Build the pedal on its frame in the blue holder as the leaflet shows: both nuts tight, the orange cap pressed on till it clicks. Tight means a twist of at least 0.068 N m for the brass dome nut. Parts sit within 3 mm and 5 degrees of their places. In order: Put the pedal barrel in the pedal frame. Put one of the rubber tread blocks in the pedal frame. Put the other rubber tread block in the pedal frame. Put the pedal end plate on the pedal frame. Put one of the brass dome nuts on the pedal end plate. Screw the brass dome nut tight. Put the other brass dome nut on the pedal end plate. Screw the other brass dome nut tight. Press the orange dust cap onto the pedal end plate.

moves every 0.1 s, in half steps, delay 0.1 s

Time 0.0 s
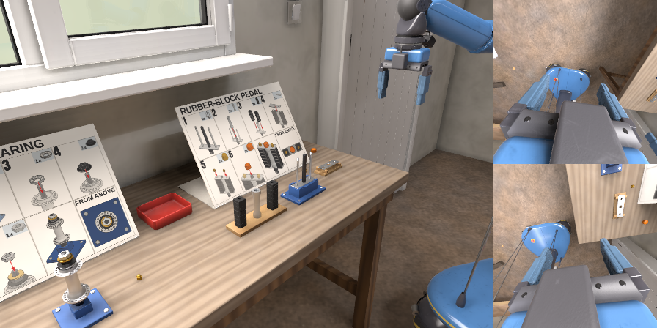C525 R601566483500600500431500572094e677530497 L631557384500600500431500572094e706516406

hold
B501500499
B502501497
R500500500 B505502494
B507504490
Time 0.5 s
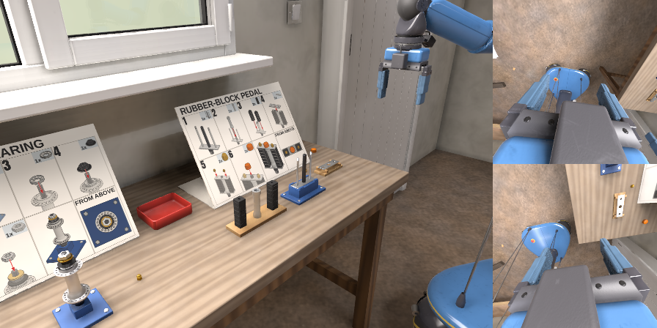C525 R601566484500600500432500573094e677530496 L630557384500600500432500573094e705516405

B510505486
B512505483
B514506481
B516508478
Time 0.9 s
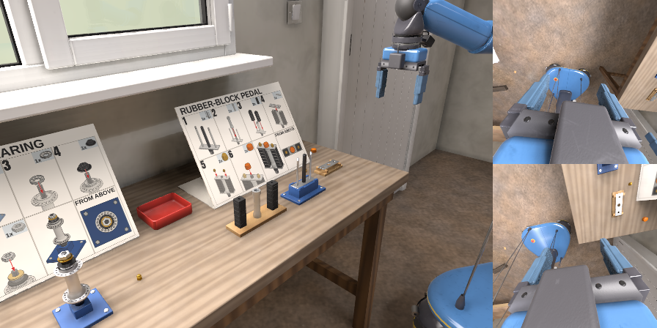C525 R600566485500600500435500576094e676530494 L623557384500600500436500576094e699516401

B518508474
B521509471
B523510469
B525511466
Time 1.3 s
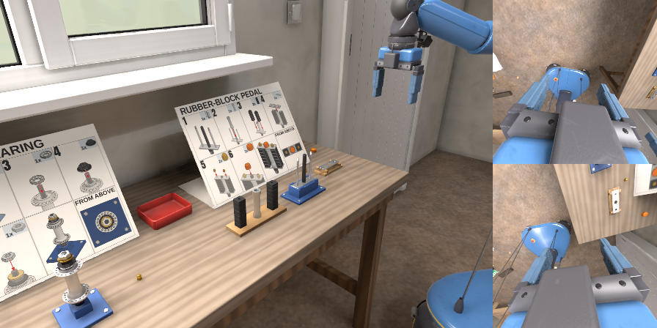C525 R598566487500600500442500582094e674530489 L612557385500600500442500582094e689516395

B526511464
B528512461
B530513459
B532514456
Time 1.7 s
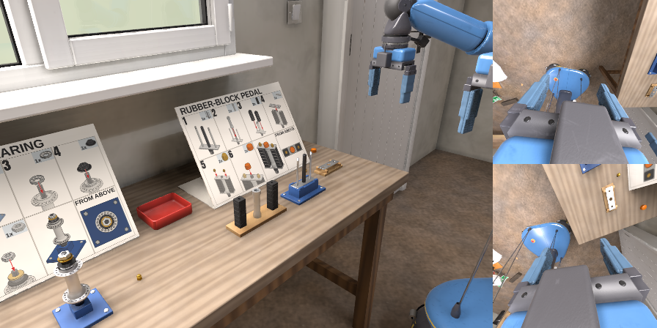C525 R595566490500600500452500588094e671530483 L597557387500600500453500588094e675516388

B533514455
B534515453
B535515451
B537515449
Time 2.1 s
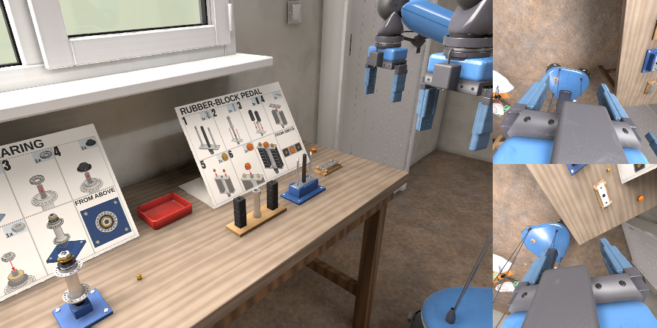C525 R592566495500600500466500594094e666530477 L579557392500600500466500594094e656516382

B538516449
B539516448
B539516447
B539516446
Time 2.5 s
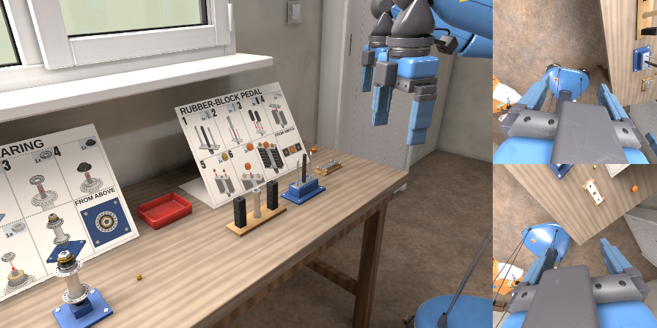C525 R589566500500600500481500598094e660530470 L560557401500600500481500598094e635516378

B539517445
B540517445
B540517445
B541517445
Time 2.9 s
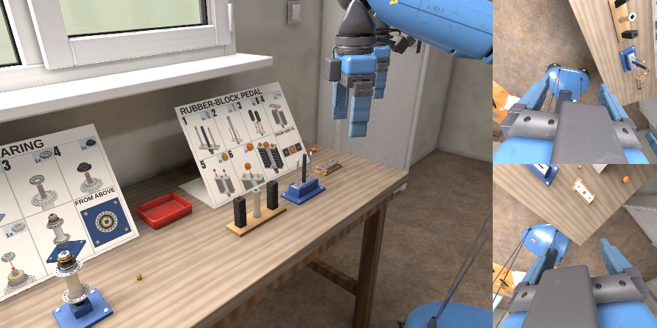C525 R588566506500600500498500600094e652530465 L542557413500600500498500600094e612516378

B540516445
B539516446
B539516447
B539516448
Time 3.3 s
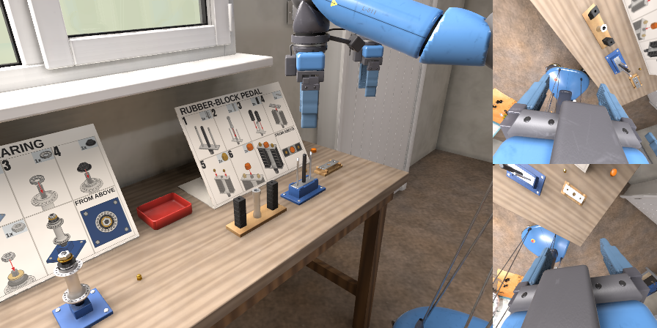C525 R587566512500600500515500599094e644530461 L527557428500600500515500599094e589516382

B537516449
B536516450
B535515451
B535514453
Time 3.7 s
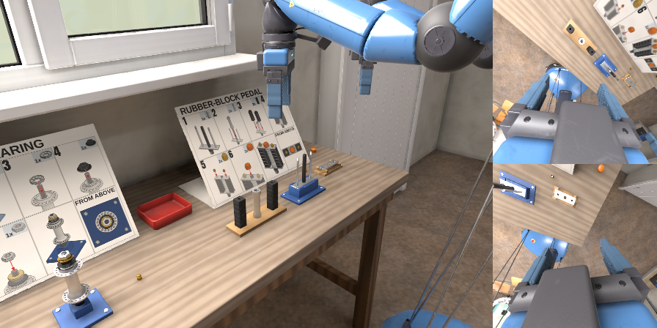C525 R588566517500600500530500595094e636530458 L515557444500600500530500595094e570516389

B533514455
B531513457
B530513459
B528512462
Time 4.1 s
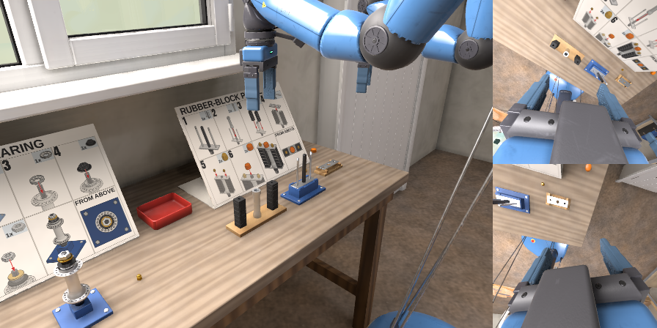C525 R588566523500600500543500590094e628530457 L506557459500600500543500590094e553516397

B526512464
B524511466
B523510468
B520509472
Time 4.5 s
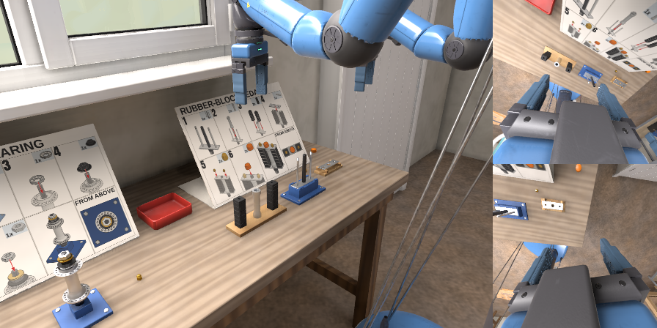C525 R590566526500600500552500585094e622530457 L501557472500600500552500585094e542516405

B518508475
B516507478
B514506481
B512505484
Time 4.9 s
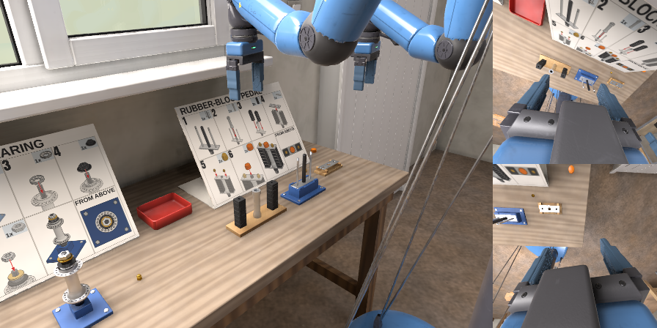C525 R591566529500600500558500582094e619530457 L499557481500600500558500581094e534516411

B509504487
B507504490
B504503494
hold
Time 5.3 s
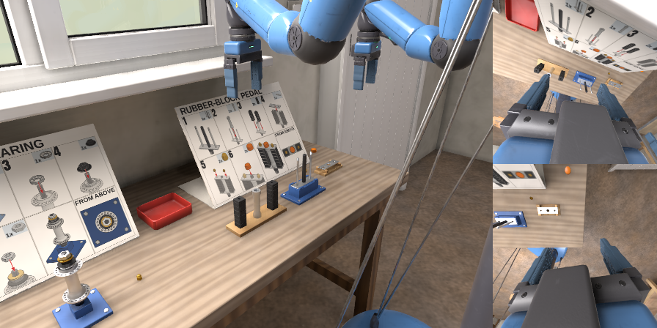C525 R591566530500600500560500580094e617530457 L498557485500600500561500580094e531516414

hold
hold
hold
hold
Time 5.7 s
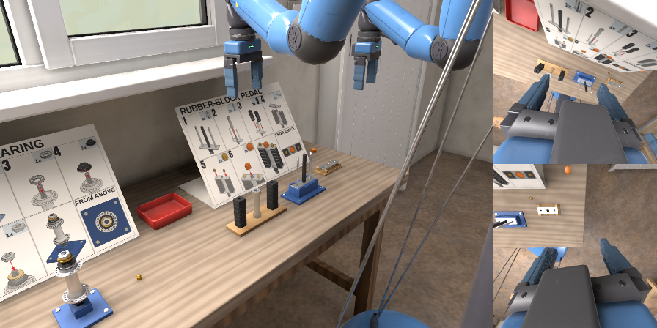C525 R592566529500600500560500580094e617530457 L498557484500600500561500580094e531516414

hold
hold
hold
hold
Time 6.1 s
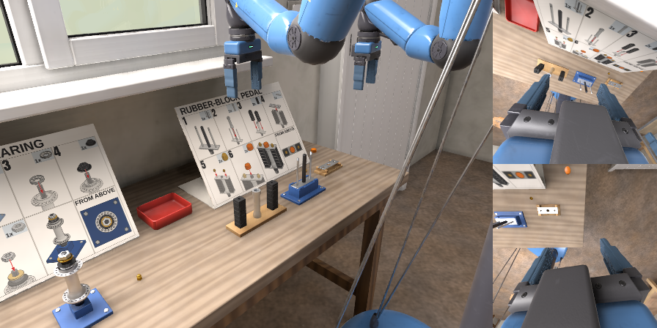C525 R591566529500600500560500580094e617530457 L498557484500600500561500580094e531516414

L504520484500484500460
L504544466500464500460
L507570446500444500460
L509588432500428500500
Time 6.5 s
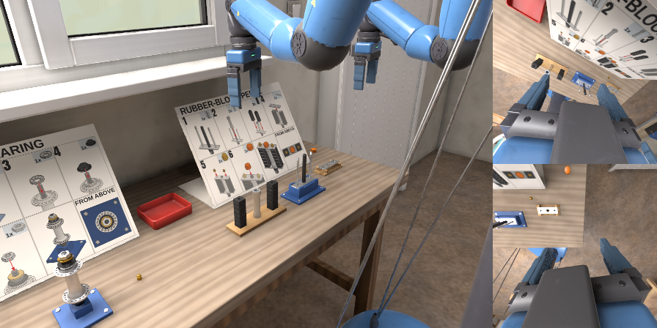C525 R592566529500600500560500580094e617530457 L499566478500600500538500592082e534520407

L510598426500422500460
L510598426500422500473
L510596426500422500500
L511596429500422502500
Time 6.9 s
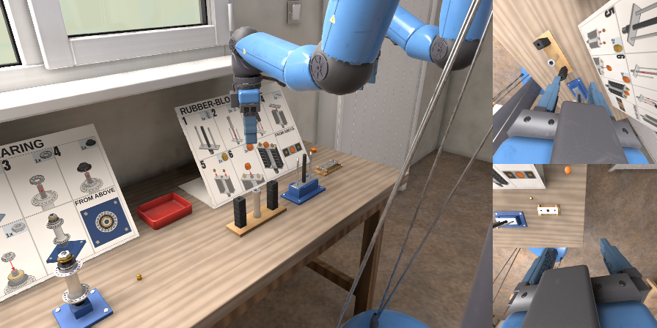C525 R591566529500600500560500580094e617530457 L501588461501600500479500598049e540527392

L510590434500428502500
L509578440502436500500
L505556456502454500500
L504534474500472500500
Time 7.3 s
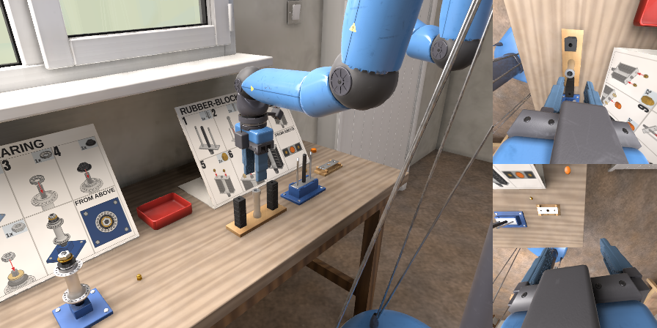C525 R591566529500600500560500580094e617530457 L503605449500600500437500578040e544529382

L503514488500486500500
hold
hold
hold
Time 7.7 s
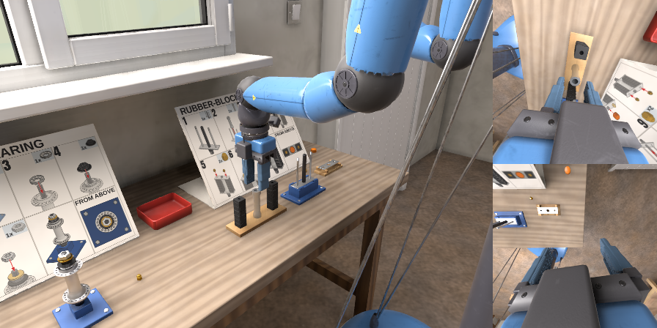C525 R591566529500600500560500580094e617530457 L503607447500600500432500573040e545529381

L500500500
L500506500
L500518500
L500530500
L500536500
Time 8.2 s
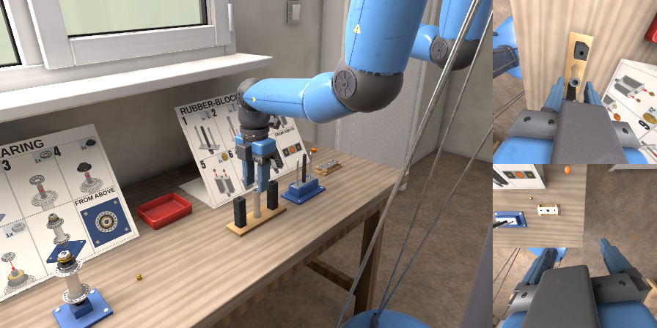C525 R591566529500600500560500580094e617530457 L503610447500600500432500574040e544529383

L500532500
L500522500
L500512500
hold
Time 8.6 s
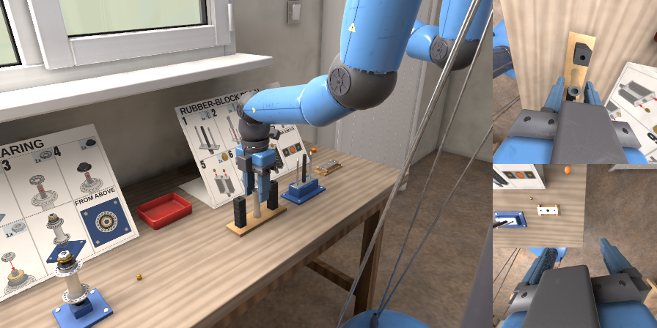C525 R591566529500600500560500580094e617530457 L503616447500600500432500574040e543528384

L500500500
L500500500500500500471
hold
hold
hold
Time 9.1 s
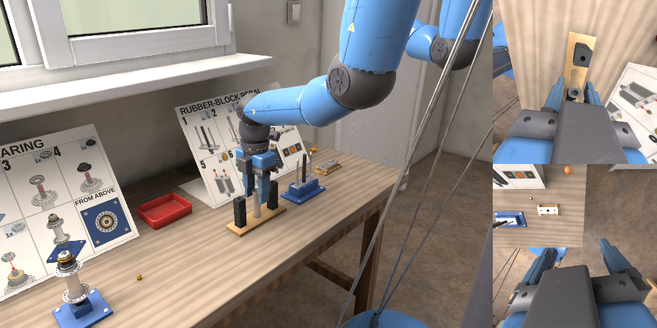C525 R591566529500600500560500580094e617530457 L503617447500600500432500574040e543528384

hold
hold
hold
hold
L500490500
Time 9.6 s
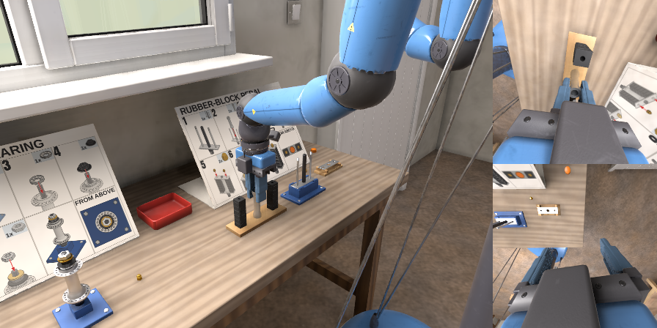C525 R591566529500600500560500580094e617530457 L503617447500600500432500574021e543528384

L500478500
L500460500
L504442501
L512424509
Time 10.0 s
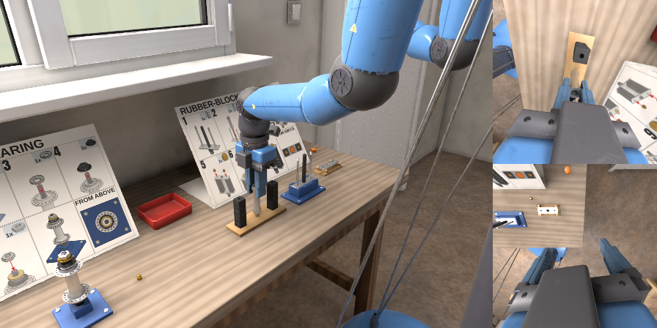C525 R591566529500600500560500580094e617530457 L503610447500600500432500574021e545529382

L522412520
L535410531
L547418543
L558432556
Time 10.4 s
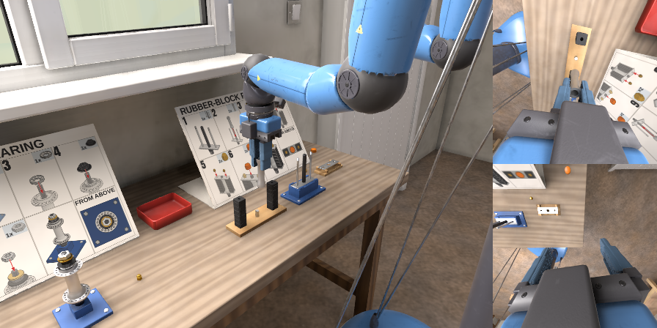C525 R591566529500600500560500580094e617530457 L509591453500600500432500573021e546529382

L569452564498502500500
L575474570
L579490571
L576498568
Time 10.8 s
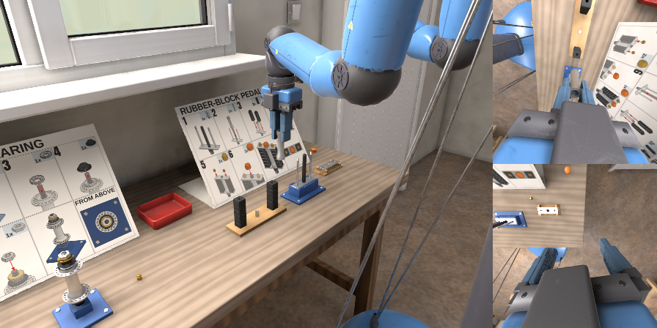C525 R591566529500600500560500580094e617530457 L524582467499600499433500574021e546527392

L566500560
L547500545
L529498526
L514498512
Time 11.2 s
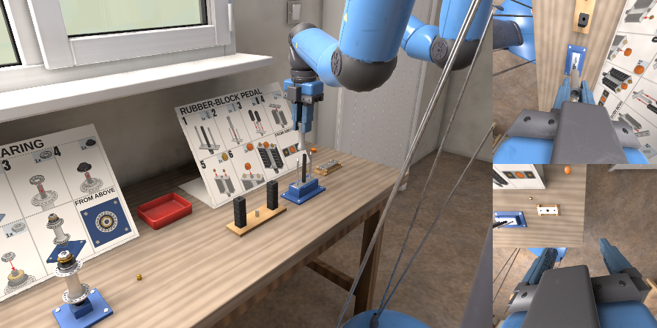C525 R592566529500600500560500580094e617530457 L537582479500600499433500574021e548525400

L503500503
hold
hold
L500514500
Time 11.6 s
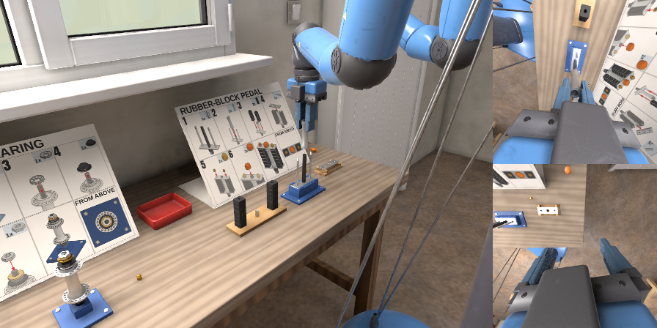C525 R591566529500600500560500580094e617530457 L538582479500600500433500574021e548525400

L500528498
L500526500502500500500
L500516500
L500512498
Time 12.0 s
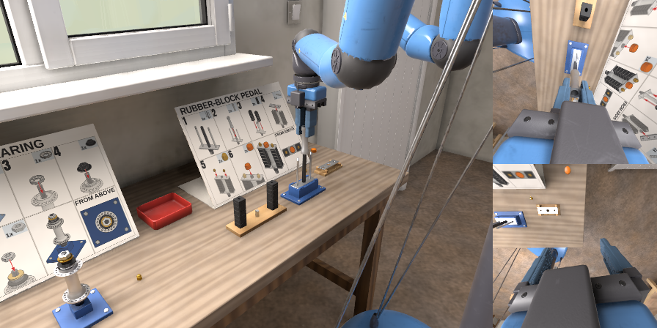C525 R591566529500600500560500580094e617530457 L538587479500600500433500574021e548525400

L500510498
L500506500
hold
hold
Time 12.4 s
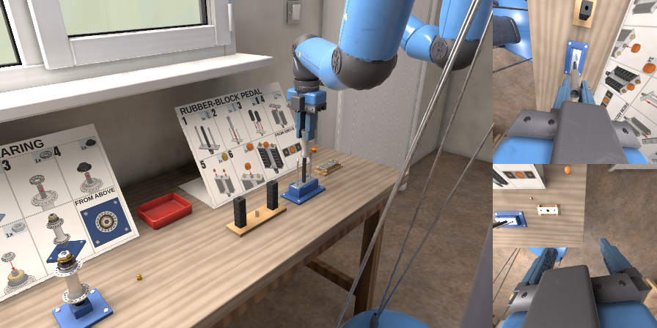C525 R591566529500600500560500580094e617530457 L538589479500600500433500574021e548525400

hold
L500514500
L500532500
L500550500
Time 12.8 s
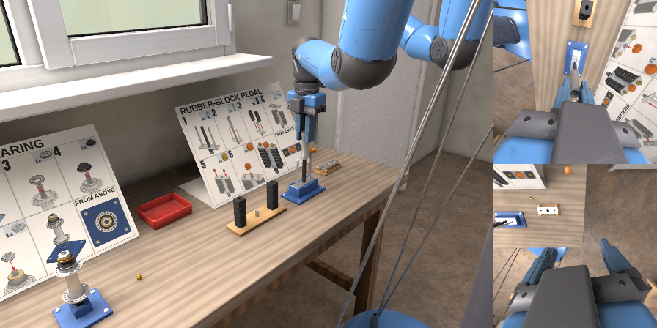C525 R591566529500600500560500580094e617530457 L538593479500600500433500574021e548525401

L500562500
L500564500
L500556498
L500540498
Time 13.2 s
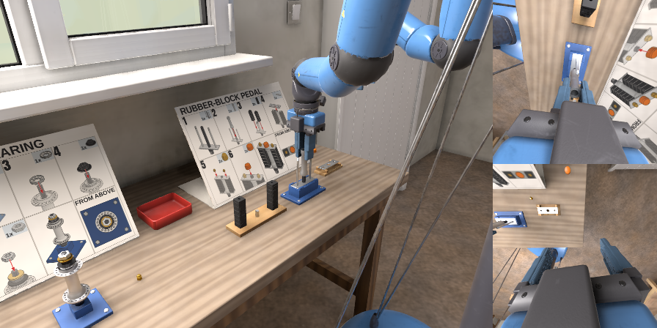C525 R591566529500600500560500580094e617530457 L538606479500600500433500574021e548524404

L500524500500500500513
L500510500
hold
hold
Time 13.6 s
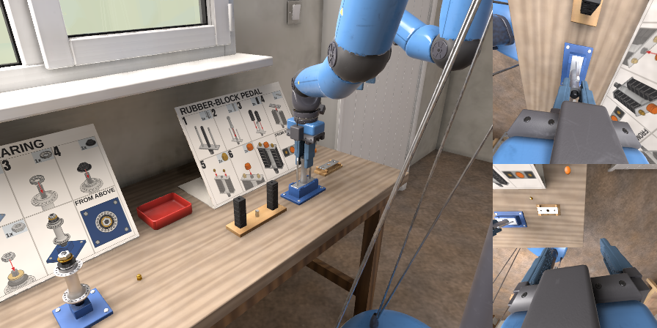C525 R591566529500600500560500580094e617530457 L538610479500600500433500574026e547523405

hold
hold
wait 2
L500488500
L500472500500500500506
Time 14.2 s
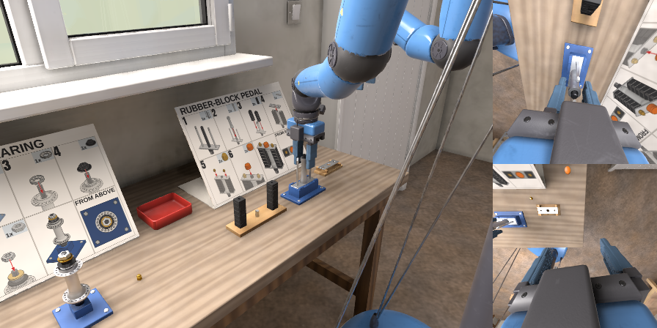C525 R591566529500600500560500580094e617530457 L538609479500600500433500574034e547523405

L497452497
L490438489
L465450467
L438476441
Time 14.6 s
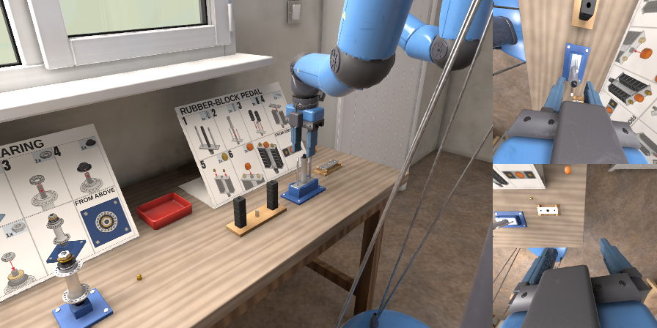C525 R592566529500600500560500580094e617530457 L534597476500600500433500574040e547526398

L425500430
L423514429
L432532440
L448544454
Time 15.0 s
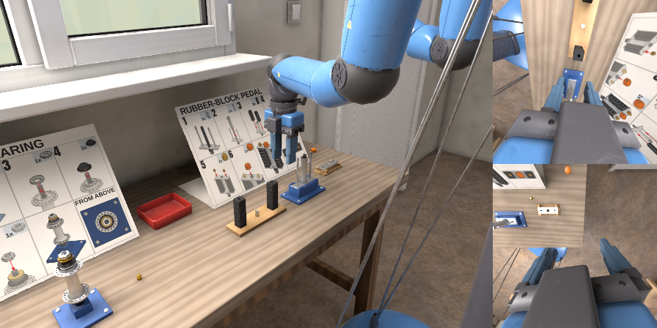C525 R591566529500600500560500580094e617530457 L518600461500600500433500574040e545528387

L468540470
L485528484
L495514495
hold
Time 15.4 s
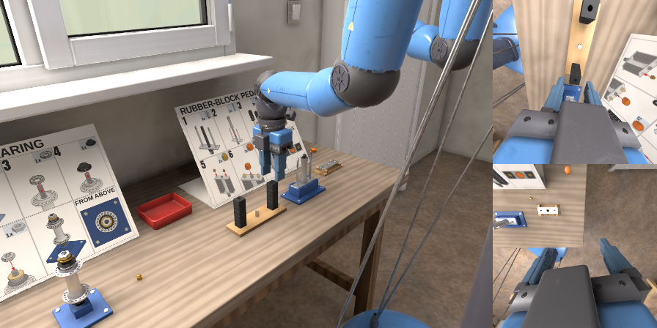C525 R591566529500600500560500580094e617530457 L514607457500600500433500574040e545528386

hold
L500512500500502500500
L500526500
L500534500500502500500
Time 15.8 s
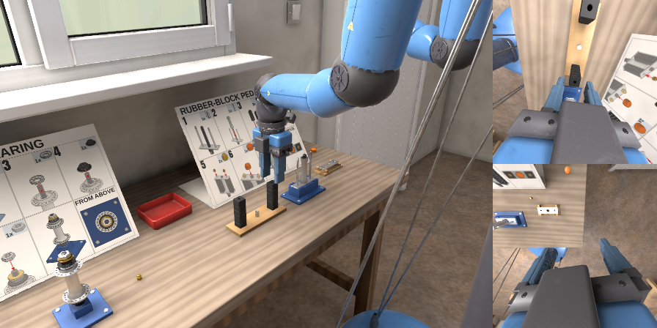C525 R591566529500600500560500580094e617530457 L514610457500600500434500575040e544528387

L500538500
L500530500
L500518500
hold
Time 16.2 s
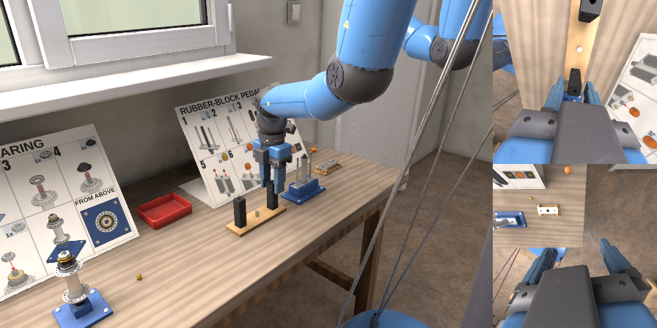C525 R591566529500600500560500580094e617530457 L514616457500600500434500575040e543528389

hold
L500500500500500500471
hold
hold
hold
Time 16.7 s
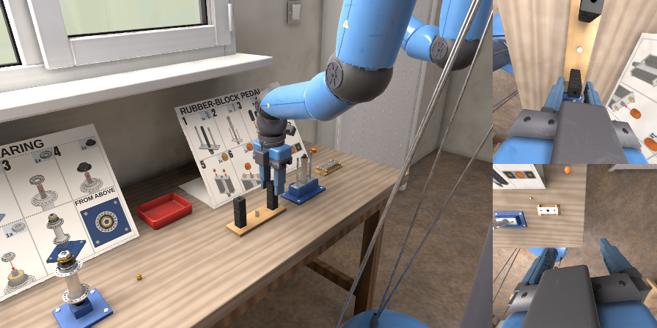C525 R591566529500600500560500580094e617530457 L514617457500600500434500575040e543528390

hold
L500498498
hold
hold
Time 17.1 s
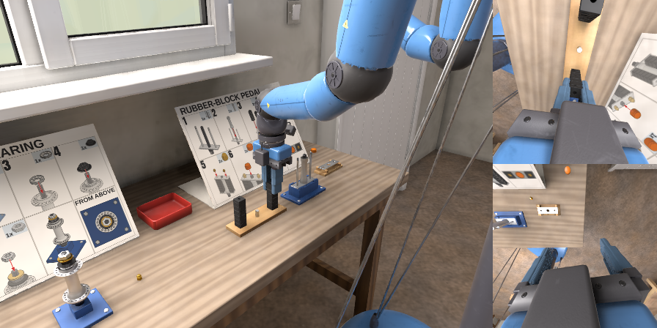C525 R591566529500600500560500580094e617530457 L514617457500600500434500575021e543528389

hold
hold
L500490500
L500476500
L500456500
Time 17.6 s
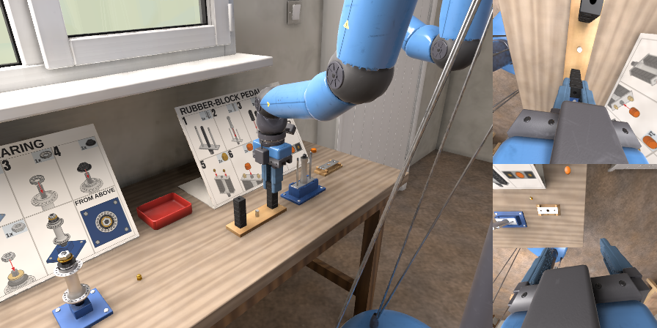C525 R591566529500600500560500580094e617530457 L514614457500600500434500575021e544528388

L501436502
L514416512
L527404523
L544406540500500500500
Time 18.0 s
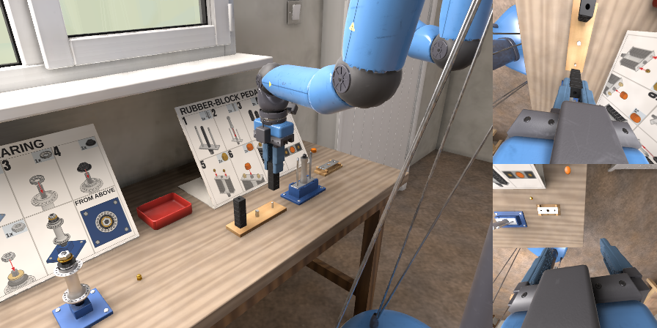C525 R591566529500600500560500580094e617530457 L517597460500600500434500575021e546529386

L559414554500498500500
L570428565
L577446573
L577476571500498498500
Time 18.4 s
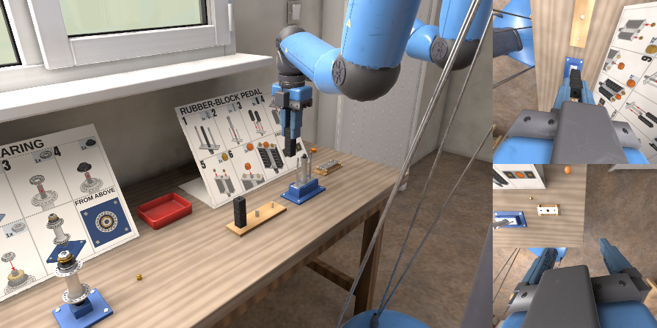C525 R591566529500600500560500580094e617530457 L531581473499600500433499575021e547527395

L570502565500498498500
L552512548
L532508529
L514504512
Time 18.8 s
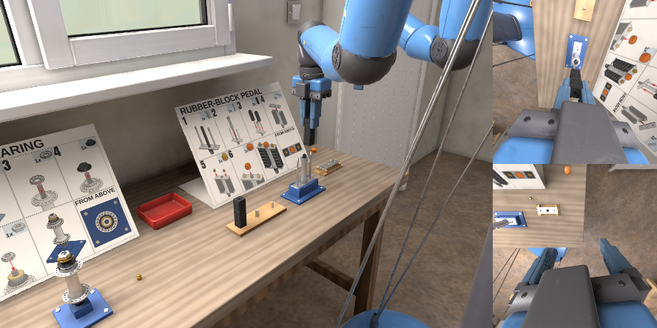C525 R592566529500600500560500580094e617530457 L543582484500600500433500574021e549523404

L503502503
hold
hold
L500516500
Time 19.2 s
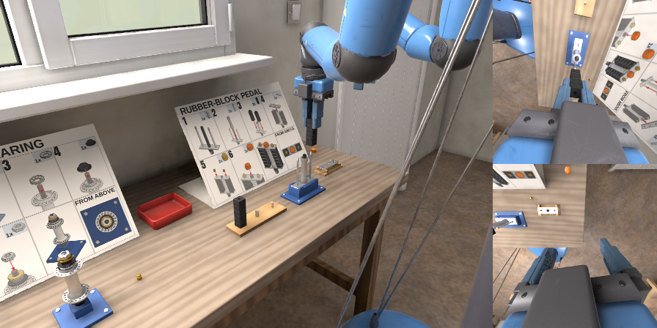C525 R591566529500600500560500580094e617530457 L543582484500600500433500574021e549523404

L500530500
L500526500
L500516500
L500512498
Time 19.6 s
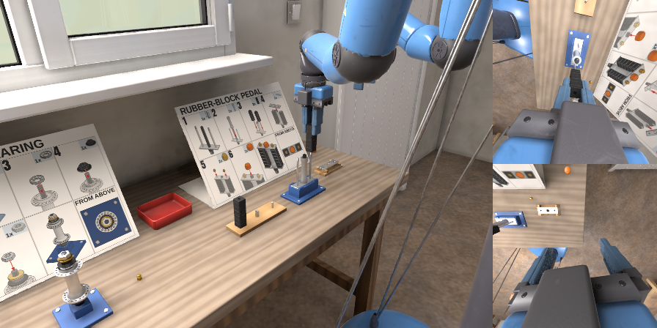C525 R591566529500600500560500580094e617530457 L543588484500600500433500574021e549523405

L500510498
hold
hold
hold
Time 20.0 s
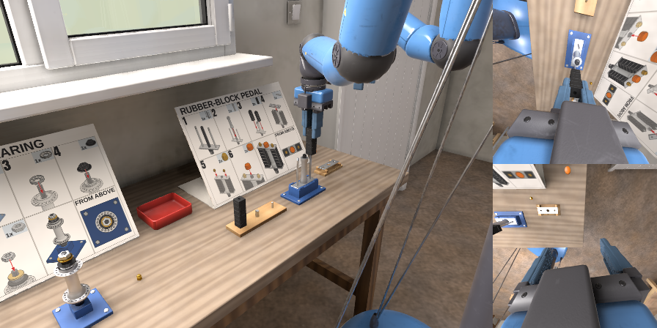C525 R591566529500600500560500580094e617530457 L543589484500600500433500574021e549523404

L500514500
L500532500
L500550500
L500560500
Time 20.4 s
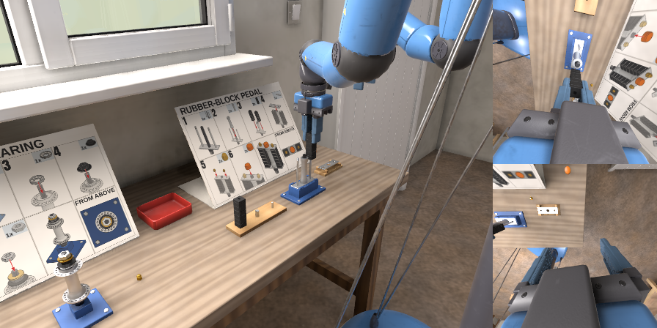C525 R591566529500600500560500580094e617530457 L543596484500600500433500574021e549523406

L500562500
L500554500
L500538500
L500524500500500500513
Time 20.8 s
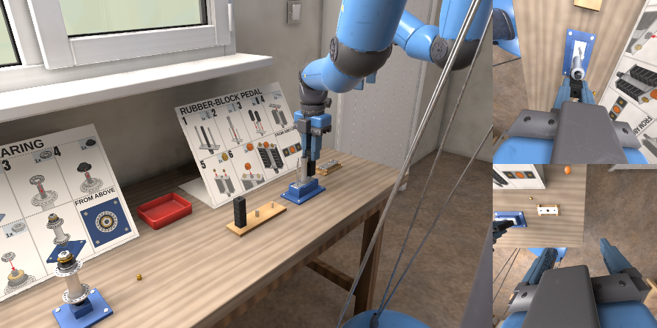C525 R591566529500600500560500580094e617530457 L543608484500600500433500574021e549521409

hold
hold
hold
hold
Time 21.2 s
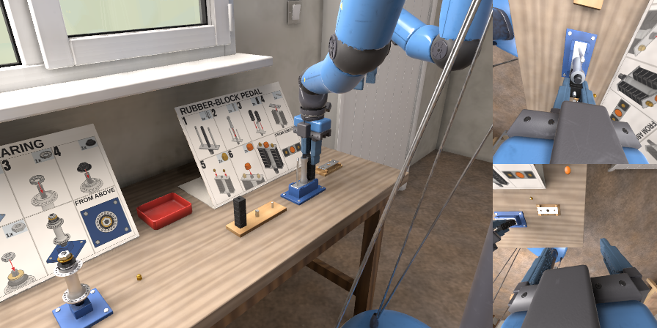C525 R591566529500600500560500580094e617530457 L543609484500600500433500574034e549521410

L500500500
hold
hold
L500464500500500500506
L495430495
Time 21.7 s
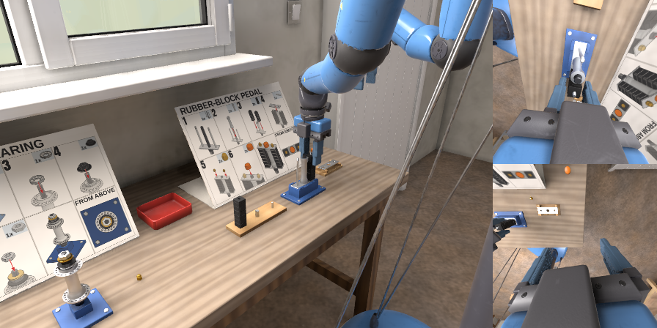C525 R591566529500600500560500580094e617530457 L543606484500600500433500574040e549521409

L466432469
L436452441
L416484422
L406512413
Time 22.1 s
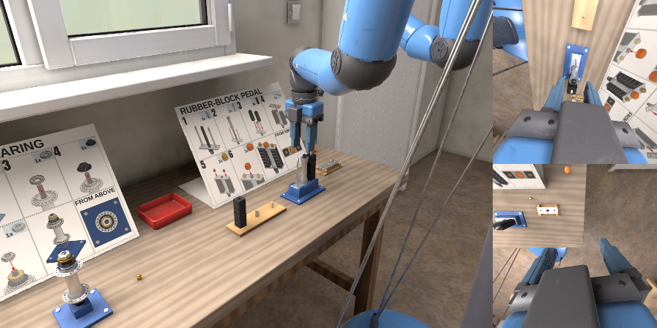C525 R592566529500600500560500580094e617530457 L532596474500600500433500574040e547526396

L404526412500502502500
L406528413
L406526413
L406526413498502500500
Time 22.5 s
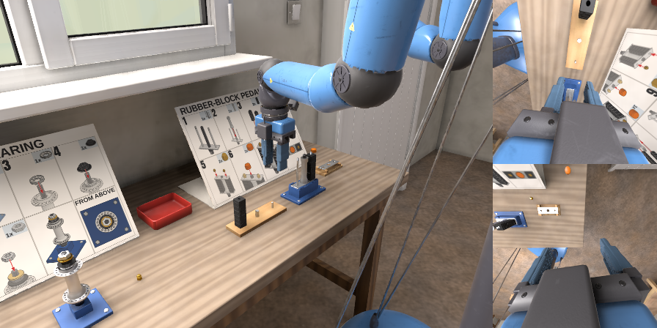C525 R591566529500600500560500580094e617530457 L511601454500600501433500575040e545529383

L411526418
L421522427
L443516447
L467510467
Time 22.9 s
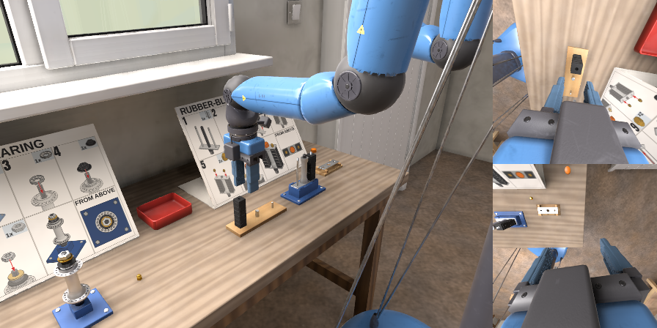C525 R591566529500600500560500580094e617530457 L494606439501600500434500575040e544529379

L483506484
L495502495500500502500
hold
hold
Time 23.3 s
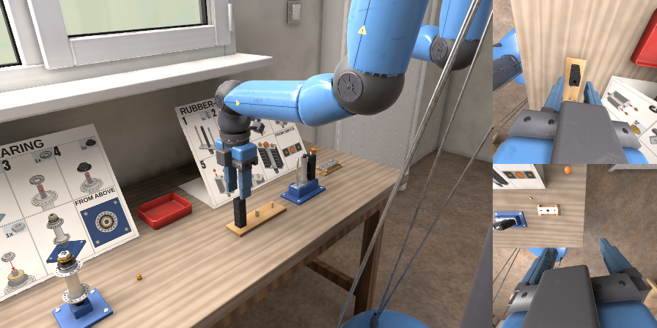C525 R592566529500600500560500580094e617530457 L492607437500600500434500575040e544529379

L500512500
L500526500500502500500
L500536500
L501538502500502500500
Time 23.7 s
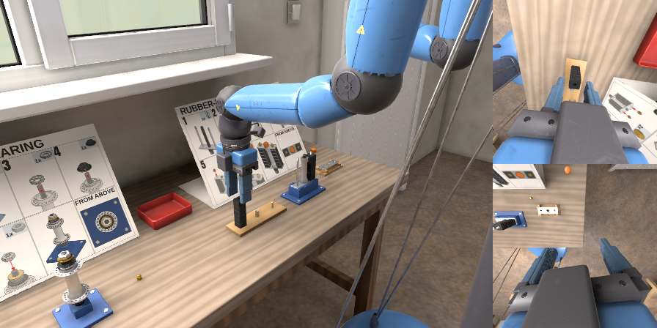C525 R591566529500600500560500580094e617530457 L492612437500600500435500576040e543529380

L501528502
L500516500
L500508498
hold
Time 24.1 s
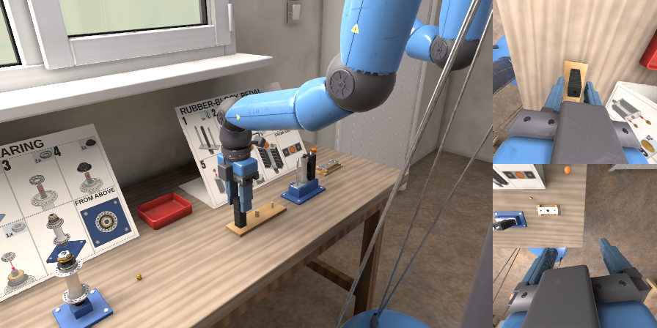C525 R591566529500600500560500580094e617530457 L492617438500600500435500576040e542529382

hold
L500500500500500500471
hold
hold
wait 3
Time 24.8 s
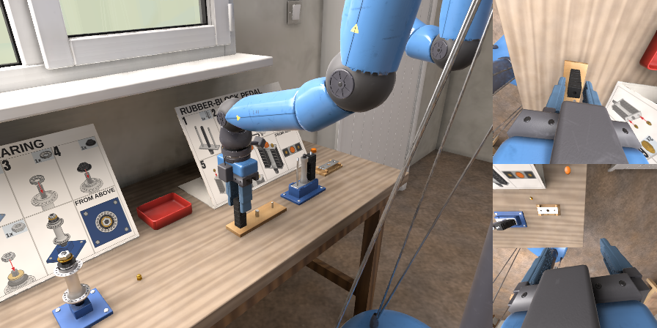C525 R591566529500600500560500580094e617530457 L492617438500600500435500576022e542529382

hold
hold
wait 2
L500490500
L500478500
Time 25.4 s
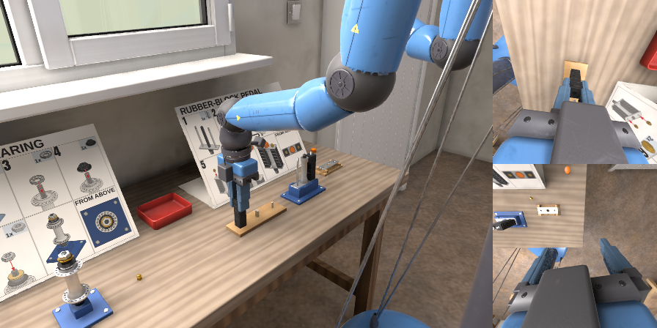C525 R591566529500600500560500580094e617530457 L492616438500600500435500576021e542529381

L500460500
L505442503
L522432520
L542430537500498500500
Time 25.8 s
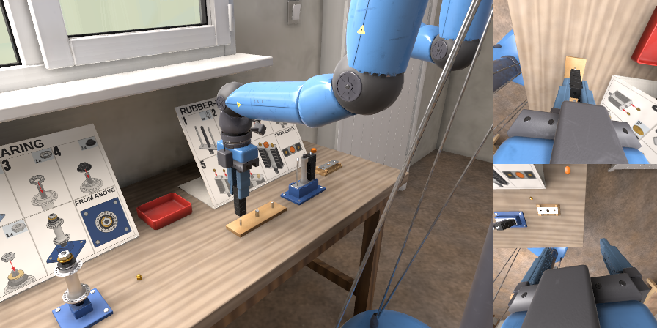C525 R591566529500600500560500580094e617530457 L494604439500600500435500576021e545529379

L559436554
L570448565
L575456570500498500500
L575458570
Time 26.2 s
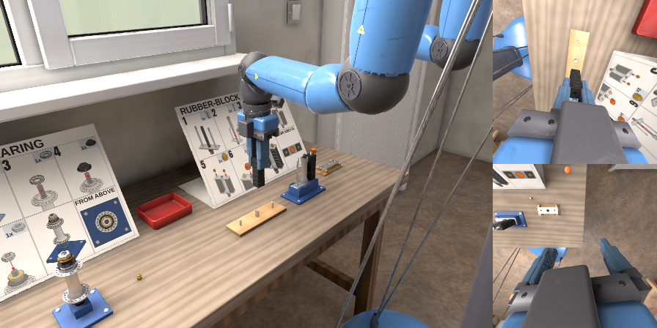C525 R591566529500600500560500580094e617530457 L509592453499600500434499575021e546529382

L577460571500498498500
L577460571
L572468567500498498500
L564478559
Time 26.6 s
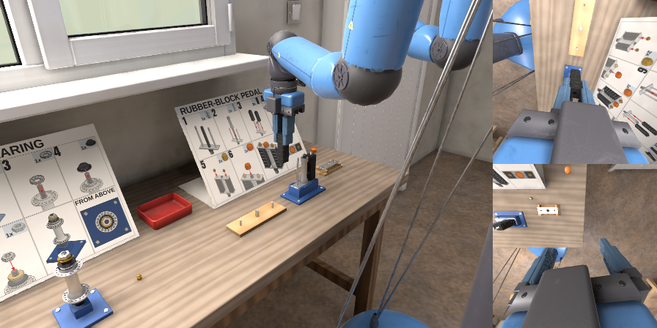C525 R591566529500600500560500580094e617530457 L525584468499600500433499574021e546528390

L547488543
L530494528
L514498512
L503498503
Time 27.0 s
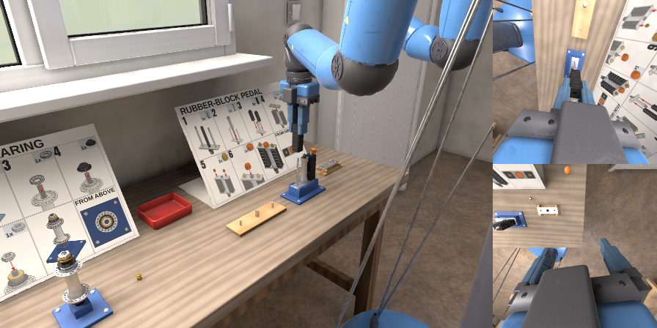C525 R592566529500600500560500580094e617530457 L533582475500600500433500574021e547526396

hold
L500500500
L500504500
L500516500500498500500
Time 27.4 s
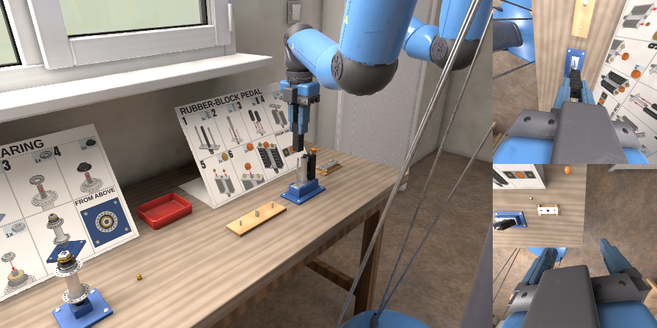C525 R591566529500600500560500580094e617530457 L533583474500600500433500574021e547526396

L500530498
L500526498
L500516498
L500510500
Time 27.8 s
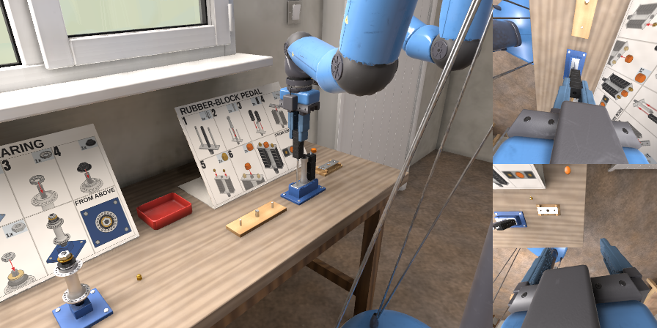C525 R591566529500600500560500580094e617530457 L533588474500600500432500573021e547526395

L500510500
hold
hold
hold
L500514500
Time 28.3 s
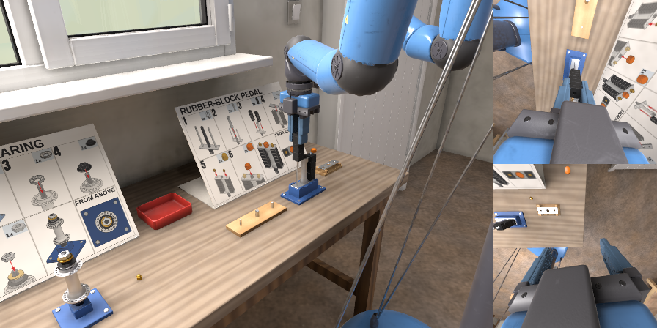C525 R591566529500600500560500580094e617530457 L533589474500600500432500574021e547526396

L500532500
L500550498
L500562498
L500562500
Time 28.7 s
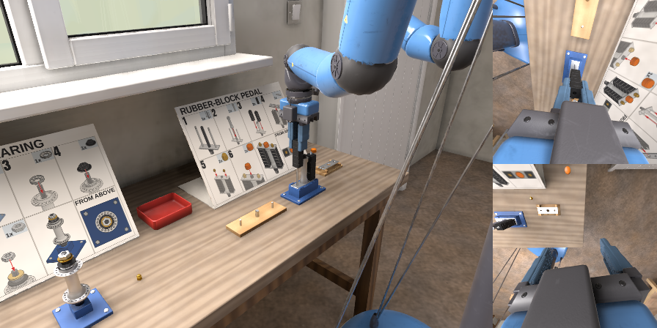C525 R591566529500600500560500580094e617530457 L533598474500600500432500573021e547526397

L500554500
L500538500
L500524500500500500513
L500510500
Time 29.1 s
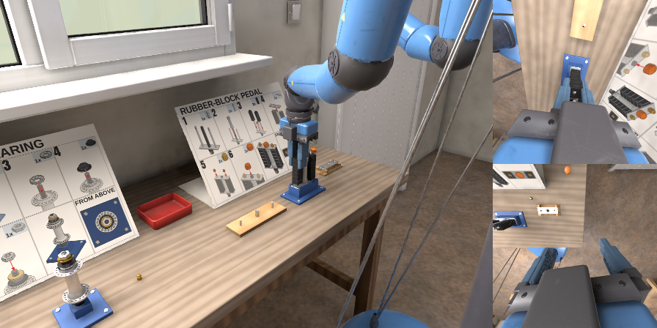C525 R591566529500600500560500580094e617530457 L533609474500600500432500574021e546525400

hold
hold
hold
hold
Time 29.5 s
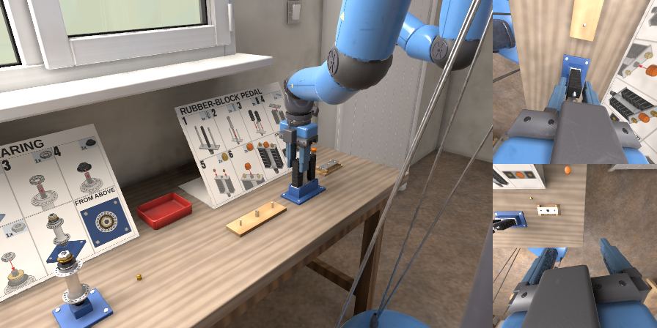C525 R591566529500600500560500580094e617530457 L533609474500600500432500574034e546525400

R489524495500484500460 L500488500
R476552488500464500460 L500472500500500500492
R461580482500444500460 L497448497
R452600478500428500460 L488434489
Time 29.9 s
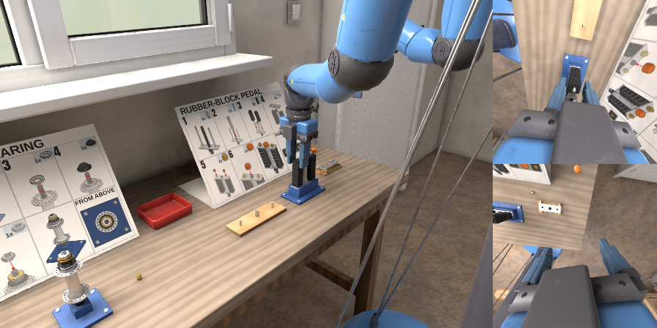C525 R586577527500600500538500592077e618530455 L532603474500600500432500574034e547526398

R446610476502422500465 L462458464
R446612476501422502500 L435494439
R447610474500420502500 L421522427
R446608476500422500500 L421538429
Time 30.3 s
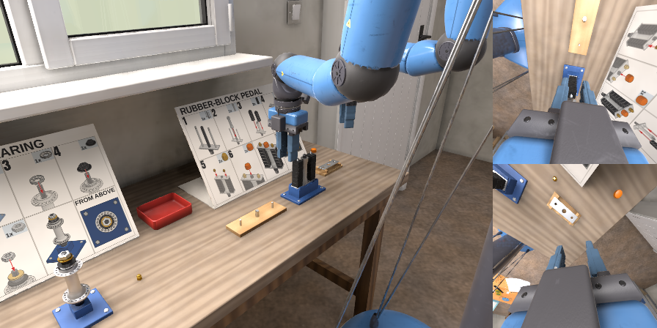C525 R575602522501600499479501598042e617530456 L520600463500600500432500574026e546528388

R448602479501426502500 L423544429
R455590481501434502500 L423544429
R468566486501454502500 L423544429
R479538493500472502500 L423544429
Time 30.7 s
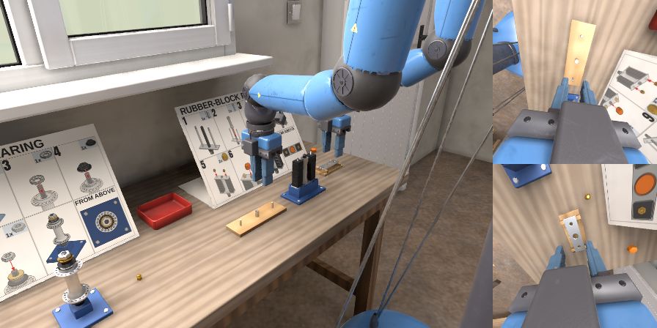C525 R566622518500600500437500578042e612530462 L503609447501600500432500573026e544529382

R491516496500486500500 L423544429
L423542429
R500500500 L428536433
L434528440
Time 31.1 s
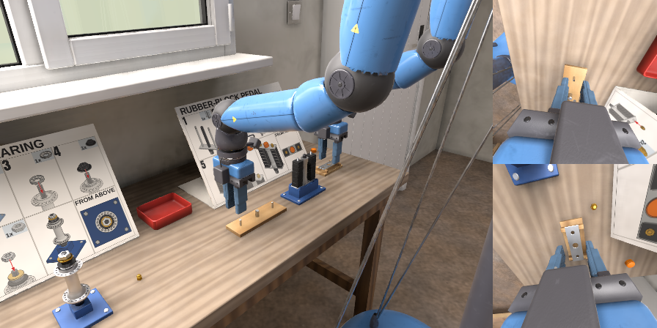C525 R564624517501600500432500573042e611530463 L487619432501600500432500573026e540529381

L451518457
L469508474
L486502488
hold
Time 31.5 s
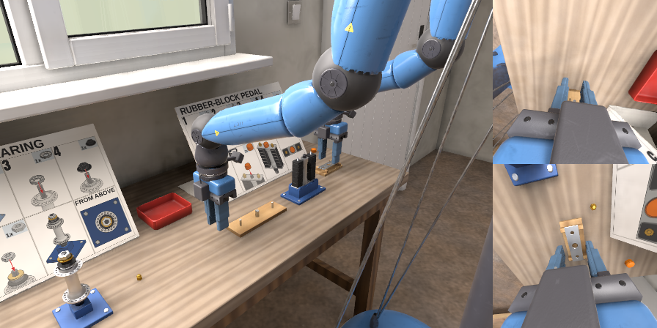C525 R564624517500600500432500574042e611530463 L479621425500600500432500573026e537528382

hold
hold
L500500500
R500508500
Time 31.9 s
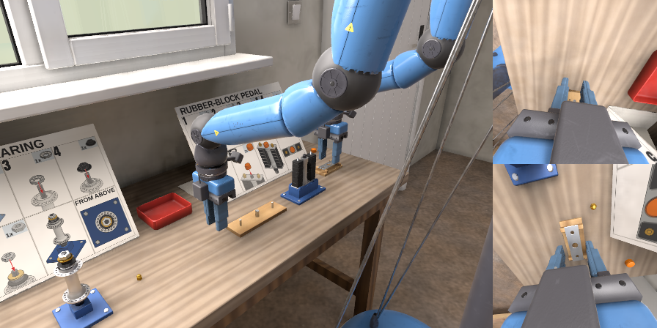C525 R564624517500600500432500574042e611530463 L479621425500600500432500574026e537528382

R502522500
R502526500
R500522500500500502500
R500514500
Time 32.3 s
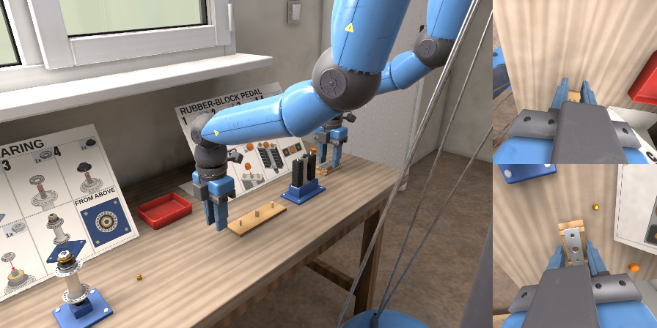C525 R564629517500600500432500573042e609529465 L479621425500600500432500574026e537528382

R502506500
hold
hold
R500500500500500500473
hold
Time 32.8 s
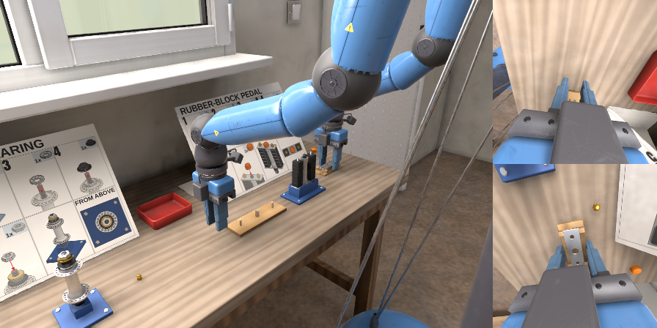C525 R565630517500600500432500574042e609529465 L479621425500600500432500574026e537528382

hold
hold
hold
hold
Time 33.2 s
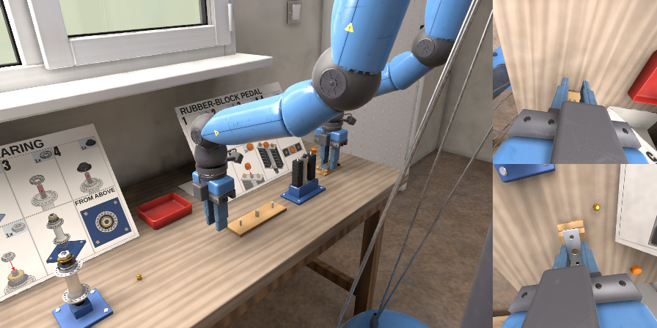C525 R565630517500600500432500574026e609529466 L479621425500600500432500574026e537528382

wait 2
R498484500
R497464497
R493440486
R485420476
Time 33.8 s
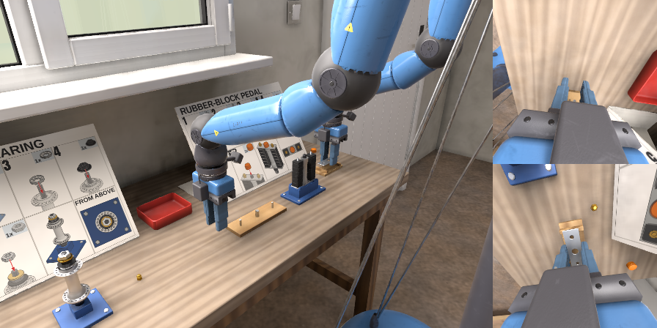C525 R564622516500600500432500574026e612530462 L479621425500600500432500574026e537528382

R476410463
R466410453
R458422438
R450440428
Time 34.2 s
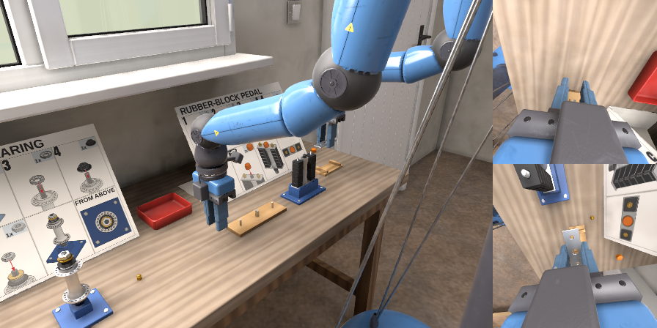C525 R557603506500600500432499574026e618530456 L479621425500600500432500574026e537528382

R442462420
R437482412
R441496415
R446504425
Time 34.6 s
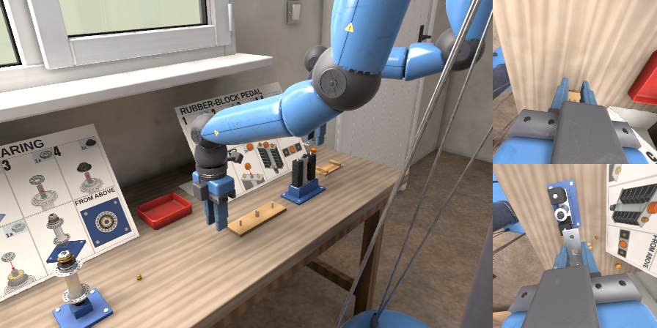C525 R544598488500600500432500574026e617530456 L479621425500600500432500574026e537528382

R462504445
R476504465
R487502485
R497500495500500500500
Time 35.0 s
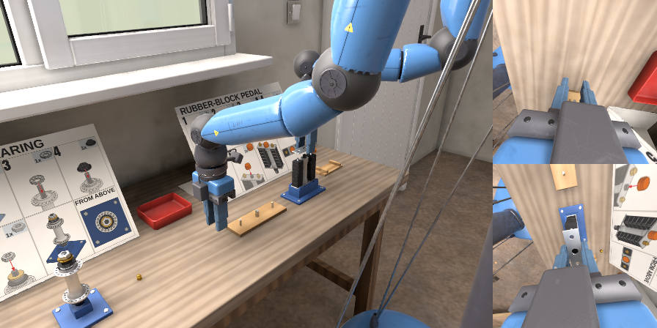C525 R538599479500600500432500574026e614530457 L479621425500600500432500574026e537528382

hold
hold
R500512500
R500522500
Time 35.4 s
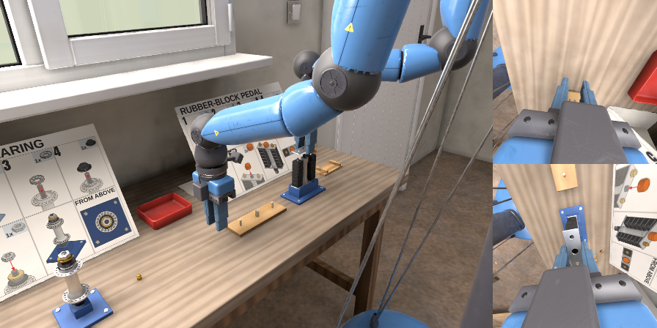C525 R538600479500600500432500574026e614530457 L479621425500600500432500574026e537528382

R500520500
R502514500
R502512500
R500508500
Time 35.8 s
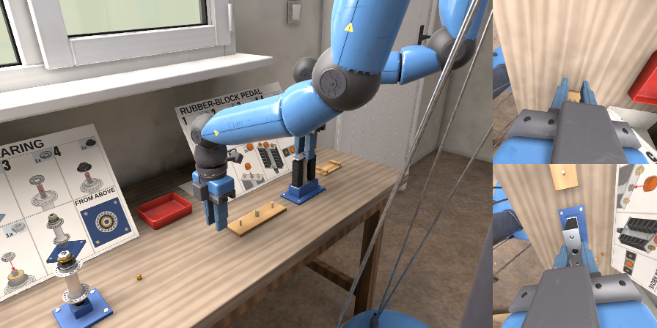C525 R538604479500600500432500574026e614530457 L479621425500600500432500574026e537528382

R500504500
hold
hold
hold
R500502500
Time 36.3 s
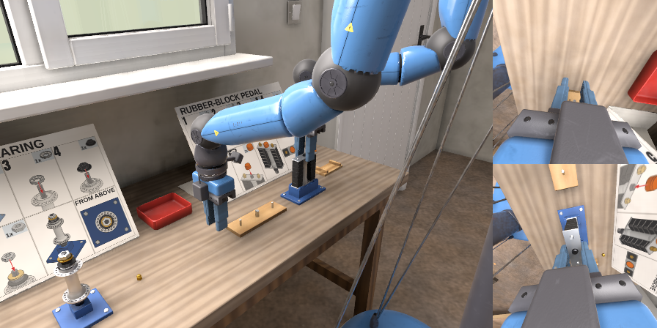C525 R538604479500600500432500574026e614530457 L479621425500600500432500574026e537528382

R500504500500500500512
R500504500
hold
hold
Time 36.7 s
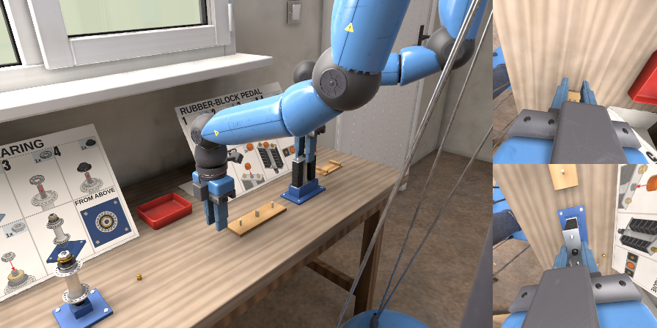C525 R538605479500600500432500574028e613530457 L479621425500600500432500574026e537528382

hold
hold
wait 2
R501472502500504500489 L479494485
R510448511500512500500 L455486464
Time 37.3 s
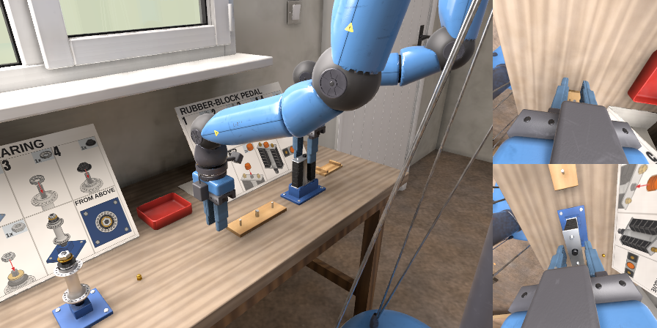C525 R538603480500600500433500574038e614530457 L477621424500600500432500574026e536528382

R536456544500532500500 L431478446
R563472579500554500500 L412474433
R575488597500564500500 L403472426
R578498602500564498500 L405470425
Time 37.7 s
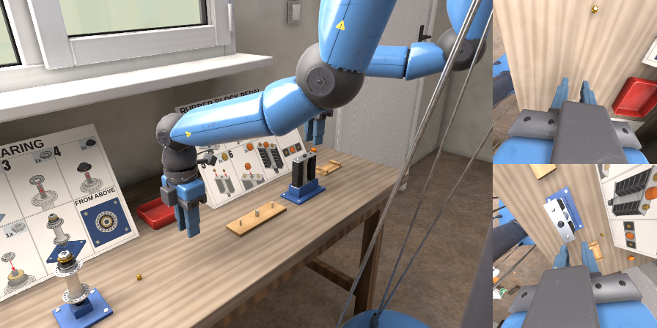C525 R550596494499600500463500593027e619530455 L459615410500600501432500574026e527526381

R580502602500564498500 L410472430
R578502602502564499500 L420476439
R573502594502562499500 L441482455
R568500585500554498500 L465488473
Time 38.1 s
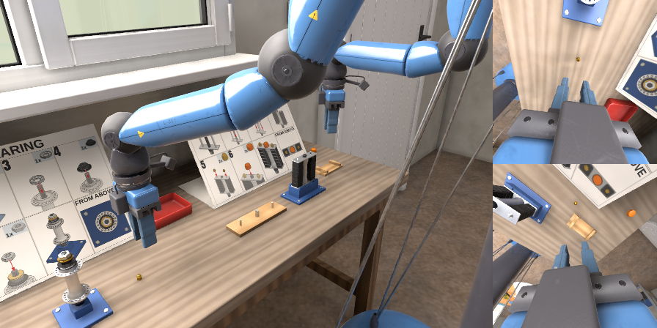C525 R566596516499600500509500600027e618530455 L442610397500600500432500573026e514521379

R551500562500538498500 L484494488
R530500538502524499500
R514500518502512499500
hold
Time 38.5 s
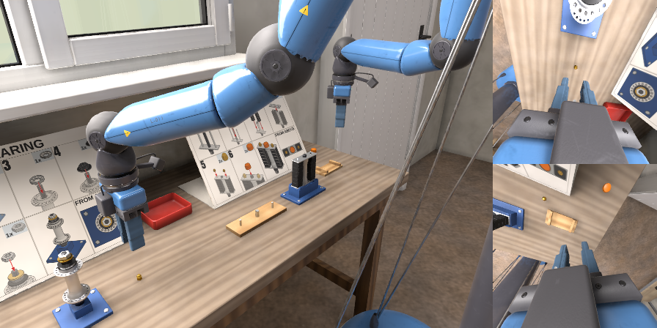C525 R574596526499600500530500596027e616530458 L440610395500600500432500574026e512521379

hold
hold
hold
R502502500
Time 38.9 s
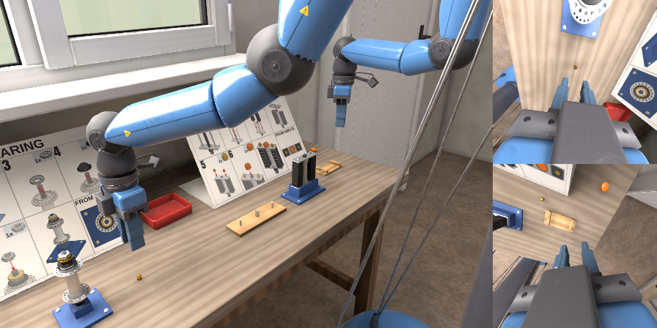C525 R574596526500600500530500596027e616530458 L440610395500600500432500574026e513521379

R502510500e500510502 L502510500e502510500
R500524500e500526502 L500526500e502526500
R500538500e500538502 L500540500e500538500
R500548500e500542502 L498548500e496540501
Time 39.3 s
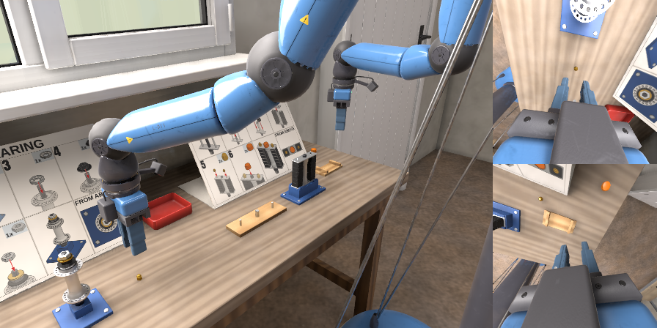C525 R574602526500600500530500596027e616535458 L440615395500600500432500574026e512525379

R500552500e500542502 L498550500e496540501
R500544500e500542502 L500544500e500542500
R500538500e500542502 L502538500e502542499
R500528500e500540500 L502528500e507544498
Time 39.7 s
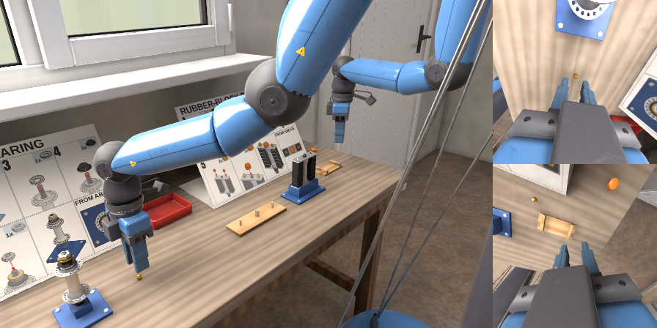C525 R574612526500600500530500596027e616544458 L440625395500600500432500574026e512535379

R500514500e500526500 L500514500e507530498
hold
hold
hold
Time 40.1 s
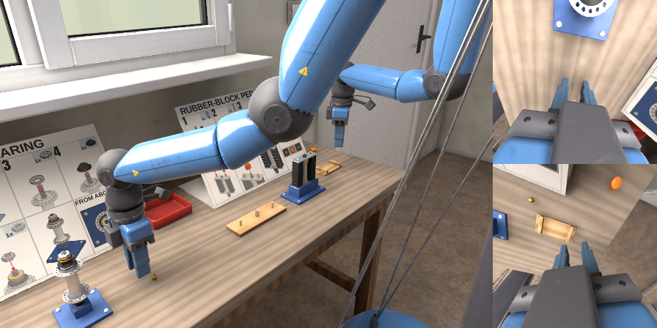C525 R574614526500600500530500596027e616548458 L440627395500600500432500574026e513538379

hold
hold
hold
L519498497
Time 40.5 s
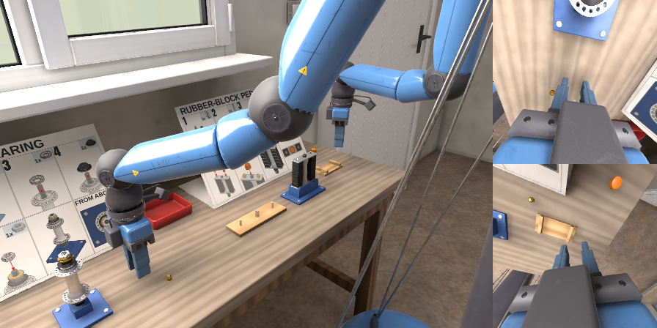C525 R574614526500600500530500596027e616548458 L440627395500600500432500574026e513538379

L538498495
L557500494
L563500495
L550500496
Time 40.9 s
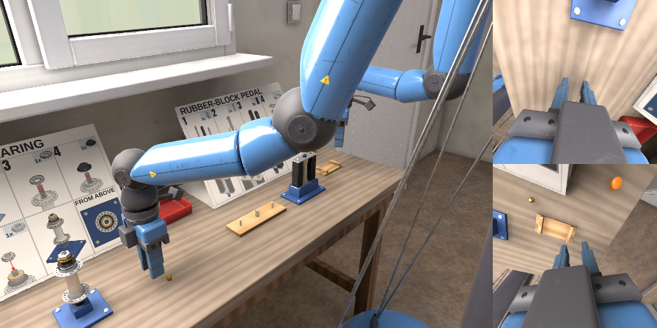C525 R574614526500600500530500596027e616548458 L451627394500600500432500573026e525543377

L532500498
L515502499
L504502499
hold
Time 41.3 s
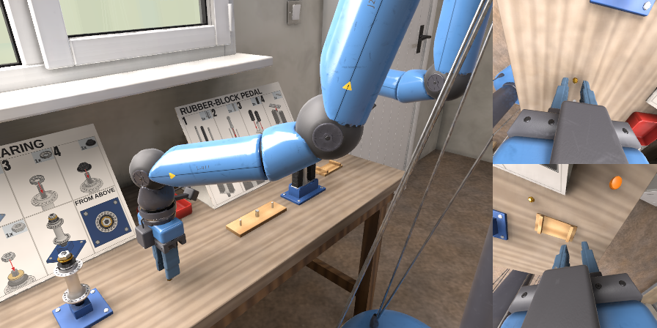C525 R574614526500600500530500596027e616548458 L456627394500600500432500574026e530545376

hold
L500512500500474500500
L500522502500452500500
L500522502500464500500
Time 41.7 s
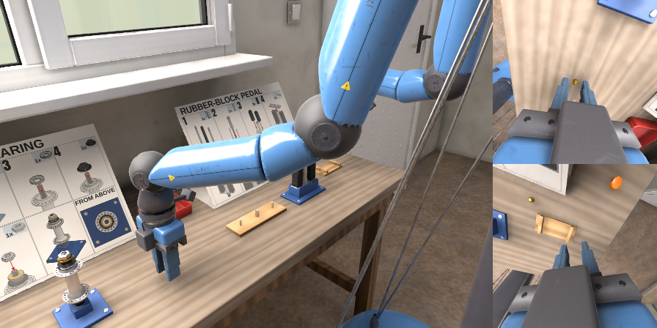C525 R574614526500600500530500596027e616548458 L456630394500600500420500560026e529544376

L500516500500488500474
L500508500
hold
hold
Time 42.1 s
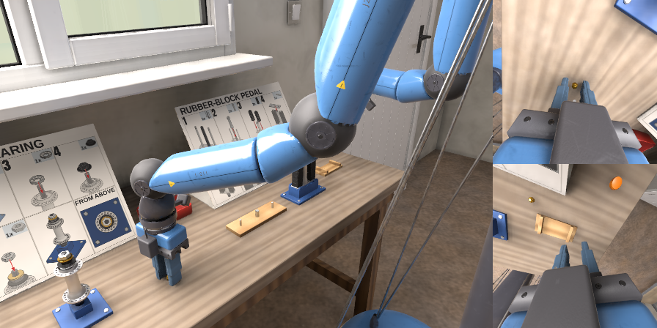C525 R574614526500600500530500596027e616548458 L455632394500600500417500556013e528544376

hold
hold
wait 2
L502484500500498500500
L507466506500496500500
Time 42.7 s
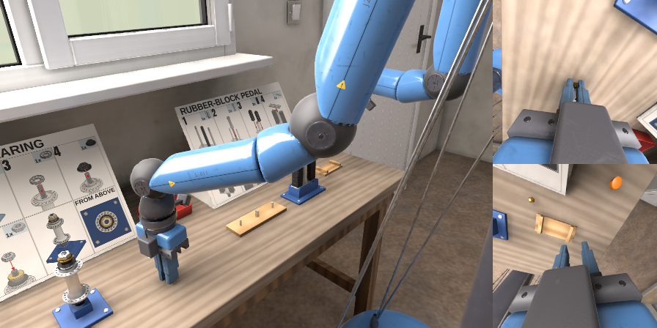C525 R574614526500600500530500596027e616548458 L455630394500600500417500555009e529544376

L525450525500492500500
L546442546500488500500
L564446565500486500500
L576458576500484500500
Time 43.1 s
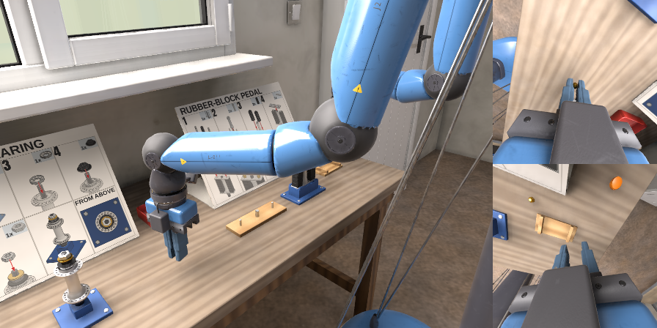C525 R574614526500600500530500596027e616548458 L464619403499600500412499548009e538546375

L581466582500484498500
L581468582500484498500
L579468581500484498500
L581468582502484499500
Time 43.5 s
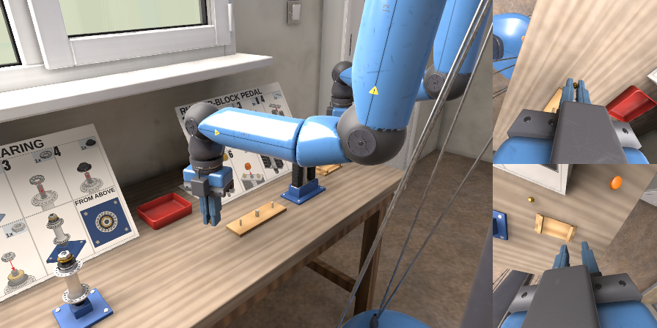C525 R574614526500600500530500596027e616548458 L482611421499600499407500537009e546547374

L580468584502484499500
L580468584500484498500
L580468584500484498500
L580468584500484498500
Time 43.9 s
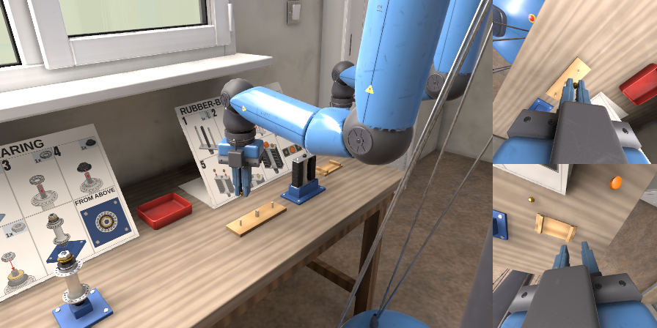C525 R574614526500600500530500596027e616548458 L499604440499600500403499525009e548547376

L580468584500484498500
L580470584500482498500
L580474584500482498500
L580480584502484500500
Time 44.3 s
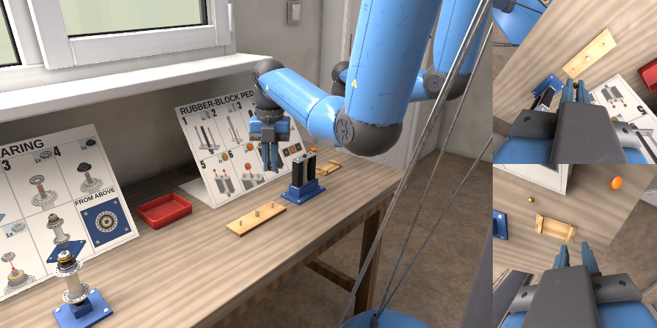C525 R574614526500600500530500596027e616548458 L517598458500600499401500513009e546546384

L577490579502486500500
L569500571500488498500
L549504551500490498500
L529504532
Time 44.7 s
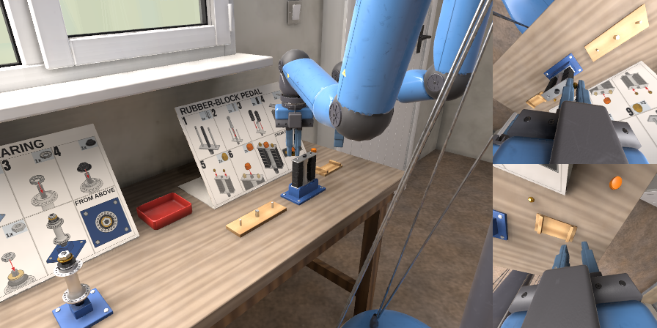C525 R574614526500600500530500596027e616548458 L531597472499600499400500503009e547544394

L515502516500498498500
hold
hold
hold
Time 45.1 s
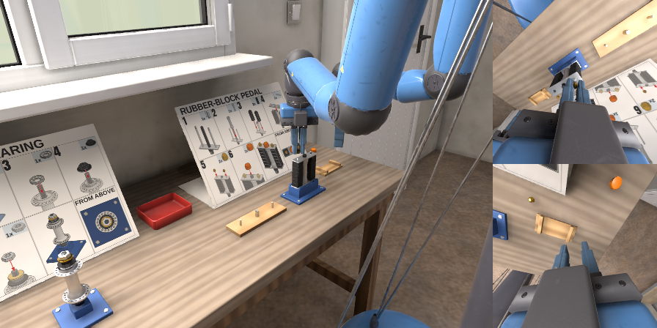C525 R574614526500600500530500596027e616548458 L533597474500600500400500502009e547544396

L500508498
L500518498
L500518498
L498512500
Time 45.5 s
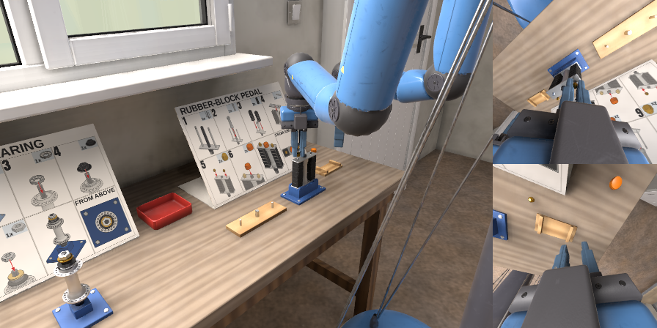C525 R574614526500600500530500596027e616548458 L533600474500600500400500502009e547544396

L500508500
L500506500502506500500
L500502500502546500500
L500502500500588500500
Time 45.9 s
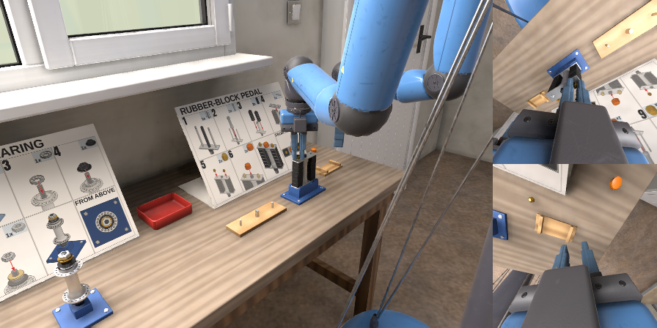C525 R574614526500600500530500596027e616548458 L533601474500600500401500517009e547544395

L500502500500606502500
L500502500500610500500
L500502500500612500500
L500502500500612500500
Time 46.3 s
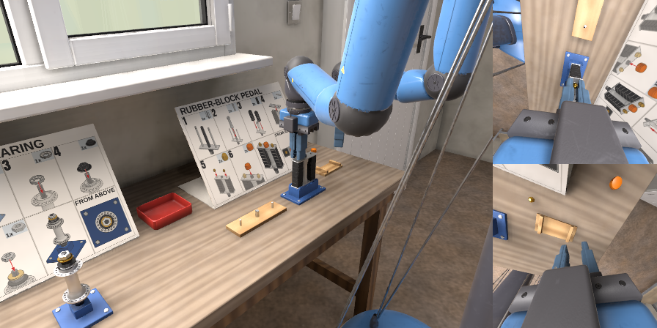C525 R574614526500600500530500596027e616548458 L533601474500600500446500584009e547544396

L500502500500612500500
L500502500500610500500
L500502500500610500500
L500502500500612500500
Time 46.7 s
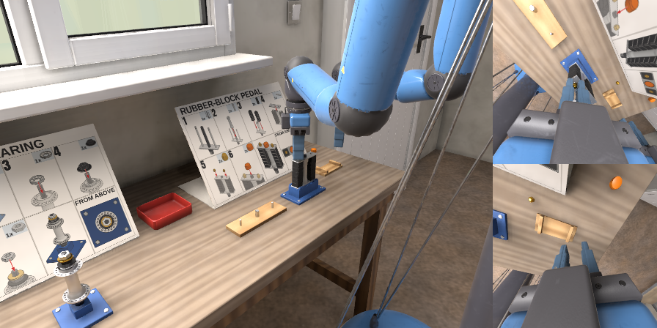C525 R574614526500600500530500596027e616548458 L533601474500600500526500597009e547544396

L500502500500612500500
L500502500500612500500
L500502500500610500500
L500502500500610500500
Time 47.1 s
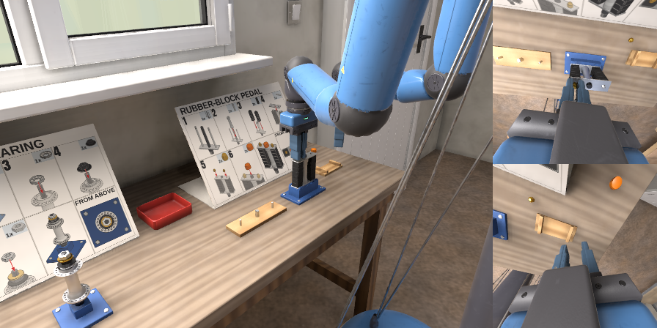C525 R574614526500600500530500596027e616548458 L533601474500600500589500545009e547544396

L500502500500612500500
L500502500500612500500
L500502500500610500500
L500502500500610500500
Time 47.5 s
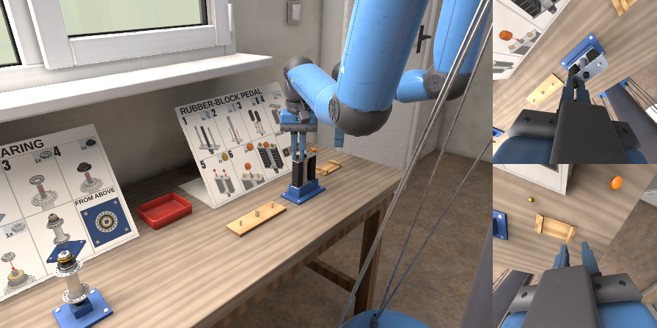C525 R574614526500600500530500596027e616548458 L533601474500600500593500463009e547544396

L500502500500612500500
L500502500500612500500
L500502500500612500500
L500502500500612500500
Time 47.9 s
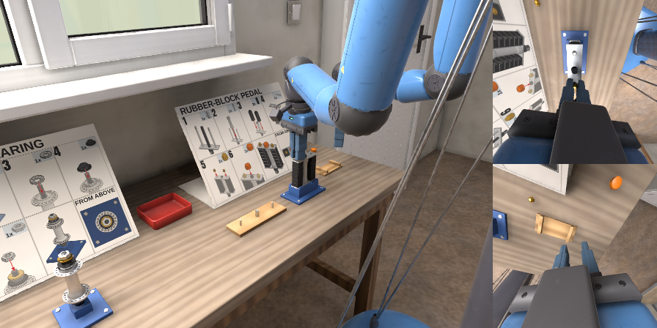C525 R574614526500600500530500596027e616548458 L533601474500600500534500406009e547544396

L500502500500610500500
L500502500500610500500
L500502500500612500500
L500502500500612500500
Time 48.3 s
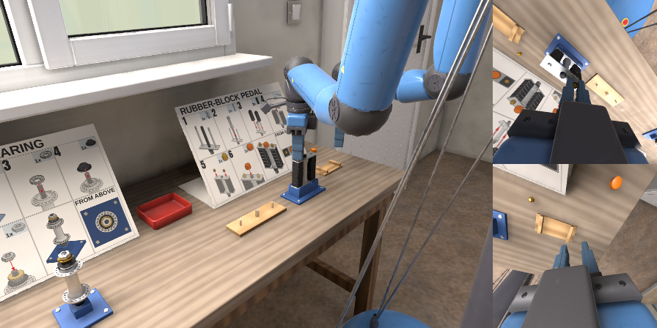C525 R574614526500600500530500596027e616548458 L533601474500600500452500412009e547544396

L500502500500610500500
L500502500500604500500
L500502500500564500500
L500502500500522500500
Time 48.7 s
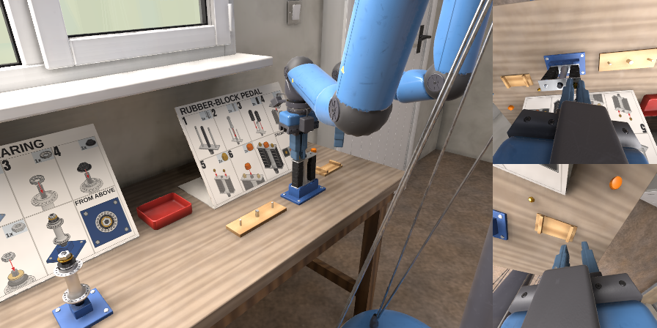C525 R574614526500600500530500596027e616548458 L533601474500600500407500462009e547544396

hold
hold
L500502500500500500510
L500502500500500500506
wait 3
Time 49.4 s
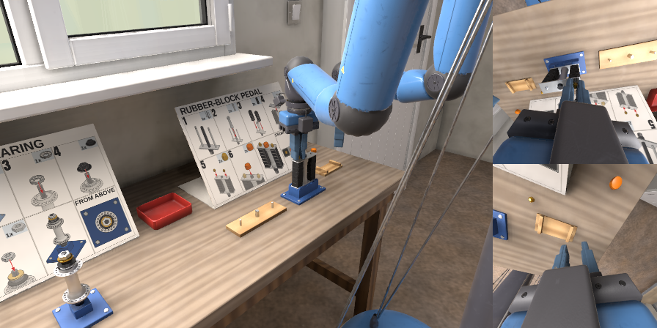C525 R574614526500600500530500596027e616548458 L533601474500600500407500464013e547544396

hold
L500500500500492500500
L500500498500452500500
L500498498500410500500
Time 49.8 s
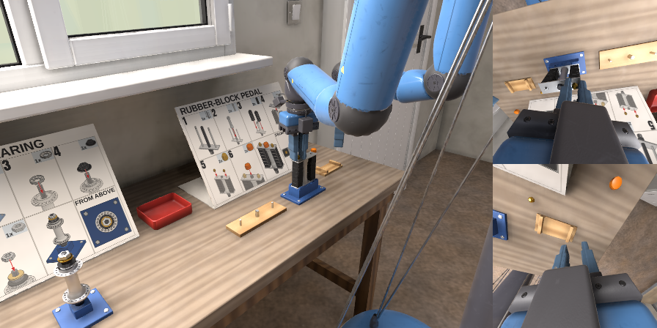C525 R574614526500600500530500596027e616548458 L533602474500600500410500457015e547544396

L500498500500390500500
L500500500500386500500
L500500500500386500500
L500500500500386500500
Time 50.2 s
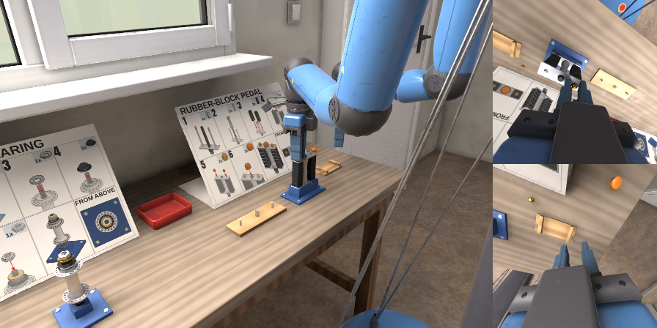C525 R574614526500600500530500596027e616548458 L533602474500600500471500404015e547544396

L500498500500386500500
L500498500500386500500
L500500500500386500500
L500500500500386500500
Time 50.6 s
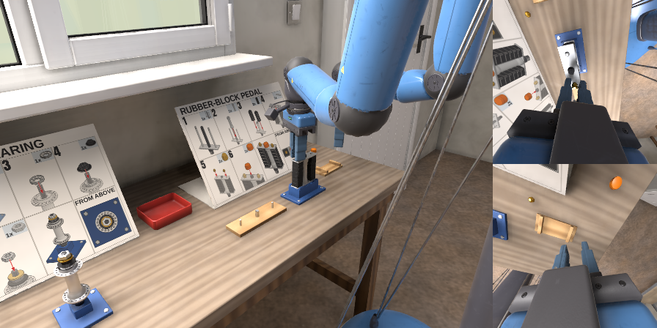C525 R574614526500600500530500596027e616548458 L533602474500600500554500416015e547544396

L500500500500386500500
L500498500500386500500
L502498499500386500500
L502500499500386500500
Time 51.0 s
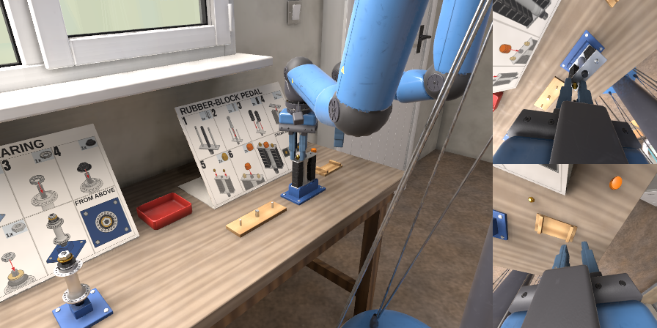C525 R574614526500600500530500596027e616548458 L533602474500600500599500488015e547544395

L500500500500386500500
L500498502500386500500
L500498500500386498500
L500500500500386498500
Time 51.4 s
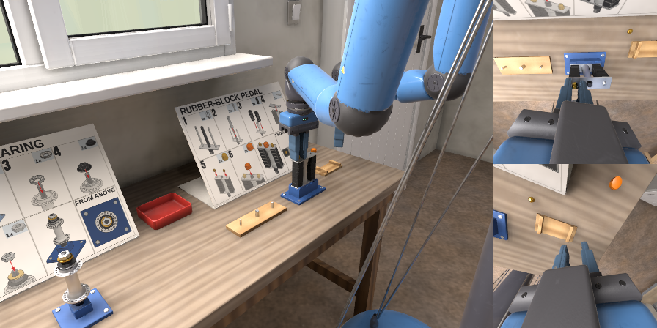C525 R574614526500600500530500596027e616548458 L533601474500600500573500568015e547544395

L500500500500386500500
L500498500500386500500
L500498500500386500500
L500500500500386500500
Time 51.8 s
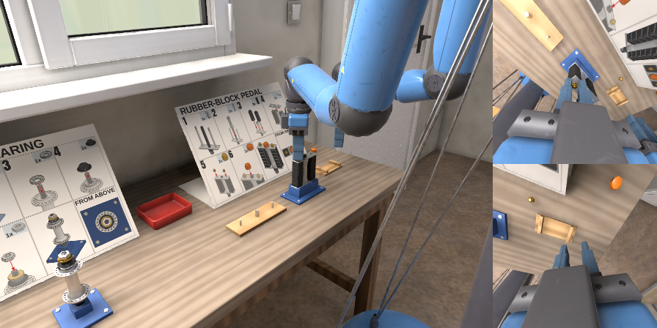C525 R574614526500600500530500596027e616548458 L533601474500600500495500600015e547544396

L500500500500386500500
L500500498500394500485
L500498498500434500500
L500498500
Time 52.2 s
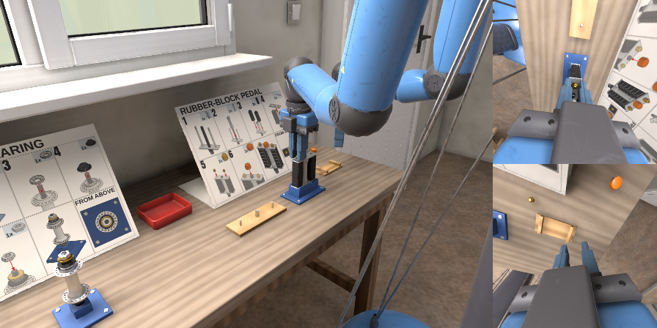C525 R574614526500600500530500596027e616548458 L533601474500600500425500566015e547544395

hold
L500500500500500500500
hold
L500500500500508500500
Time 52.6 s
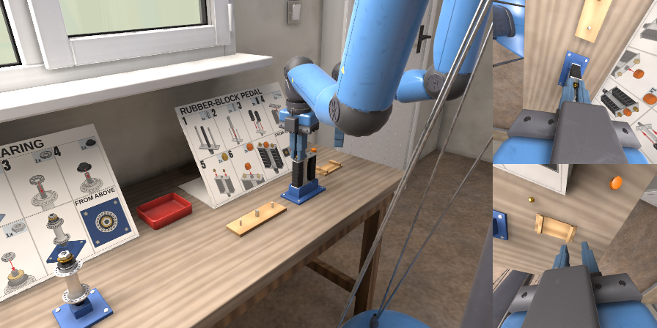C525 R574614526500600500530500596027e616548458 L533601474500600500422500563009e547544396

L500500500500548500500
L500502500500592500500
L500502500500610500500
L500502500500614500500
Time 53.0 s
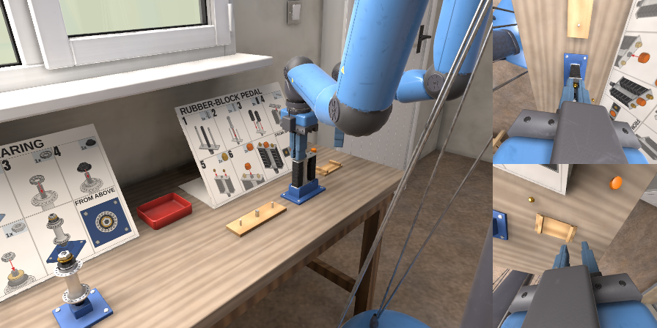C525 R574614526500600500530500596027e616548458 L533601474500600500459500591009e547544396

L500502500500614500500
L500502500500614500500
L500502500500614500500
L500502500500614500500
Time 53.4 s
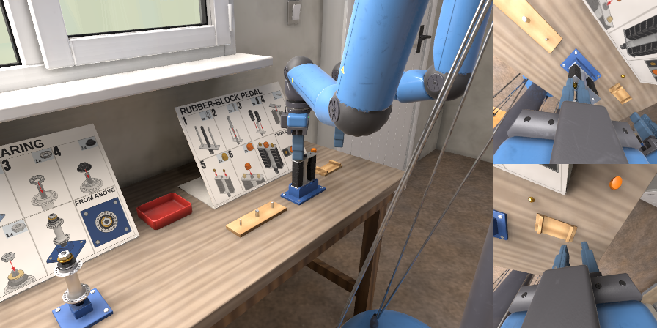C525 R574614526500600500530500596027e616548458 L533601474500600500544500590009e547544396

L500502498500614500500
L500502498500614500500
L500502500500614500500
L500502500500614500500
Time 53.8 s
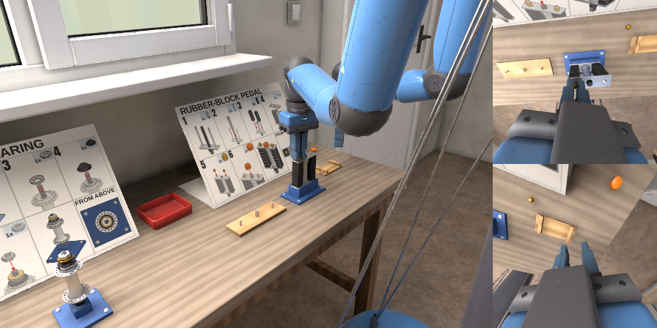C525 R574614526500600500530500596027e616548458 L533601474500600500597500524009e547544396

L500502498500614500500
L500502498500614500500
L500502500500614500500
L500502500500614500500
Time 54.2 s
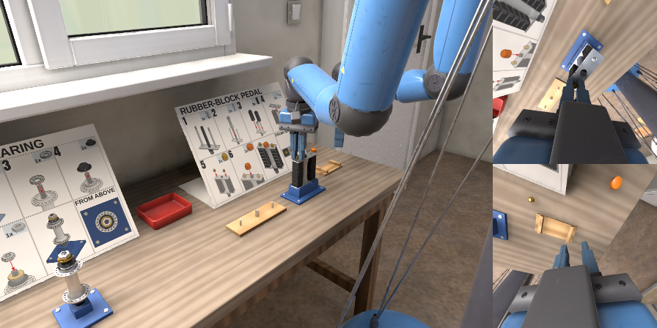C525 R574614526500600500530500596027e616548458 L533601474500600500581500441009e547544396

L500502498500614500500
L500502500500614500500
L500502500500614500500
L500502500500614500500
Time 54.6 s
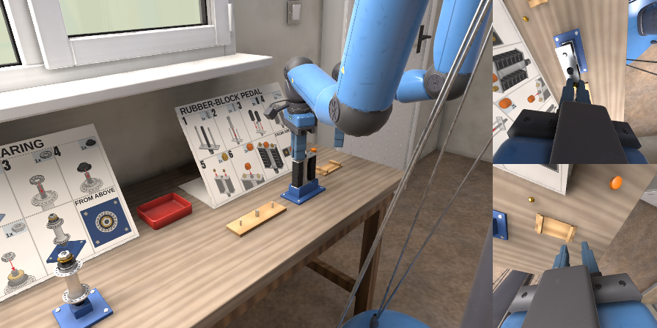C525 R574614526500600500530500596027e616548458 L533601474500600500507500400009e547544396

L500502500500614500500
L500502500500614500500
L500502500500614500500
L500502500500606500510
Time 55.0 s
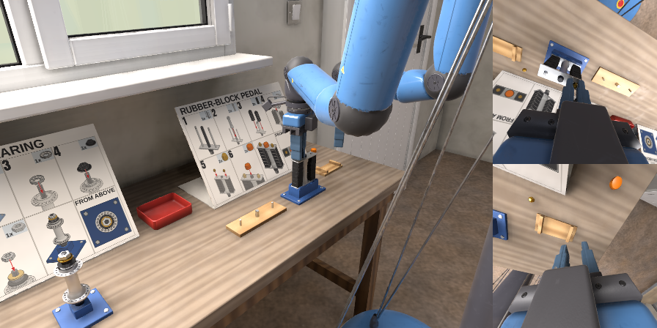C525 R574614526500600500530500596027e616548458 L533601474500600500428500431009e547544396

L500502500500566500506
hold
hold
hold
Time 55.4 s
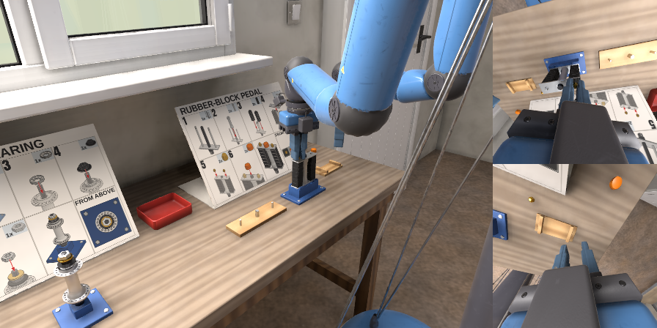C525 R574614526500600500530500596027e616548458 L533601474500600500407500464009e547544396

hold
hold
hold
hold
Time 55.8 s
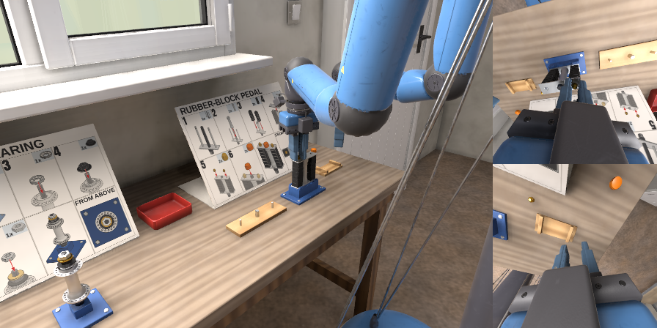C525 R574614526500600500530500596027e616548458 L533602474500600500407500464015e547544396

hold
L500500500500452500500
L500500500500404500500
L500498500500388500500
L500498500500386500500
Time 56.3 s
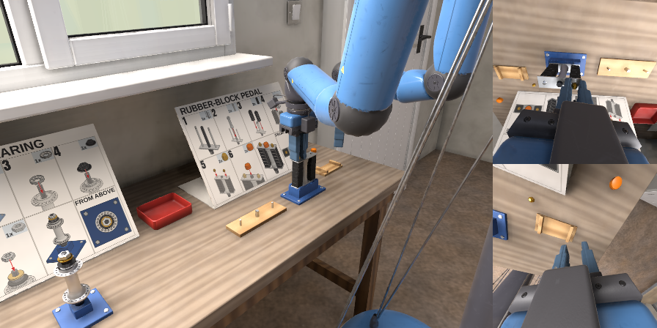C525 R574614526500600500530500596027e616548458 L533602474500600500433500426015e547544396

L500500498500386500500
L500500498500386500500
L500500500500386500500
L500500500500386500500
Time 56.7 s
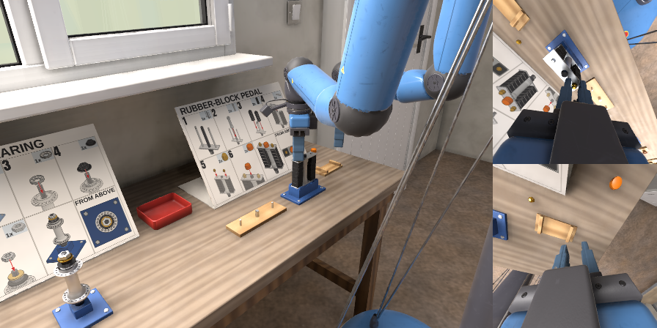C525 R574614526500600500530500596027e616548458 L533602474500600500514500401015e547544395

L500498500500386500500
L500498500500386500500
L500500500498386500500
L500500500498386500500
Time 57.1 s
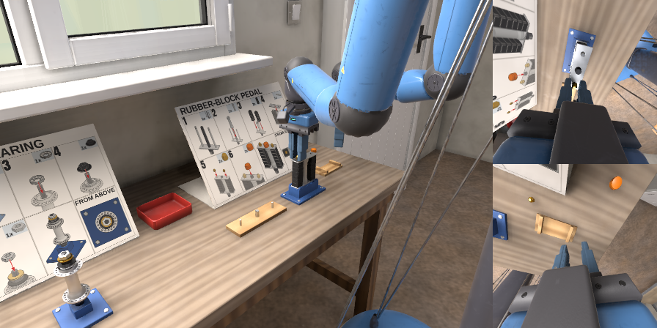C525 R574614526500600500530500596027e616548458 L533602474500600500585500447015e547544396

L500500500500386500500
L500500500500386500500
L500498500500386500500
L500498500500386500500
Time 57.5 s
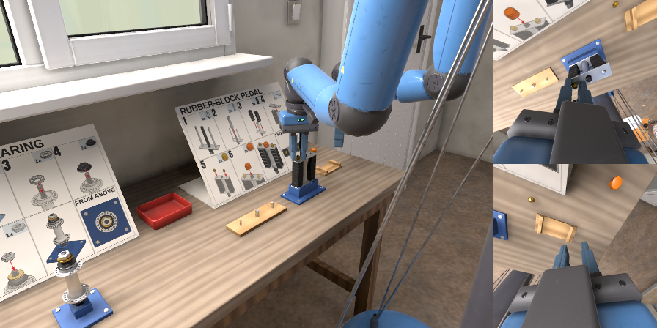C525 R574614526500600500530500596027e616548458 L533602474500600500595500531015e547544396

L500500498500388500500
L500500500500386500500
L500500500500386500500
L500498500500386500500
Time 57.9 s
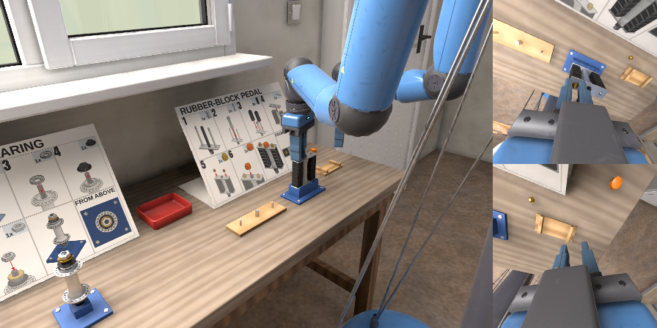C525 R574614526500600500530500596027e616548458 L533602474500600500537500593015e547544396

L500500500500386500500
L500500500500386500500
L500500500500386500500
L500498500500394500485
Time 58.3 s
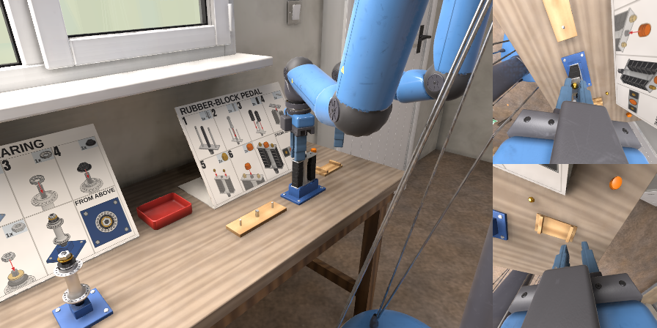C525 R574614526500600500530500596027e616548458 L533602474500600500453500588015e547544396

L500498500500434500500
hold
hold
L500500500500508500500
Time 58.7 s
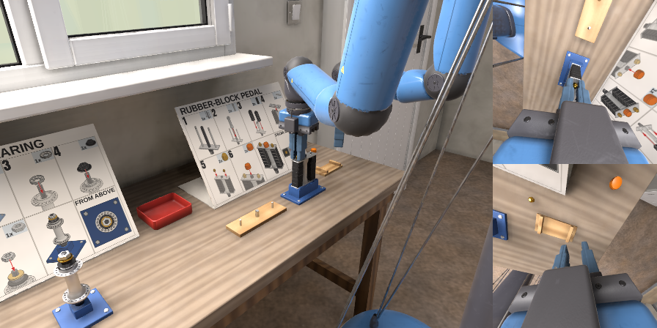C525 R574614526500600500530500596027e616548458 L533602474500600500422500563009e547544396

L500500500500548500500
L502500500500592500500
L502502500500610500500
L500502500500612500500
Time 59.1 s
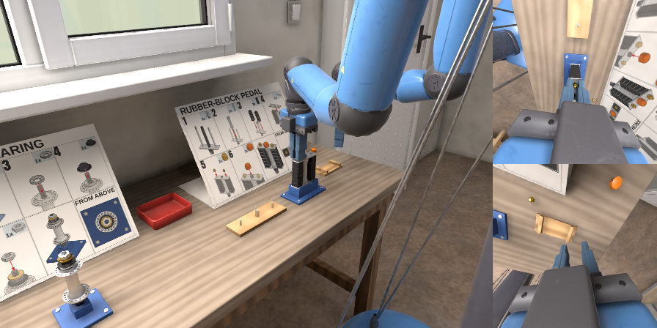C525 R574614526500600500530500596027e616548458 L533602474500600500459500591009e547544396

L500502498500614500500
L500502498500614500500
L500502498500614500500
L500502500500614500500
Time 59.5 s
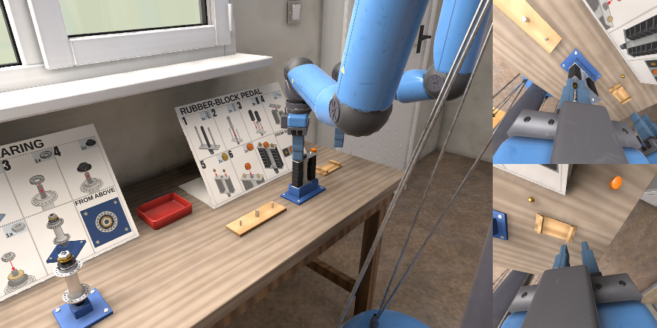C525 R574614526500600500530500596027e616548458 L533602474500600500544500590009e547544395

L500502498500614500500
L500502498500614500500
L500502498498614500500
L500502498498614500500
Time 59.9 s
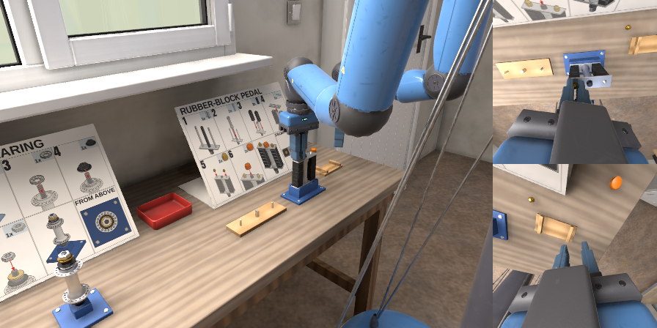C525 R574614526500600500530500596027e616548458 L533602474500600500597500524009e547544396

L500502498500614500500
L500502498500614500500
L500502498500614500500
L499502498500614500500
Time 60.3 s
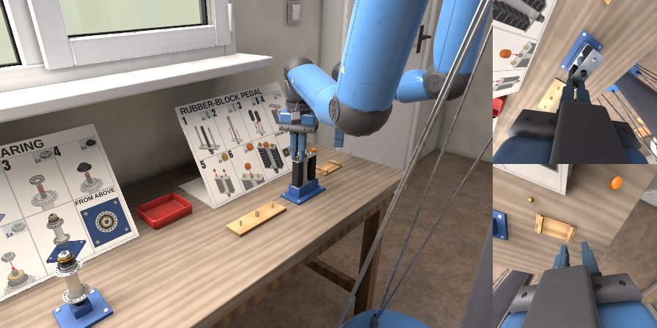C525 R574614526500600500530500596027e616548458 L533602474500600500581500441009e547544396

L499502498500614500500
L500502500500614500500
L500502500500614502500
L499502498500614500500
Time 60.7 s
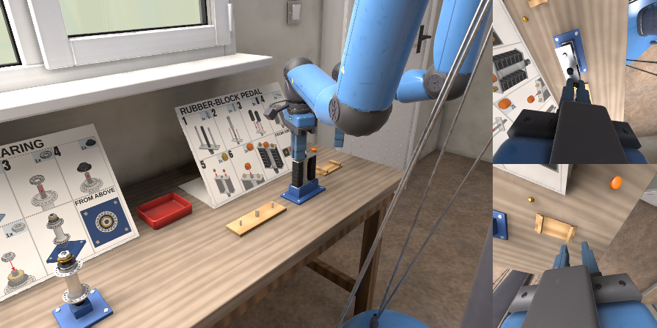C525 R574614526500600500530500596027e616548458 L533602474500600500507500400009e547544396

L498502500500614500500
L500502500500614500500
L500502500500614500500
L500502500500606500510
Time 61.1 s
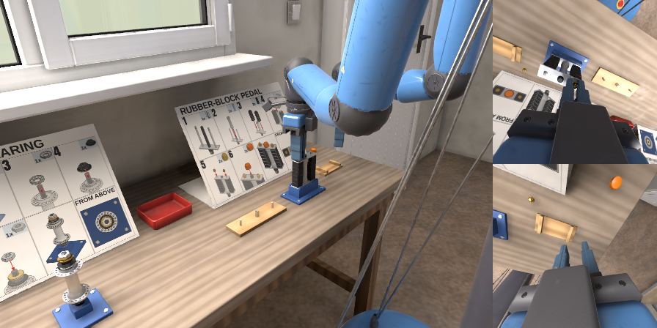C525 R574614526500600500530500596027e616548458 L533602474500600500428500430009e547544396

L500502500500566500506
hold
hold
L500500500500500500500
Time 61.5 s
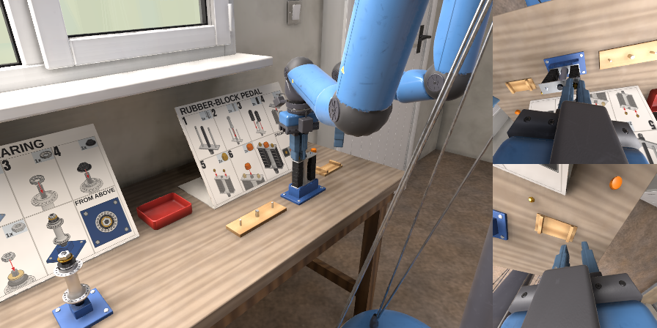C525 R574614526500600500530500596027e616548458 L533602474500600500407500464019e547544396

hold
hold
hold
hold
L500500500500452500500
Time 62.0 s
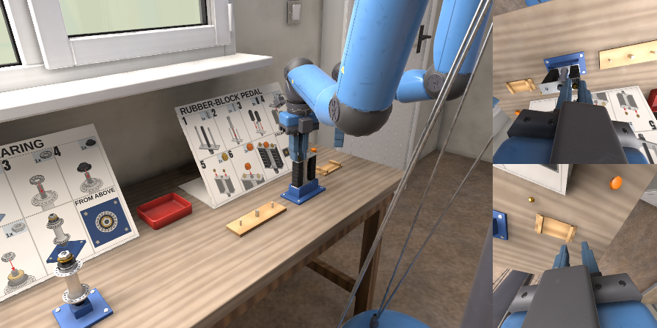C525 R574614526500600500530500596027e616548458 L533602474500600500407500464015e547544396

L500500500500402500500
L500500500500388500500
L500500500500386500500
L500498500500386500500
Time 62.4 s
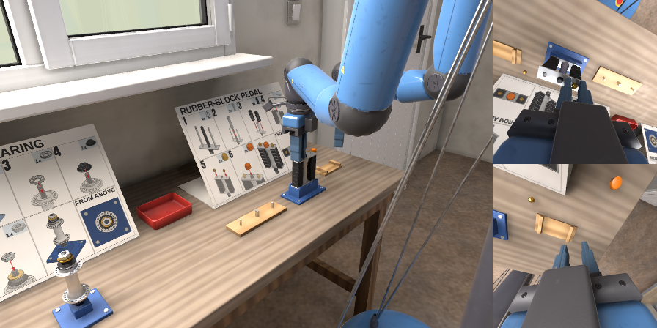C525 R574614526500600500530500596027e616548458 L533602474500600500461500408015e547544396

L500498500500386500500
L500500500500386500500
L500500500500386500500
L500500498500386500500
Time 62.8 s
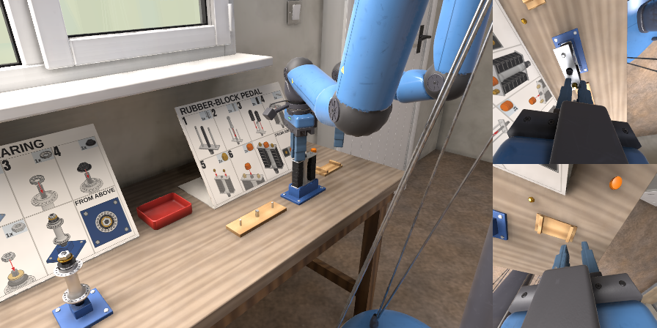C525 R574614526500600500530500596027e616548458 L533602474500600500545500411015e547544396

L500500498500386500500
L500498500500386500500
L500498500500386500500
L500500500500386500500
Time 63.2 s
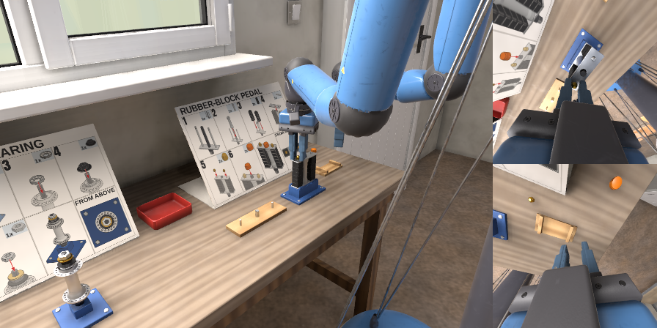C525 R574614526500600500530500596027e616548458 L533602474500600500597500477015e547544395

L500500500500386500500
L500498500500386500500
L500498500500386500500
L500500500500386498500
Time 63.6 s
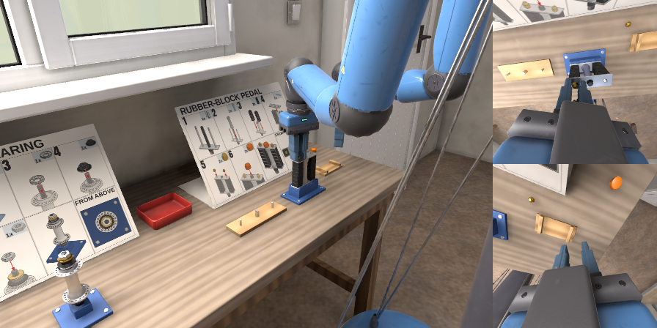C525 R574614526500600500530500596027e616548458 L533602474500600500580500560015e547544395

L500500500500388498500
L500500500500386500500
L500498500500386500500
L500498500500386500500
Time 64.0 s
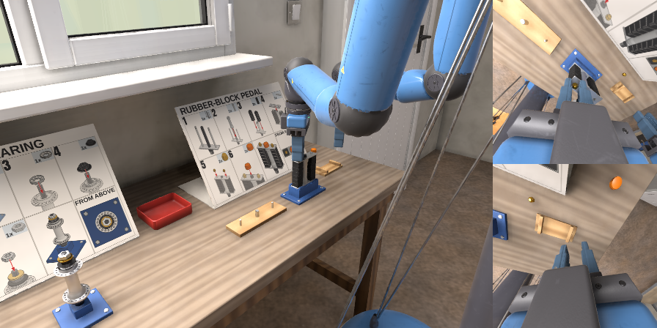C525 R574614526500600500530500596027e616548458 L533602474500600500506500600015e547544395

L500500500500386500500
L500500500500386500500
L500500500500394500485
L500500500500434500500
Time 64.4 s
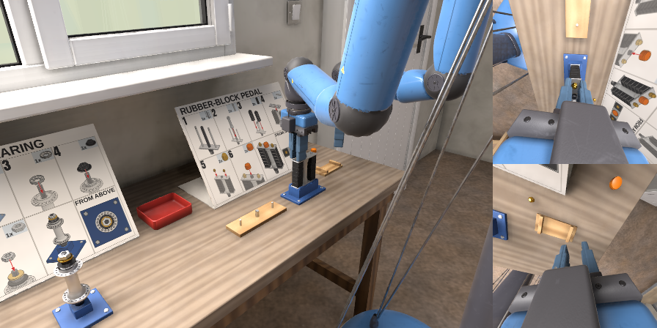C525 R574614526500600500530500596027e616548458 L533602474500600500429500570015e547544396

hold
hold
L500498500500500500500
hold
L500498500500508500500
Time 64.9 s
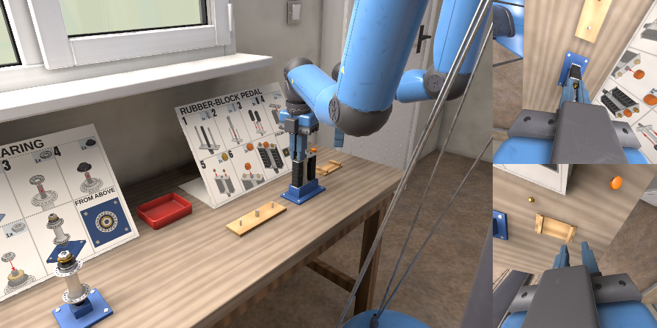C525 R574614526500600500530500596027e616548458 L533602474500600500422500563009e547544396

L500500500500548500500
L502500500500592500500
L502500499500610500500
L500500498500614500500
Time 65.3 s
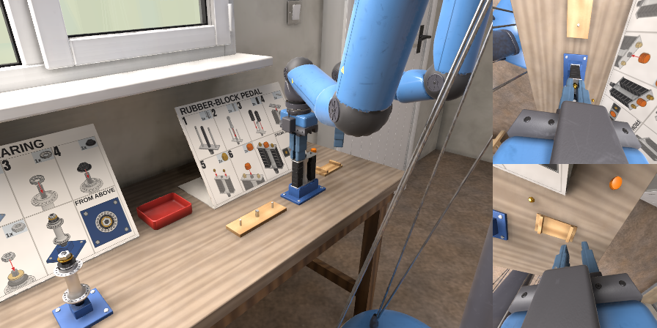C525 R574614526500600500530500596027e616548458 L533602474500600500459500591009e547544395

L500500500500614500500
L500500500500614500500
L500500500500614500500
L500500498500614500500
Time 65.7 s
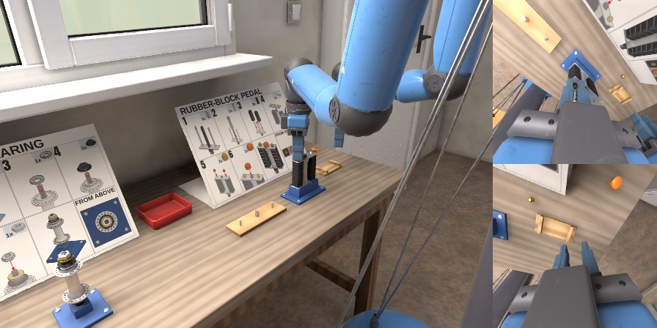C525 R574614526500600500530500596027e616548458 L533602474500600500544500590009e547544395

L500500498500614500500
L500500498500614500500
L500500500498614500500
L500500500498614500500
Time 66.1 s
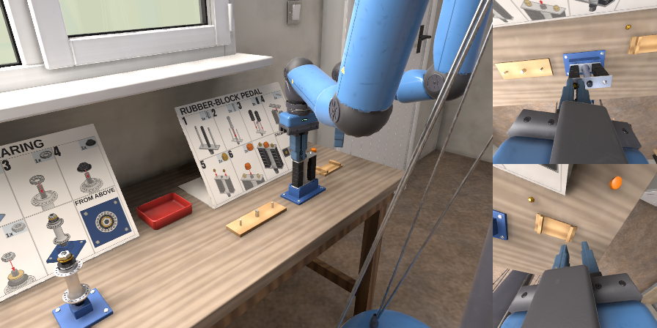C525 R574614526500600500530500596027e616548458 L533602474500600500597500524009e547544396

L500500498500614500500
L500500498500614500500
L500500498500614500500
L500500498500614500500
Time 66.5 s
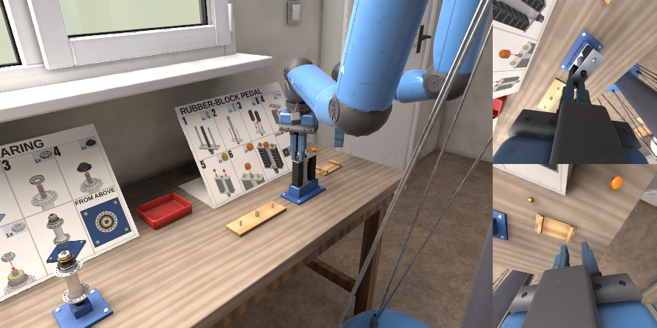C525 R574614526500600500530500596027e616548458 L533602474500600500581500441009e547544396

L499500498500614500500
L498500500500614500500
L500500500500614500500
L500500500500614500500
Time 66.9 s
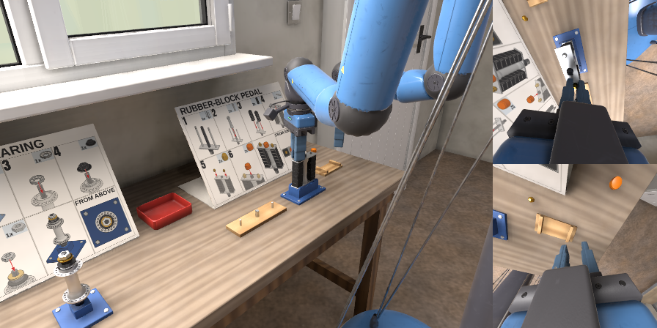C525 R574614526500600500530500596027e616548458 L533602474500600500507500400009e547544396

L500500500500614500500
L500500500500614500500
L500500500500614500500
L500500500500606500510
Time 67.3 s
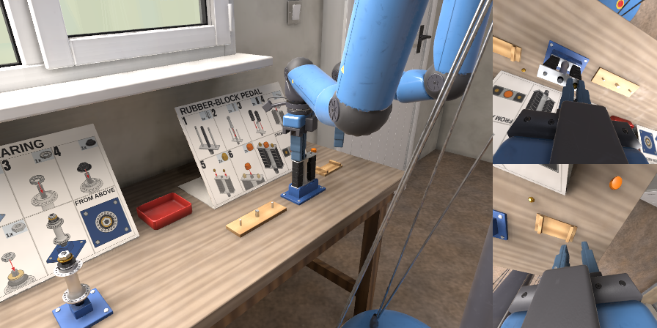C525 R574614526500600500530500596027e616548458 L533602474500600500428499430009e547544396

L500500500500566500506
hold
L500500500500504500500
hold
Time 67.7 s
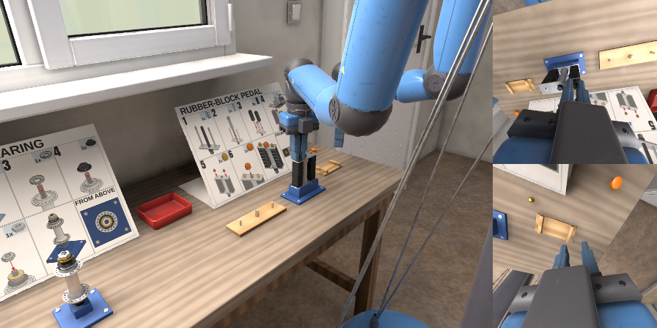C525 R574614526500600500530500596027e616548458 L533602474500600500407499464015e547544396

hold
hold
hold
L500500500500450500500
L500500500500402500500
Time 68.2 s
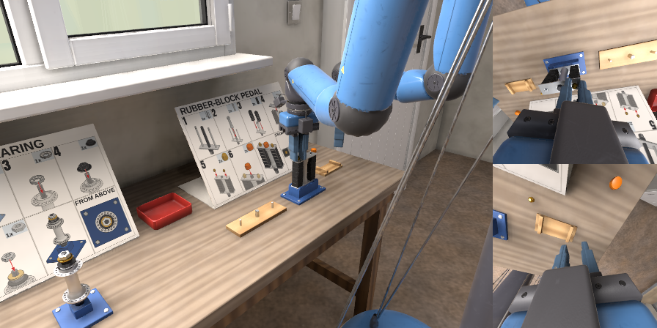C525 R574614526500600500530500596027e616548458 L533602474500600500413499451015e547544396

L500500500500388500500
L500500500500386500500
L500498500500386500500
L500498500500386500500
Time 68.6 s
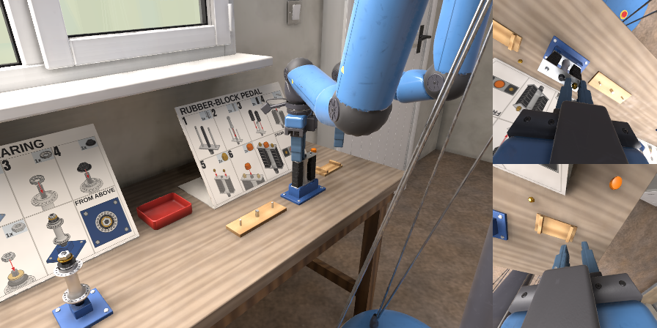C525 R574614526500600500530500596027e616548458 L533602474500600500481500402015e547544396

L500500500500386500500
L500500498500386500500
L500500498500386500500
L500498500500386500500
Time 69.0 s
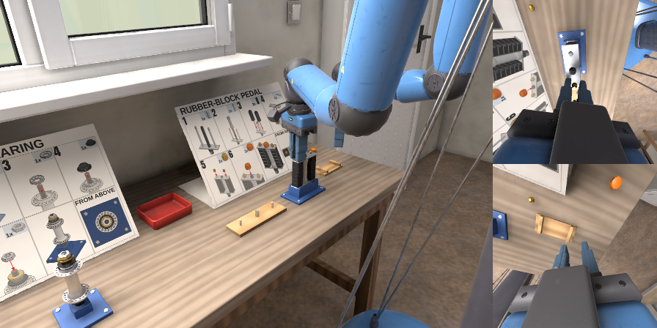C525 R574614526500600500530500596027e616548458 L533602474500600500563500423015e547544396

L500498500500386500500
L500500500500386500500
L500500500500386500500
L500500500500386500500
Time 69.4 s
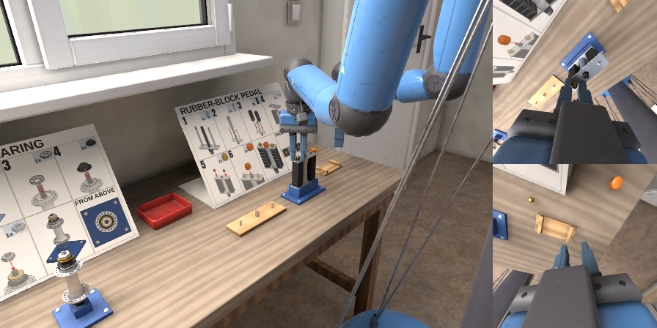C525 R574614526500600500530500596027e616548458 L533602474500600500600500499015e547544395

L500498500500386500500
L500498500500386500500
L500500500500386500500
L502500500500386500500
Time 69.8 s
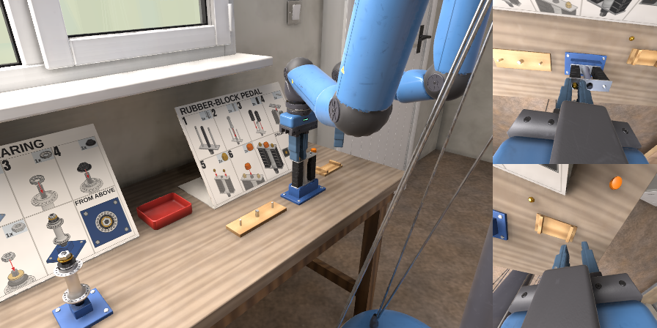C525 R574614526500600500530500596027e616548458 L533602474500600500565500576015e547544396

L502498500500386500500
L500498500500386500500
L500500500500386500500
L500500500500386500500
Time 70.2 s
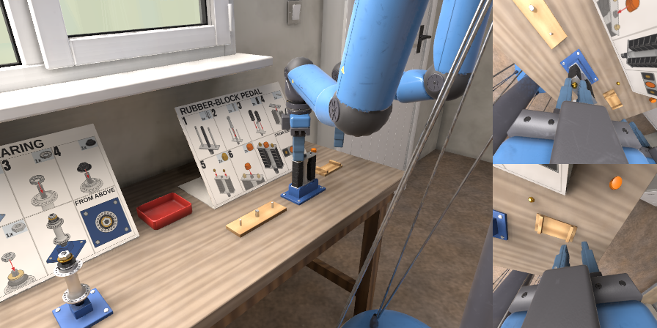C525 R574614526500600500530500596027e616548458 L533602474500600500484500599015e547544396

L500500500502386500500
L500500500502394500485
L500500498500434500500
hold
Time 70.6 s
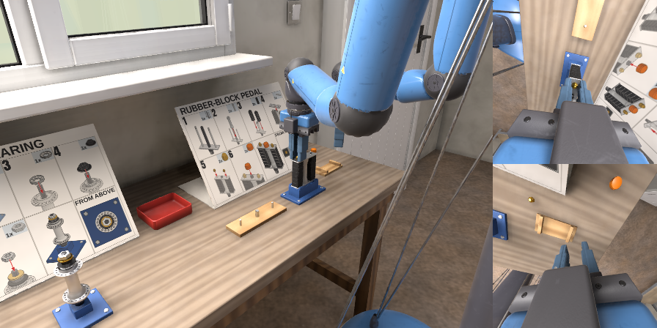C525 R574614526500600500530500596027e616548458 L533602474500600500423500564015e547544395

hold
hold
hold
L500498500500508500500
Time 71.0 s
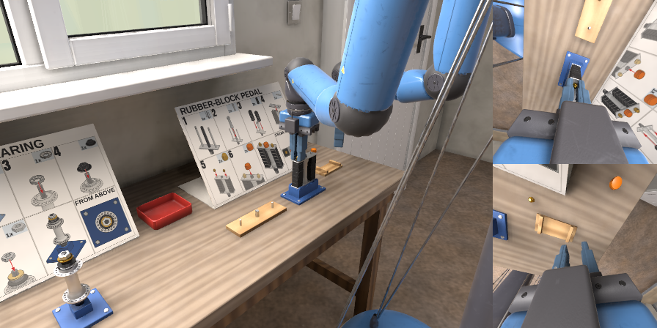C525 R574614526500600500530500596027e616548458 L533602474500600500422500563009e547544395

L500500500500544500500
L500500500500586500500
L500500500500604500500
L500500500500606500500
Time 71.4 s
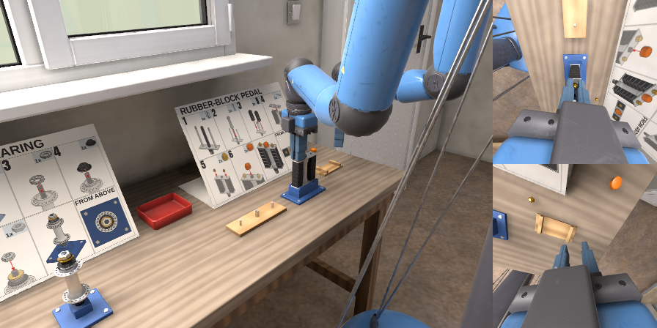C525 R574614526500600500530500596027e616548458 L533602474500600500466500594009e547544396

L500502500500606500500
L500500500500606500500
L500500500500608500500
L500500500500608500500
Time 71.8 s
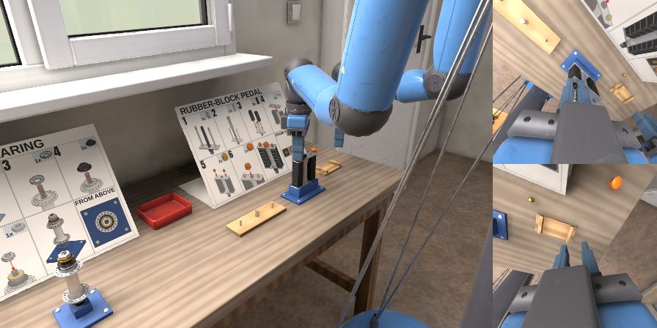C525 R574614526500600500530500596027e616548458 L533602474500600500546500589009e547544395

L500500500500606500500
L500500498500606500500
L500500498500606500500
L500500500498606500500
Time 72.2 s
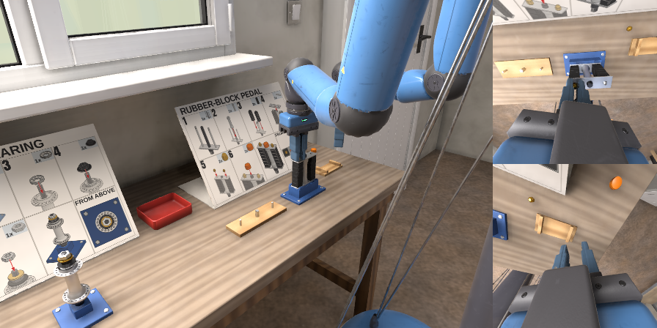C525 R574614526500600500530500596027e616548458 L533602474500600501596500528009e547544395

L500500500498606500500
L500500498500608500500
L500500498500608500500
L500500500500608500500
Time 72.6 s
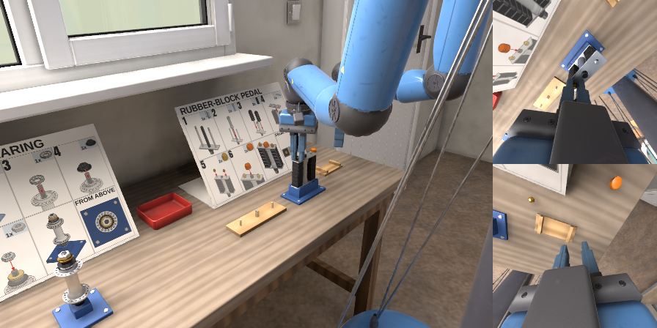C525 R574614526500600500530500596027e616548458 L533602474500600500586500449009e547544396

L500500500500606500500
L500500500500606500500
L500500500500606500500
L500500500500608500500
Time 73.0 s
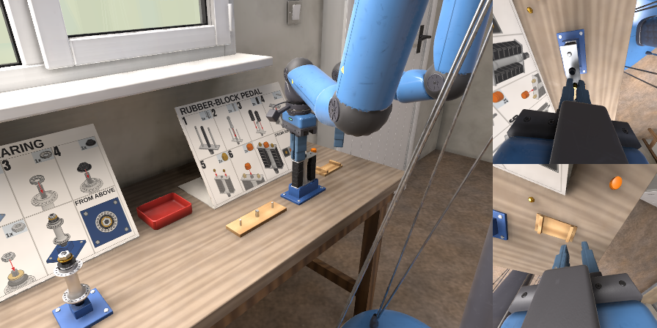C525 R574614526500600500530500596027e616548458 L533602474500600500522500402009e547544396

L500500498500608500500
L500500498500606500500
L500500498500596500500
L500498500500582500500
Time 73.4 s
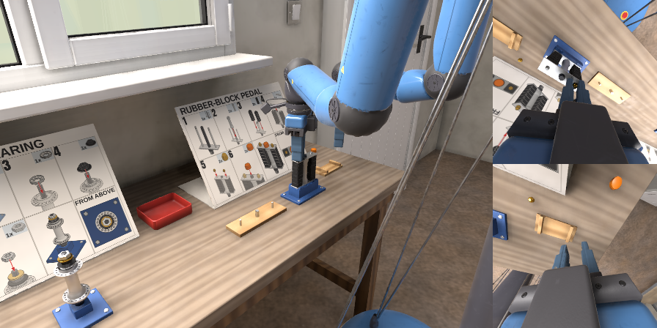C525 R574614526500600500530500596027e616548458 L533602474500600500447500415010e547544396

L500498500500550500500
hold
hold
hold
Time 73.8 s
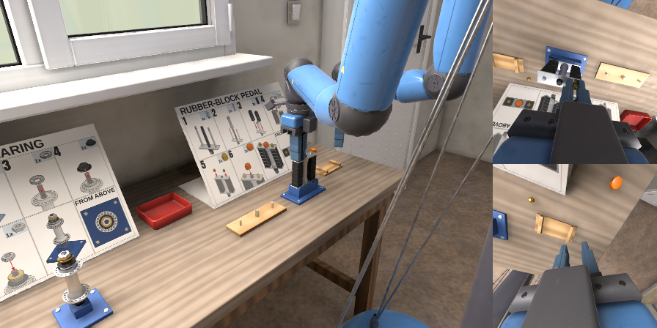C525 R574614526500600500530500596027e616548458 L533602474500600500430500429010e547544396

hold
hold
L500496498
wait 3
L500496500500500500510
L500496500500500500505
hold
hold
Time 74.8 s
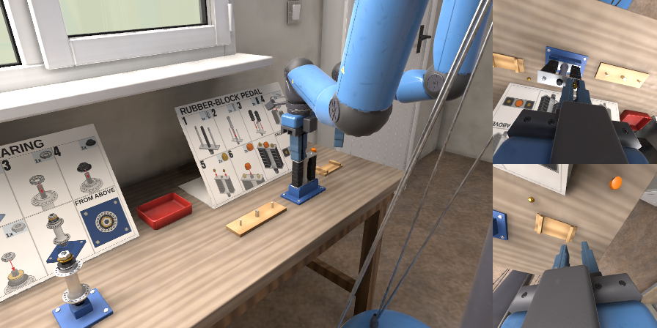C525 R574614526500600500530500596027e616548458 L533602474500600500430500429013e547544396

hold
hold
R487496495 L497490497500496500514
R465492485 L494470492500488500500
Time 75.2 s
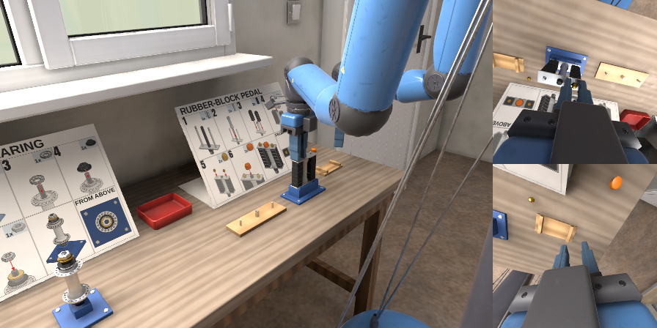C525 R573614525500600500530500596027e616548458 L533601474500600500430500429015e547544395

R436504476 L475466475500464500500
R414528466 L445484449500434500500
R406546462498500500500 L424506432500414500500
R414556466 L419518426500408500500
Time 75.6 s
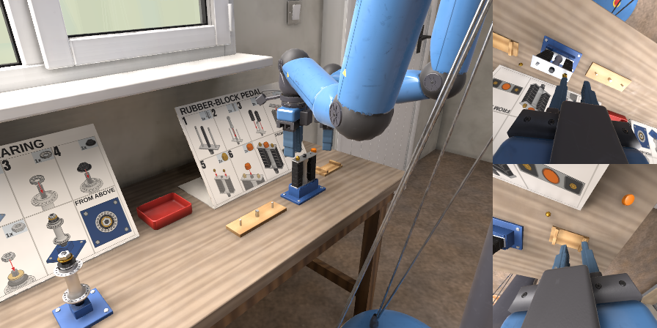C525 R558617520500600500530500596027e611547462 L524597466500600500460500408029e546546388

R433550473 L421522429498408500500
R457534483 L423524429498408500500
R477518492 L426522432500412502500
R493508496 L431518436500420502500
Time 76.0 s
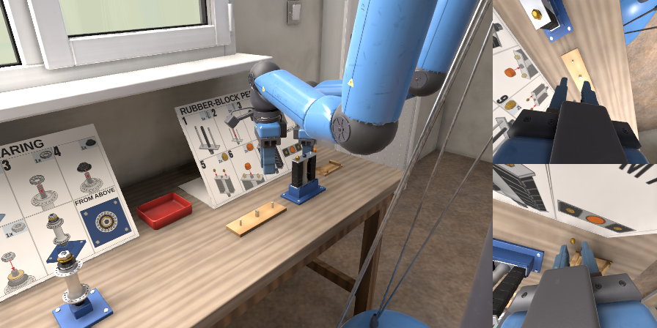C525 R545627515501600500530500596027e604546466 L507602451501600500529500404029e546547380

L445516447500436502500
L463512466500456502500
L480506483498476500500
hold
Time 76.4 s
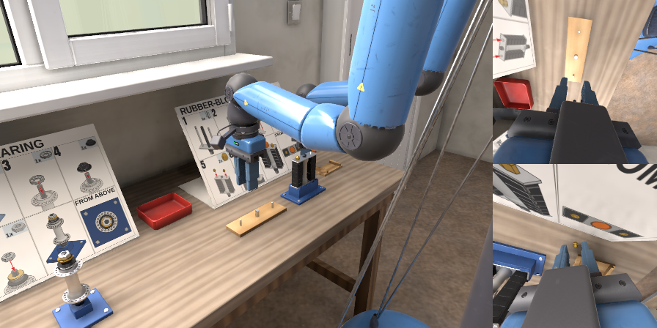C525 R545627514500600500530500596027e604546466 L496605441500600500567500426029e546547378

hold
L500500500500500502500
hold
hold
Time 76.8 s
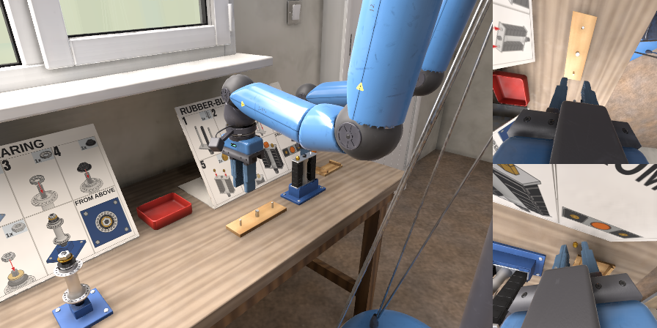C525 R545627514500600500530500596027e604546466 L496605440500600500568500427029e546547378

R500506500500472500500
R500512500500444500500
R500516502500436500500
R500518502500438500500
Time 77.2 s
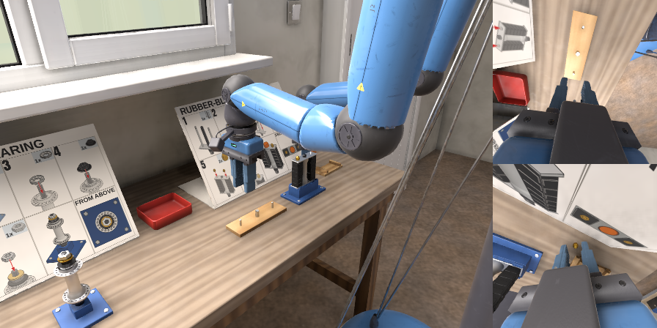C525 R545629514500600500503500600027e604546467 L496605440500600500568500427029e546547378

R502514500500462500500
R502508499500488500473
hold
hold
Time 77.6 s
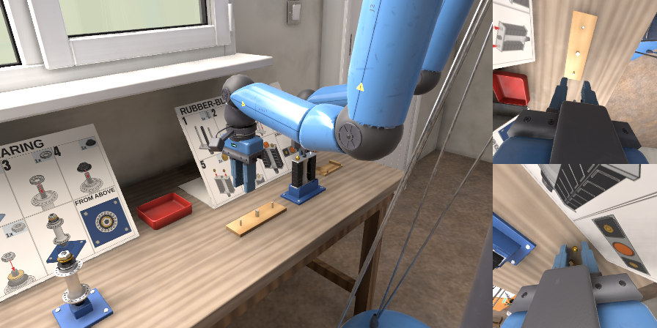C525 R545632515500600500479500598027e603546467 L496605440500600500568500427029e546547378

R500500500
hold
hold
hold
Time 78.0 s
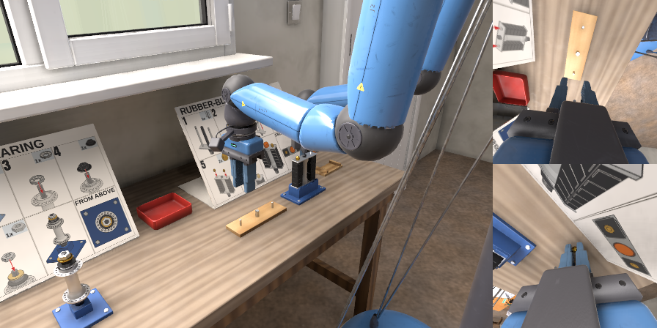C525 R545632515500600500480500598010e603546467 L496605440500600500568500427029e546547378

hold
R500486500500492500500
R500468498500480500500
R499450489500452500500
R499436479500424500500
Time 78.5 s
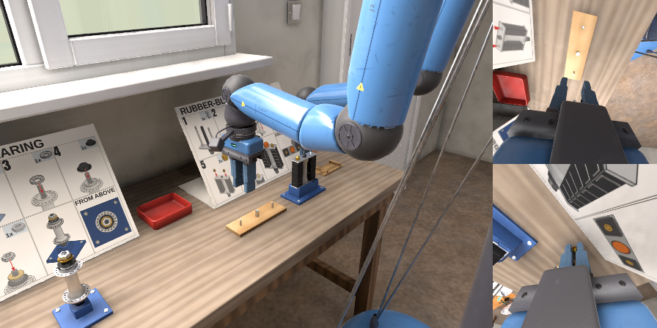C525 R545627514500600500468500595009e605546466 L496605440500600500568500427029e546547378

R499428469500410500500
R497428460500402500500
R497430454500400500500
R497430452500400500500
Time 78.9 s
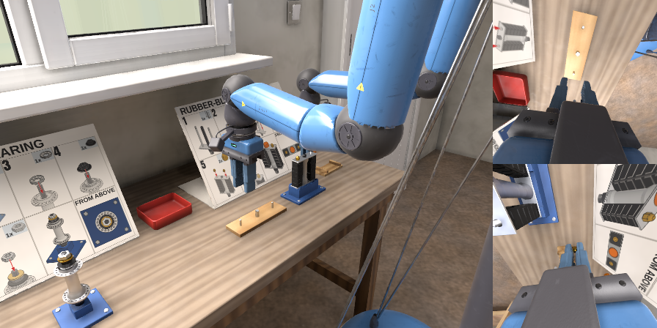C525 R544611507500600501414500552009e611547460 L496605440500600500568500427029e546547378

R497432452498400500500
R498434450499398498500
R497436446500398500500
R497446444500402500500
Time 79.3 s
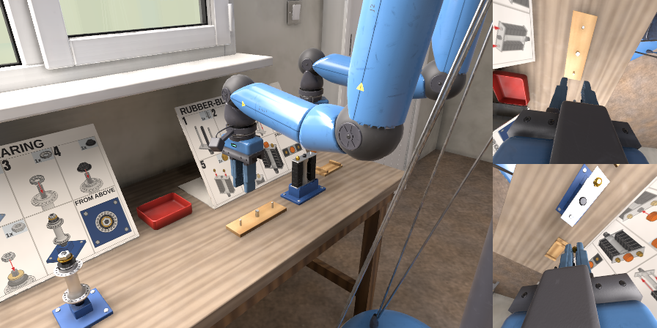C525 R544596496500600501403500478009e614548457 L496605440500600500568500427029e546547378

R498482448498408500500
R498520456498418500500
R499532471498440500500
R499524485500464500500
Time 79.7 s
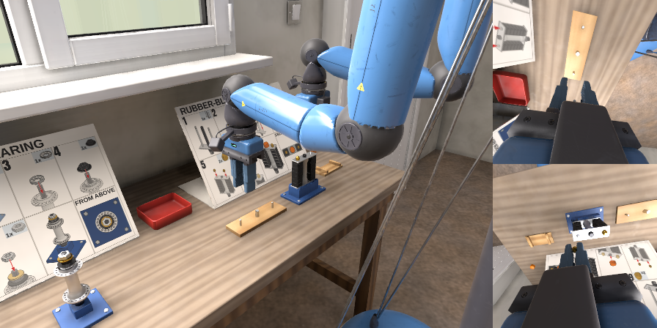C525 R544595485500600500437500423009e617548456 L496605440500600500568500427029e546547378

R500512494500482500500
hold
hold
R498508501
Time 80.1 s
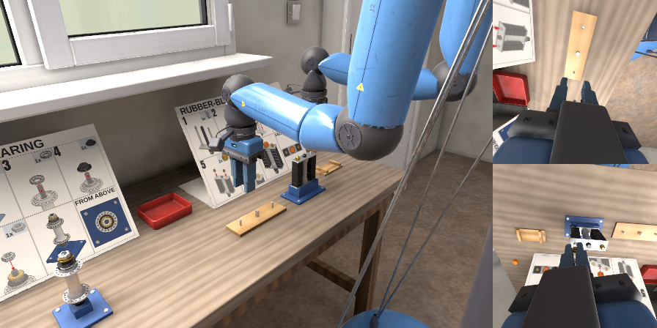C525 R544597484500600500446500416009e618548456 L496605440500600500568500427029e546547378

R498516501
R500516500
R500512500
R500510500
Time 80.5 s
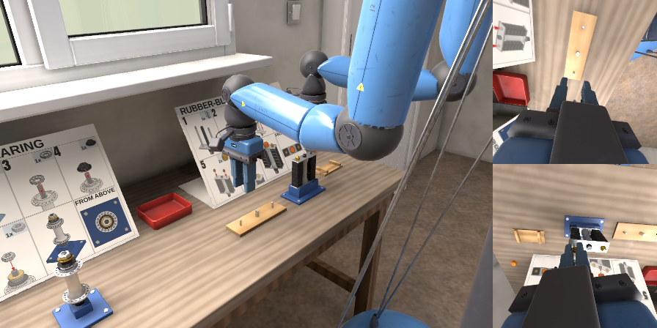C525 R543600484500600500446500416009e618548456 L496605440500600500568500427029e546547378

R500506500500508502500
R500504500500546502500
R500504500500588500500
R500504500500608500500 L500500500
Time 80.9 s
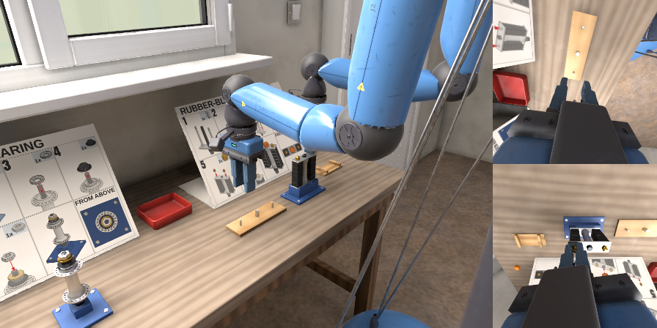C525 R543601484499600500428500431009e618548456 L496605440500600500568500427029e546547378

R500504500500612500500
R500504500500612500500
R500504500500610500500
R500504500500610500500
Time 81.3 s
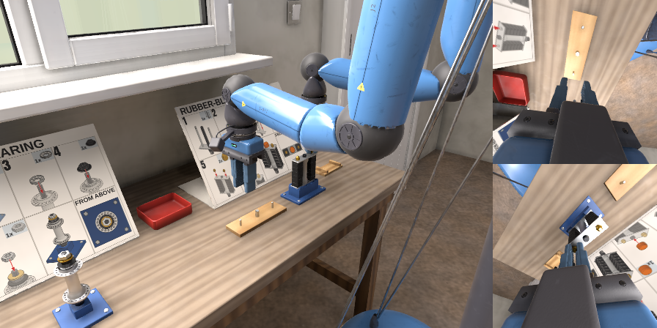C525 R543601484499600500400499508009e618548456 L496605440500600500568500427029e546547378

R500504500500612500500
R500504500498612500500
R500504500498612500500
R500504500500612500500
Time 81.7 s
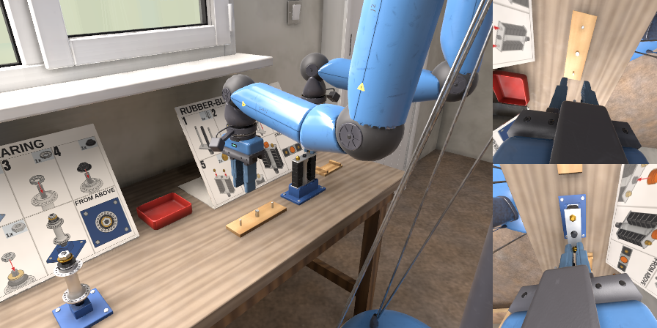C525 R543601484500600500439500579009e618548456 L496605440500600500568500427029e546547378

R500504500500612500500
R500504500500610500500
R500504500500610500500
R500504500500612500500
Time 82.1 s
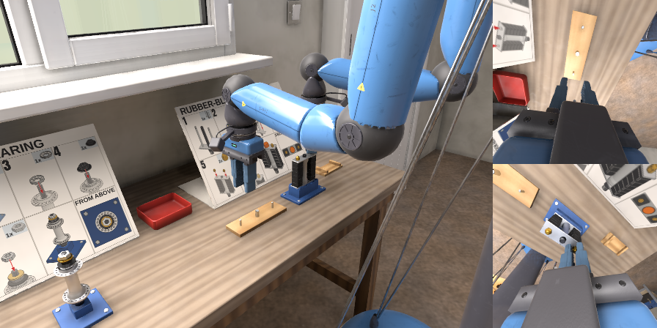C525 R543601484500600500519500598009e618548456 L496605440500600500568500427029e546547378

R500504500498612500500
R500504500498612500500
R500504500500612500500
R500504500500612500500
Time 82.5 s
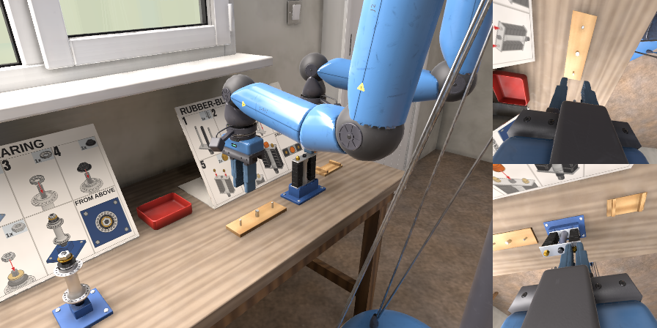C525 R543601484500600500586500551009e618548456 L496605440500600500568500427029e546547378

R500504500500610500500
R500504500500610500500
R500504500500612500500
R500504500500612500500
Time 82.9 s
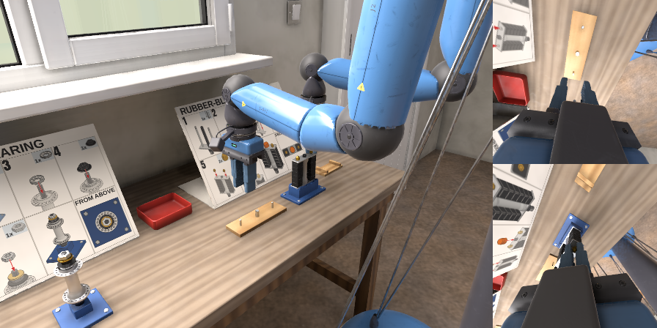C525 R543601484500600500595500470009e618548456 L496605440500600500568500427029e546547378

R500504500500612500500
R500504500500612500500
R500504500500612500500
R500504500500610500500
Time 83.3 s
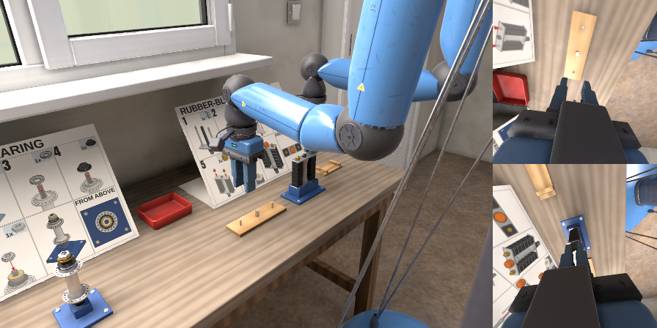C525 R543601484500600500541500409009e618548456 L496605440500600500568500427029e546547378

R500504500500604500500
R500504500500566500500
hold
hold
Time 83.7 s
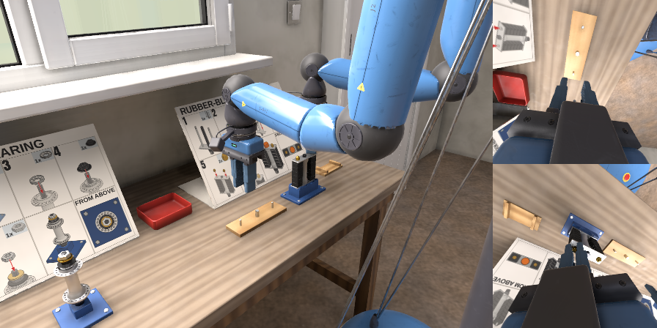C525 R543601484500600500482500402009e618548456 L496605440500600500568500427029e546547378

hold
R500504500500500500510
R500504500500500500506
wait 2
R500502500
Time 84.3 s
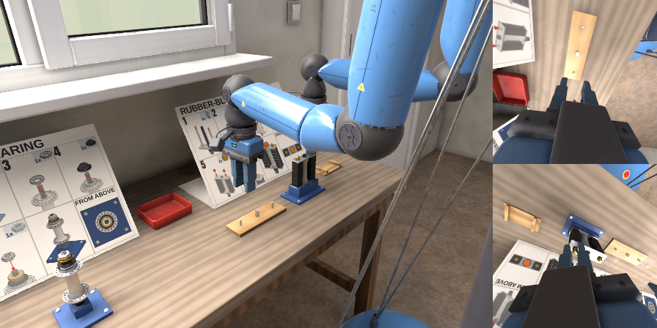C525 R543602484500600500482500402015e618548456 L496605440500600500568500427029e546547378

hold
R500498500500474500500
R500498500500428500500
R500498500500398500500
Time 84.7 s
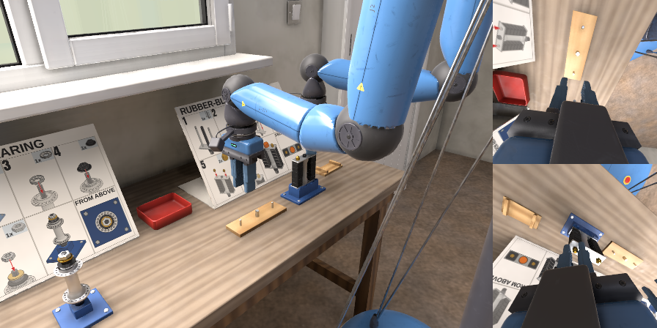C525 R543602484500600500508500400015e618548456 L496605440500600500568500427029e546547378

R500500500500388500500
R500500500500386500500
R500500500500386500500
R500498498500386500500
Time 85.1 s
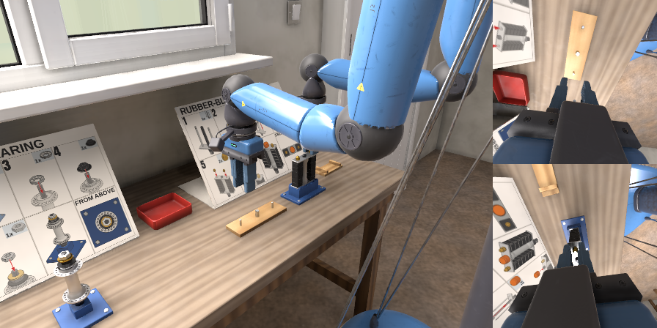C525 R543602484500600500581500441015e618548456 L496605440500600500568500427029e546547378

R500498498500386500500
R500500500500386500500
R500500500500386500500
R500498500500386500500
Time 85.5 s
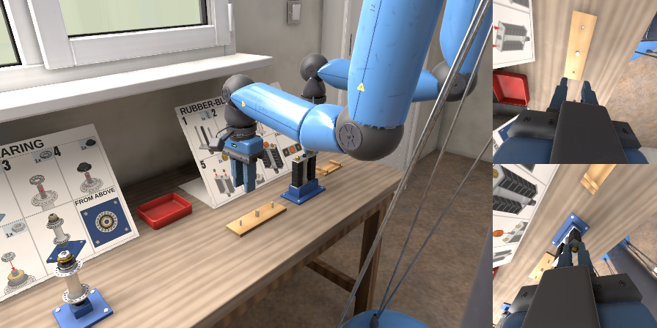C525 R543602484500600500597500524015e618548456 L496605440500600500568500427029e546547378

R500498500500386500500
R500500500500386500500
R500500500500386500500
R500500500500386500500
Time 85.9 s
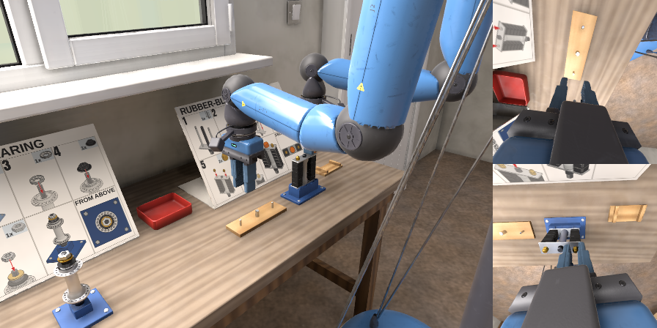C525 R543602484500600500544500590015e618548456 L496605440500600500568500427029e546547378

R500498500500386500500
R500498500500386500500
R500500500500386500500
R502500500500386500500
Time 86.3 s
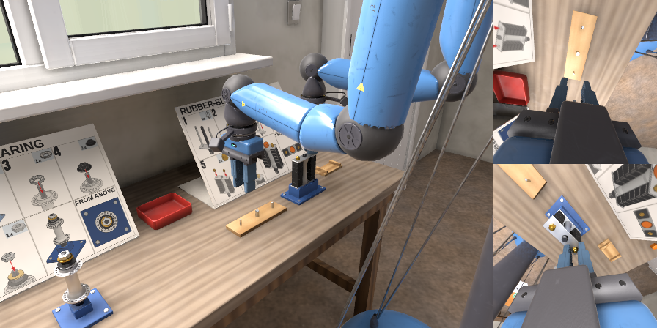C525 R543601484500600500459500591015e618548456 L496605440500600500568500427029e546547378

R500498500502386500500
R500498500502386500500
R500500500500386500500
R502500500500386500500
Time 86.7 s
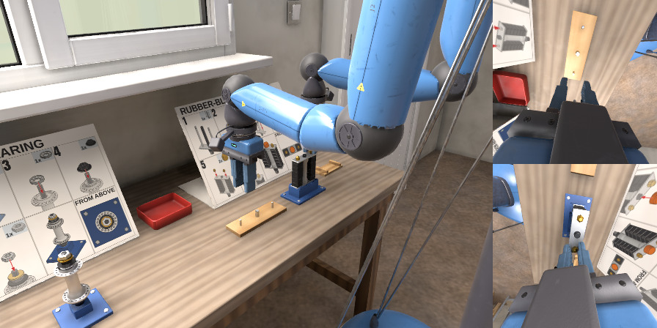C525 R543601484500600500404500528015e618548456 L496605440500600500568500427029e546547378

R500500500500386500500
R500498500500412500485
R500498500500458500500
hold
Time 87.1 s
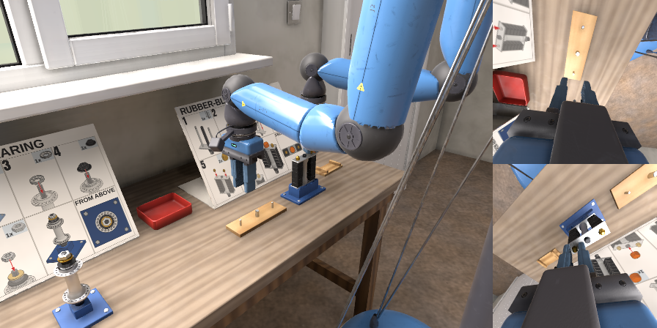C525 R543601484500600500406500467015e618548456 L496605440500600500568500427029e546547378

hold
hold
hold
R500500498500526500500
R500502500500572500500
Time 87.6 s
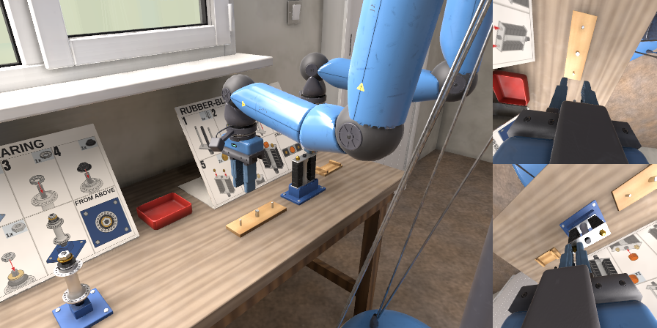C525 R543601484500600500405500469009e618548456 L496605440500600500568500427029e546547378

R500502500500604500500
R500502500500614500500
R500502500500614500500
R500502500500614500500
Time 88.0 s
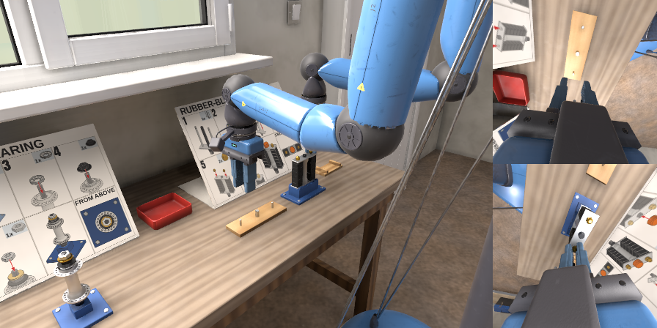C525 R543601484500600500410500544009e618548456 L496605440500600500568500427029e546547378

R500502500500614500500
R500502500500614500500
R500502500500614500500
R498502500500614500500
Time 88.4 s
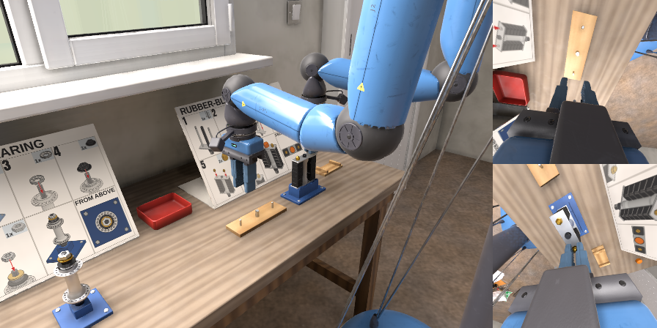C525 R544601484500600500476500597009e618548456 L496605440500600500568500427029e546547378

R498502500500614500500
R500502500500614500500
R500502500500616500500
R500502500500614500500
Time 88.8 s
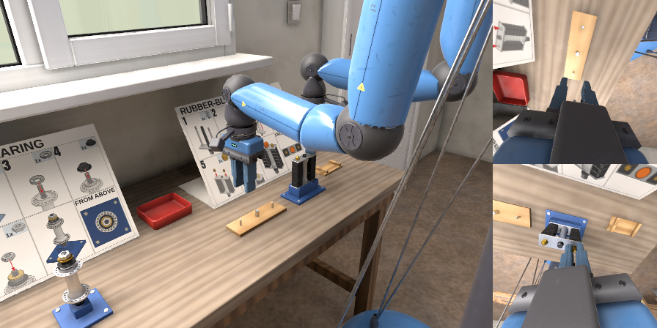C525 R543601484500600500559500581009e618548456 L496605440500600500568500427029e546547378

R500502502500614500500
R500502502500614500500
R500502500500614500500
R500502500500616500500
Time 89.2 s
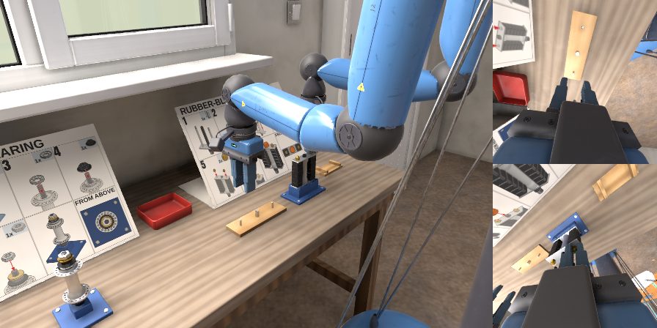C525 R543601484500600500600500507009e618548456 L496605440500600500568500427029e546547378

R500502500500614500500
R500502502500614500500
R500502500500614500500
R500502500500616500500
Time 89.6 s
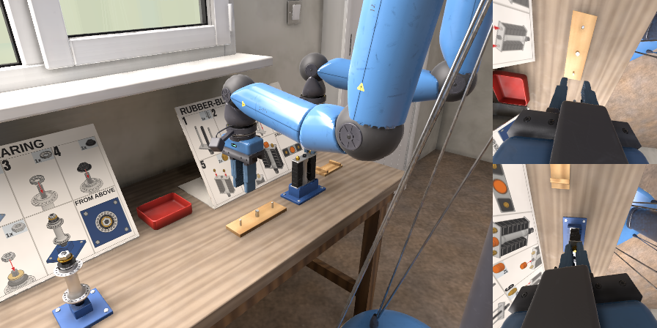C525 R543601484500600499569499428009e618548456 L496605440500600500568500427029e546547378

R500502500502614500500
R500502500500614500500
R500502500500588500510
R500502500500542500506
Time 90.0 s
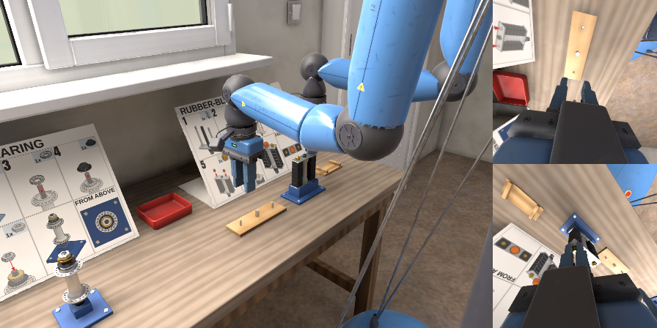C525 R543601484500600500492500400009e618548456 L496605440500600500568500427029e546547378

hold
hold
hold
hold
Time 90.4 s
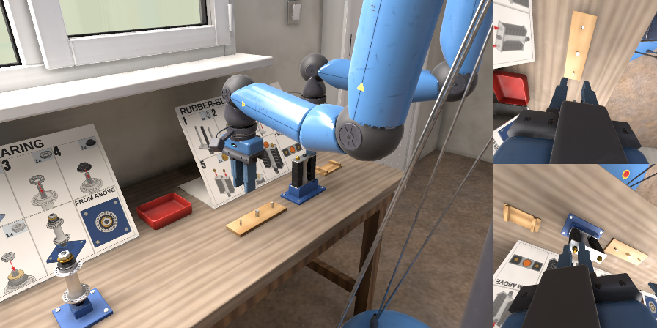C525 R543602484500600500482500402015e618548456 L496605440500600500568500427029e546547378

hold
hold
R500500500500452500500
R500500500500404500500
R500500500500388500500
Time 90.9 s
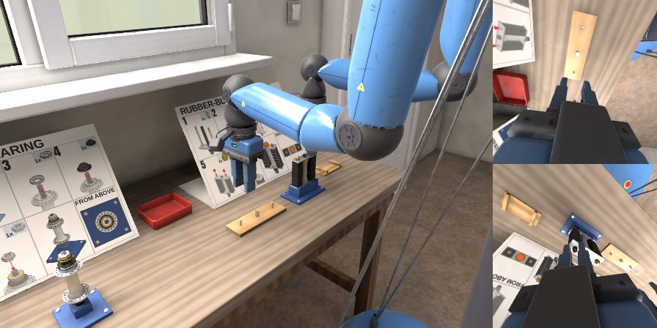C525 R543602484500600500517500402015e618548456 L496605440500600500568500427029e546547378

R500498500500386500500
R500498500500386500500
R500500500500386500500
R502500500500386500500
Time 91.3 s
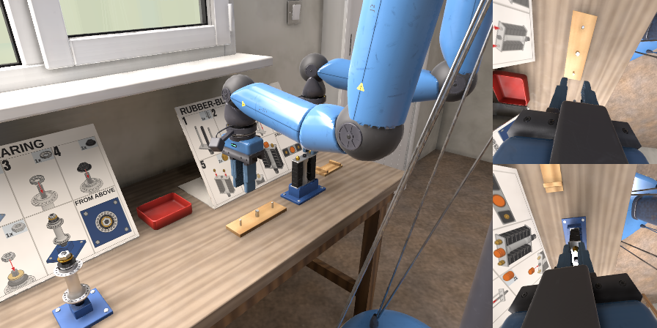C525 R543602484500600500587500450015e618548456 L496605440500600500568500427029e546547378

R500500500500386500500
R500500500500386500500
R500498500500386500500
R500498500500386500500
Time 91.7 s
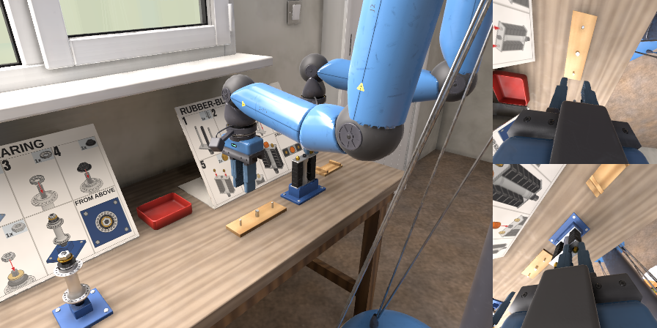C525 R543602484500600500594500534015e618548456 L496605440500600500568500427029e546547378

R500500500500386500500
R500500500500386500500
R502500500500386500500
R500498500500386500500
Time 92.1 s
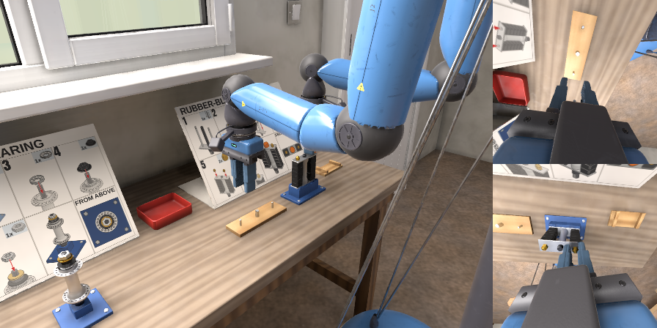C525 R543602484500600500534500594015e618548456 L496605440500600500568500427029e546547378

R500498500500386500500
R500500500500386500500
R500500500500386500500
R500500500500386500500
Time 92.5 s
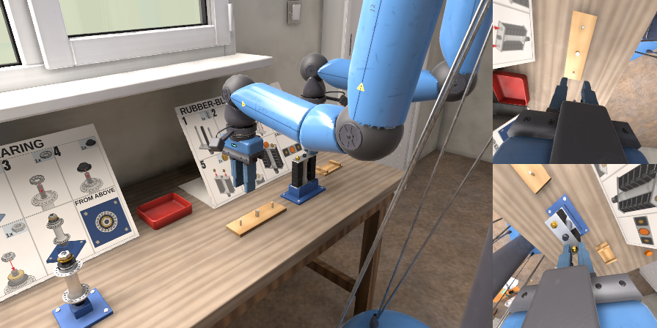C525 R543602484500600500450500587015e618548456 L496605440500600500568500427029e546547378

R500500500502386500500
R500500498502386500500
R500498498500386500500
R500498500500386500500
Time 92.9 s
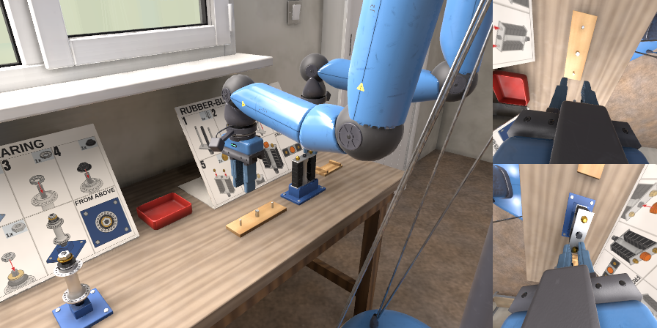C525 R543601484500600500401500517015e618548456 L496605440500600500568500427029e546547378

R500500500500394500485
R500500500500434500500
R500500500500478500500
hold
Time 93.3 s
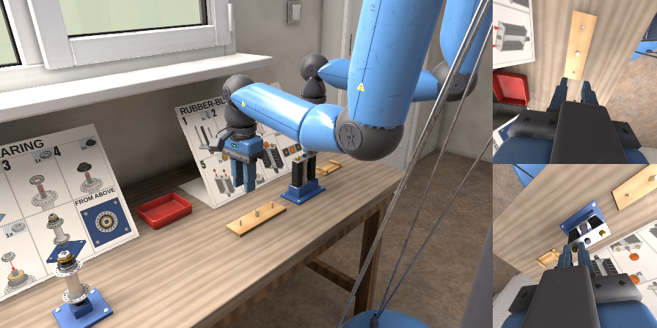C525 R543601484500600500406500467015e618548456 L496605440500600500568500427029e546547378

hold
hold
R500498500500508500500
R500498500500548500500
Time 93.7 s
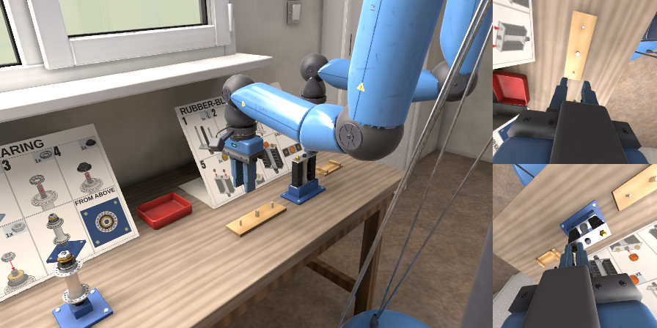C525 R543602484500600500405500469010e618548456 L496605440500600500568500427029e546547378

R500500500500592500500
R500500500500610500500
R500500500500614500500
R500500500500614500500
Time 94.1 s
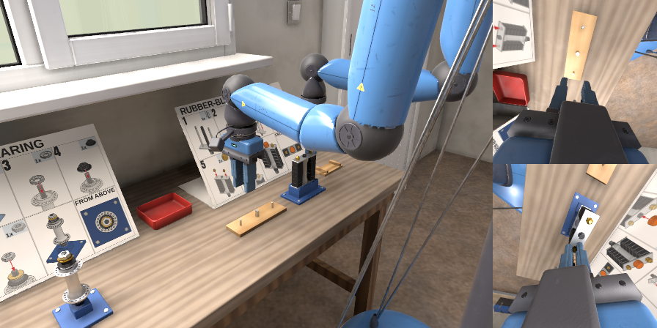C525 R543602484500600500410500544009e618548456 L496605440500600500568500427029e546547378

R500500500500614500500
R500500500500614500500
R500500500500614500500
R500500500500614500500
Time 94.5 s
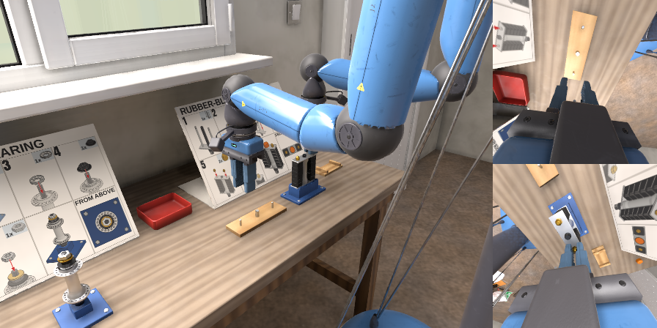C525 R543602484500600500476500597009e618548456 L496605440500600500568500427029e546547378

R500500500500614500500
R500500500500614500500
R500500500500614500500
R500500500500614500500
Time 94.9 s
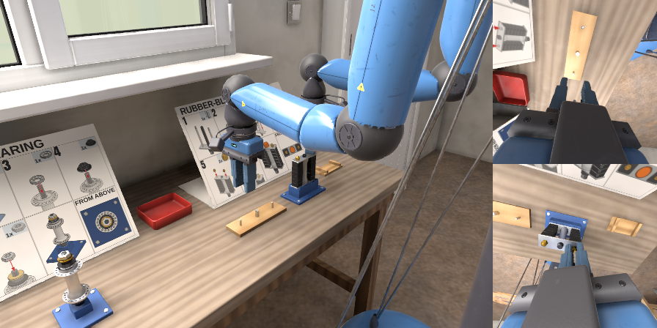C525 R543602484500600500559500581009e618548456 L496605440500600500568500427029e546547378

R500500500500614500500
R500500500500614500500
R500500500500614500500
R500500500500614500500
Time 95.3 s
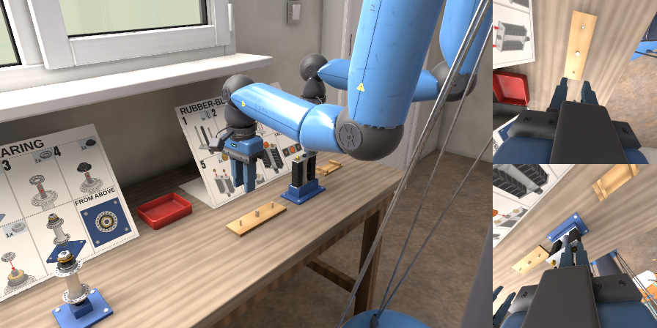C525 R543602484500600500600500506009e618548456 L496605440500600500568500427029e546547378

R500500500500614500500
R500500500500614500500
R500500500500614500500
R500500500500614500500
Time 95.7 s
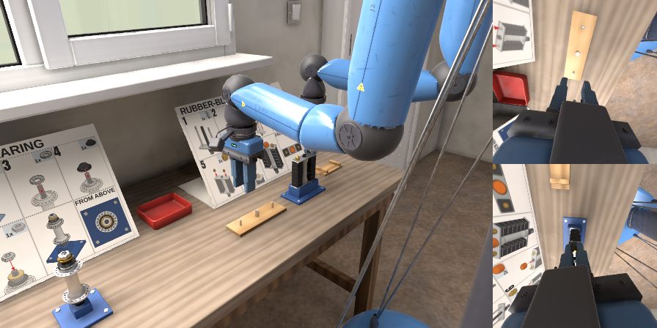C525 R543602484500600500569500428009e618548456 L496605440500600500568500427029e546547378

R500500500500614500500
R500500500500614500500
R500500500500606500510
R500500500500564500506
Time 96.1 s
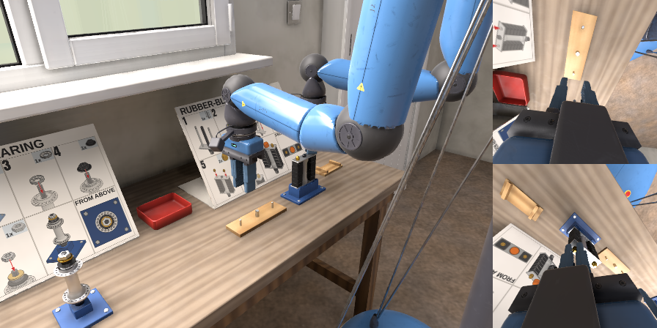C525 R543602484500600500491500400009e618548456 L496605440500600500568500427029e546547378

R500500500500522500500
hold
hold
hold
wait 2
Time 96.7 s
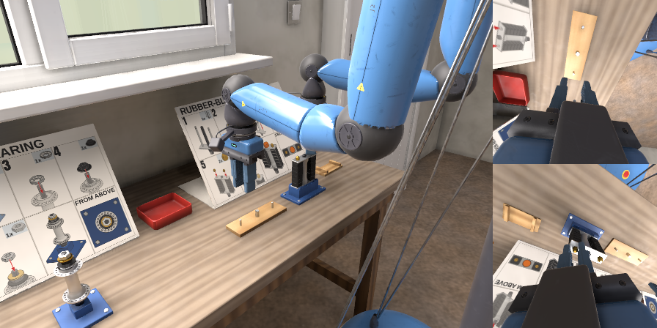C525 R543602484500600500481500402015e618548456 L496605440500600500568500427029e546547378

R500500500500452500500
R500500500500402500500
R500500500500388500500
R500498500500386500500
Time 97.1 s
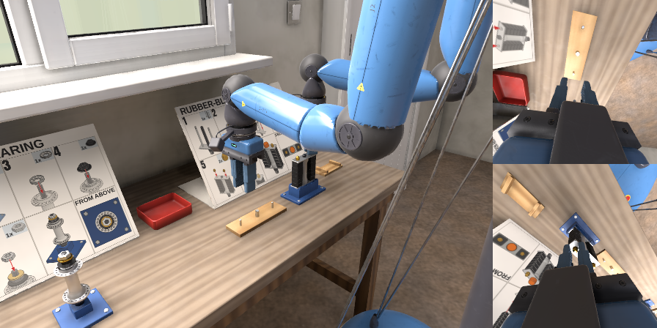C525 R543602484500600500538500408015e618548456 L496605440500600500568500427029e546547378

R500498498500386500500
R500500498500386500500
R502500500500386500500
R502500500500386500500
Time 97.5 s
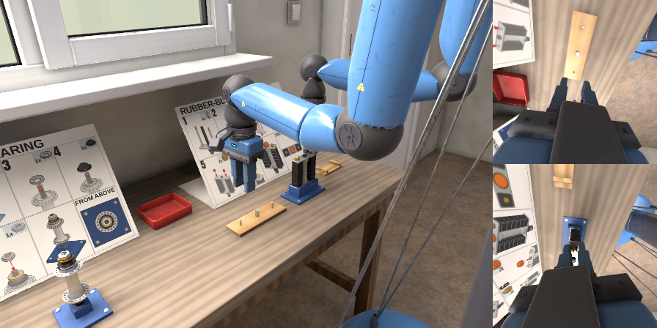C525 R543602484500600500595500470015e618548456 L496605440500600500568500427029e546547378

R500498500500386500500
R500498500500386500500
R500500500500386500500
R500500500500386500500
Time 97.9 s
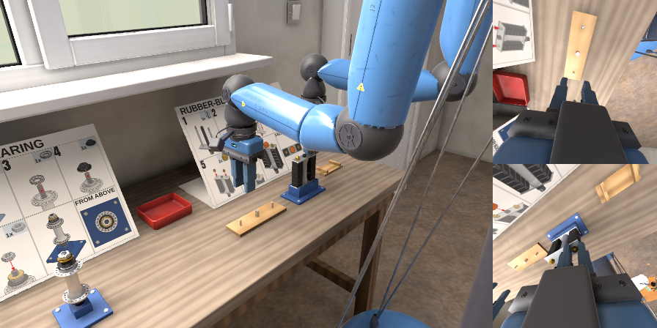C525 R543602484500600500584500554015e618548456 L496605440500600500568500427029e546547378

R500500500500386500500
R500500500500386500500
R500500500500386500500
R500498500500386500500
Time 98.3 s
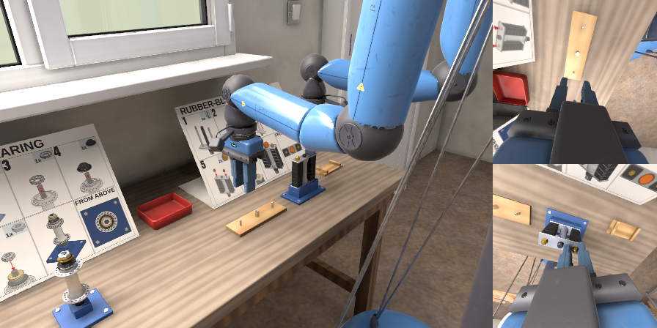C525 R543602484500600500513500599015e618548456 L496605440500600500568500427029e546547378

R500498500500386498500
R500500500500386498500
R500500500500386500500
R500498500500386500500
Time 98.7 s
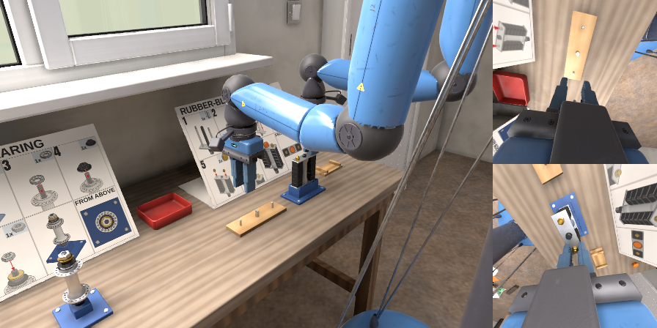C525 R543602484500600500432500573015e618548456 L496605440500600500568500427029e546547378

R500498500500388500500
R500500500500386500500
R500500500500386500500
R500500500500394500485
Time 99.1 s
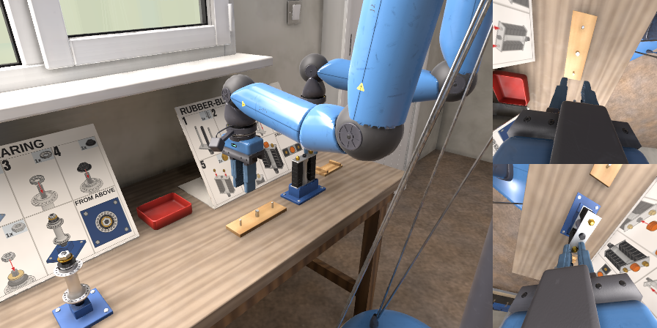C525 R543602484500600500400500495015e618548456 L496605440500600500568500427029e546547378

R500500500500434500500
hold
hold
hold
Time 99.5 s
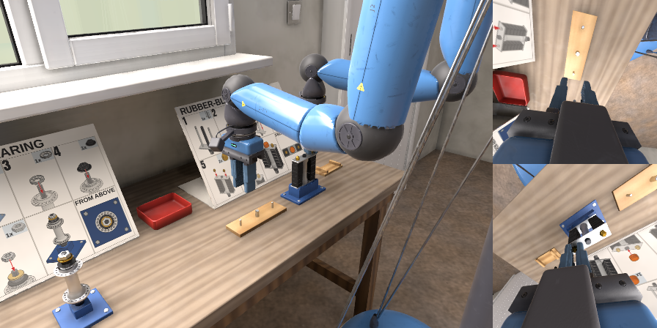C525 R543602484500600500406500467010e618548456 L496605440500600500568500427029e546547378

hold
R500498500500508500500
R500498500500548500500
R500500500500590500500
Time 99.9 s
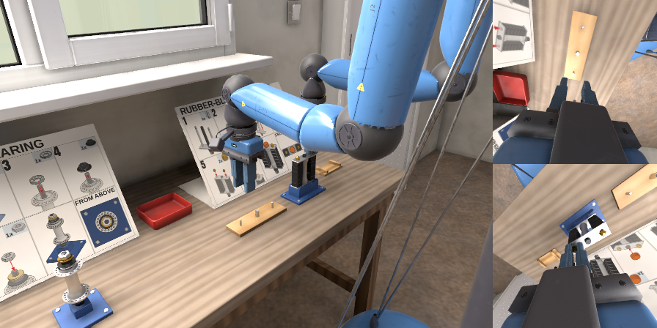C525 R543602484500600500402500482009e618548456 L496605440500600500568500427029e546547378

R500500500500610500500
R500500500500614500500
R500500500500614500500
R500500500500614500500
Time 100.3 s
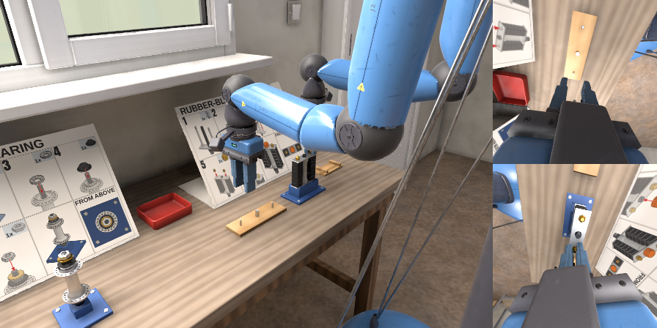C525 R543602484500600500422500562009e618548456 L496605440500600500568500427029e546547378

R500500500500614500500
R500500500500614500500
R500500500500614500500
R500500500500614500500
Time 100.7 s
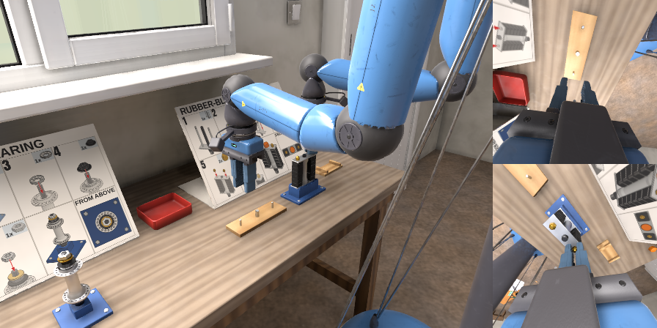C525 R543602484500600500498500600009e618548456 L496605440500600500568500427029e546547378

R500500500500614500500
R500500500500614500500
R500500500500614500500
R500500500500614500500
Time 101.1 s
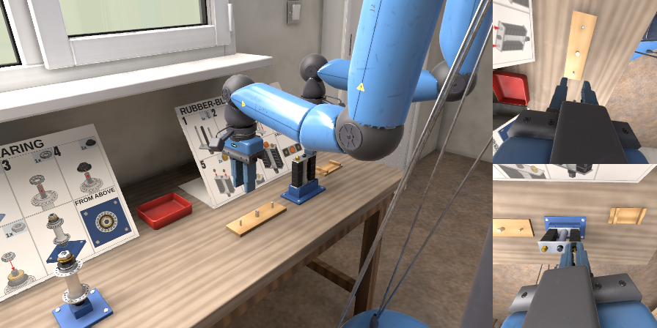C525 R543602484500600499575500566009e618548456 L496605440500600500568500427029e546547378

R500500500500614500500
R500500500500614500500
R500500500500614500500
R500500500500614500500
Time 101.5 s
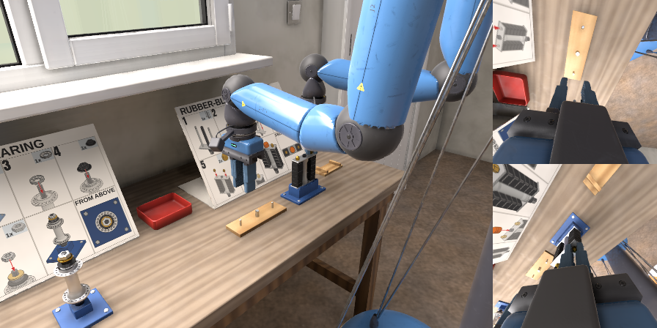C525 R543602484500600499599500485009e618548456 L496605440500600500568500427029e546547378

R500500500500614500500
R500500500500614500500
R500500500500614500500
R500500500500614500500
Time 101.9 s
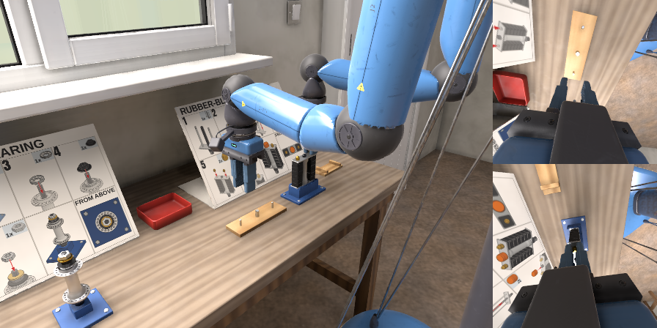C525 R543602484500600500552500415009e618548456 L496605440500600500568500427029e546547378

R500500500500614500500
R500500500500606500510
R500500500500566500506
R500500500500522500500
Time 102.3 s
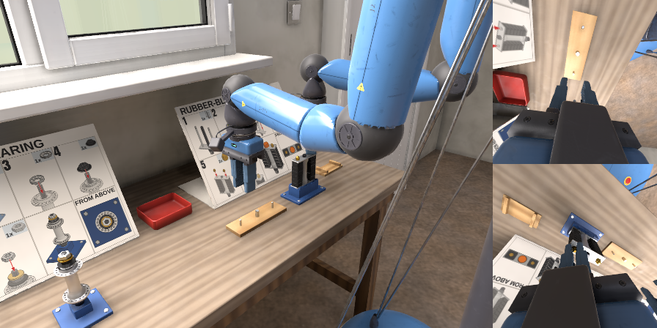C525 R543602484500600500483500401009e618548456 L496605440500600500568500427029e546547378

R500500500500504500500
hold
hold
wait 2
R500500500500452500500
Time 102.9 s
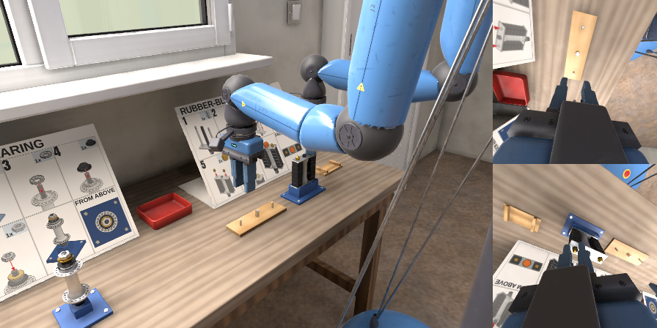C525 R543602484500600500481500402015e618548456 L496605440500600500568500427029e546547378

R500500500500402500500
R500500500500386500500
R502498500500386500500
R502498499500386500500
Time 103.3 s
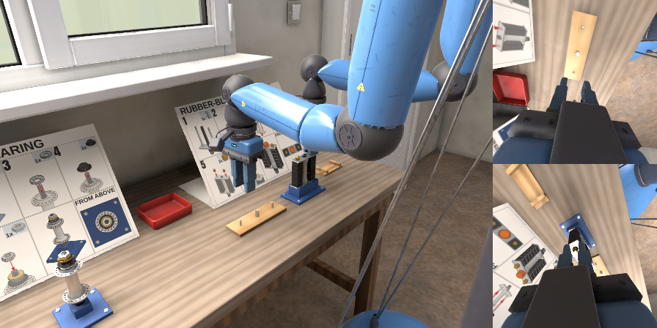C525 R543602484500600500558500418015e618548456 L496605440500600500568500427029e546547378

R500500498500386500500
R500500500500386500500
R500500500500386500500
R500498500500386500500
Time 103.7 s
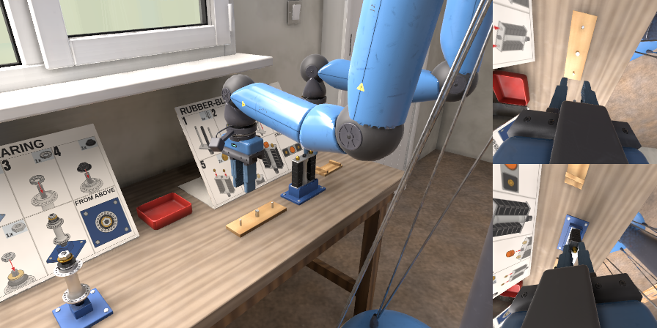C525 R543602484500600500600500492015e618548456 L496605440500600500568500427029e546547378

R500498500500386500500
R500500500500386500500
R500500500500386498500
R500500500500386500500
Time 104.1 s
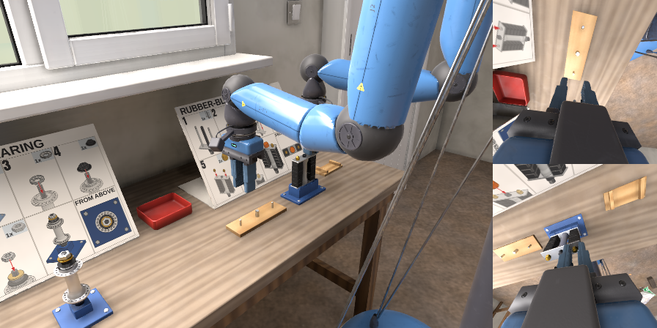C525 R543602484500600500570500571015e618548456 L496605440500600500568500427029e546547378

R500500500500386500500
R500498500500386500500
R500498500500386500500
R500500500500388500500
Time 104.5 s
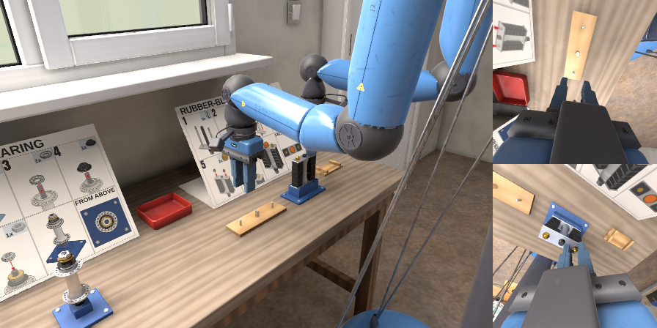C525 R543602484500600500491500600015e618548456 L496605440500600500568500427029e546547378

R500500500500388500500
R500498500500386500500
R500498500500386500500
R500500500500386500500
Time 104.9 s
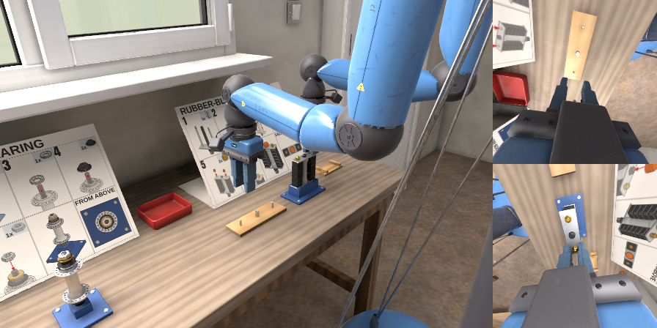C525 R543602484500600500418500558015e618548456 L496605440500600500568500427029e546547378

R500500500500386500500
R500500500500386500500
R500500500500394502485
R500500500500434502500
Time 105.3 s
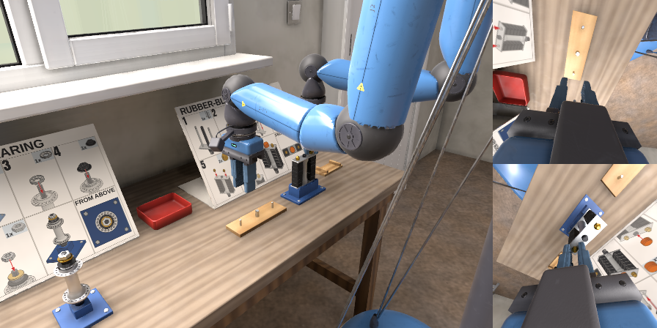C525 R543602484500600500403500476015e618548456 L496605440500600500568500427029e546547378

hold
R500498498500496500500
R500498498500508500500
R500500500500546500500
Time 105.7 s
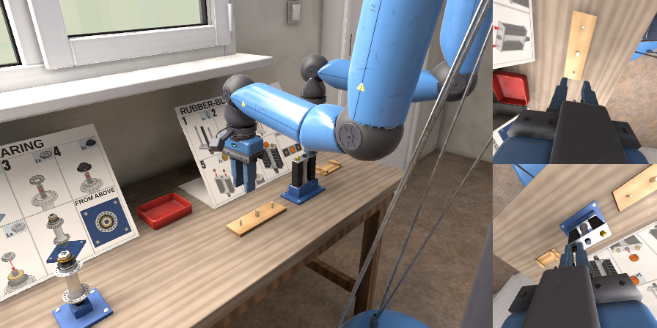C525 R543602484500600500405500469010e618548456 L496605440500600500568500427029e546547378

R500500500500586500500
R500500500500604500500
R500500500500606500500
R500500500500606500500
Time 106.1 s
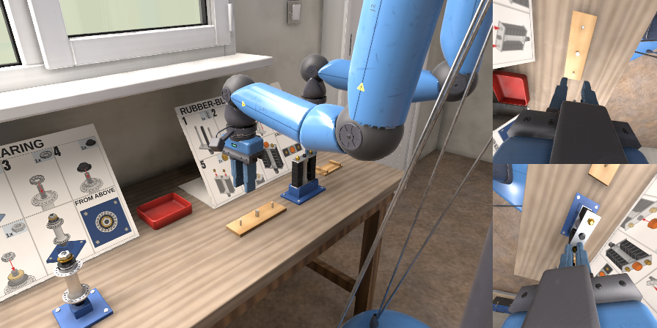C525 R543602484500600500408500540009e618548456 L496605440500600500568500427029e546547378

R500500500500606500500
R500500500500606500500
R500500500500608500500
R500500500500608500500
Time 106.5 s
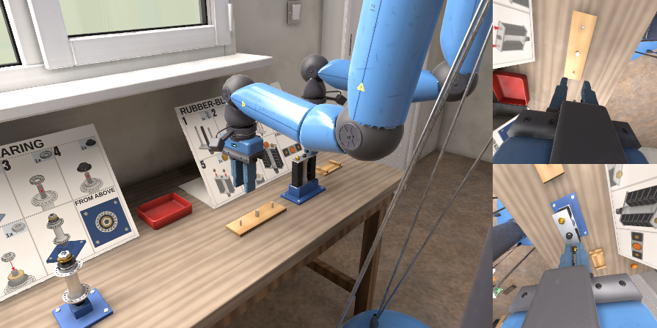C525 R543602484500600500466500594009e618548456 L496605440500600500568500427029e546547378

R500500500500606500500
R500500500500606500500
R500500500500606500500
R500500500500608500500
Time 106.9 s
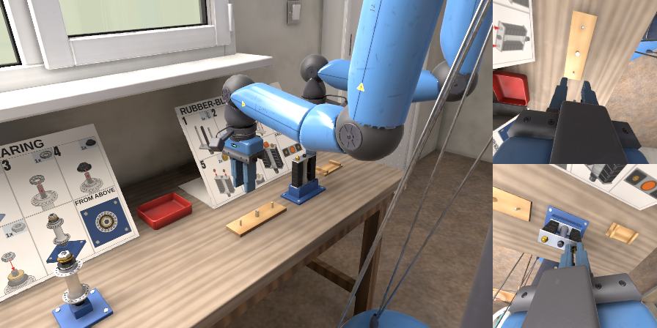C525 R543602484500600500545500589009e618548456 L496605440500600500568500427029e546547378

R500500500500608500500
R500500500500606500500
R500500500500606500500
R500500500500608500500
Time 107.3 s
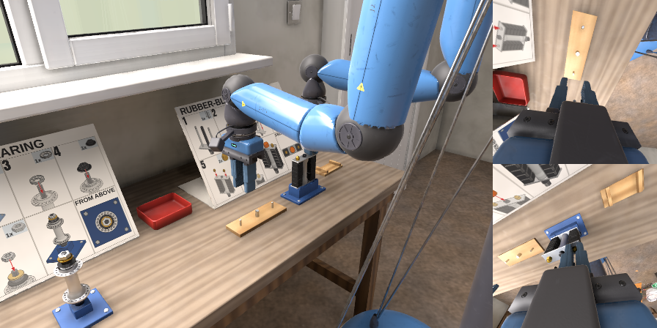C525 R543602484500600500596500528009e618548456 L496605440500600500568500427029e546547378

R500500500500608500500
R500500500500606500500
R500500500500606500500
R500500500500608500500
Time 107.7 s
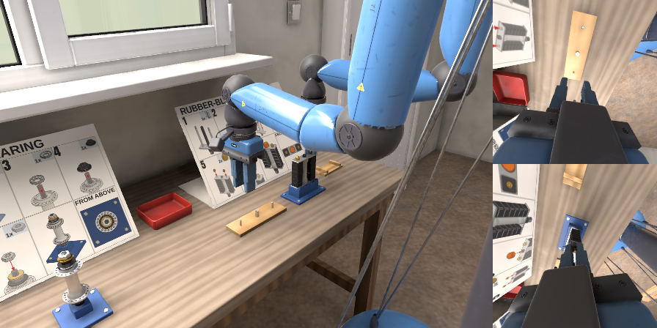C525 R543602484500600500586500449009e618548456 L496605440500600500568500427029e546547378

R500500500500606500500
R500500500500596500500
R500498500500582500500
R500498500500548500500
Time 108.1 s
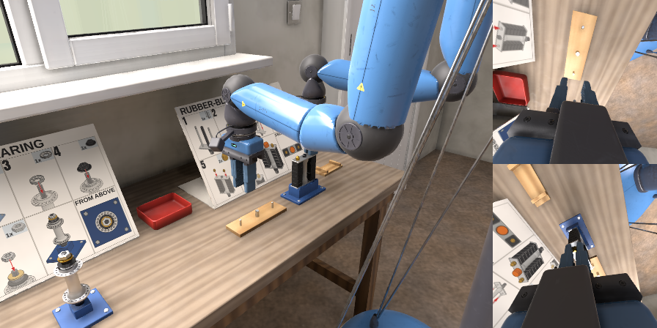C525 R543602484500600500531500405010e618548456 L496605440500600500568500427029e546547378

R500498500500516500500
hold
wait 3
R500496500
hold
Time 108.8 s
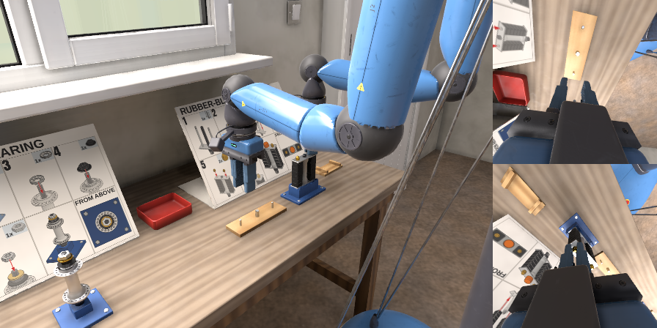C525 R543602484500600499524499403010e618548456 L496605440500600500568500427029e546547378

hold
R500496500500502500510
R500496500500502500505
hold
hold
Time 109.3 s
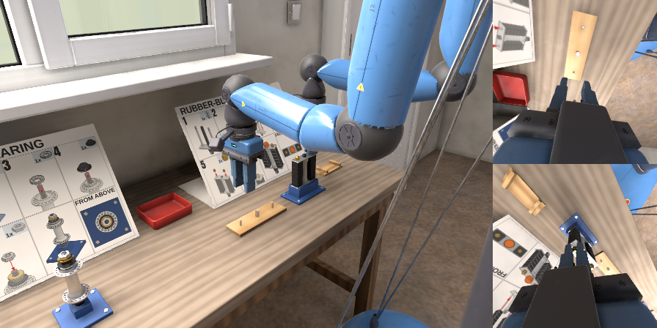C525 R543602484500600500524499403010e618548456 L496605440500600500568500427029e546547378

hold
hold
R502496500500500500523
R503476503
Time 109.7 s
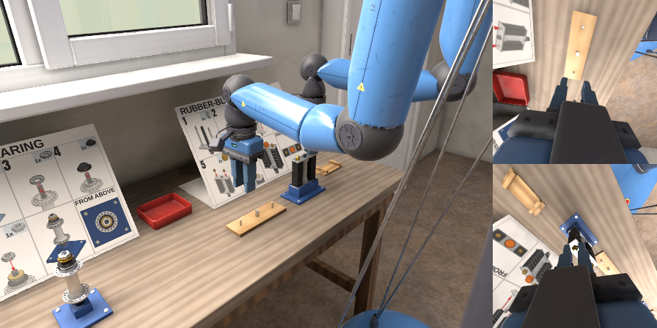C525 R543601484500600500524500403015e618548456 L496605440500600500568500427029e546547378

R507458512500502500500
R524466545500506500500
R542486578500510500500
R553508594500512500500
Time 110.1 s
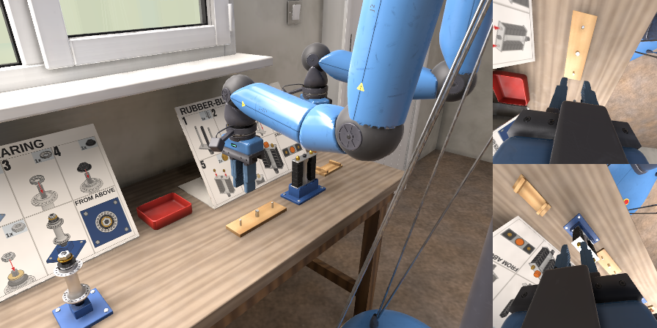C525 R547595491500600500521500402037e618548456 L496605440500600500568500427029e546547378

R556522598500512500500
R554530600502510500500
R554530600502510499500
R554532598502512499500
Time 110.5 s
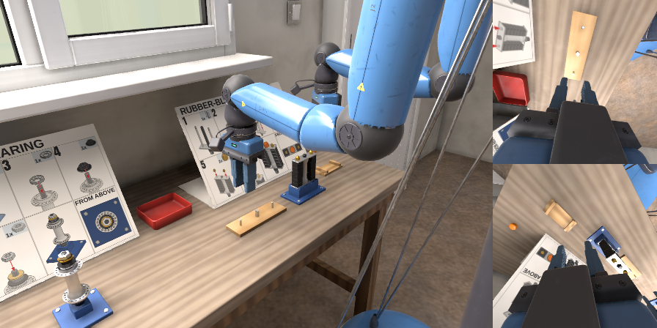C525 R559600513499600499512499401038e615548458 L496605440500600500568500427029e546547378

R552534599502512499500
R541540599502510499500
R527546599502510499500
R501556595500512498500
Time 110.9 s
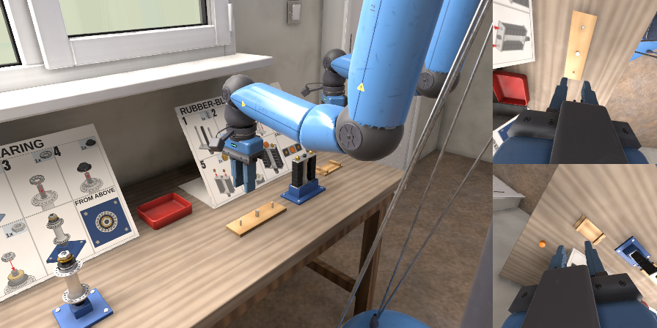C525 R568608534499600500504500400038e610546469 L496605440500600500568500427029e546547378

R474564586500512500500
R459564572502510500500
R455558557502508500500
R462542538502506500500
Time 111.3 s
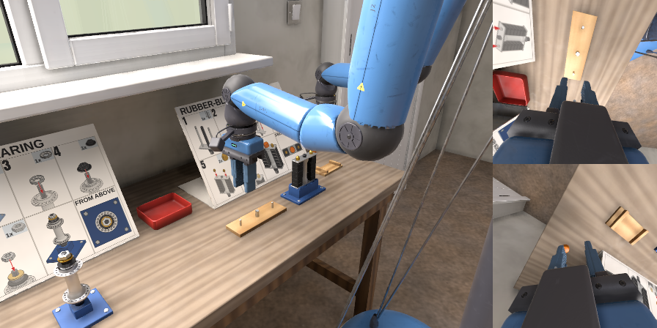C525 R563621552500600499495499400038e599540487 L496605440500600500568500427029e546547378

R476524523502504500500
R489512510
R497502503
hold
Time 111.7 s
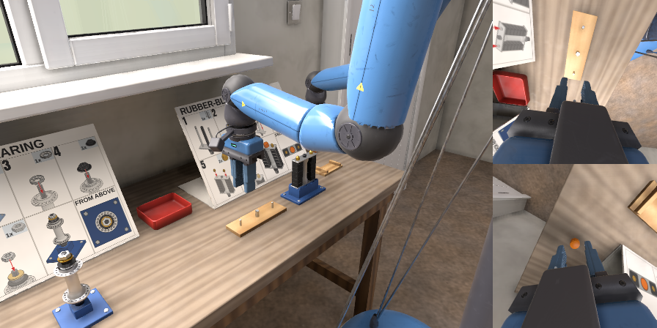C525 R559626556500600499493499400038e596537493 L496605440500600500568500427029e546547378

hold
hold
hold
R500502500
hold
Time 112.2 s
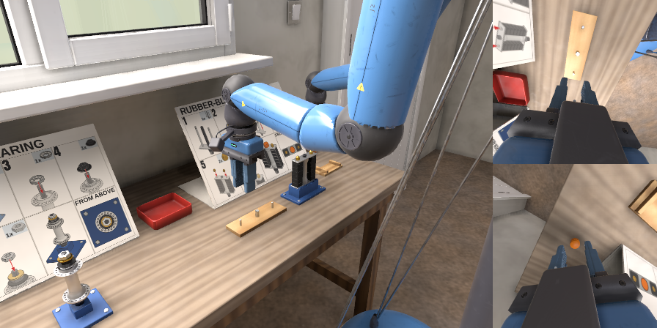C525 R559626556500600500493500400038e596537493 L496605440500600500568500427029e546547378

hold
R498500500
hold
hold
R502512500
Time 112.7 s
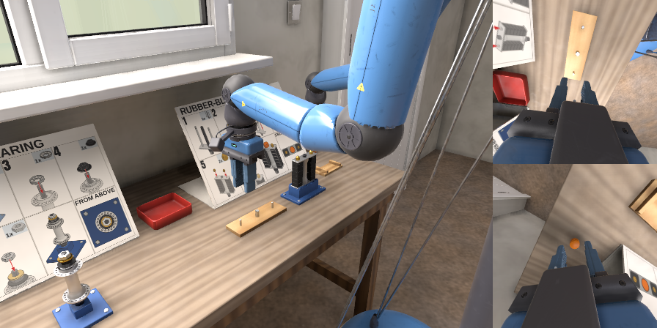C525 R558627556500600500493500400038e596537493 L496605440500600500568500427029e546547378

R502522500
R502522499
R500516500
R500510500
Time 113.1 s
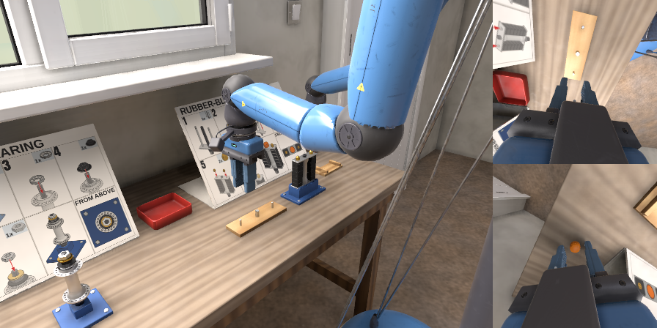C525 R559631556500600500493500400038e594536495 L496605440500600500568500427029e546547378

hold
hold
R500498500500500500472
hold
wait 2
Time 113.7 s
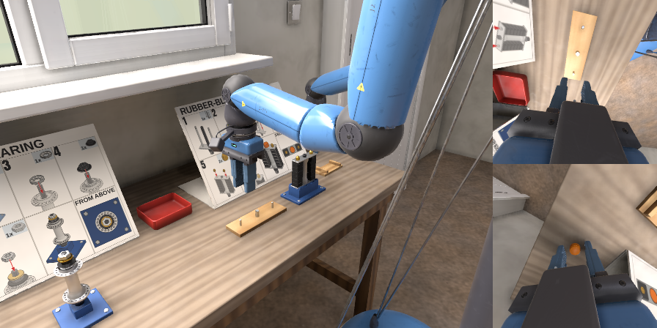C525 R559632556500600500493500400038e594535495 L496605440500600500568500427029e546547378

hold
hold
hold
hold
R500484498
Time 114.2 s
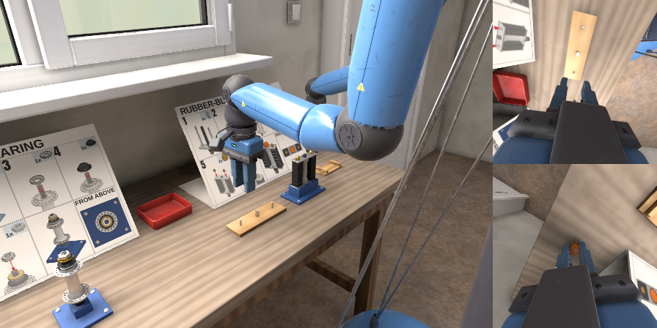C525 R559632556500600500493500400020e594535495 L496605440500600500568500427029e546547378

R503464497500498500500
R512442486500496500500
R523422475500494500500
R536412462500492500500
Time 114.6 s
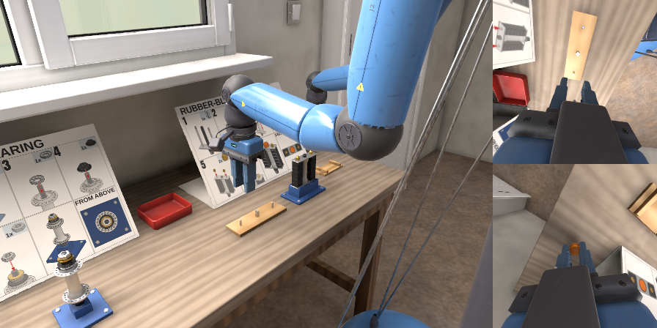C525 R560622555499600500495500400020e600541486 L496605440500600499568500427029e546547378

R543408451499490498500
R539414433499488498500
R528422420498488500500
R502442408498490500500
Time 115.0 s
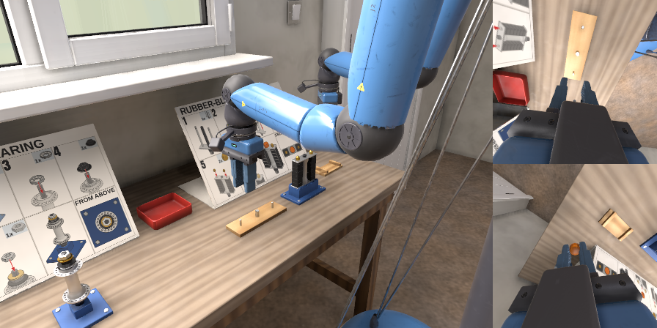C525 R568602542499600501503501400020e609546470 L496605440500600500568500427029e546547378

R474464397498490500500
R455484392498490500500
R443498395498490500500
R439504396498490500500
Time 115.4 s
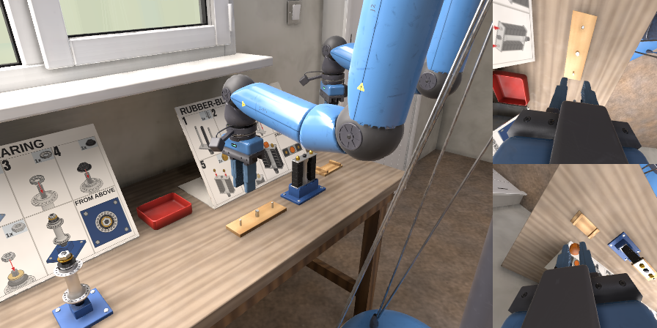C525 R562595520500600501510501401020e614548459 L496605440500600500568500427029e546547378

R439504396498490500500
R439504396498490501500
R439504396498488501500
R442504401498490501500
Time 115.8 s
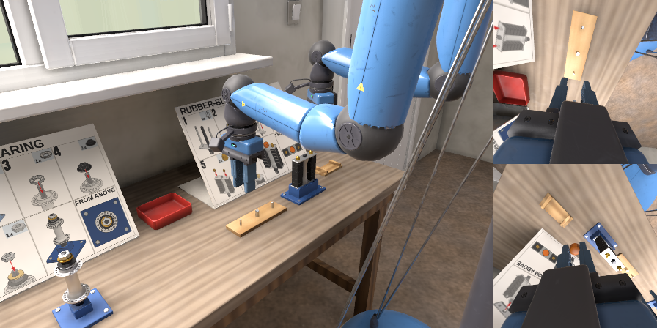C525 R549596498500600500518500402020e616548456 L496605440500600499568500427029e546547378

R448504411498492501500
R461504433500494502500
R474502456500496500500
R487502478
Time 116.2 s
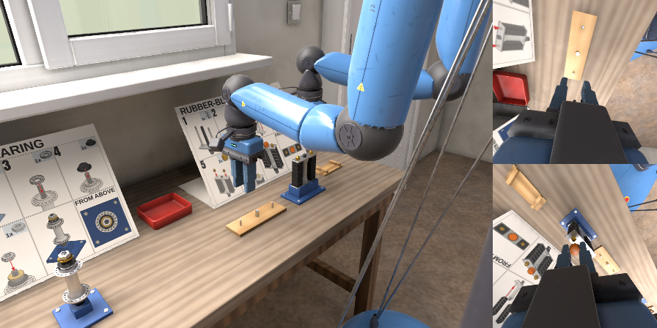C525 R539597481500600501524501403020e615548457 L496605440500600500568500427029e546547378

R496500493
hold
hold
R498508500
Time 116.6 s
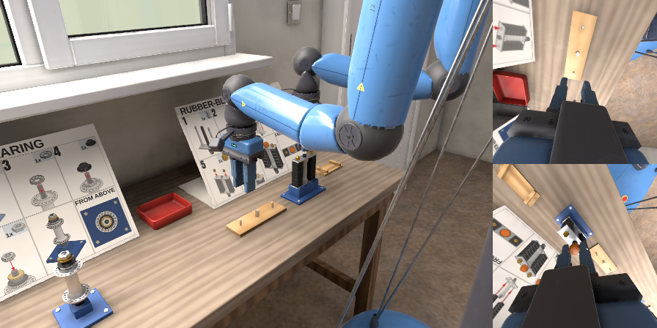C525 R538597479500600500524500403020e614548457 L496605440500600500568500427029e546547378

R498516500
R500516500
R500512500
R500510500
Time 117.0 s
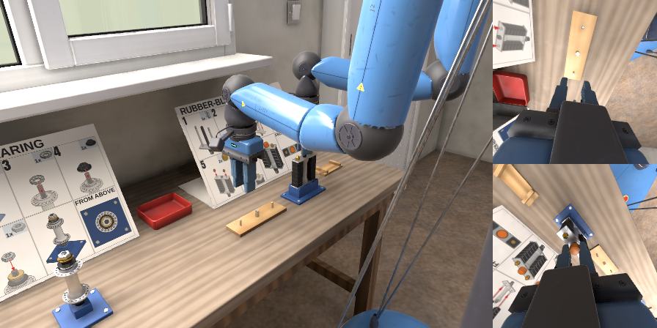C525 R538600479500600500524500403020e614548457 L496605440500600500568500427029e546547378

R500508500
R500504500
hold
hold
R500504500
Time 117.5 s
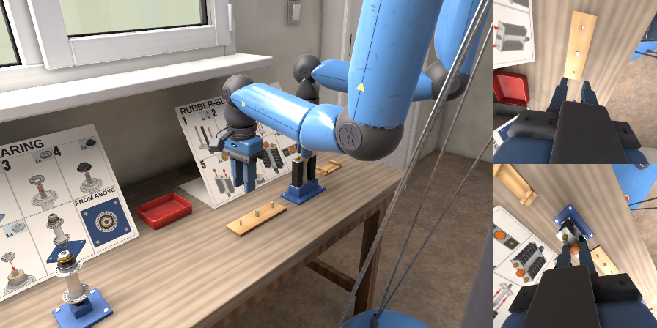C525 R538601479500600500524500403020e614548457 L496605440500600500568500427029e546547378

R500508500
R500510500
R500512500
R500514500
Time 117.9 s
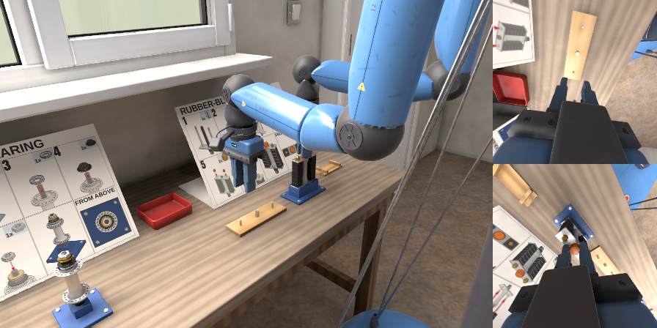C525 R538602479500600500524500403020e614548457 L496605440500600500568500427029e546547378

R500516500
R500514500498498500500
hold
hold
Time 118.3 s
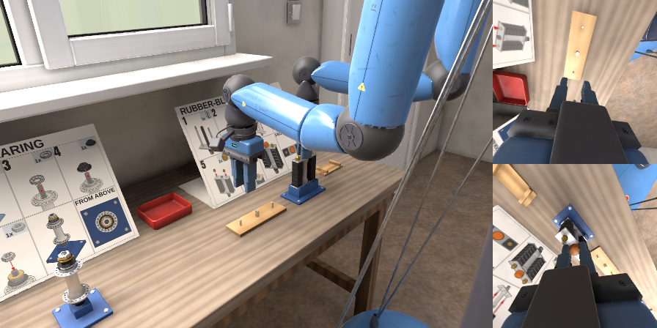C525 R538602479500600500525500403020e614548457 L496605440500600500568500427029e546547378

R502506500
R502502500
R500498500500500500500
R500494500
hold
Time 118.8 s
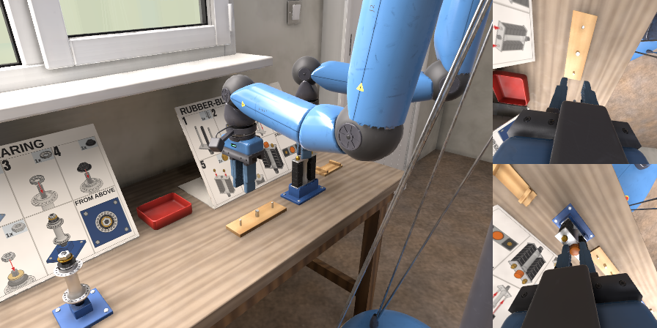C525 R538602479500600500525500403019e614548457 L496605440500600499568500427029e546547378

hold
hold
R500496500
R500498500
R500502500
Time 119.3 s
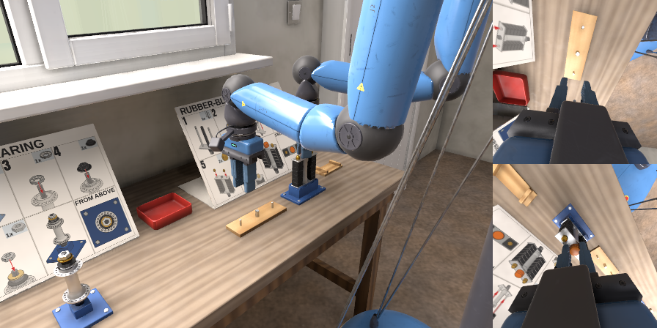C525 R538602479500600500525500403019e614548457 L496605440500600500568500427029e546547378

R500502500500500500514
hold
hold
hold
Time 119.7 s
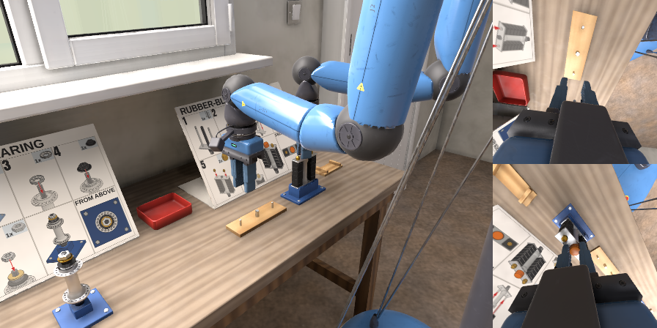C525 R538602479500600500525500403022e614548457 L496605440500600500568500427029e546547378

hold
hold
R502486499500500500527
R502462499
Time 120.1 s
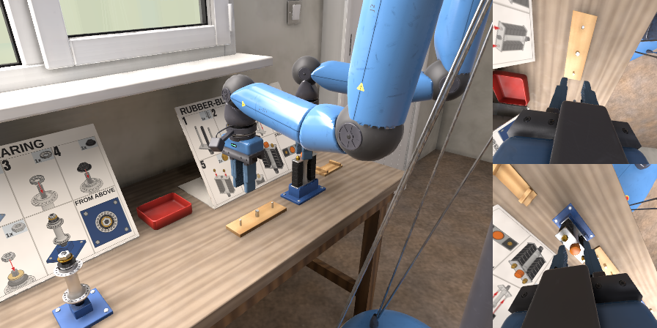C525 R538602479500600500525500403040e614548457 L496605440500600500568500427029e546547378

R516442504
R537430509
R547438512
R537460509
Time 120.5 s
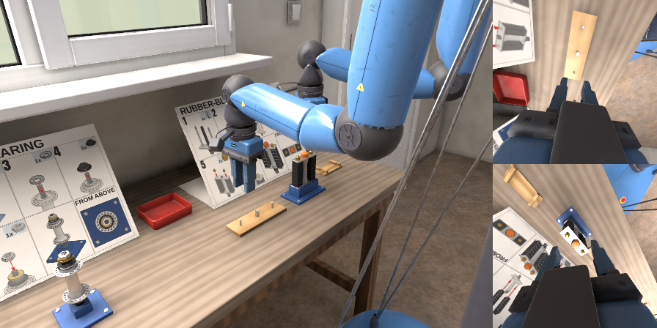C525 R543589481499600500525500403060e618548456 L496605440500600500568500427029e546547378

R523480506
hold
R502498500
hold
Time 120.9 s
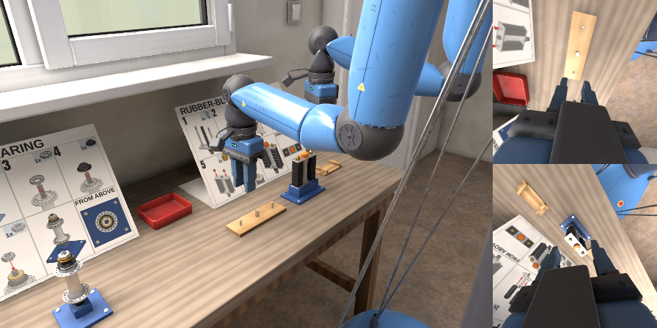C525 R547585482500600500525500403060e620548455 L496605440500600500568500427029e546547378

hold
hold
hold
hold
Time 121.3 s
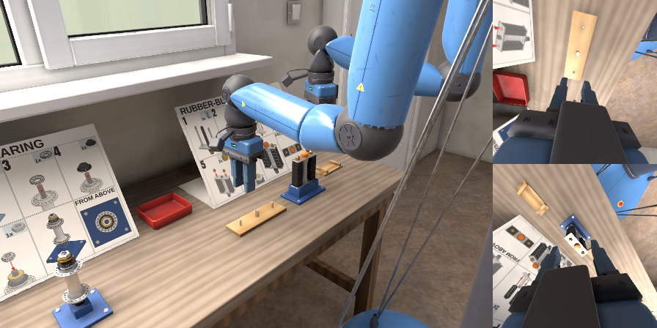C525 R547585482500600500525500403060e619548455 L496605440500600500568500427029e546547378

hold
hold
hold
hold
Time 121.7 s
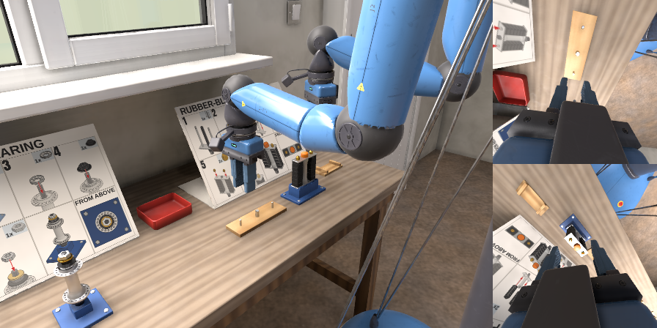C525 R547585482500600500525500403060e619548455 L496605440500600500568500427029e546547378

done
